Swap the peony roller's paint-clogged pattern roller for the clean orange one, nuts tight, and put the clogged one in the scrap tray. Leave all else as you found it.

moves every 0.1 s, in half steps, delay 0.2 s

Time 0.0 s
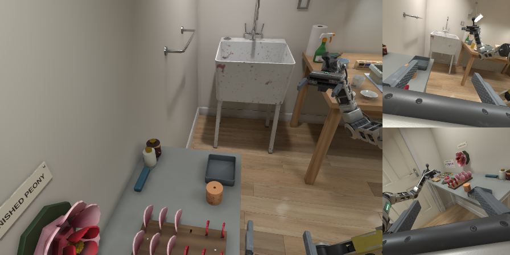C536 R611606451435507425425510566110e680660466 L544624326519507598598505480110e593659260

hold
R500496500 L500498500
R500490500e500490500 L500490500e500490500
R500478500e500478500 L500478500e500478500
R500468500e499468498 L500468500e500466500
R500460500e500460500 L500460500e500460500
R500452500e501454502 L500452500e498454501
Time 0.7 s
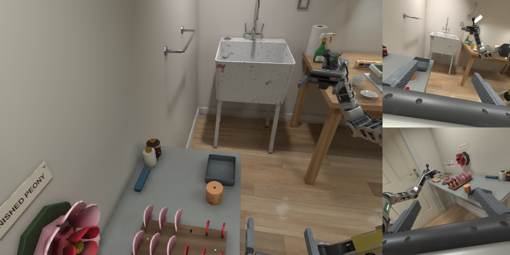C536 R611602451435507425425510566110e680658466 L544621326519507598598505480110e593656260

R500448500e499450504 L500446500e496452501
R500452500e499454503 L500452500e498454501
R500458500e500458500 L500460500e500458500
R500460500e500460500 L500460500e502460499
R500460500e500460500 L500458500e500460500
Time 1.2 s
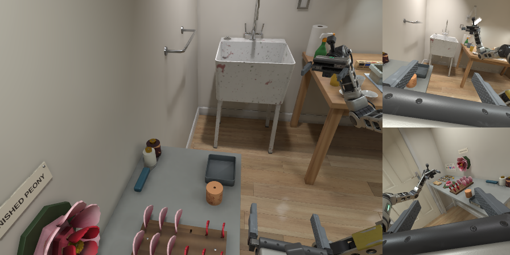C536 R611589451435507425425510566110e679645466 L544608326519507598598505480110e592644260

R500460500e500462500 L500460500e500460500
R500462500e499462498 L500464500e502462499
R500462500e499460498 L500462500e502460499
R500458500e502458499 L500458500e500458500
R500458500e500458500 L500456500e500458500
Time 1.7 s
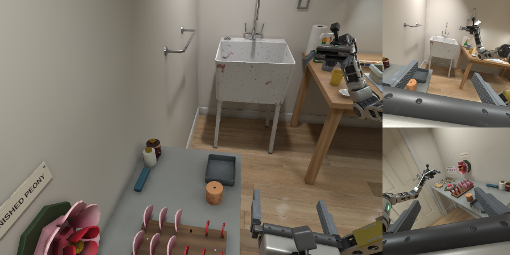C536 R611578451435507425425510566110e679634466 L544597326519507598598505480110e593633260

R500458500e500458500 L500458500e500458500
R500456500e500458500 L500456500e500458500
R500458500e500458500 L500460500e500458500
R500460500e500460500 L500460500e500458500
R500460500e500460500 L500460500e500460500
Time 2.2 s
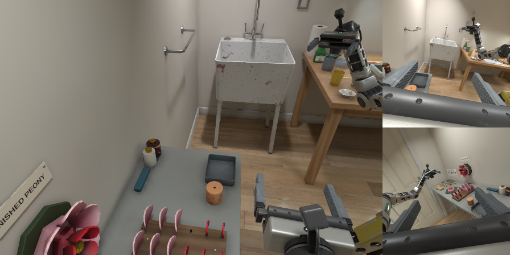C536 R611567451435507425425510566110e679623466 L544585326519507598598505480110e592621260

R500460500e500460500 L500460500e500460500
R500460500e500460500 L500460500e500460500
R500466500e501464497 L500466500e502462499
R500476500e503472495 L500474500e504468499
R500486500e501484496 L500486500e504480499
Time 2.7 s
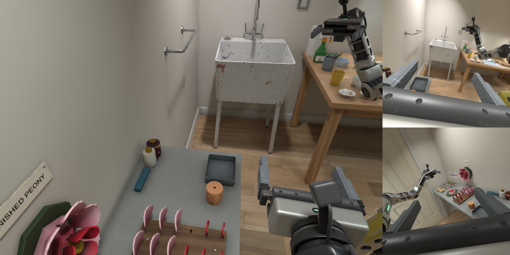C536 R611556451435507425425510566110e679612466 L544574326519507598598505480110e592610260

hold
hold
hold
hold
hold
B500500497
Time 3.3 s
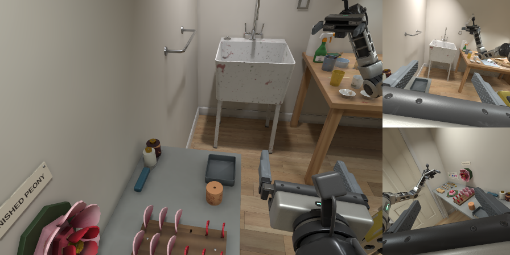C536 R611553451435507425425510566110e680608465 L544572326519507598598505480110e593606259

B502500487
B505500472
R501500502 B508500456
L499500504 B511499443
R503500501 B512499435
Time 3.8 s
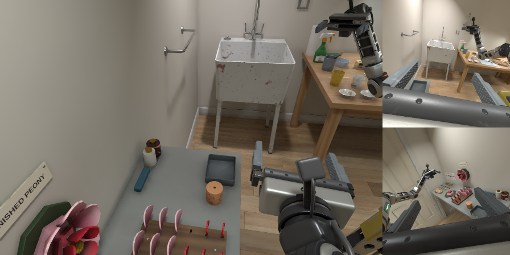C536 R616553454430507428429510570110e684608465 L542571334525507597597505475110e589606263

B512499432
B512500433
L500498500 B511500438
B510499448
B507499461
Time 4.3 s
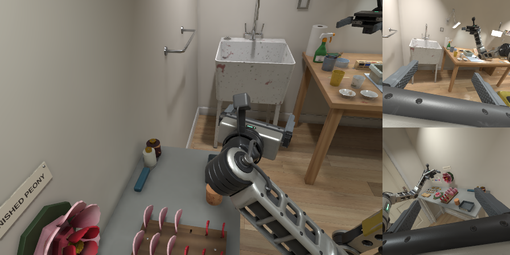C536 R639553467415507448448510585110e706608461 L537571368548507588587505452110e566606287

L499500498 B504500477
R497498499 B503500493
R497498497 L498500494 B509500505
B520500512
B533501517
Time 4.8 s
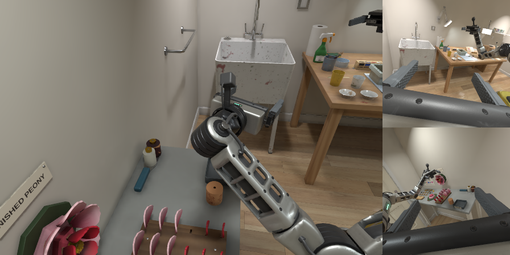C536 R648553470410507456457510590110e717608457 L537571382556507582582505443110e556606302

B544501521
R494500502 L497502499 B553501525
B559501528
L498500501 B563502531
R497500499 B564502532
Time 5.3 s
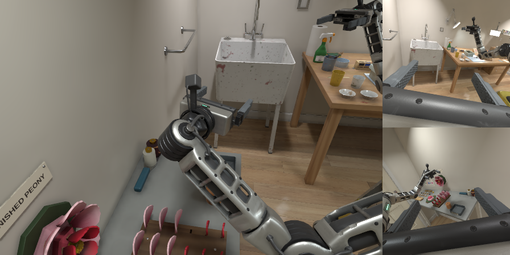C536 R619553480414507450450510586110e693608470 L516571383550507587587505450110e543606304

B563502531
B559502529
B553501526
B545501522
B535501517
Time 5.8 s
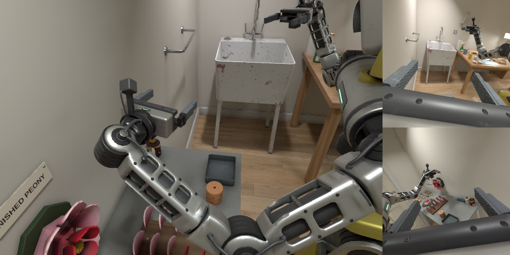C536 R574553490420507440441510580110e649608489 L483572382539507592592505460110e519606307

R504498501 B523500511
B511500505
hold
hold
hold
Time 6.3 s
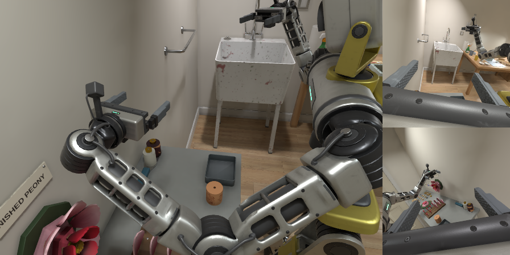C536 R555553493423507436437511577110e626608496 L469572381535507593593505464110e507606307

R500502500
hold
hold
R486514490503500497460
R470532479509498495460
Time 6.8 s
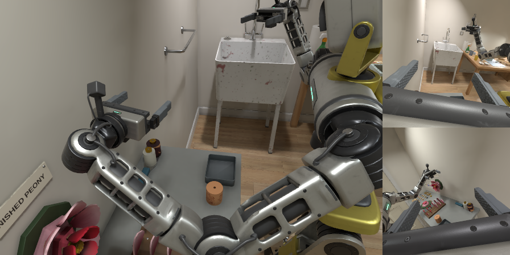C536 R556553493423507436437510577110e627608496 L470571381535507593593505464110e507606307

R453550467514498491460
R444564458519498487500
R438570453521496487500
R434572453521496487460
R432572453521498487470
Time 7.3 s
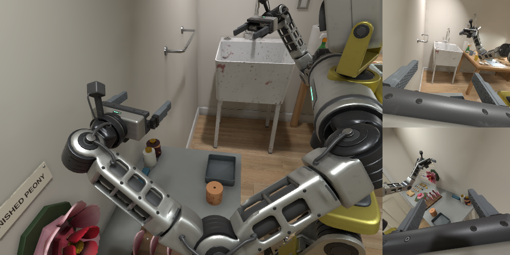C536 R545565485425520437436506577072e627609496 L470571381535507593593505464110e507606307

R432572453519498487500
R432570453519496487500
R434566454519498487500
R443556462515500489500e491434528
R454544469509502491500e489434525
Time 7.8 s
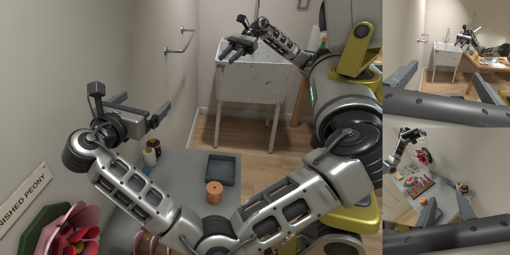C536 R527585472432541439434500575040e626602499 L470571381535507593593505465110e507606307

R460538475506504492500e481446519
R458538476504506492500e468478513
R456538475505506490500
R455538473505506490500
R450544470505506490500
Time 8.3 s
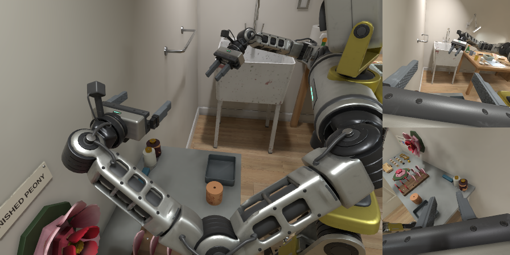C536 R514597463435551445436501577040e620588505 L470571381535507593593505465110e507606307

R439554463506506487500
R430560456508506485500
R427564453509508484500
R428564454509510482500
R428562454509510482500
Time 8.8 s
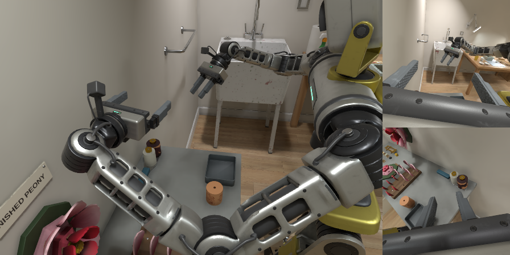C536 R498611453439562451440504580040e598601502 L470571381535507593593505465110e507606307

R426562455509512484500
R425560458509520489500
R425560458508526491500
R423558458506530494500
R423558458506532494500
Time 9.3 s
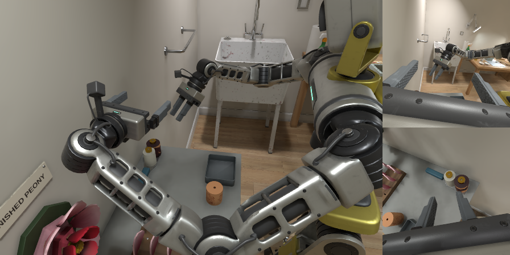C536 R478628441443574465452504587040e573609491 L470571381535507593593505465110e507606307

R426556461506532494500
R436548466507528496500
R452536476505522496500
R470524487503516497500
R488512496
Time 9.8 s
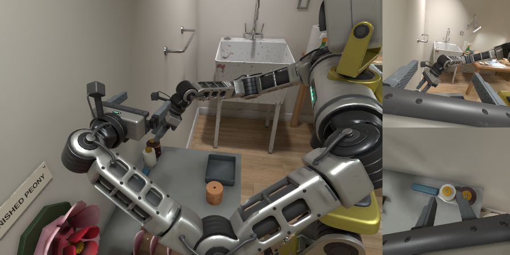C536 R459642430441579485476500597040e555612472 L470571381535507593593505465110e507606307

hold
hold
hold
R494518502
R488534502
R483542499498498501500
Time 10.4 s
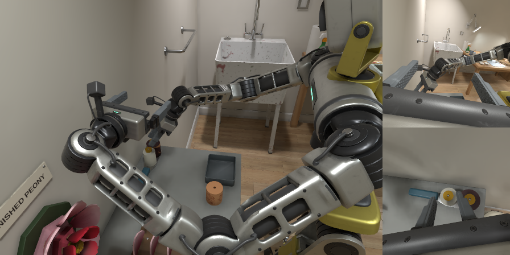C536 R456644429441580489481500598040e552612467 L470571381535507593593505464110e507606307

R482540497
R485532499
R489522497
R494510500
hold
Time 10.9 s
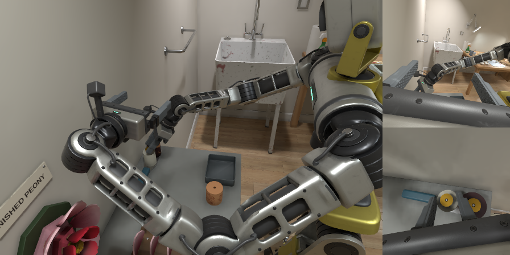C536 R452654429441580488480501598040e551614463 L470571381535507593593505464110e507606307

R500500500
hold
R500500500500500500460
hold
hold
hold
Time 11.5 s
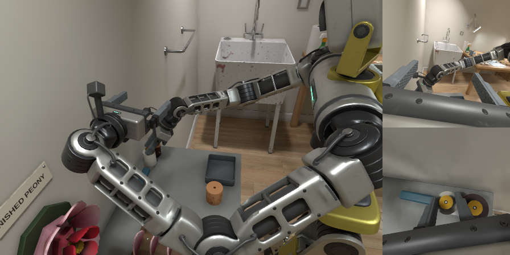C536 R451655429441580488480501598024e551614462 L470571381535507593593505464110e507606307

R500498500
R504490499
R510480499
R522478495501502502500
R534486495
R548494492500502500500
R550494492498502501500
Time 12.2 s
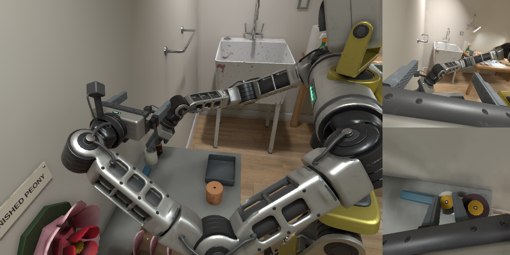C536 R453653428441580489481500598024e552614464 L470571381535507593593505464110e507606307

R544500492498502501500
R532506496
R518512496
R508514497
R502508499
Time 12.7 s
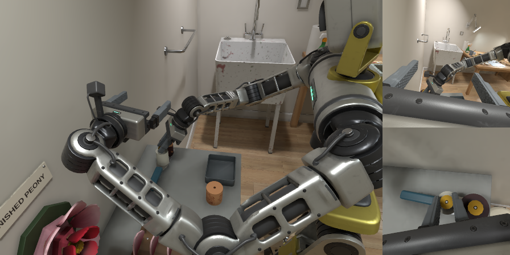C536 R465653427440580490483500599024e559618470 L470571381535507593593505464110e507606307

hold
hold
R500502500500500500522 L500500500500500500460
L500500500500500500460
L500500500500500500460
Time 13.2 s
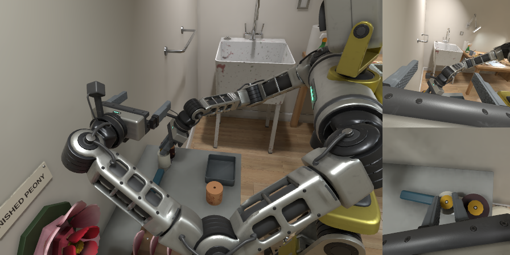C536 R466655426440580489483500599024e560619470 L470571381535507593593505464110e507606307

L500500500500500500489
hold
hold
R501490502 L499510504498500501500
R503472503 L499530509492498503500
R503462508499504498500 L495556516486496503500
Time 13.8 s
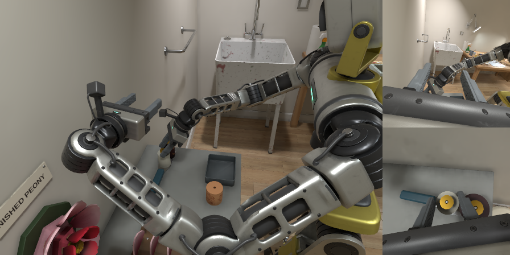C536 R466655426440580489483500598046e560619469 L470571381535507593593505464061e507606307

R504470513499508492500 L493578523482496504500
R505482515499514484500 L492594528478496505500
R504490513497520478500 L493600530477494506500
R504494513496524476500 L491604530477494506500
R504498513496524476500 L491604530477494506500
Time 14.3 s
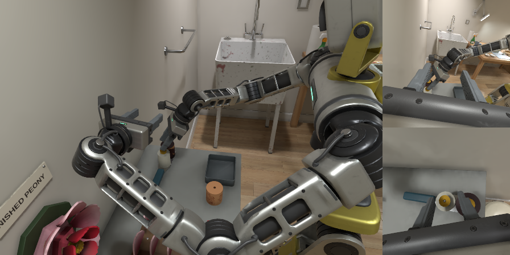C536 R467648429445583492489502599046e558616470 L468588386532520592594503467061e509609307

R504498518496524474500 L491604530474494504500
R504496520497526473500 L492602528474496504500
R506496517497526473500 L492600528477494506500
R506496517496524476500 L491602528477494506500
R506494517496524476500 L491602528475494506500
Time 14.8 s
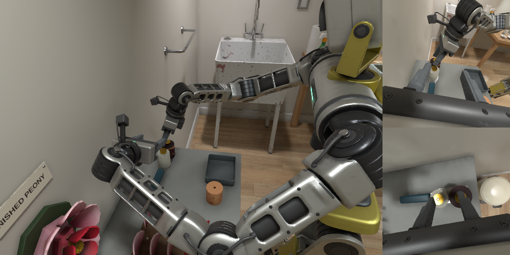C536 R468647433465594499513506599046e550611465 L466616394526542587596501471061e511613310

R506496517497524473500 L491600528475494506500
R506494517498524475500 L492598526477494506500
R505494515497522478500 L493594523477494506500
R506496513496520480500 L494578521480496504500e501512535
R505498509497514486500 L495556516487498504500
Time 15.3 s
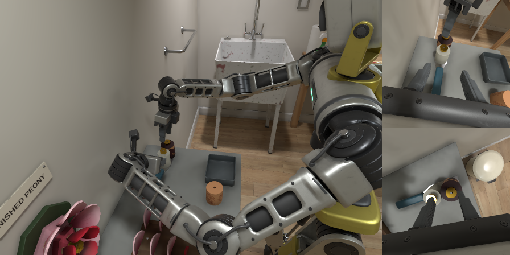C536 R470646438488599502536503593046e543604460 L464644402519562576597500476061e511616316

R502498506499508492500 L497534509492498503500
hold
hold
hold
L500500500
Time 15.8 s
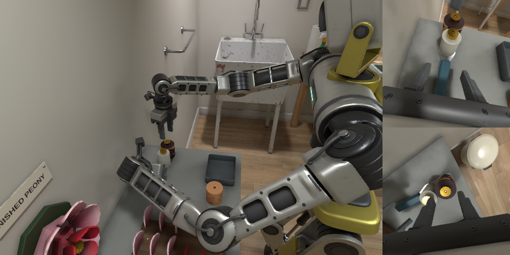C536 R471645440500600500547500588046e540600457 L463657405516571569598500478061e511617323

R500502500 L501504502
R500516500 L503520509
R500532500 L504536518498498501500
R499540498 L506548523
R499538498 L506550525
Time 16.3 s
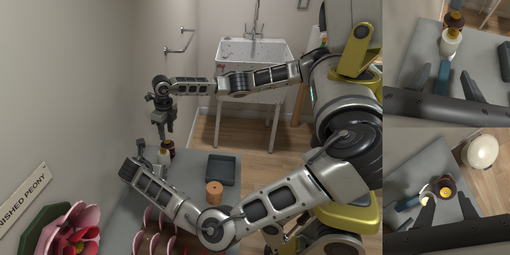C536 R471648440500600500547500588046e540601457 L464660407515571569598500478061e511618323

R499532498 L504542520
R500522500 L503526514
R500512500 L503512508
hold
hold
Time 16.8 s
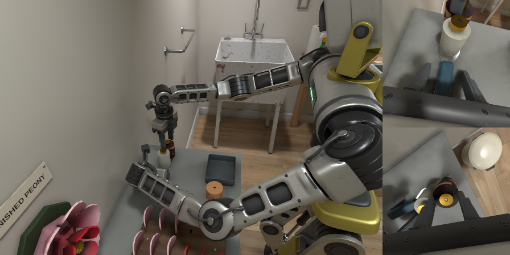C536 R471656440500600500547500588046e541603455 L465670412515571569598500479061e513620330

hold
R500500500499500498460 L499500498500500500460
R501500502499500498460 L499500498500500500460
R500500500500500500472 L500500500500500500460
L500500500500500500490
R498500501500488500500 L500500500500500500490
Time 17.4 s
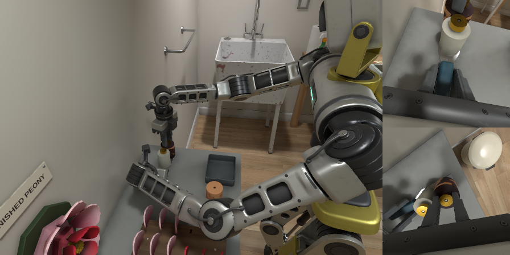C536 R471656440501600500547500588025e541603455 L465670412515571569598500479027e513620330

R500500500500466500500 L500500500500500500490
R500500500500438500500e500500500
R500500500500412500500
R500500500500396500500
R500500500500390500500
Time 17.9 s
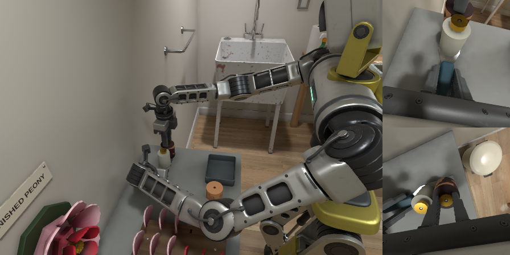C536 R471656440500600500524500597025e541603455 L465670412514571569598500479028e513620330

R500500500500390500500
R500500500500390500500
R500498500500390500500
R500498500500390500500
R500498500500390500500e498496501
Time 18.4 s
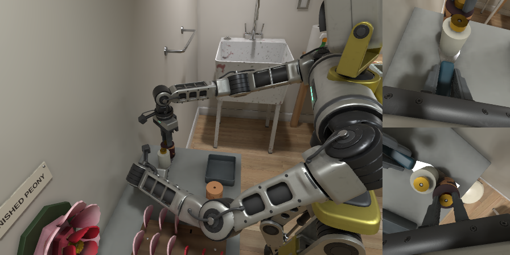C536 R471656440500600500431500573024e541600457 L465670412514571569598500479028e513620330

R500498500502390499500
R500498500502390499500
R500498500500390500500
R500498500500390500500
R500498500500390500500
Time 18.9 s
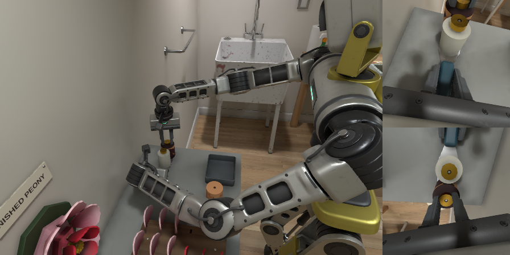C536 R471656440500600500405500469024e540598459 L465670412515571569598500479028e513620330

R500498500499390498500
R500498500501390497500
R500498500502402499500
R500500500500424500500e500502500
R500500500500452500500
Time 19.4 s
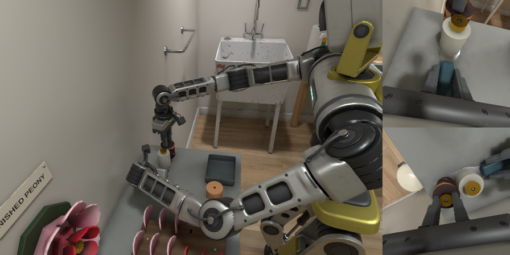C536 R471656440500600500468500405024e540596459 L465670412515571569598500479028e513620330

hold
hold
hold
R500500500500506500512
R500500500500516500500
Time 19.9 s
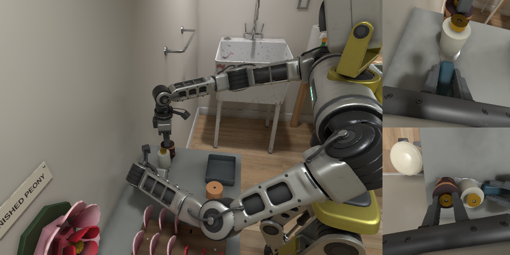C536 R471656440500600500506500400024e540596460 L465670412515571569598500479028e513620330

R500500500500540500500
R502500499500568500500
R502500499500590500500
R500500500500602500500
R500500500500606500500
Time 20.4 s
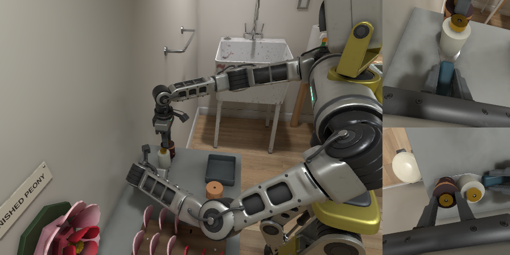C536 R471656440500600500476500403036e540596459 L465670412515571569598500479028e513620330

R500500500500606500500
R500500500500608500500e502512493
R500500500500608500500
R500500500500608500500
R500500500501608502500
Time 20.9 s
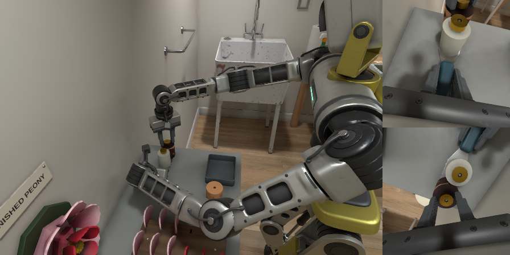C536 R471656440500600500406500466036e540598458 L465670412515571569598500479028e513620330

R500500500500608500500
R500500500500608500500
R499500498500608500500
R500500500500606500500e503514491
R500500500500606500500
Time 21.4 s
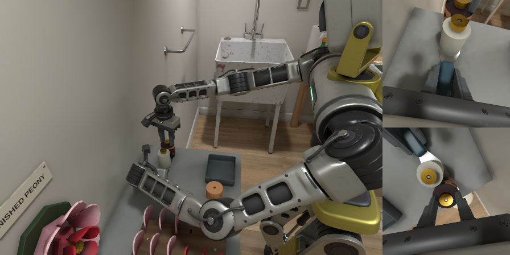C536 R471656440500600500421500561036e540600457 L465670412515571569598500479028e513620330

R500500500500608500500
R500500500500608500500
R500500500502608499500
R500500500502608499500
R500500500501608502500
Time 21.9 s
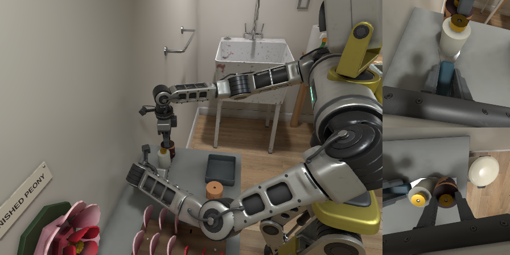C536 R471656440500600500510500600036e541603455 L465670412515571569598500479028e513620330

R502500499501608502500
R502500499500608500500
R500500500500608500500
R500500500500608500500e500496500
R500500500500606500500
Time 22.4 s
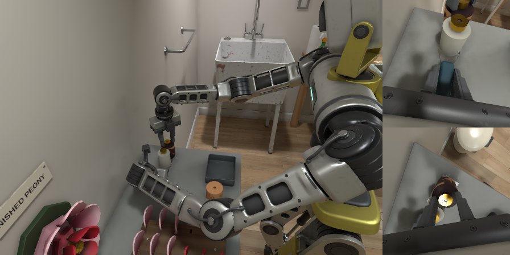C536 R471656440500600500589500545036e541605454 L465670412515571569598500479028e513620330

R498500501500606500500
R499502498500608500500e500500500
R500500500500604500500
R501500502500586500500
R502500499500562500500
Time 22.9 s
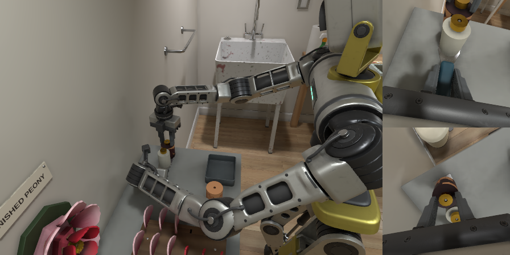C536 R471656439500600500586500448036e541605453 L465670412515571569598500479028e513620330

R500500500500532500500
R500500500500510500500
hold
hold
hold
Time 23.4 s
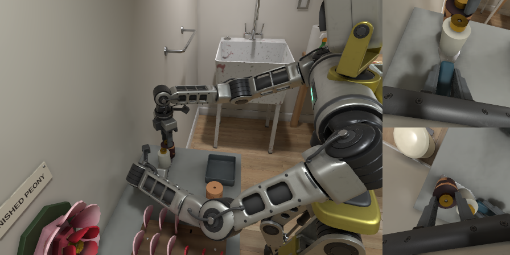C536 R471656440500600500552500414036e541605453 L465670412515571569598500479028e513620330

hold
R500500500500494500478
R500500500500484500500
R500498500500460500500
R499498498500432500500
R499498498500410500500
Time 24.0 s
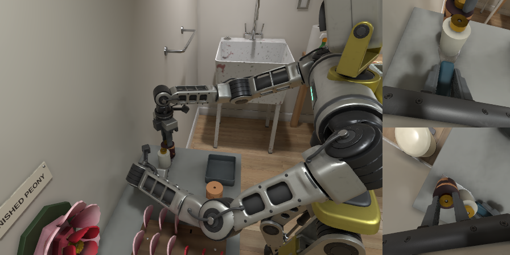C536 R471656440500600500560500420025e541605453 L465670412515571569598500479028e513620330

R499498498500400500500
R499498498500394500500
R499498498499392498500
R499498498499392498500
R502498499500394500500
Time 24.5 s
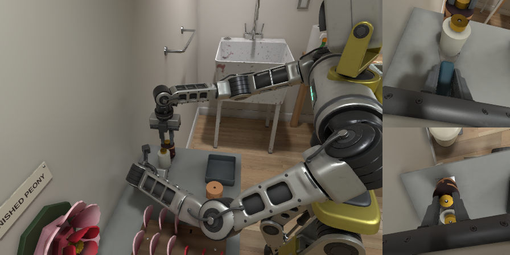C536 R471656440500600501600500495025e541603455 L465670412515571569598500479028e513620330

R502498499500394500500e502500506
R500498500499392498500
R500498500499392498500 L498500501
R502498499499394498500
R502498499500394500500
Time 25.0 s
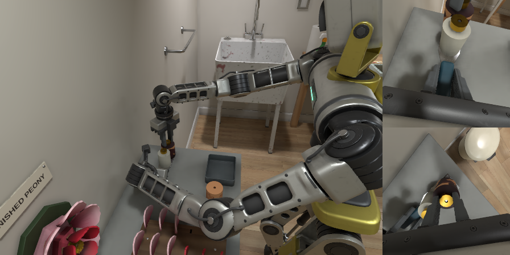C536 R471656440500600500558500581025e541601457 L465670412515571569598500478028e513620330

R500498500500392500500
R500498500502392499500
R500498500502394499500
R501498502499394498500
R501498502499392498500
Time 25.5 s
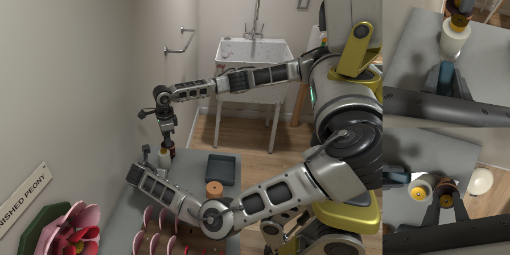C536 R471656439500600500463500593025e540598459 L465670412515571569598500478028e513620330

R501498502500392500500
R502498499500394500500
R502498499500394500500e501500502
R500498500500392500500
R500498500502392499500
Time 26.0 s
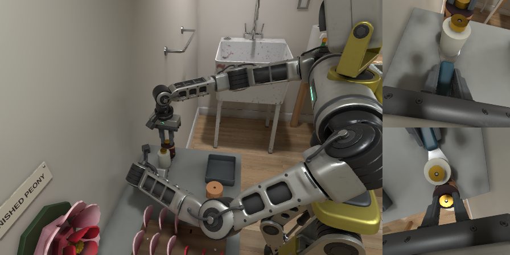C536 R471656440500600500402500519025e540596460 L465670412515571569598500478028e513620330

R500498500502394499500
R500498500500394500500
R500498500499392498500
R500498500499392498500
R500498500500396500500
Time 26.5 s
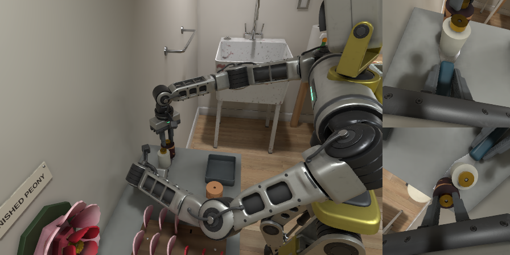C536 R471656440500600500431500427025e540594460 L465670412515571569598500479028e513620330

R502498499500416500500
R502498499500438500500
R500498500500466500500
hold
hold
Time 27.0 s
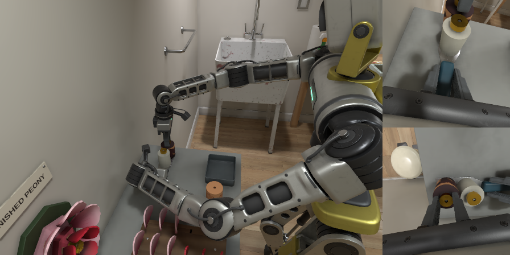C536 R471656440500600500501500400025e539593461 L465670412515571569598500479028e513620330

hold
hold
hold
R502496499
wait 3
R500498500500506500511
R500498500500516500500
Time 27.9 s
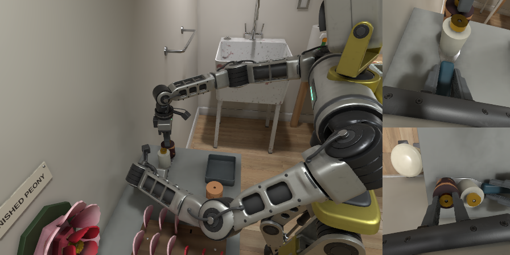C536 R471656440500600500502500400025e539593461 L465670412515571569598500479028e513620330

R500500500500540500500
R500500500500566500500
R500500500500588500500e503514495
R500500500500600500500
R502502499500606500500
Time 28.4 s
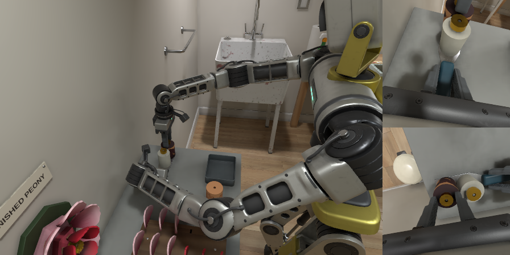C536 R471655440500600500473500404036e539593461 L465670412515571569598500479028e513620330

R500500500500606500500
R500500500500606500500
R500500500500606500500
R500500500500606500500
R500500500500608500500
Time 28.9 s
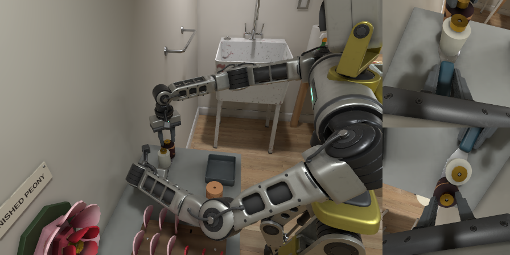C536 R471655440500600500405501468036e540595460 L465670412515571569598500479028e513620330

R500502500501608502500
R500502500501606502500
R500500500500606500500
R500498500500606500500
R500500500500606500500
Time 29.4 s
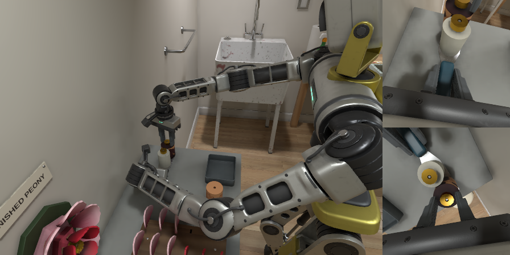C536 R471656440500600500422500562036e540597460 L465670412515571569598500479028e513620330

R500500500500606500500e504514492
R500500500500606500500
R500500500500606500500
R500500500500606500500
R499500498500606500500
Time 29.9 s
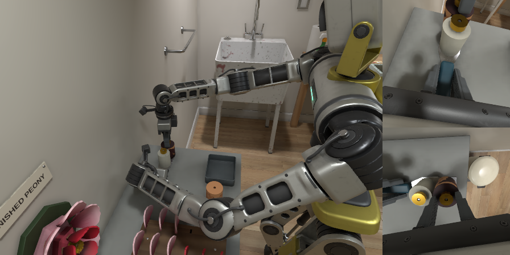C536 R471655440500600500509500600036e541599458 L465670412515571569598500479028e513620330

R500500500502606499500
R500500500500606500500
R500500500501606502500
R500500500500606500500
R500500500500608500500e500512487
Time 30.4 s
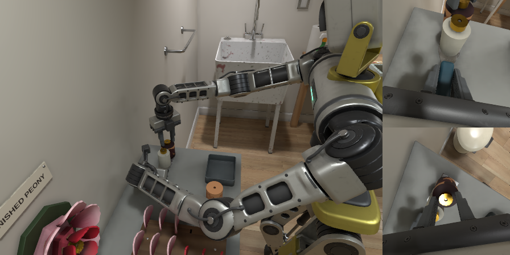C536 R471655439500600500589500546036e541601457 L465670412515571569598500479028e513620330

R500500500500608500500
R500500500500606500500
R500502500500602500500
R500502500500584500500
R500500500500560500500
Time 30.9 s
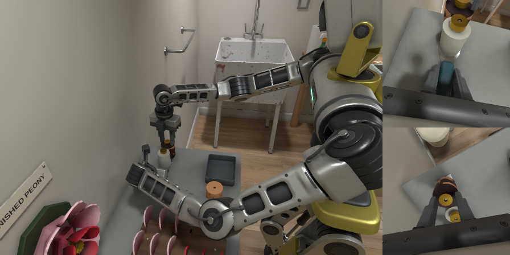C536 R471655439500600500587500450036e541604454 L465670412515571569598500479028e513620330

R500500500500532500500
hold
R500500500500502500500
hold
hold
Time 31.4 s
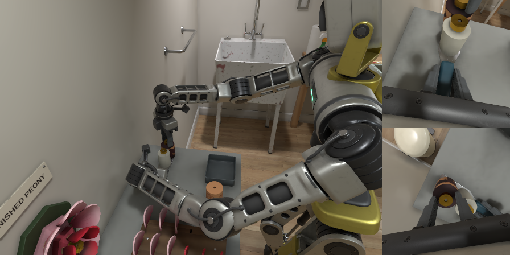C536 R471655439500600500555500416036e541605453 L465670412515571569598500479028e513620330

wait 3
R500502500
hold
hold
R500500500
hold
R500500500500496500478
R500500500500492500500
R500500500500474500500
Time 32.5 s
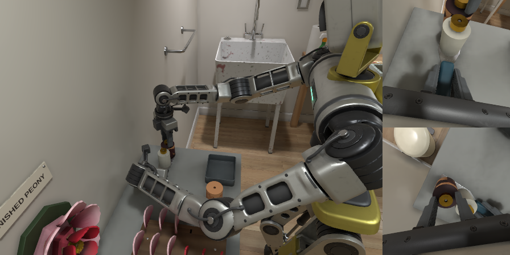C536 R471656439500600500554500416036e542605453 L465670412515571569598500479028e513620330

R500500500500444500500
R500500500500420500500
R500500500500404500500
R500500500500396500500e499496504
R500500500500394500500
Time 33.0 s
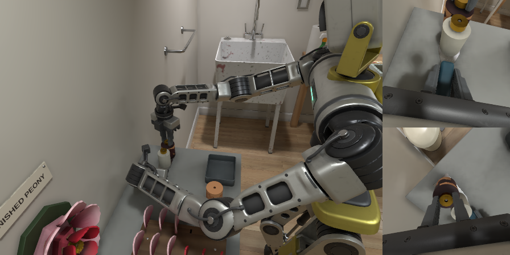C536 R471656440500600500582500443026e541604454 L465670412515571569598500479028e513620330

R500500500502394499500
R500500500500394500500
R500500500500394500500
R500500500500392500500
R500500500500392500500
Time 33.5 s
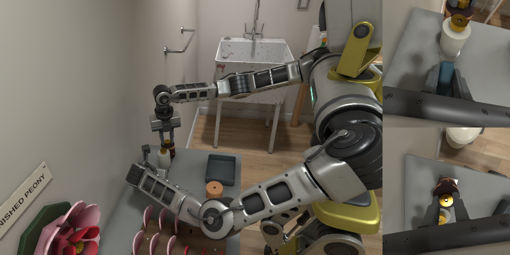C536 R471656440500600500593500537026e541602456 L465670412515571569598500479028e513620330

R500500500502394499500
R500500500500394500500
R502500499500394500500
R502500499502394499500
R500500500501392497500e499496496
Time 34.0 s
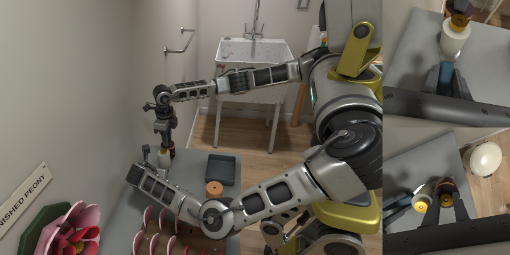C536 R471656440500600500520500598026e540599458 L465670412515571569598500479028e513620330

R500500500501392497500
R500500500500394500500
R500498500500394500500
R500498500500394500500
R500498500500392500500
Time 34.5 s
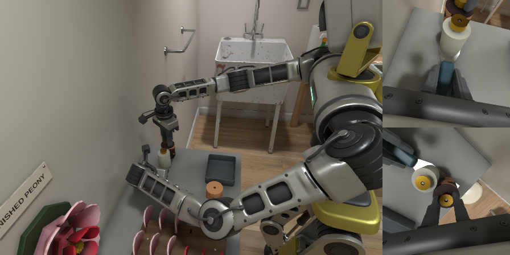C536 R471655440500600500428500570026e540597459 L465670412515571569598500479028e513620330

R500498500500392500500
R500498500500394500500
R500498500500394500500
R500498500500394500500
R500498500500392500500
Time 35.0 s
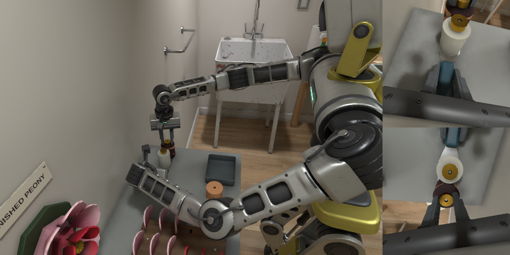C536 R471655440500600500403500477026e540595460 L465670412515571569598500479028e513620330

R500498500502392499500
R502498499501394497500e501500497
R500498500499406498500
R500500500500426500500
R500498500500452500500
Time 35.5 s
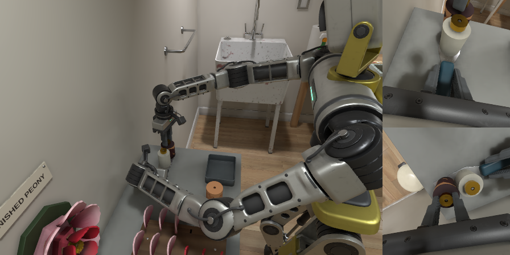C536 R471655440500600500466500406026e539593461 L465670412515571569598500479028e513620330

hold
R502500499500496500500
hold
hold
R500500500500506500510
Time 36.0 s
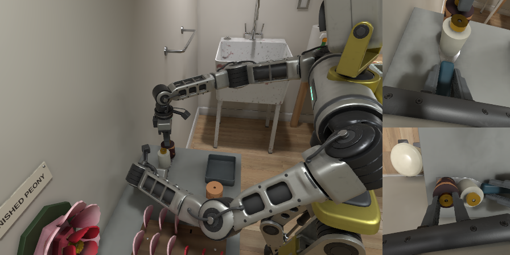C536 R471655440500600500504500400026e539593461 L465670412515571569598500479028e513620330

R500500500500516500500
R500500500500540500500
R500500500500568500500
R500500500500588500500
R500500500500600500500
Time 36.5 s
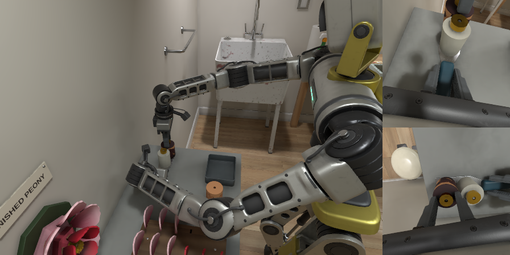C536 R471655440500600500489500401036e539593461 L465670412515571569598500479028e513620330

R500500500500606500500
R500500500500608500500
R500500500500606500500
R500500500500606500500
R500500500500608500500
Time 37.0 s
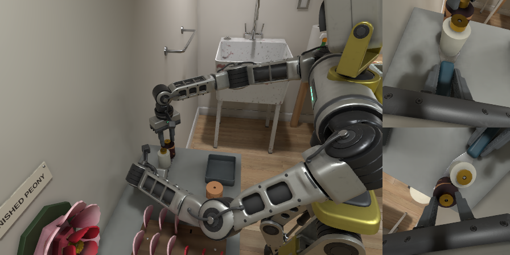C536 R471655440500600500414500449036e540594460 L465670412515571569598500479028e513620330

R500500500500608500500e504514494
R500500500501606502500
R500500500501606502500
R500500500500606500500
R500500500500606500500
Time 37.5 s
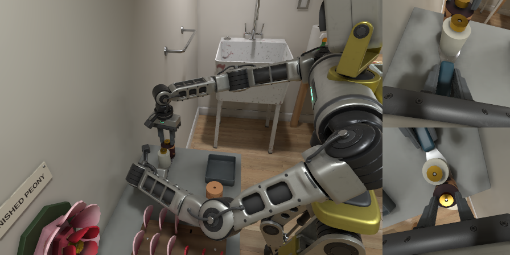C536 R471655440500600500411500545036e540597459 L465670412515571569598500479028e513620330

R500500500500608500500
R500500500500608500500
R500500500500606500500
R499500498501606502500
R499500498501606502500
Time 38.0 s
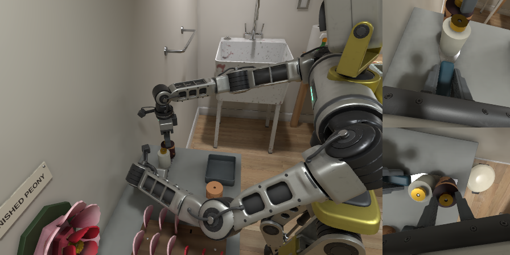C536 R471655440501600500490500599036e540598458 L465670412515571569598500479028e513620330

R500500500500606500500e503514491
R500500500500608500500
R502500499500608500500
R500500500500606500500
R500502500500606500500
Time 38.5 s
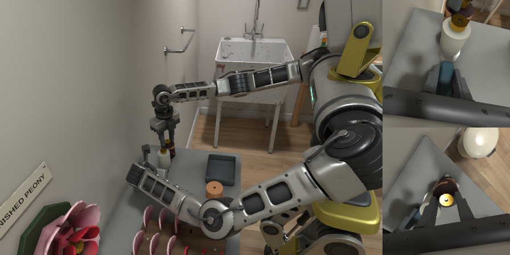C536 R471655439500600500578500563036e541601457 L465670412515571569598500479028e513620330

R500500500500606500500
R500498500500606500500
R500500500500608500500
R500502500500604500500
R500500500500584500500
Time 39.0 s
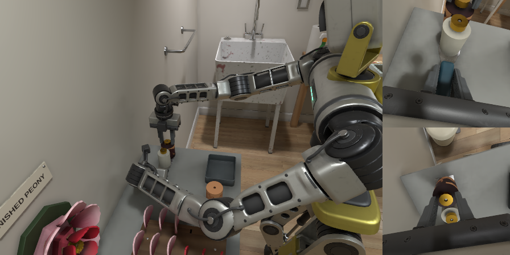C536 R471655439500600500595500469036e541603455 L465670412515571569598500479028e513620330

R500500500500560500500
R500500500500532500500
R500500500500512500500
hold
hold
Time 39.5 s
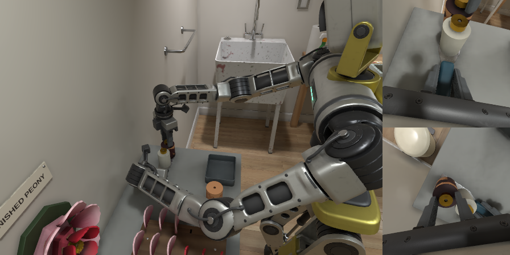C536 R471655439500600500554500416036e541604454 L465670412515571569598500479028e513620330

R500500500500494500478
R500500500500484500500
R500500500500458500500e499502498
R500500500500432500500
R500500500500410500500
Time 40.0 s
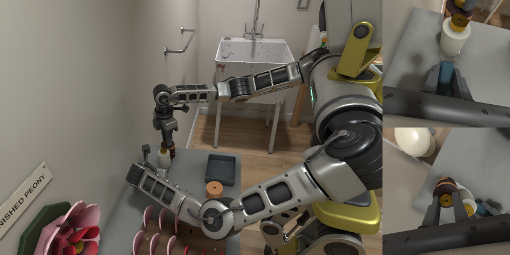C536 R471655440500600500558500418024e541604454 L465670412515571569598500479028e513620330

R500500500500398500500
R500500500500394500500
R500500500500394500500
R500498500500394500500
R500498500500392500500
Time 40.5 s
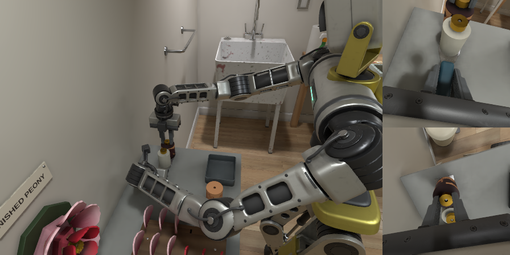C536 R471655440500600500599500487024e541603455 L465670412515571569598500479028e513620330

R500498500500392500500
R500498500500394500500
R500498500500394500500
R500498500500392500500
R502498499500392500500e499496503
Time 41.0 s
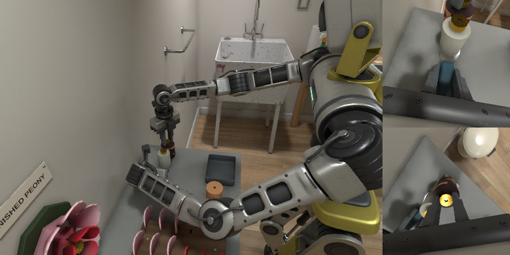C536 R471655440500600500565500576024e541600458 L465670412515571569598500479028e513620330

R502498499500394500500
R500498500502394499500
R500498500502392499500
R500498500499392498500
R500500500499392498500
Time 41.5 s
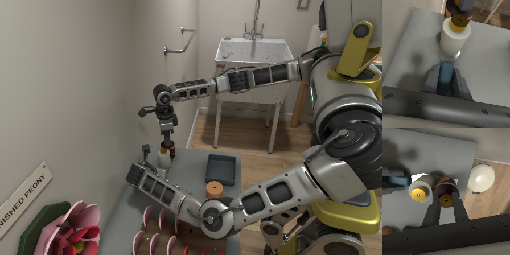C536 R471655440500600500471500596024e540598459 L465670412515571569598500479028e513620330

R500498500500394500500
R502498499500394500500
R502498499500392500500
R500498500500392500500
R500498500499394498500e499498498
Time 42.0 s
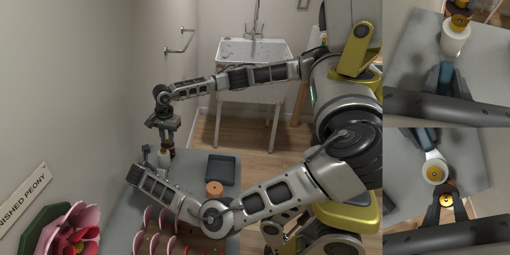C536 R471655440500600500404500527024e540595460 L465670412515571569598500479028e513620330

R500498500501394497500
R501498497500392500500
R502498499500392500500
R500498500500392500500
R500498500499396498500
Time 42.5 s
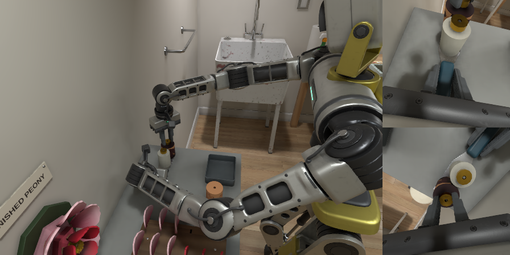C536 R471655440500600500426500433024e540594461 L465670412515571569598500479028e513620330

R500498500502416499500
R500498500500440500500
R502498499500466500500
hold
hold
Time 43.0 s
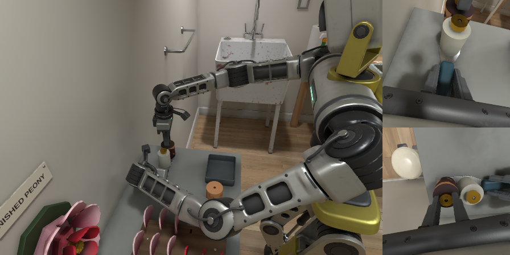C536 R471655440500600500499500400024e539592461 L465670412515571569598500479028e513620330

hold
hold
R500498500500506500512
R500498500500516500500
R500500500500542500500
R500502500500568500500
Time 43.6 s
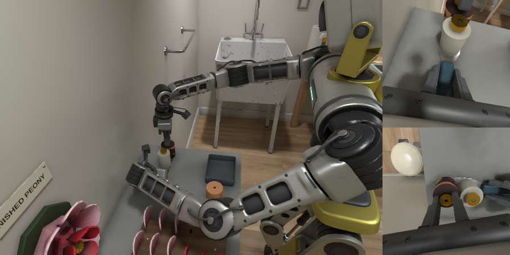C536 R471655440500600500503500400035e539592461 L465670412515571569598500479028e513620330

R500502500500590500500
R500500500500604500500
R500500500500608500500e503512495
R500500500500610500500
R500500500500610500500
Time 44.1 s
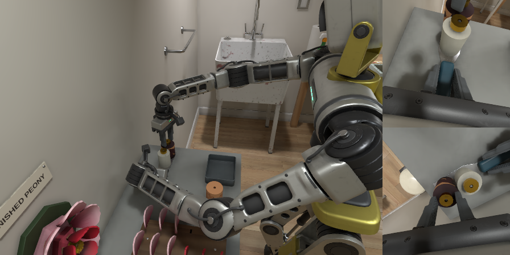C536 R471655439500600500440500420036e539593461 L465670412515571569598500479028e513620330

R500500500500610500500
R500500500500610500500
R500500500500610500500
R500500500501610502500
R500502500501610502500
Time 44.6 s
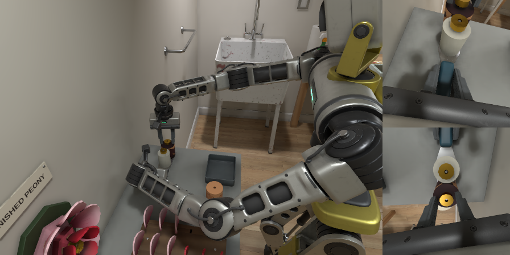C536 R471655439501600500400501510036e540595460 L465670412515571569598500479028e513620330

R500500500500610500500e504512494
R500500500500610500500
R500500500500610500500
R500502500500610500500
R500502500500610500500
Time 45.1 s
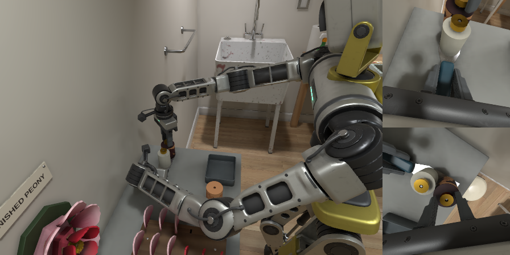C536 R471655439500600500457500590036e540598459 L465670412515571569598500479028e513620330

R500500500501610502500
R500498500501610502500
R500500500500610500500
R499500498500610500500e502514487
R500502500500610500500
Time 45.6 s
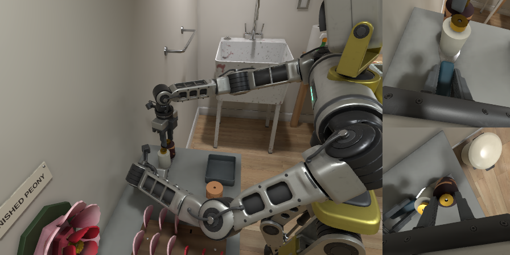C536 R471655440500600500555500583036e541600458 L465670412515571569598500479028e513620330

R501500502500610500500
R500500500500610500500
R499500498500610500500
R500500500500606500500
R501500502500586500500
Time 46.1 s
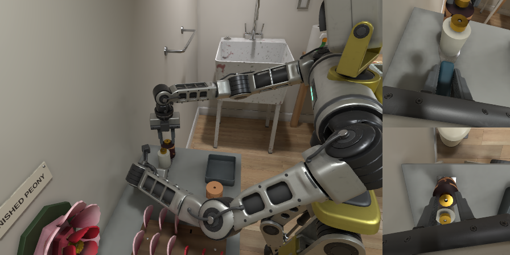C536 R471655440500600500600500495036e541602456 L465670412515571569598500479028e513620330

R500502500500562500500
R500500500500534500500
R500500500
hold
hold
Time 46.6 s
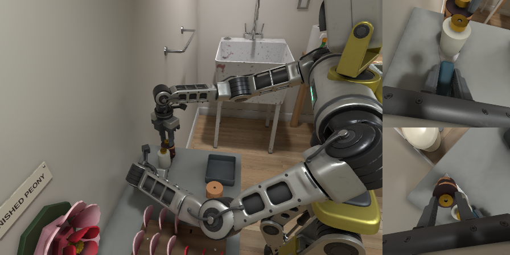C536 R471655439500600500574500433036e541604454 L465670412515571569598500479028e513620330

R500500500500494500478
R500500500500484500500
R500498500500458500500
R500498500500432500500
R500498500500410500500
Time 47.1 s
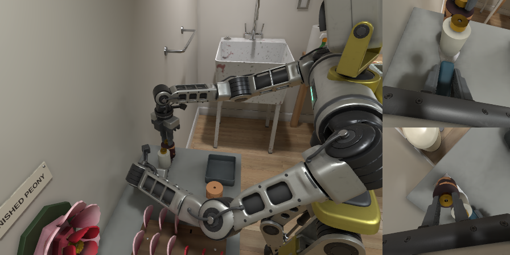C536 R471655440500600500577500436024e541604454 L465670412515571569598500479028e513620330

R500498500500396500500
R500498500500390500500e499494504
R500498500500390500500
R502498499500388500500
R502498499500388500500
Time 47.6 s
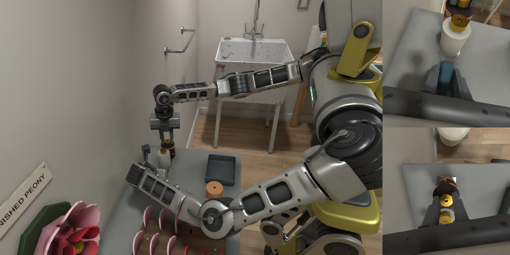C536 R471655440500600500599500515024e541602456 L465670412515571569598500479028e513620330

R500498500499390498500
R500498500499390498500
R500498500500388500500
R502498499500388500500
R500498500500388500500
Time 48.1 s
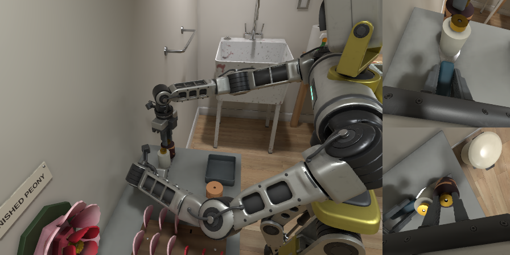C536 R471655440500600500538500593024e540599458 L465670412515571569598500479028e513620331

R500498500500390500500e496496501
R500498500500390500500
R502498499500388500500
R502498499502388499500
R500498500502390499500
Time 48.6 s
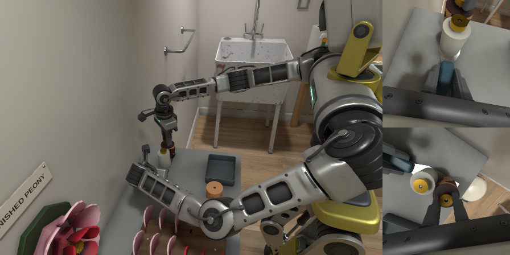C536 R471655440500600500439500579024e540597459 L465670412515571569598500479028e513620330

R499498498499390498500
R500498500499388498500
R500498500500388500500
R502498499500388500500
R502500499500390500500
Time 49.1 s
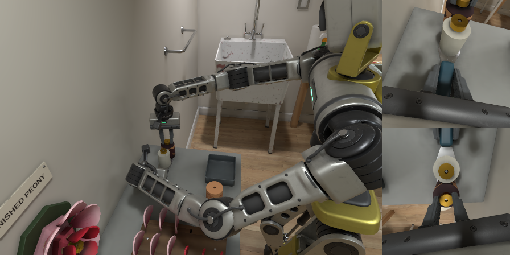C536 R471655440500600500401500488024e540595460 L465670412515571569598500479028e513620330

R500500500499390498500e499500496
R500500500501388497500
R500500500502392499500
R500500500500412500500
R500498500500438500500
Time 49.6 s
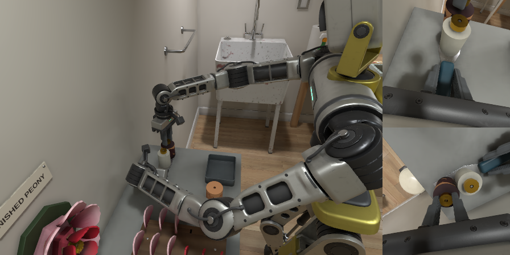C536 R471655440501600500460500408024e539593460 L465670412515571569598500479028e513620330

R500496500500468500500
R500494500
R500492500
R500490500500500500500
hold
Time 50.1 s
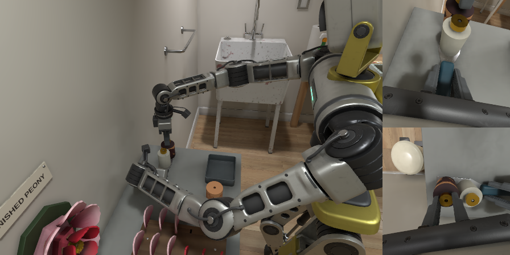C536 R471654440500600500508500400024e539592461 L465670412515571569598500479028e513620330

hold
hold
R502490499500506500500
R508480497500514500500
R520482496498524501500
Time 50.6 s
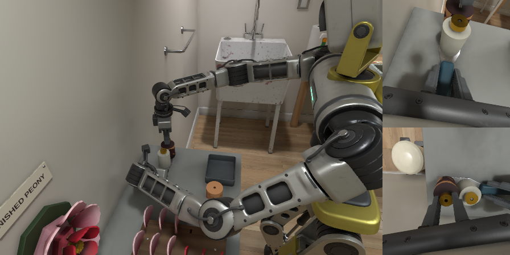C536 R471653439500600500508500400024e539592461 L465670412515571569598500479028e513620330

R533490491498530501500
R540500489500534500500
R542508488499536498500
R544512487499536498500
R542514486500536500500
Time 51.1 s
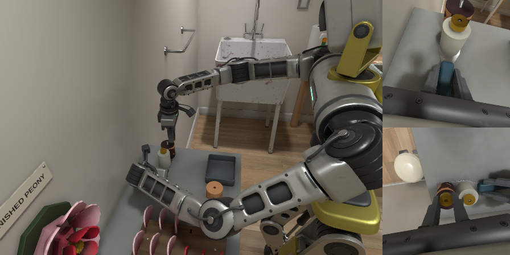C536 R477650438499600500486500401024e543592468 L465670412515571569598500479028e513620330

R538522487500536500500
R535528491499536498500
R529534492499536498500
R522538495500536500500
R513544496500536500500e513532496
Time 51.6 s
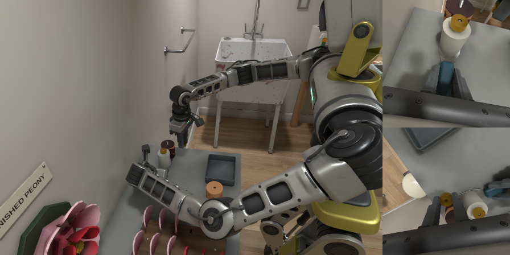C536 R488655434500600500453500411024e548597474 L465670412515571569598500479028e513620330

R507544496500536500500
R503542497500532500500
R500536500501528502500
R501528502501522502500
R500518500500514500500
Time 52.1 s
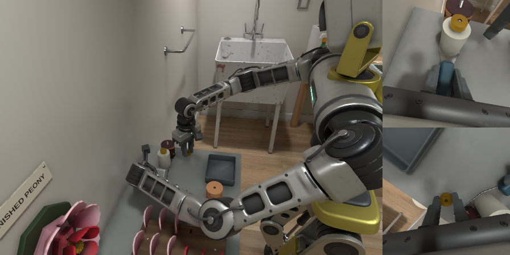C536 R491666433501600500427500432024e551605473 L465670412515571569598500479028e513620330

R500514500498508501500
R500514500500506500500
hold
R500502500500500500500
hold
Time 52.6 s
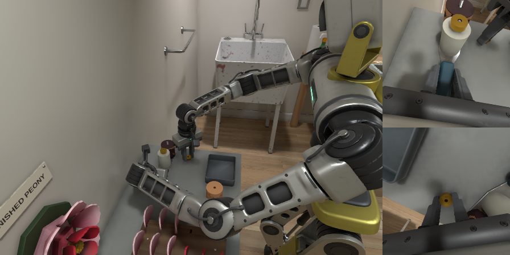C536 R491672433500600500419500442024e552607472 L465670412515571569598500479028e513620330

R500500500
R500500500500500500540
R500500500500500500540
R500500500500500500535
hold
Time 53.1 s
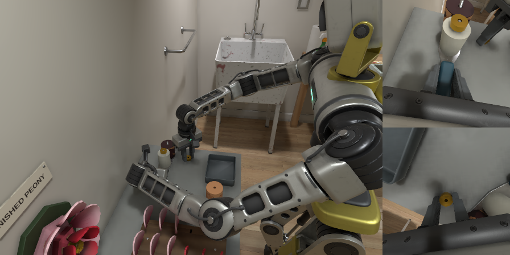C536 R491672433500600500418500442039e552608472 L465670412515571569598500479028e513620330

hold
hold
hold
R499492498496506499500
R499484498491514499500
R499476498485522501500
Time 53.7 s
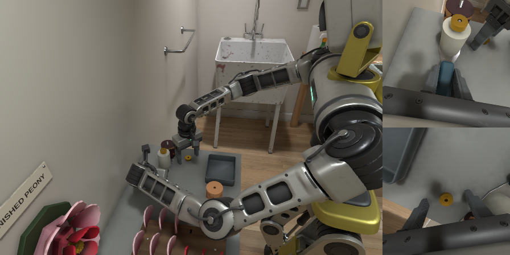C536 R491672433500600499418500443074e552608472 L465670412515571569598500479028e513620330

R501472496482526502500
R500468494479528501500
R498466494479530501500
R498466494479532501500
R497466497479530501500
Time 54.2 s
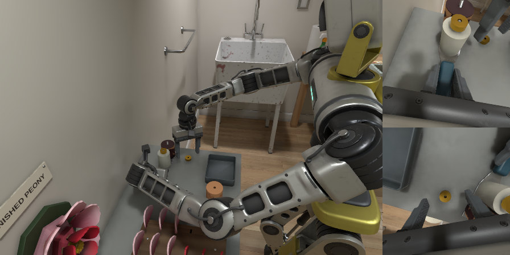C536 R491665432498599484407492463074e555607476 L465670412515571569598500479028e513620330

R494470500477530501500
R492472503477530501500
R491476505478530499500
R488480508479530501500
R485484511479530501500
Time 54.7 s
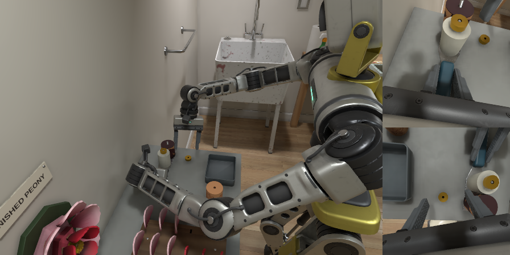C536 R490656432489594466401486494074e560608481 L465670412515571569598500479028e513620330

R484486514479530501500
R481492519479532501500
R480494522477532501500
R478496522477530501500
R476498523479530501500
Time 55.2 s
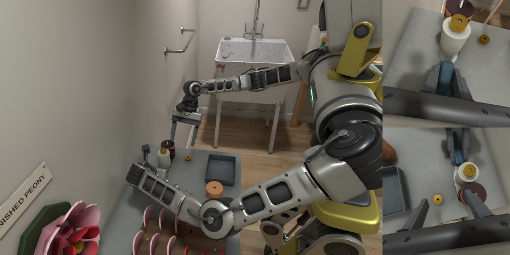C536 R485653436477585453404488525074e566610484 L465670412515571569598500479028e513620330

R476500523479530501500
R477500520479530501500
R480502515479530501500 L500504500
R480504509482528502500 L500506500498500501500
R476516504488518502500 L500510500496500501500
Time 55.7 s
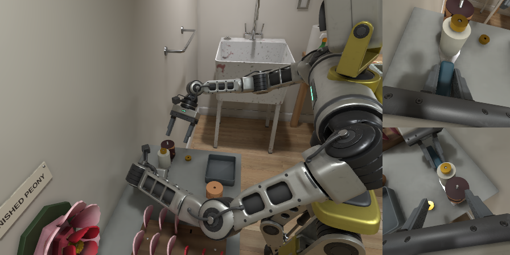C536 R479652442462575445415496553074e570613485 L465670412515571569598500479028e513620330

R470526497494510500500 L500514500
R468536485 L499518498494500500500
R471542476 L499520498492500501500
R477536476 L499524498490498501500
R484524484 L499526498
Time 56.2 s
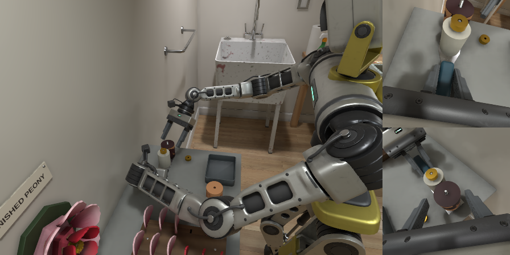C536 R472658440455570445423500563074e569617481 L465670412515571569598500479028e513619331

R491512492 L499528498
hold
hold
hold
hold
hold
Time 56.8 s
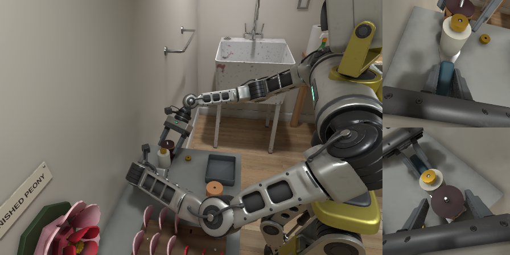C536 R470663437455570445423500563074e565618477 L465670412515572568598500479028e513619331

R497504503
R495504504
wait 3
R496504501500500500460
R496504501500500500460
R498502501500500500460
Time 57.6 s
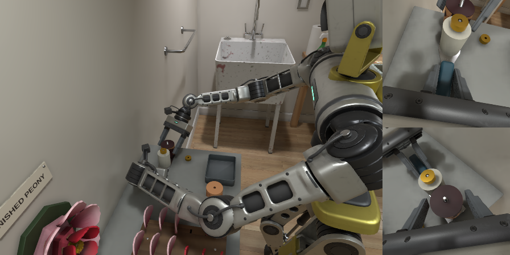C536 R469663438455570445423500563074e565618476 L465670412515572568598500479028e513619331

R498502501499500498490
R498498501499500498490
R498490501500500500490
R496476501
R496458501e500494506
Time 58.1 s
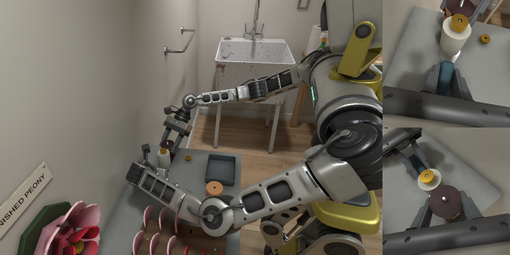C536 R469663438455570445423500563052e565618476 L465670412515572568598500479028e512619331

R496450501e499490509
R498448501
R498446501
R499442503
R499446503 L501522497496500501500
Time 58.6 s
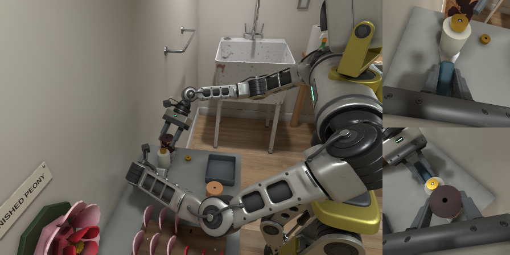C536 R469653438455570445423499563052e565616479 L464670412515572568598500479028e512619331

R499456503 L501512497500500500500
R499472503 L502508499504500499500
R500492500
hold
hold
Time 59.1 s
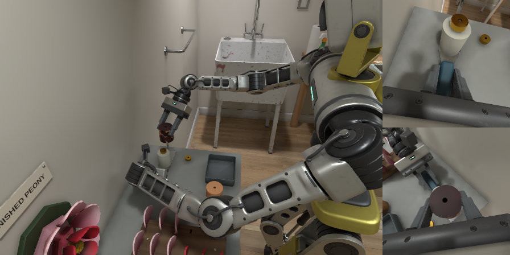C536 R469641438454570445423500563052e564612482 L464670412515572568598500479028e513619331

R516504492
R536508482500502500500
R556514473500504500500
R571518466497504499500
R582518460497504499500
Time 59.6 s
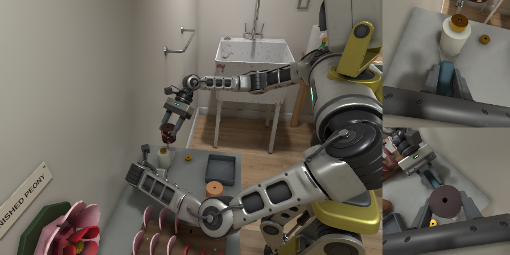C536 R473641436454570445423499564052e567613483 L464670412515571569598500479028e513619331

R585518459499506498500
R585518457500506500500
R585518457500504500500
R587518456499504498500
R585518457499504498500
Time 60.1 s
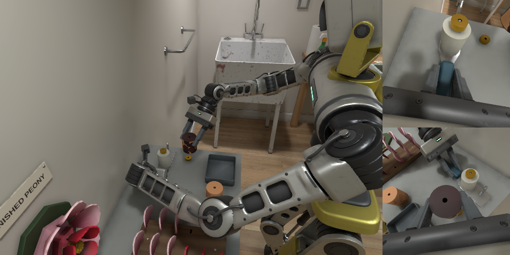C536 R494646426451570448427500568052e584618489 L464670412515571569598500479028e513619331

R580518461500504500500
R573516465500504500500
R556512473498504501500
R538508481
R518504490
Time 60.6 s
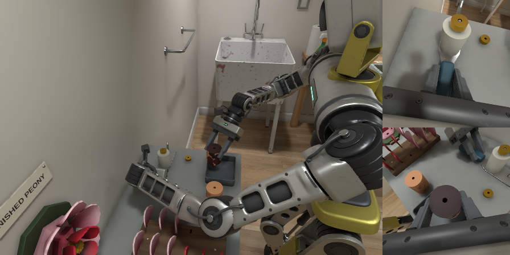C536 R517650415449570450430500571052e598621489 L464670412515571569598500479028e513619331

hold
hold
hold
R500518500
R500536500
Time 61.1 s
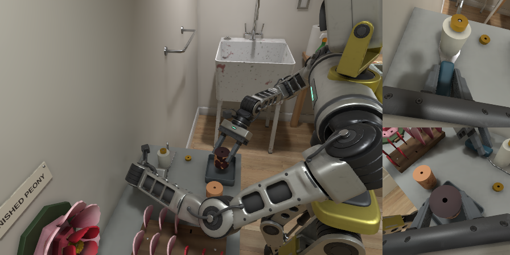C536 R522651412449570450430500572052e602623489 L464670412515571569598500479028e513619331

R500544500
R500542500
R500536500
R500526500
R500512500
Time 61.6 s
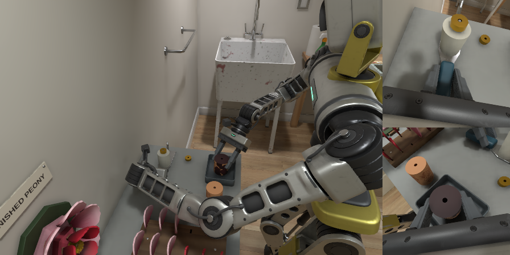C536 R522661412449570450430500572052e604624487 L464670412515571569598500479028e513619331

hold
R500502500
hold
R501496502
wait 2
R497500499
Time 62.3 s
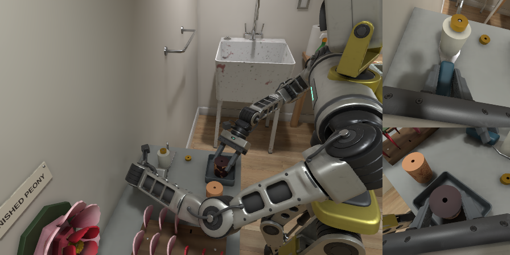C536 R522663412449570450430500572052e605625487 L464670412515571569598500479028e513619331

R500496500
hold
R501498502
hold
R500500500500500500522
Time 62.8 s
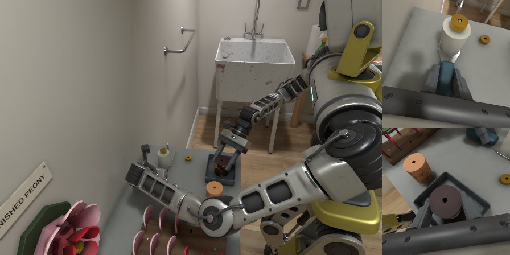C536 R522662412449570450430500572052e605625487 L464670412515571569598500479028e513619331

R497504499
hold
hold
hold
R506494504
R513484513
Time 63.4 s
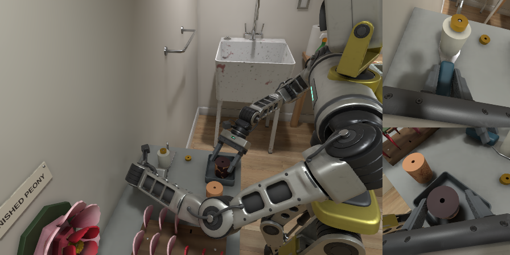C536 R522662412449569450430500572074e605625487 L464670412515571569598500479028e513619331

R518470517
R522460516
R514462504501496497500
R504474488501490497500
R487482462502482499500
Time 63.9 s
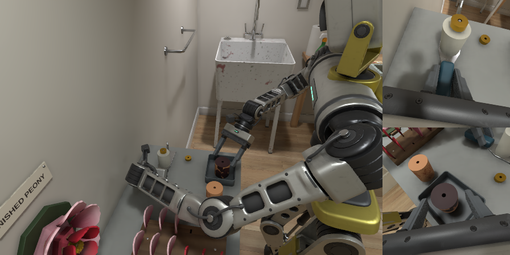C536 R526656415448569450430500572074e608621491 L464670412515571569598500479028e513619331

R476488434503474497500
R468490418503470497500
R468490416503470497500
R473492431502474499500
R481494449502482499500
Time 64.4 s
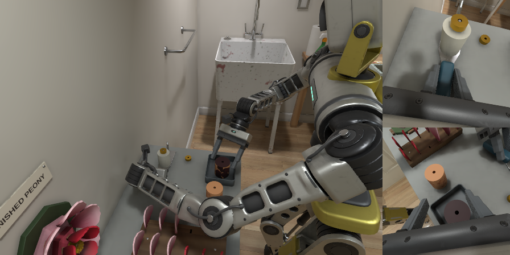C536 R522651403460572443418500558074e593625485 L464670412515571569598500479028e513619331

R489496472502490499500
R494498489
hold
hold
hold
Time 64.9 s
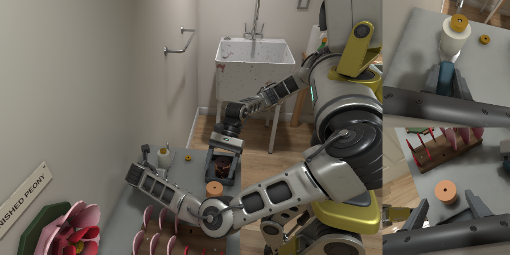C536 R517650391470573439411500545074e580627478 L464670412515571569598500479028e513619331

hold
hold
R500500500
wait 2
R497514492
R494528483
R489542474
R487550468
R488546470
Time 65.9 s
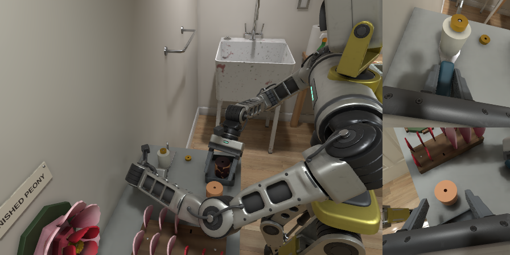C536 R517653389469573439411500545074e580628476 L464670412515571569598500479028e513619331

R490534476
R492524482
R494518487
hold
R497502499
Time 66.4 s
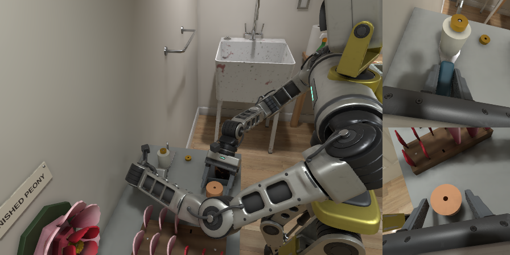C536 R514663382469573439411500545074e578632469 L464670412515571569598500479028e513619331

hold
hold
R500500500500500500460
R500500500500500500460
R500502500500500500460
R498502501500500500490
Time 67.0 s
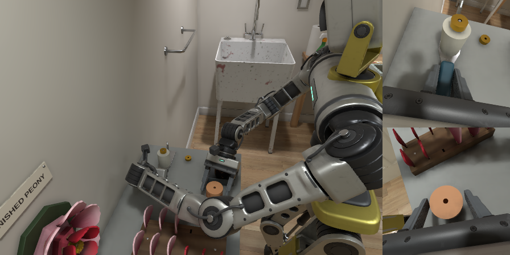C536 R514664381469573439411500545056e578632468 L464670412515571569598500479028e513619331

R499490503500500500490
R499468503500500500490
R496438501
R495414504
R487412517
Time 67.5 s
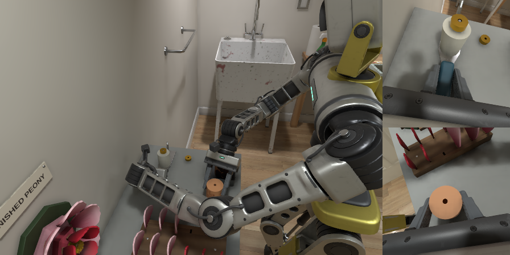C536 R514659381469573439411500545054e577632469 L464670412515571569598500479028e513619331

R473428534500502500500
R456452553499506498500
R441476570499510498500
R433492583500510500500
R430498589501510502500
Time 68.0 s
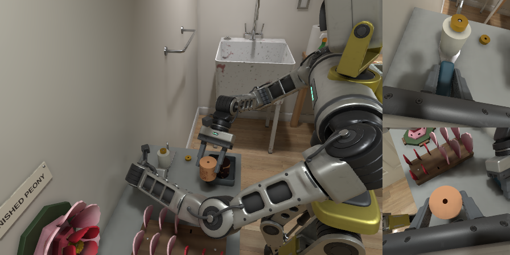C536 R506641390468573440412501548054e570625473 L464670412515571569598500479028e513619331

R429500589501510502500
R429502589500510500500
R429500589500510500500
R430500587500510500500
R432502586500512500500
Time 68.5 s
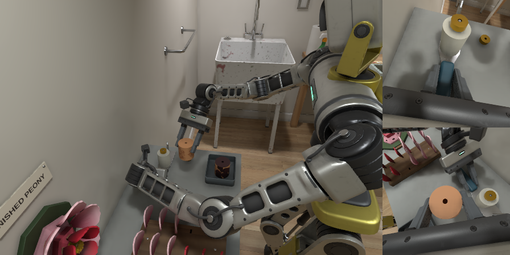C536 R487641415463573443417501555054e569618480 L464670412515571569598500479028e513619331

R433502583501512502500
R445504569501510502500
R461506547
R477506527
R491504511
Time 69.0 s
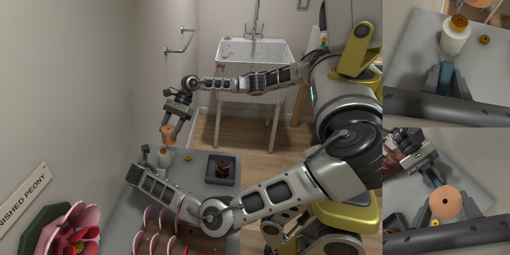C536 R471641436457573446422500563054e564613481 L464670412515571569598500479028e513619331

hold
hold
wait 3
R501500497
hold
hold
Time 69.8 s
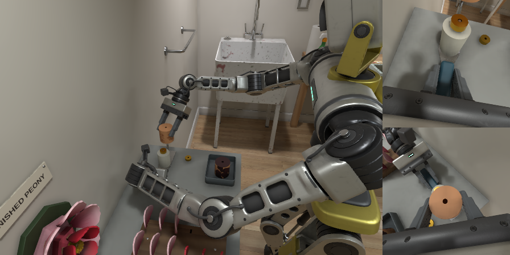C536 R469642438457573447422500563054e563612480 L464670412515571569598500479028e513619331

R498502501
hold
R497504499
R497508499
R498514501
R498514501
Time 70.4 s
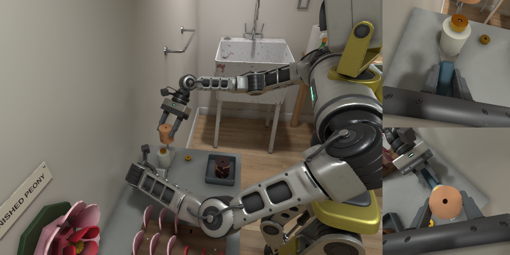C536 R469642438457573447422500563054e563612480 L464670412515571569598500479028e513619331

R500514500
R500514500
R500510500
R500504500
hold
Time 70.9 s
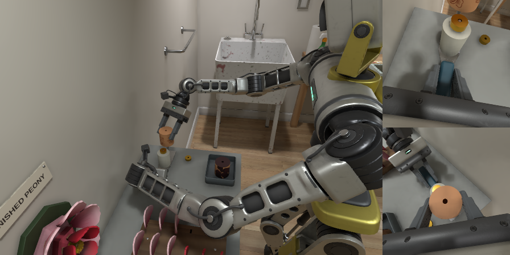C536 R469646438457573447422500563054e563613479 L464670412515571569598500479028e513619331

hold
R498516501
R498534501
R500546500
R500546500
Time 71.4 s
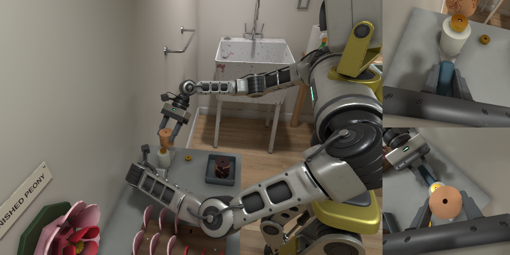C536 R469649438457573447422500563054e563614479 L464670412515571569598500479028e513619331

R500546500
R500542500
R500534500
R500522500
R500510500
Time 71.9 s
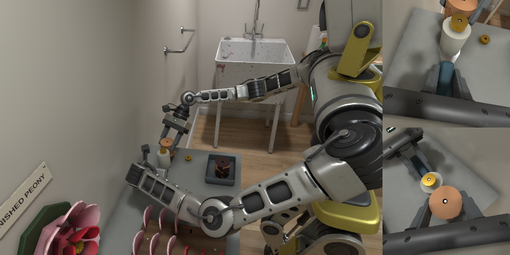C536 R469661438457573447422500563054e564618476 L464670412515571569598500479028e513619331

hold
hold
R500502500499500498517
hold
hold
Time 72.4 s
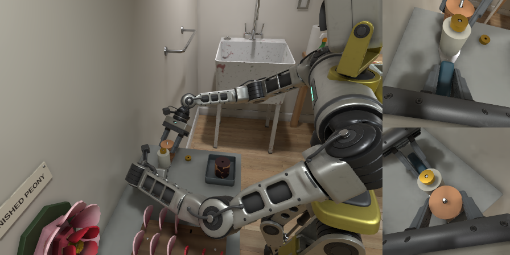C536 R469663438457573447422500563060e564618475 L464670412515571569598500479028e513619331

hold
R500496500
R505482509
R514466516
R527450516
R535444511502498499500
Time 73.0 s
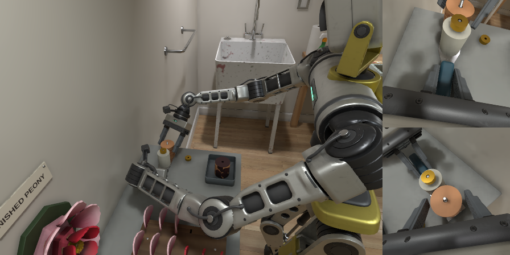C536 R470660439457573446422501563071e564618476 L464670412515571569598500479028e513619331

R532460506508490499500
R523482499514482497500
R518494492520476496500
R520498489522472495500
R523498486522472495500
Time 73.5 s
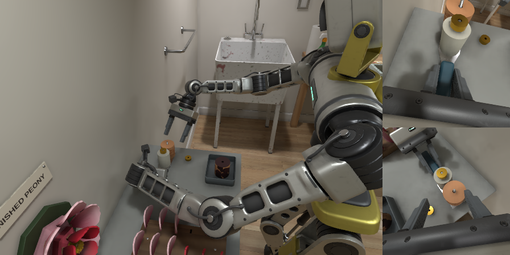C536 R478651440463577449417497556071e569614483 L464670412515571569598500479028e513619331

R524500484522472497500
R524504484524472496500
R522506484523472494500e482494489
R520508485522472495500
R519510487522472495500
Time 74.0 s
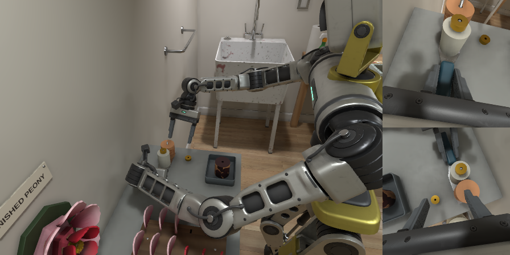C536 R484651436478589459405491531071e564610483 L464670412515571569598500479028e513619331

R516512491522474495500
R514514491522474497500
R512520492522472497500
R513522494523472494500
R509526497523472494500
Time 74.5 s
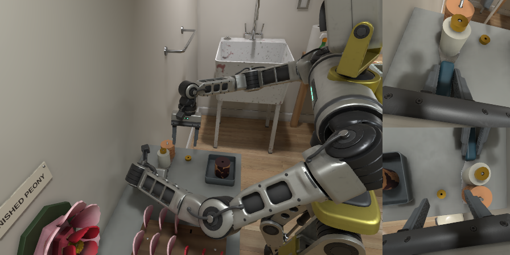C536 R489654433491596474400491503071e559608480 L464670412515571569598500479028e513620331

R506528500522474497500
R507530502520474497500
R503528503520476496500
R501522502516482497500
R501516502510488499500
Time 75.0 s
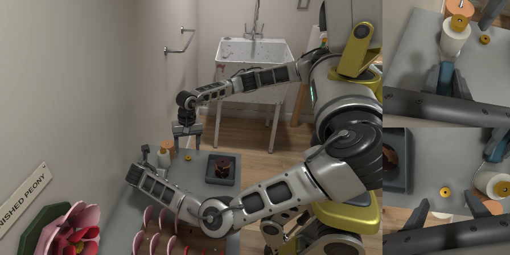C536 R491661433499600493403497477071e553606475 L464670412515571569598500479028e513620331

R501508502506494498500
R498502501502498499500
hold
hold
R503516501500500500472
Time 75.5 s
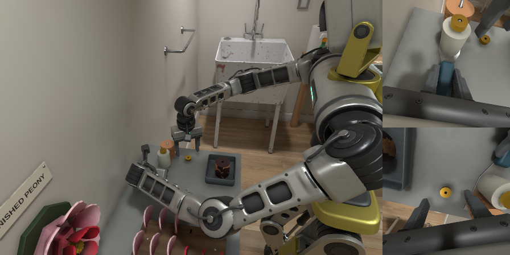C536 R491664433500600500405501469071e551606472 L464670412515571569598500479028e513620331

R503530501
R503534501
R500528500498500501500
R500524500
R500520500
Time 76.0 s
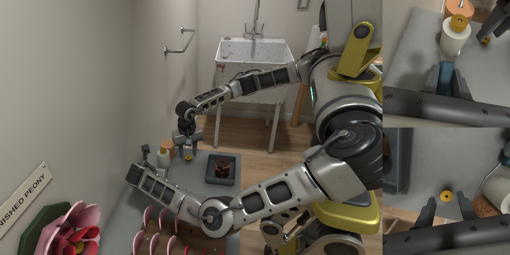C536 R492669433500600500405501469043e552607472 L464670412515571569598500479028e513620331

R500512500
hold
hold
R499500498500500500470
hold
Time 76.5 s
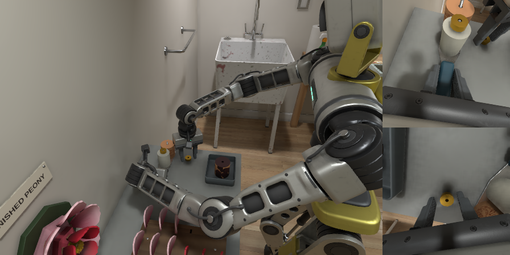C536 R492673434500600500405500469043e552609471 L464670412515571569598500479028e513620331

hold
hold
R500498500
R500488500500494500500
R499476503500488500500
R499468503500478500500
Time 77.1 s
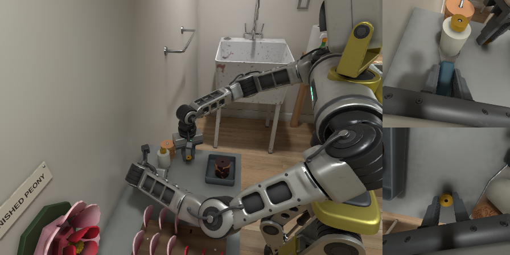C536 R492672433500600500405500468025e552609471 L464670412515571569598500479028e513620331

R500462500500470500500
R500458500500464500500
R500456500500464500500
R496456501502464499500
R494458502500464500500
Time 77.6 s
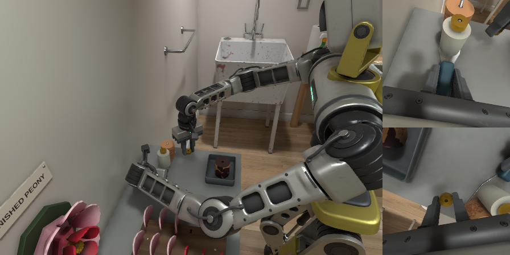C536 R492662433500600500416500445025e552604474 L464670412515571569598500479028e513620331

R491458503500464500500
R483460506500464500500
R475466506499462498500
R467474509499464498500
R463482508500464500500
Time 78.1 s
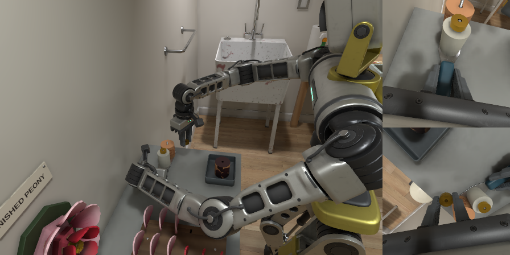C536 R489651434500600500440500420025e549598475 L464670412515571569598500479028e513620331

R460490511501464502500
R458494512501462502500
R458498512502464499500
R457500510502464499500
R461500511501466502500
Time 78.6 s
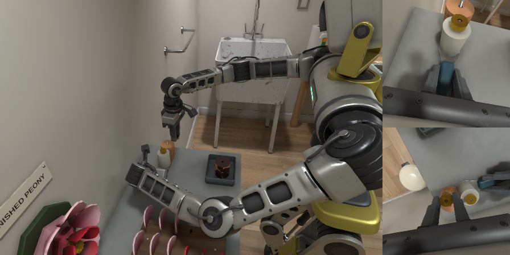C536 R479647437500600500471500404025e544592470 L464670412515571569598500479028e513620331

R470500510501474502500
R481500506500484500500
R490500501500492500500
hold
hold
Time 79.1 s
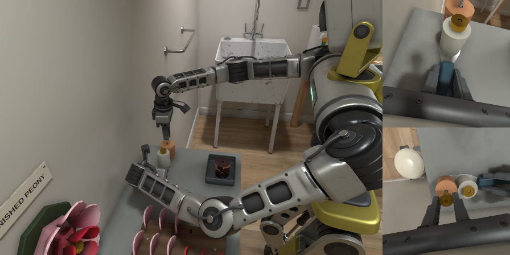C536 R471647440500600500494500400025e539589463 L464670412515571569598500479028e513620331

hold
R499518503
R499534503
R500534500
R498524501
R498520501
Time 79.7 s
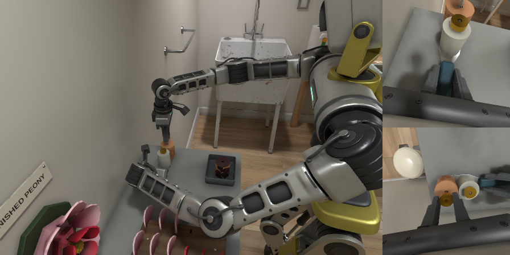C536 R471651440500600500494500400025e539590462 L464670412515571569598500479028e513620331

R500518500
hold
hold
R500502500500522500500
R500502500500548500500
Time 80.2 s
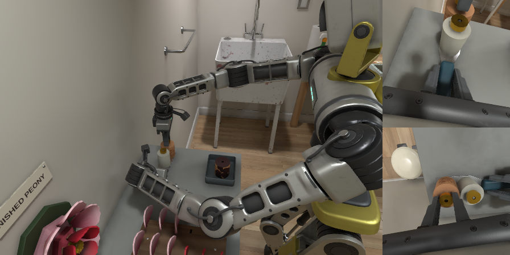C536 R470655440500600500494500400025e539592461 L464670412515571569598500479028e513620331

R500502500500574500500
R500502500500596500500
R500502500498606501500e501512496
R500502500498608501500
R500502500500608500500
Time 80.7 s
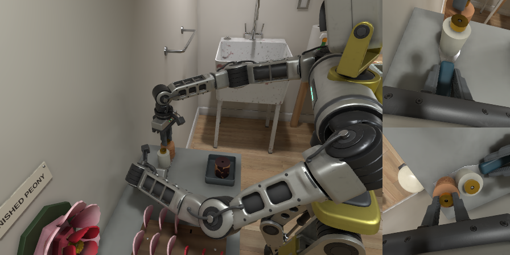C536 R470655440500600500445500416025e539593461 L464670412515571569598500479028e513620331

R499504498500608500500
R499504498498608501500
R499504498498608501500
R500504500498608501500
R500504500500608500500
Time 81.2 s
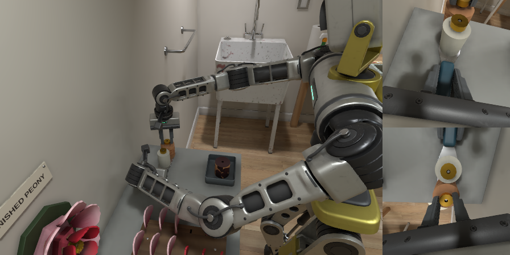C536 R471655440500600500400500502025e540595459 L464670412515571569598500479028e513619331

R499504498500608500500e503514495
R497504499500608500500
R497504499500608500500
R498504501500610500500
R500504500500608500500
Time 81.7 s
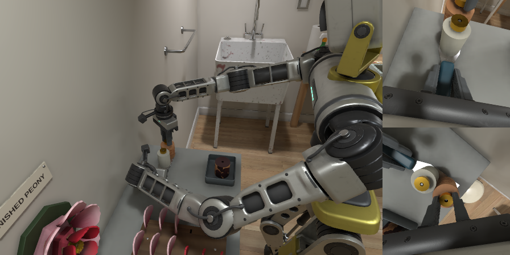C536 R471655440500600500448500586025e540597458 L464670412515571569598500479028e513619331

R500504500500608500500
R498504501500608500500
R498504501500608500500e503514491
R498504501500608500500
R498504501500608500500
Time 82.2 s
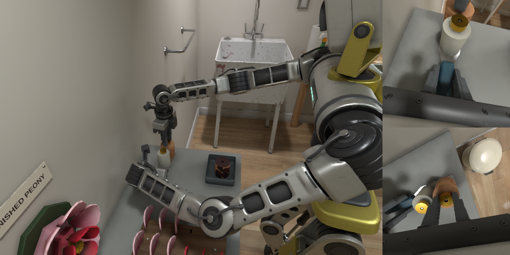C536 R471656440500600500545500589025e540599457 L464670412515571569598500479028e513619331

R500504500500610500500
R500504500500610500500
R500504500500608500500
R500504500500608500500
R500504500500608500500
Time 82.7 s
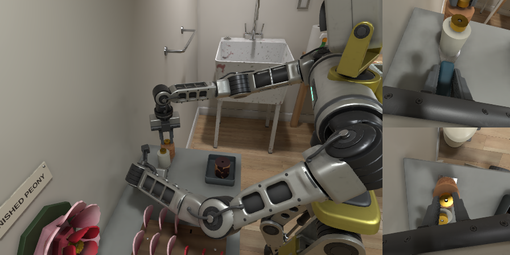C536 R470656440500600500600500508025e541602456 L464670412515571569598500479028e513619331

R500504500500604500500
R500504500500586500500
R500504500500562500500e503510489
R500504500500532500500
R500504500500510500500
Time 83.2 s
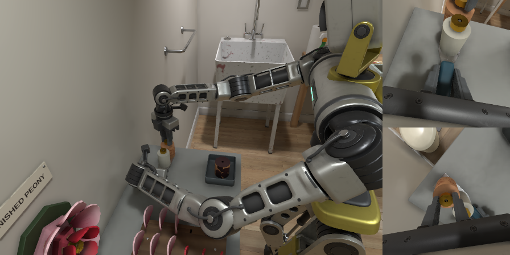C536 R470656440500600500565500424025e541603454 L464670412515571569598500479028e513619331

R500504500500502500500
hold
R500500500
hold
hold
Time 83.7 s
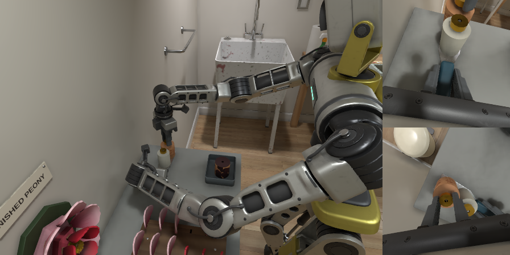C536 R470656440500600500553500415025e541604453 L464670412515571569598500479028e513619331

hold
R500502500500494500510
R500504500500484500500
R500504500500458500500
R498500501500432500500
R498498501500412500500
R500500500500400500500
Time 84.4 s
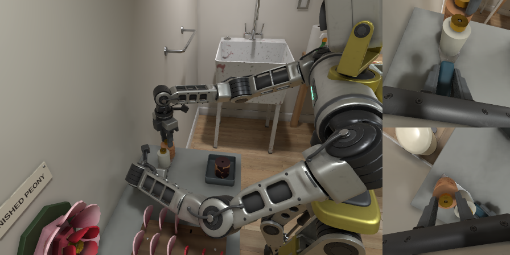C536 R471656440500600500566500425035e541604453 L464670412515571569598500479028e513619331

R500502500500394500500
R498500501500392500500
R498500501500394500500
R500500500500394500500
R500500500500394500500
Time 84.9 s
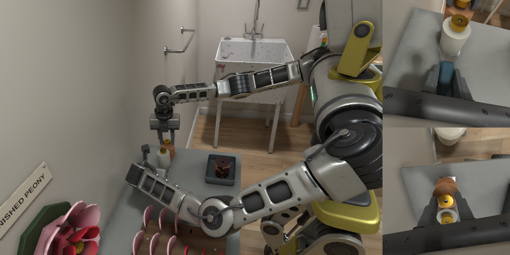C536 R471656440500600500600500507035e541601456 L464670412515571569598500479028e513619331

R500500500500394500500
R500500500500394500500e501498504
R500500500500392500500
R500500500500392500500
R498500501500394500500
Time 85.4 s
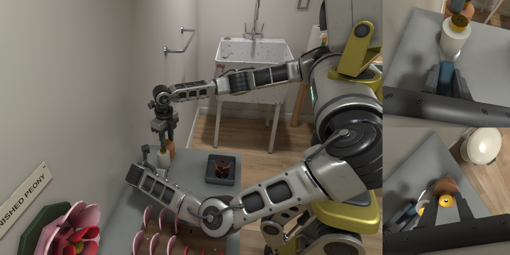C536 R471656440500600500549500587035e540599457 L464670412515571569598500479028e513619331

R498500501500394500500
R500500500500394500500
R500502500500394500500
R500500500500392500500
R500500500500392500500
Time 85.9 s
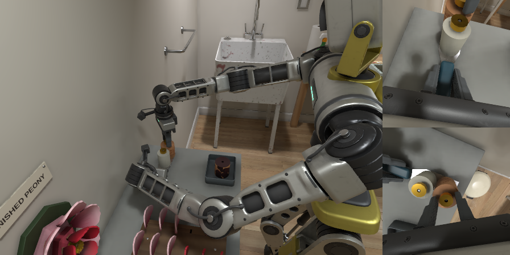C536 R471656440500600500453500588035e540597459 L464670412515571569598500479028e513619331

R500500500500394500500
R500500500500394500500
R498500501500394500500
R498500501500394500500e499500498
R500500500500394500500
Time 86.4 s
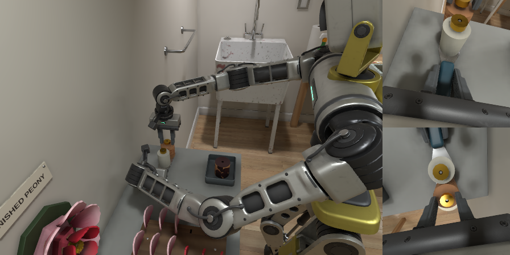C536 R471656440500600500400500508035e540595460 L464670412515571569598500479028e513619331

R502502499500392500500
R498500501500392500500
R497500499501394497500
R500502500502398499500
R500500500500416500500
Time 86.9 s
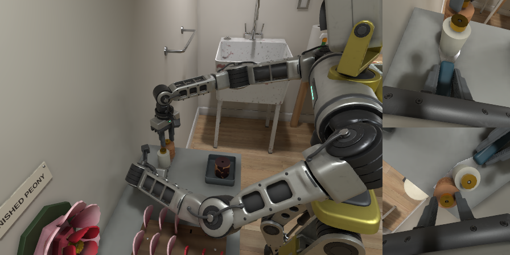C536 R471656440500600500440499420035e540594461 L464670412515571569598500479028e513619331

R501500502500440500500
R499500498500466500500
hold
hold
hold
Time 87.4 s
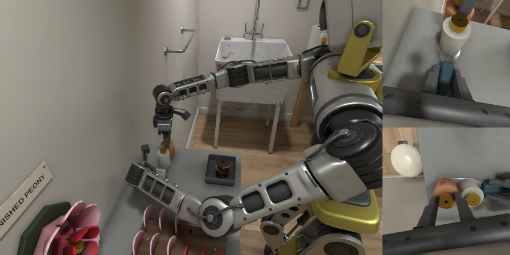C536 R471656440500600500502500400035e539592461 L464670412515571569598500479028e513619331

R500502500500506500478
R500502500500516500500
R500500500500542500500
R500500500500568500500
R500500500500588500500
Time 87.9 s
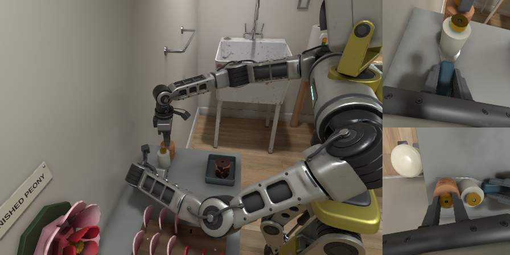C536 R471656440500600500498500400024e539592461 L464670412515571569598500479028e513619331

R500500500498600501500
R498500501498606501500
R498502501500608500500e503512495
R501502502500608500500
R501502502500606500500
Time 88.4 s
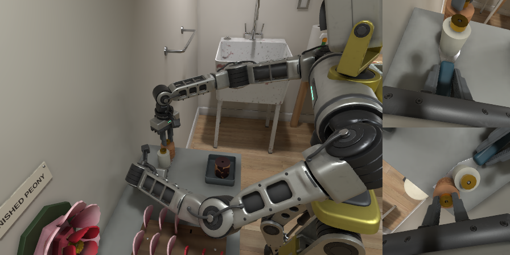C536 R471656439500600500426500433024e539593460 L464670412515571569598500479028e513619331

R501502502500606500500
R501502502500608500500 L501506497500498500500
R501502502500608500500
R501502502500606500500
R501502502500606500500
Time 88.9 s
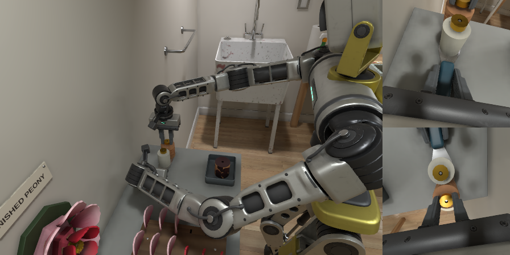C536 R471656439500600500404500527024e540595460 L464670412515571569598500478028e513619331

R503502501500608500500e504514494
R503502501500608500500
R503502501500606500500
R500502500500606500500
R500502500500606500500
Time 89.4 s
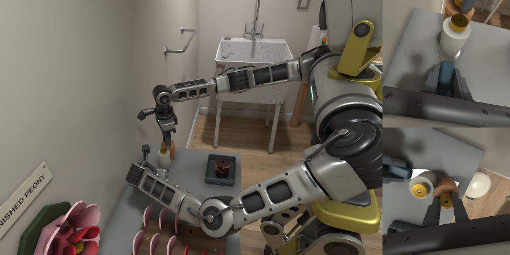C536 R471656440500600500471500596024e540598458 L465670412515571569598501478028e513619331

R502502499500608500500
R502502499500608500500
R501502497500606500500
R501502497500606500500
R501502497498606501500
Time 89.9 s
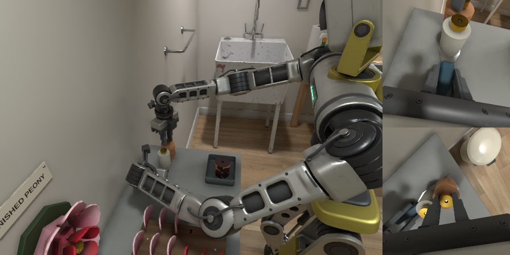C536 R471656440500600500565500576024e541600457 L465670412515571569598500478028e513619331

R499502498498606501500e501514491
R499502498498606501500
R499502498498606501500
R499502498500608500500
R499502498500604500500
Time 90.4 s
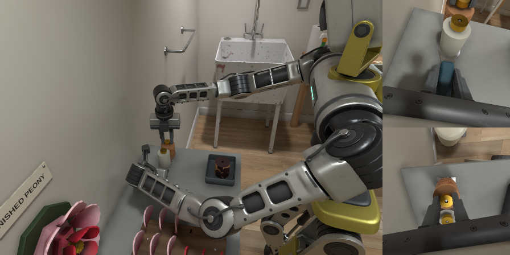C536 R471656440500600500599500487024e541602456 L465670412515571569598500479028e513619331

R499502498500584500500
R499502498500560500500
R497502499500534500500
hold
hold
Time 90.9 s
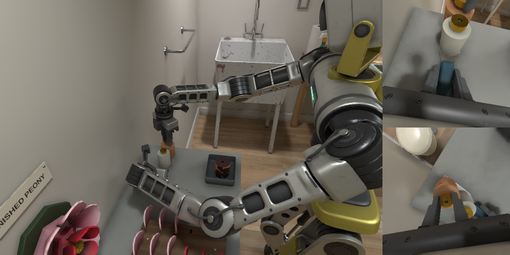C536 R471656440500600500555500417024e541604454 L465670412515571569598500479028e513619331

L500506500
R499502498500498500512
R499502498500494500500
R498502501500484500500
R498500501500458500500
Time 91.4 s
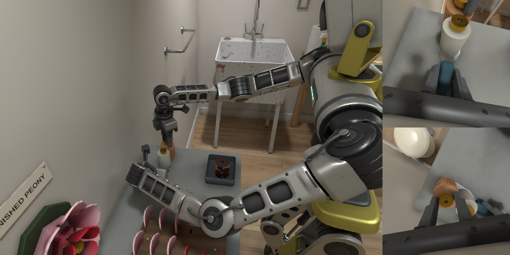C536 R471656440501600500554500416036e541604454 L465670412515571569598500479028e513619331

R499498503500432500500
R501500502500412500500e502498506
R500500500500400500500
R500502500500394500500
R498500501500392500500
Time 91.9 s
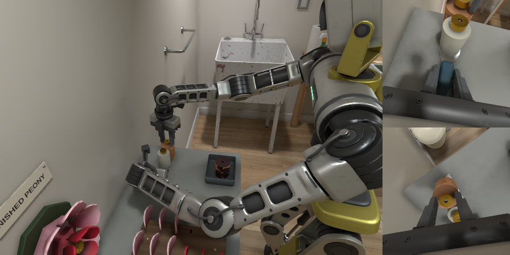C536 R471656440500600500591500458036e541603454 L465670412515571569598500479028e513619331

R498500501500392500500
R498500501500394500500
R500500500500394500500
R500500500500394500500
R500500500500392500500
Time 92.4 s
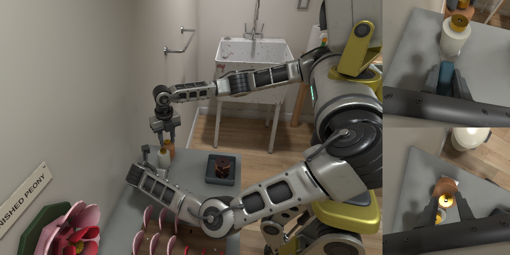C536 R471656440500600500584500554036e541600457 L465670412515571569598500479028e513619331

R500500500500392500500
R498500501500394500500e498498501
R498500501500394500500
R499502498500392500500
R500500500500392500500
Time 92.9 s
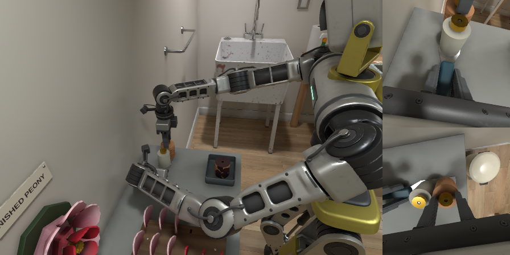C536 R471656440500600500500500600036e540598458 L465670412515571569598500479028e513619331

R500500500500394500500
R498500501500394500500
R498500501500394500500
R500500500500394500500
R500502500500392500500
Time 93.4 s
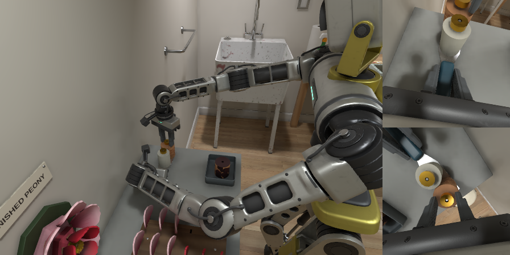C536 R471656439500600500416500554036e540596459 L465670412515571569598500479028e513619331

R500502500500392500500
R500500500500394500500
R498500501502394499500
R498500501502392499500
R499500498499392498500e501500497
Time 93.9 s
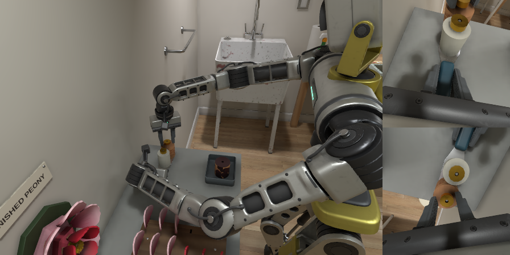C536 R471656439500600500409499458036e540594461 L465670412515571569598500479028e513619331

R500500500500394500500
R500502500500398500500
R500500500500416500500
R498500501500438500500
R498500501500466500500
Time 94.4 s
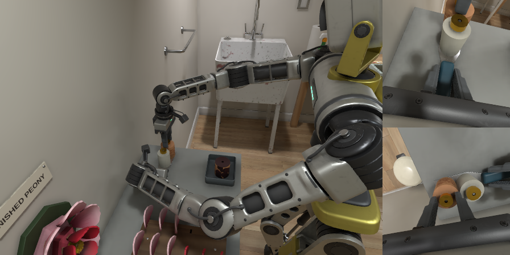C536 R471656440500600500483500401036e539593461 L465670412515571569598500479028e513619331

hold
hold
R500500500500506500478
R500500500500516500500
R499500498500542500500
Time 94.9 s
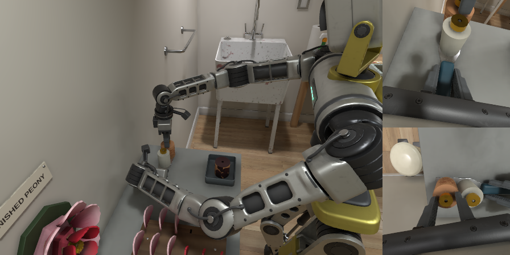C536 R471656439500600500504500400033e539593461 L465670412515571569598500479028e513619331

R499500498500568500500
R499500498500588500500
R499500498500600500500
R500502500500606500500
R500502500498608501500
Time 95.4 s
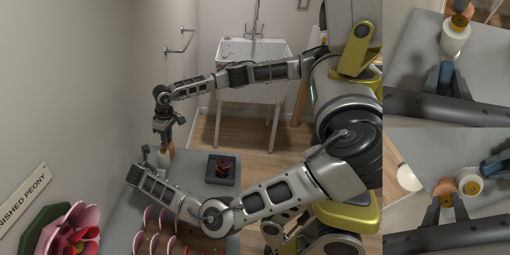C536 R471656440500600500449500414025e539593461 L465670412515571569598500479028e513619331

R500502500498608501500
R500502500500606500500e503512495
R500502500500606500500
R500502500498608501500
R500502500498608501500
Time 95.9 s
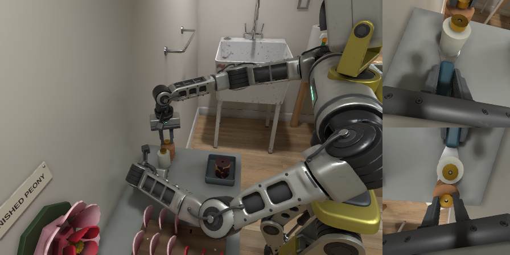C536 R471656439500600500400500496025e540595460 L465670412515571569598500479028e513619331

R500502500500608500500
R500502500500606500500
R502502499500606500500
R502502499500608500500
R500502500498608501500e500514494
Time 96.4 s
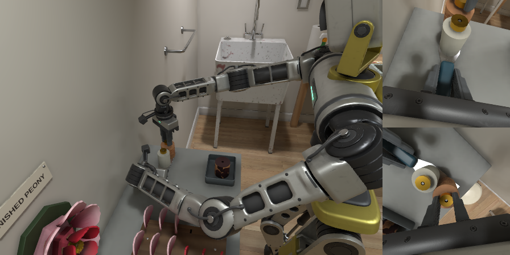C536 R471656440500600500443500582025e540596459 L465670412515571569598500479028e513619331

R500502500498606501500
R500502500500606500500
R499502498499608498500
R499502498499608498500
R499502498500606500500
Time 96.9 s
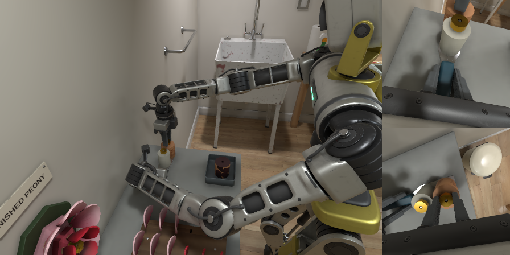C536 R471656440500600500538500592025e540599458 L465670412515571569598500479028e513619331

R499502498500606500500
R499502498498608501500
R499502498498608501500e504516492
R499502498500606500500
R499502498500606500500
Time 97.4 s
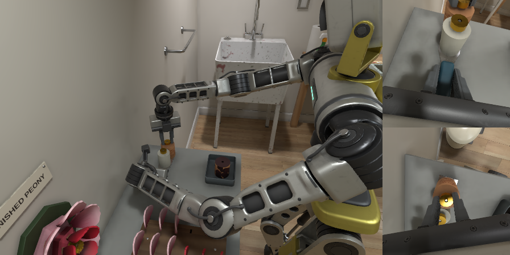C536 R471656440500600500599500517025e541601457 L465670412515571569598500479028e513619331

R500502500500606500500
R500502500500604500500
R500502500500586500500
R500502500500562500500
R500502500500532500500
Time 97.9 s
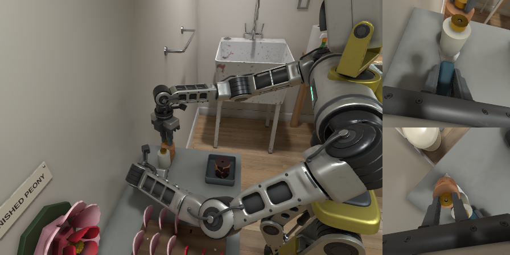C536 R471656439500600500570500428024e541604454 L465670412515571569598500479028e513620331

R500502500500510500500
hold
hold
R500502500500494500512
R500502500500484500500
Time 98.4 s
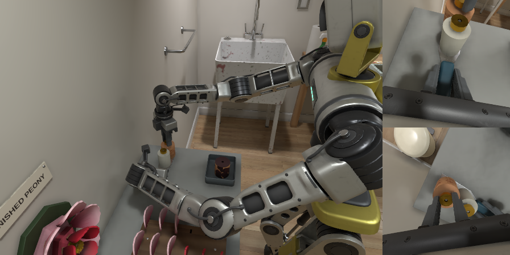C536 R471656440500600500554500416024e541604454 L465670412515571569598500479028e513620331

R500500500500460500500
R498498501500432500500
R498500501500410500500
R500500500500400500500
R501500502500394500500
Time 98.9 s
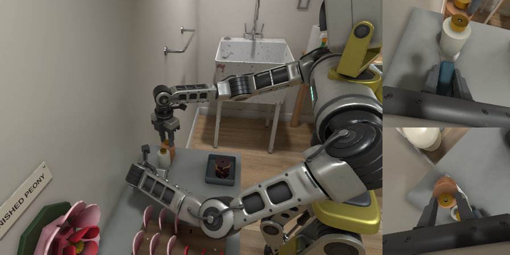C536 R471656439500600500581500442036e541603454 L465670412515571569598500479028e513619331

R498500501500392500500e499494503
R500500500500394500500
R499502498500394500500
R498502501500394500500
R500500500500394500500
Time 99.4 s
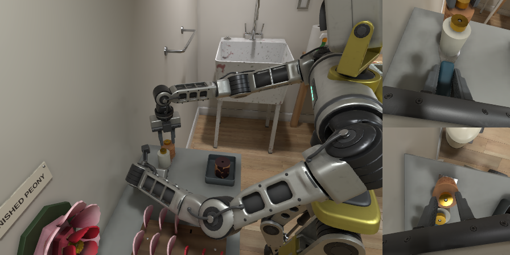C536 R471656439500600500593500536036e541601456 L465670412515571569598500479028e513619331

R501500502500392500500
R501500502500392500500
R500500500500394500500
R499500498500394500500
R498500501500392500500
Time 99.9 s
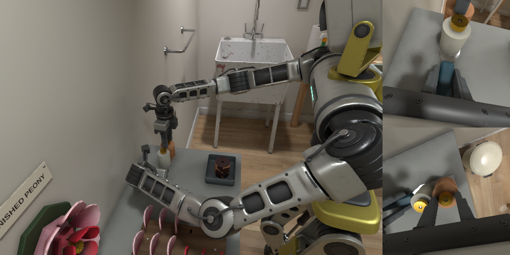C536 R471656440500600500520500598036e540599458 L465670412515571569598500479028e513619331

R499502503500392500500
R500502500500394500500e501500502
R500500500500394500500
R500500500500392500500
R498500501500392500500
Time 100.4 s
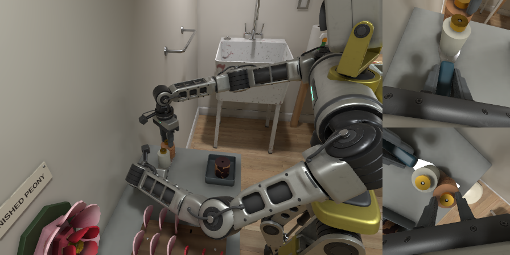C536 R471656439500600500428500570036e540597459 L465670412515571569598500479028e513619331

R500500500500394500500
R500500500500394500500
R500500500500394500500
R500502500500394500500
R500502500500392500500
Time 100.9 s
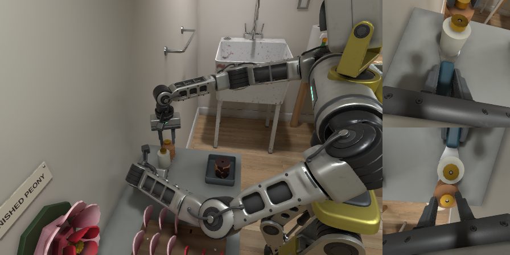C536 R471656439500600500403500477036e540595461 L465670412515571569598500479028e513619331

R500500500500392500500
R500500500500394500500
R498500501502398499500
R498500501502414499500
R500500500500438500500
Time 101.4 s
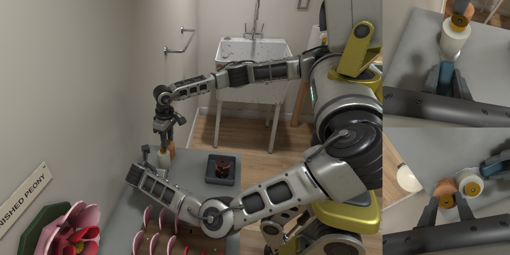C536 R471656440500600500475500403036e539592461 L465670412515571569598500479028e513620331

R500502500500468500500
R500502500500490500500
hold
hold
R500500500500506500478
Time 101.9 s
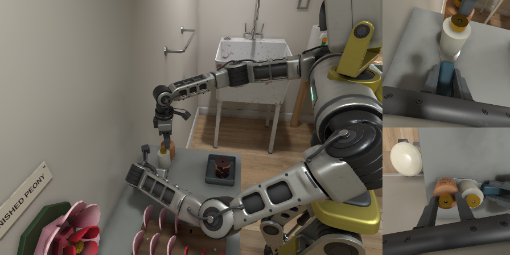C536 R471656439500600500504500400036e539592461 L465670412515571569598500479028e513620331

R500500500500516500500
R500502500499540498500e502510493
R500500500499568498500
R500502500500590500500
R500502500500600500500
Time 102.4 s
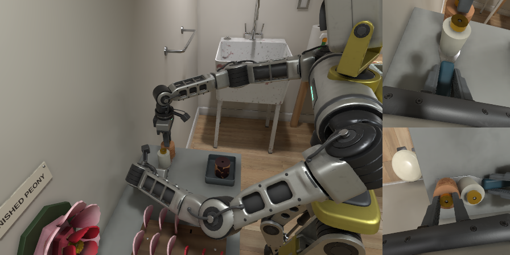C536 R471656440500600500482500402025e539593461 L465670412515571569598500479028e513619331

R500502500498606501500
R501502502500608500500
R501502502500606500500
R501502502500606500500
R501502504500608500500
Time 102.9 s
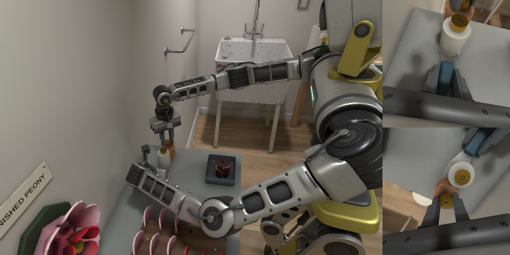C536 R471656439500600500410500457025e540594460 L465670412515571569598500479028e513619331

R501502504500608500500
R501502504500606500500
R501502502499606498500e504512494
R503502501499608498500
R502502499500608500500
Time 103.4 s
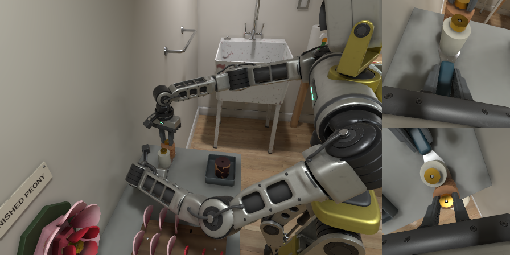C536 R471656440500600500415500553025e540596460 L465670412515571569598500478028e513619331

R502502499500606500500
R502502499499606498500
R502502499499608498500
R502502499500608500500
R502502499500606500500
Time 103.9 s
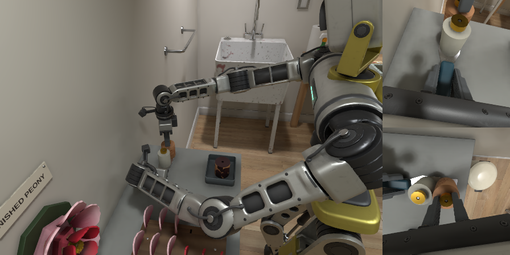C536 R471656440500600500509500600024e540598459 L465670412515571569598500478028e513619331

R501502497500606500500
R501502497499606498500e503512489
R501502497500606500500
R501502497500606500500
R501502497498606501500
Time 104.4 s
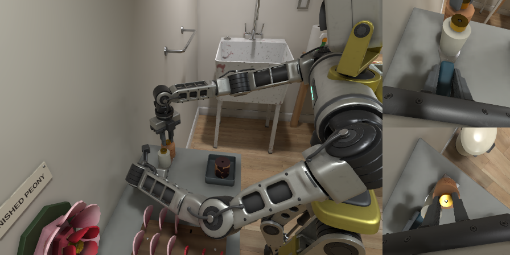C536 R471656440500600500583500555024e541600457 L465670412515571569598500478028e513619331

R501502497498608501500
R499502498500608500500
R499502498498606501500
R499502498498602501500
R499502498500584500500e502512487
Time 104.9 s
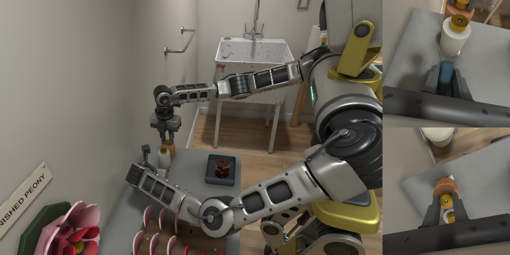C536 R471656440500600500591500460024e541603456 L465670412515571569598500478028e513619331

R499502498500562500500
R499502498500534500500
hold
hold
R499502498500494500512
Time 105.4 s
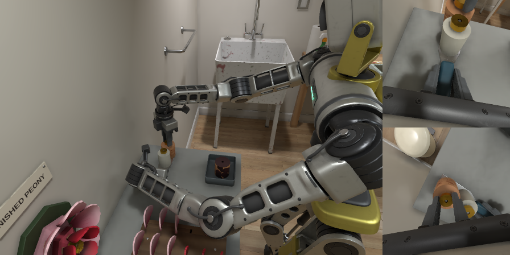C536 R471656440500600500554500416024e542605454 L465670412515571569598500478028e513619331

R499502498500484500500
R500502500500458500500
R499498503500432500500
R498498501500414500500
R498500501500404500500
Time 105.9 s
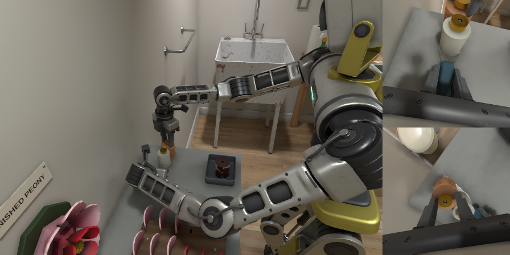C536 R471657439500600500572500430036e542604454 L465670412515571569598500479028e513619331

R501500502500402500500
R501500502500402500500
R500500500500400500500
R498500501500400500500
R498500501500400500500
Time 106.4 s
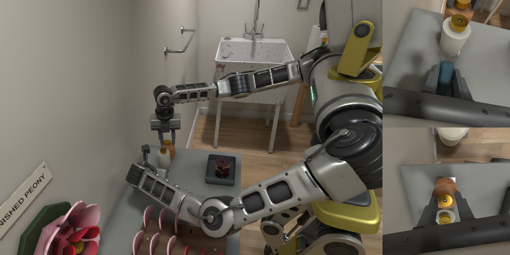C536 R471656440500600500599500512036e541602456 L465670412515571569598500479028e513619331

R500500500500400500500
R500500500500400500500
R500500500500402500500e501500502
R500502500500402500500
R499502498500400500500
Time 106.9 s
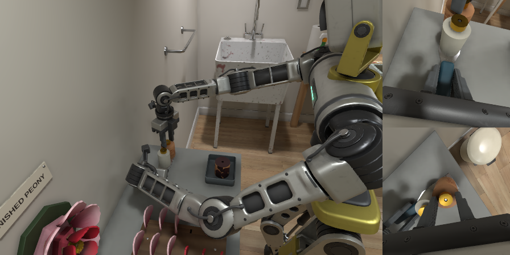C536 R471656440500600500549500587036e541599458 L465670412515571569598500479028e513619331

R498500501500400500500
R498500501500400500500
R500500500500400500500
R500500500500404500500
R498500501500420500500
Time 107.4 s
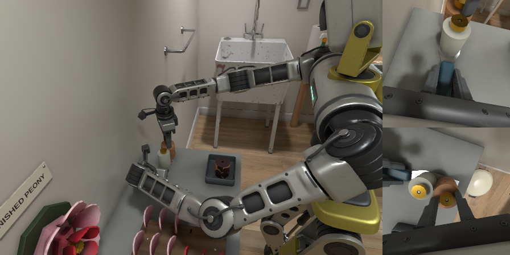C536 R471656439500600500459500591036e540598459 L465670412515571569598500479028e513619331

R498500501500442500500
R500500500500468500500
hold
hold
R500502500500506500464
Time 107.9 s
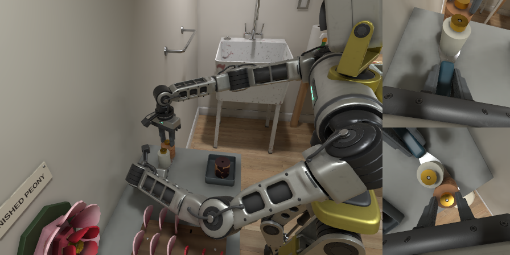C536 R471656440500600500417500556036e540596460 L465670412515571569598500479028e513619331

R500502500500516500500
R500502500499540498500
R499500498499568498500
R499500498500586500500
R499502498500594500500
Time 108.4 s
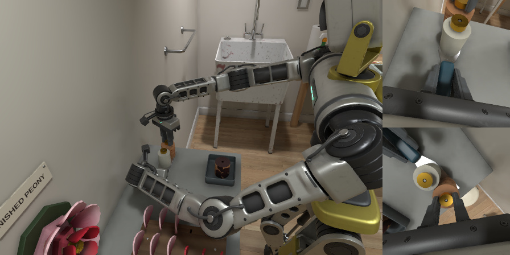C536 R471656440500600500431500573026e540596460 L465670412515571569598500478028e513619331

R500502500500598500500e502514493
R500502500500600500500
R500502500498600501500
R499502498500596500500
R500502500500580500500
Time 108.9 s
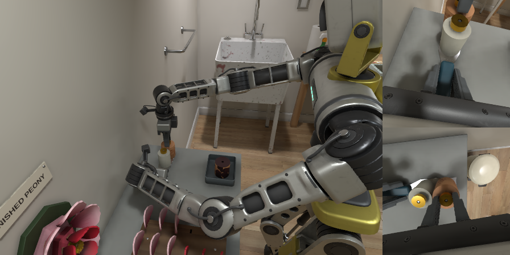C536 R471656440500600500514500599026e540599459 L465670412515571569598500478028e513619331

R500502500498560501500
R500500500500534500500
hold
hold
R500500500500516500500
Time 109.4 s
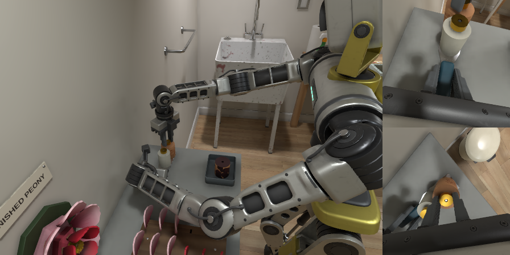C536 R471656440500600500564500577026e541600458 L465670412515571569598500478028e513619331

R500500500500530500500
R500500500500536500500
R500500500500538500500
R500500500500538500500
R500500500498536501500
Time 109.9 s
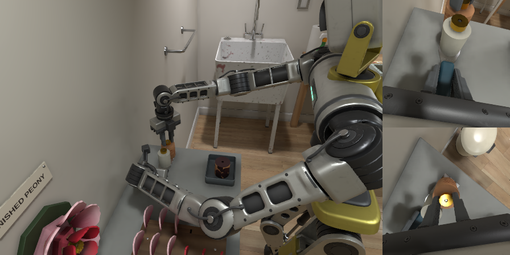C536 R471656440500600500579500561026e541600458 L465670412515571569598500478028e513619331

R500500500498536501500
R500500500500536500500
R500500500500536500500
R500500500500538500500
R500500500500538500500
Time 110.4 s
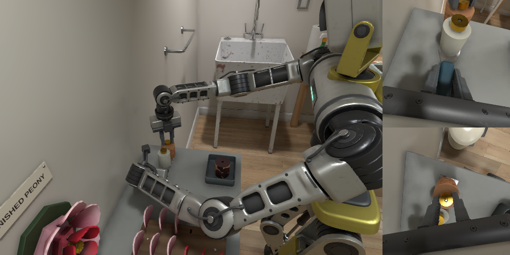C536 R471656440500600500595500530026e541601457 L465670412515571569598500478028e513620331

R500500500500534500500
R500500500500526500500
R500500500500518500500
R500500500500514500500
R500500500500512500500
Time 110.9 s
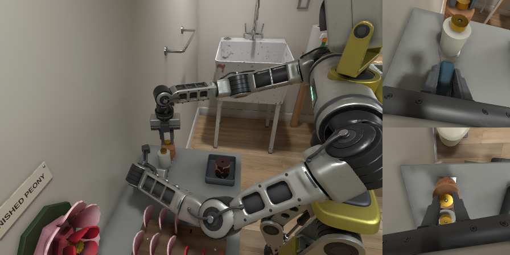C536 R471656440500600500600500501026e541602457 L465670412515571569598500478028e513619331

R500500500500512500500
R500500500500514500500
R500500500500514500500
R500500500500514500500
R500500500500514500500
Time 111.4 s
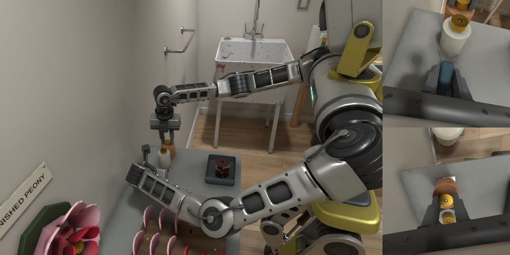C536 R471656440500600500599500490026e541602456 L465670412515571569598500478028e513619331

R500500500500514500500e502506493
R500500500500514500500
R500500500500514500500
R500500500500512500500
R500500500500512500500
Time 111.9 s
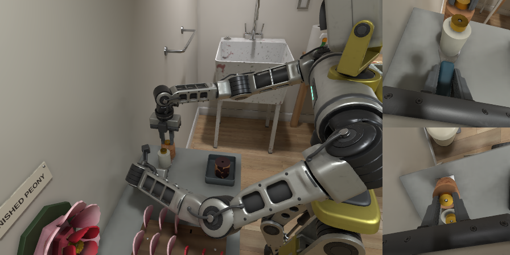C536 R471656440500600500598500478026e541603456 L465670412515571569598500478028e513619331

R500500500500512500500
R500500500499512498500
R500500500499512498500
R500500500500514500500
R500500500500524500500
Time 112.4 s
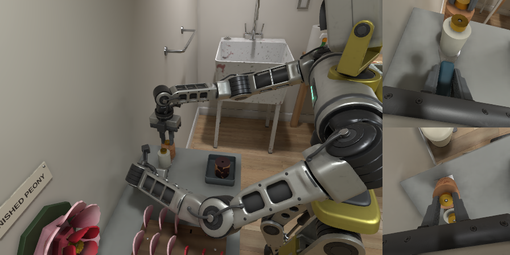C536 R471656440500600500594500467025e541603455 L465670412515571569598500478028e513619331

R500500500500532500500
R500500500500536500500
R500500500500536500500
R500500500500490500500 L500500500500500500500
hold
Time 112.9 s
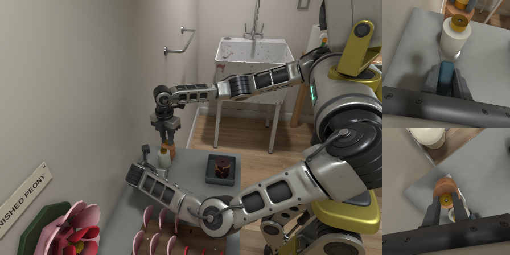C536 R471656440500600500583500444024e541603455 L465670412515571569598500478028e513619331

hold
hold
hold
R500500500500514500500
R500500500500532500500
R500500500500540500500
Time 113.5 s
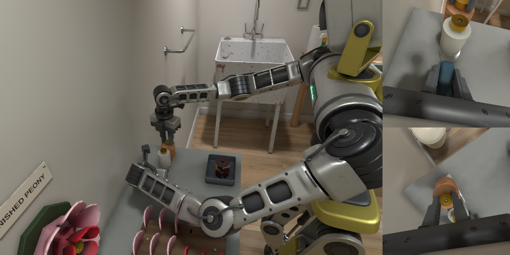C536 R471656440500600500586500449024e541603455 L465670412515571569598500478028e513619331

R500500500500540500500
R498500501500528500500
hold
hold
R501500502501504502515 L500500500500498500523
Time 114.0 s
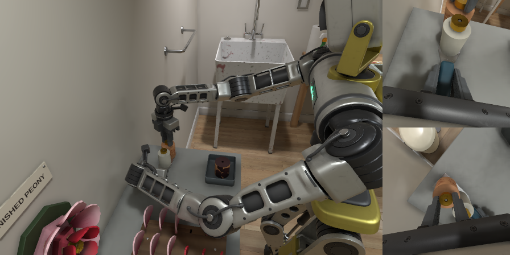C536 R471656439501600500570500428025e541604454 L465670412516571569597500477028e513619331

hold
hold
hold
R499498498 L500498500
R501480497499498498500 L500480500
R503462497499496498500 L502460499500502500500
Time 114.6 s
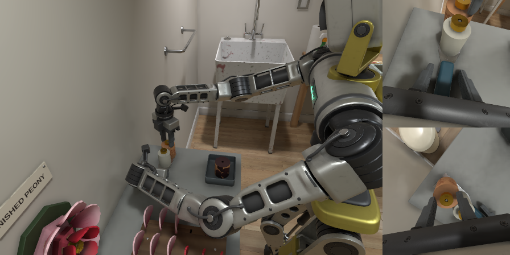C536 R471656440500600500568500427040e542604455 L465670412515571569598500478051e513619331

R503464495503490501500 L503436497
R504480492505482503500 L509424495
R504492494509474503500 L521426487500496500500
R502496499513468506500 L533436478500488500500
R500498500513464508500 L550446466502480499500
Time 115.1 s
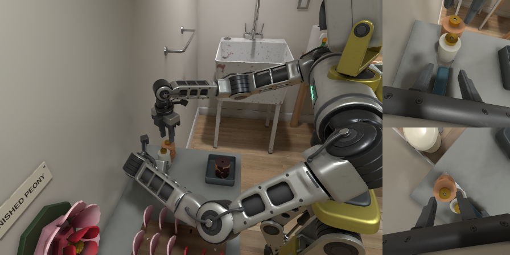C536 R472649439499600502574502433040e541602456 L466658411516571569597500478051e511617326

R500498500513464506500 L562454458502476499500
R500498500513466506500 L564460458502476499500e539512422
R499496498513466508500 L558466464502478499500
R499498498513464508500 L546474472499482498500
R499498498515464506500 L530482482499488498500
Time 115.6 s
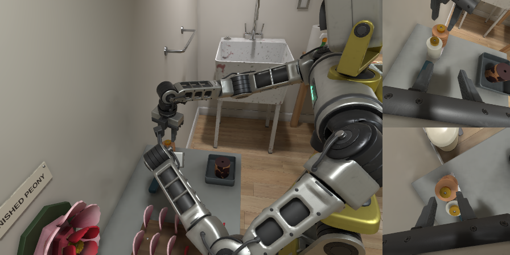C536 R472648438491599513591513460040e543603459 L479643402503571571600501496051e518619305

R499498498515466506500 L514492491
R499496498513466506500
R499498498513464506500
R499498498513464508500
R500498494513466508500
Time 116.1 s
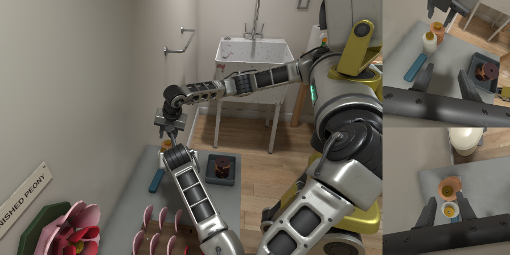C536 R472648438479596520597523494040e545604463 L486640397496571570600500505051e522619297

R500498494513466506500
R500498494513466506500
R501496496513466506500
R500498494513464506500
R500498494513464508500
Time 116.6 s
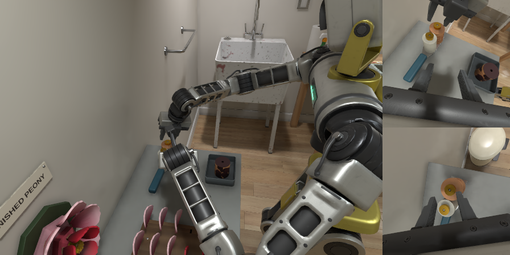C536 R472647436465591523592528529040e548604468 L486640397497571571600500505051e522619297

R500498494513466508500
R502498493513466506500
R500496494513464506500
R500498494513464508500
R502498493513466508500
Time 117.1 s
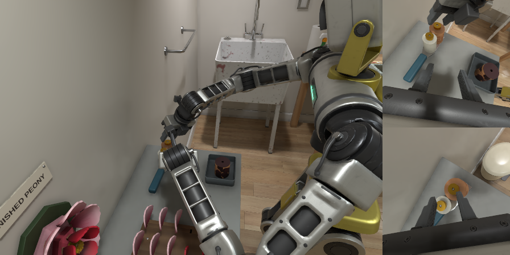C536 R472647435452585520574527561040e551603473 L486640397497571571600500505051e522619298

R502498493513466506500
R501496491513466506500
R501498491513466506500
R501498491513464506500
R502498493513464508500
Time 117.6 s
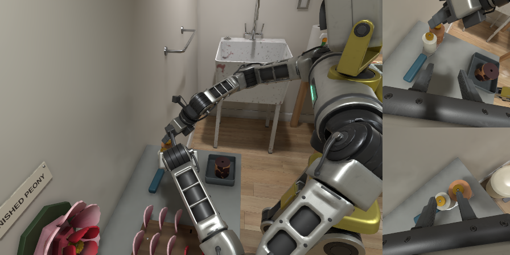C536 R472646433441580512548522585040e554602478 L486640397497571571600500505051e522619298

R502498493513466508500
R503498491513466506500
R503496491513464506500
R503498491513464508500
R504500492513468508500
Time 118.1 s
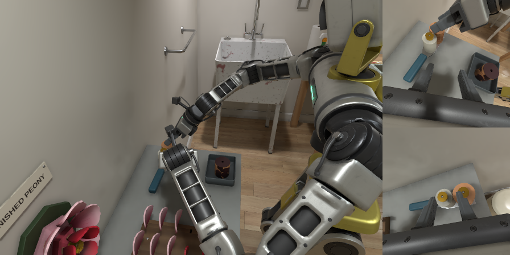C536 R473645430434575501516513598040e558600483 L486640397497571571600500505051e522619298

R503498491513470506500
R502498493509476503500
R501498496505482503500
hold
hold
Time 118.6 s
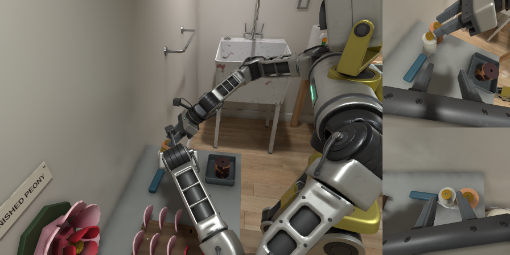C536 R473645428430571490486501599040e560597487 L486640397497571571600500505051e522619298

R500500500500500500500
hold
R498504501
R489516499500502500500
R480530496502504499500
R475538494 L500500500
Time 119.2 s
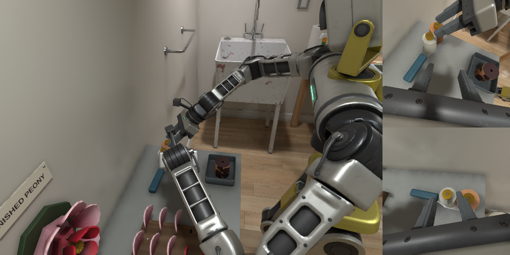C536 R473645428430571488483500598040e560597487 L486639397497571571600500505051e522619298

R475538496500502500500
R480530498
R485520499
R491508499
R497502499
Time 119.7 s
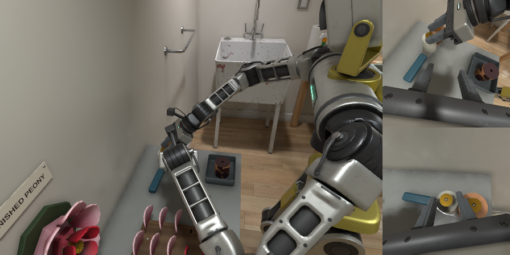C536 R467654427430571489485500599040e557602482 L486639397497571571600500505051e522619298

hold
hold
hold
R500500500500500500460
hold
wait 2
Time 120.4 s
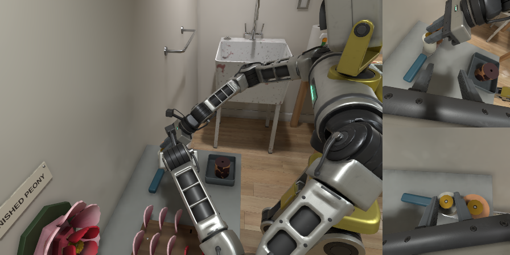C536 R466655427430571489485500599024e557602481 L486639397497571571600500505051e522619298

R500498500
R496490501
R490480501
R475478502501498502500e486482496
R463486502499496503500e480482490
R454492507499494503500
R451494506501494502500
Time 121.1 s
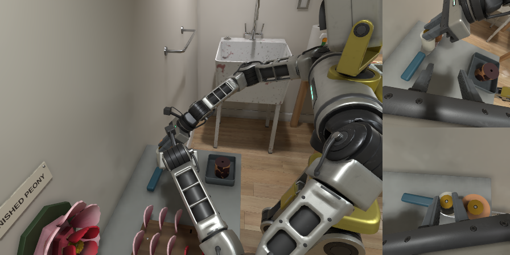C536 R464652427431571489484499599024e555600480 L486640397497571571600500505051e522619298

R458498506500494500500
R470504504
R482510504
R494514500
hold
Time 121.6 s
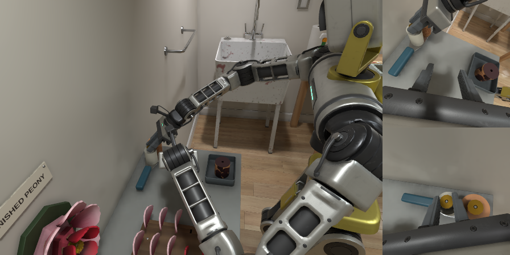C536 R452653429431571486479500598024e549598475 L486639397497571571600500505051e522619298

R502502499
hold
hold
R500502500500500500518
hold
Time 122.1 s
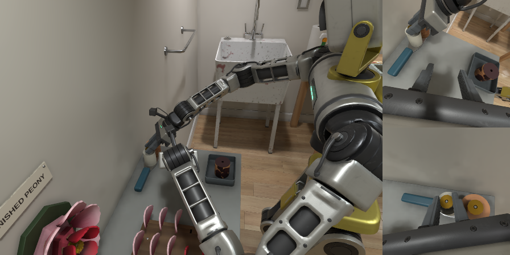C536 R451655429431571486479500598024e549599474 L486639397497571571600500505051e522619298

hold
hold
R507494502
R514480504
R527462506
R541450509
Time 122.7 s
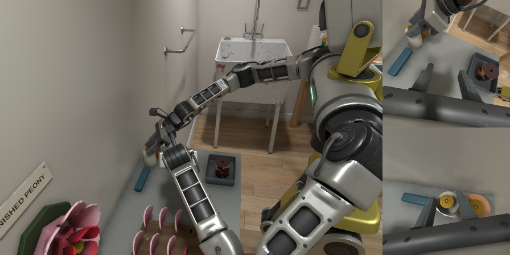C536 R452655429431571485479500598042e549599474 L486640397497571571600500505051e522619298

R557448513e534472552
R568450515
R573458516
R569464517
R557472513
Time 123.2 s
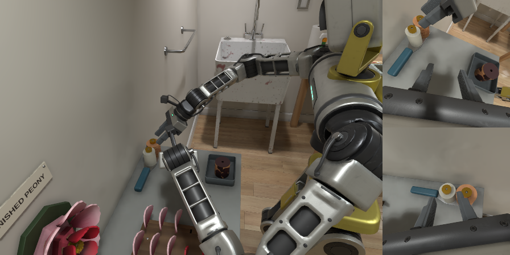C536 R465642431431571486479500598042e557593486 L486639397497571571600500505051e522619298

R541480509
R525488504
hold
R503500501
hold
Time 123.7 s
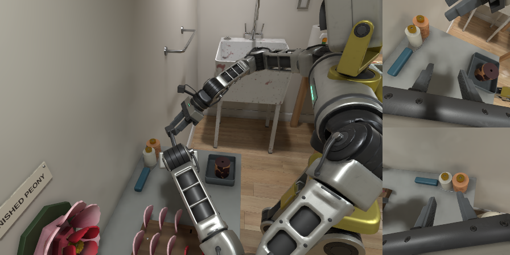C536 R478635434431571485479500598042e566590494 L486640397497571571600500505051e522619298

hold
hold
hold
hold
hold
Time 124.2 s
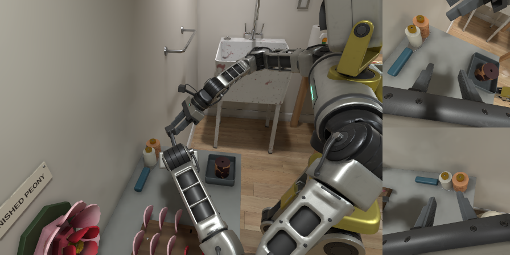C536 R478635435431571486479500598042e566590494 L486639397497571571600500505051e522619298

hold
hold
hold
hold
hold
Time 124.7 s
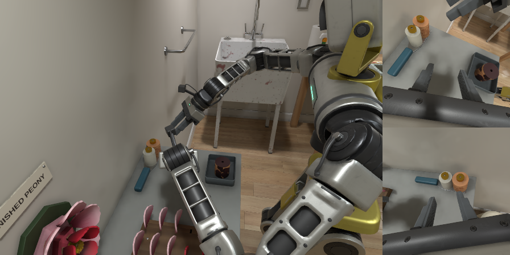C536 R478635435431571486479500598042e566590494 L486639397497571571600500505051e522619298

done
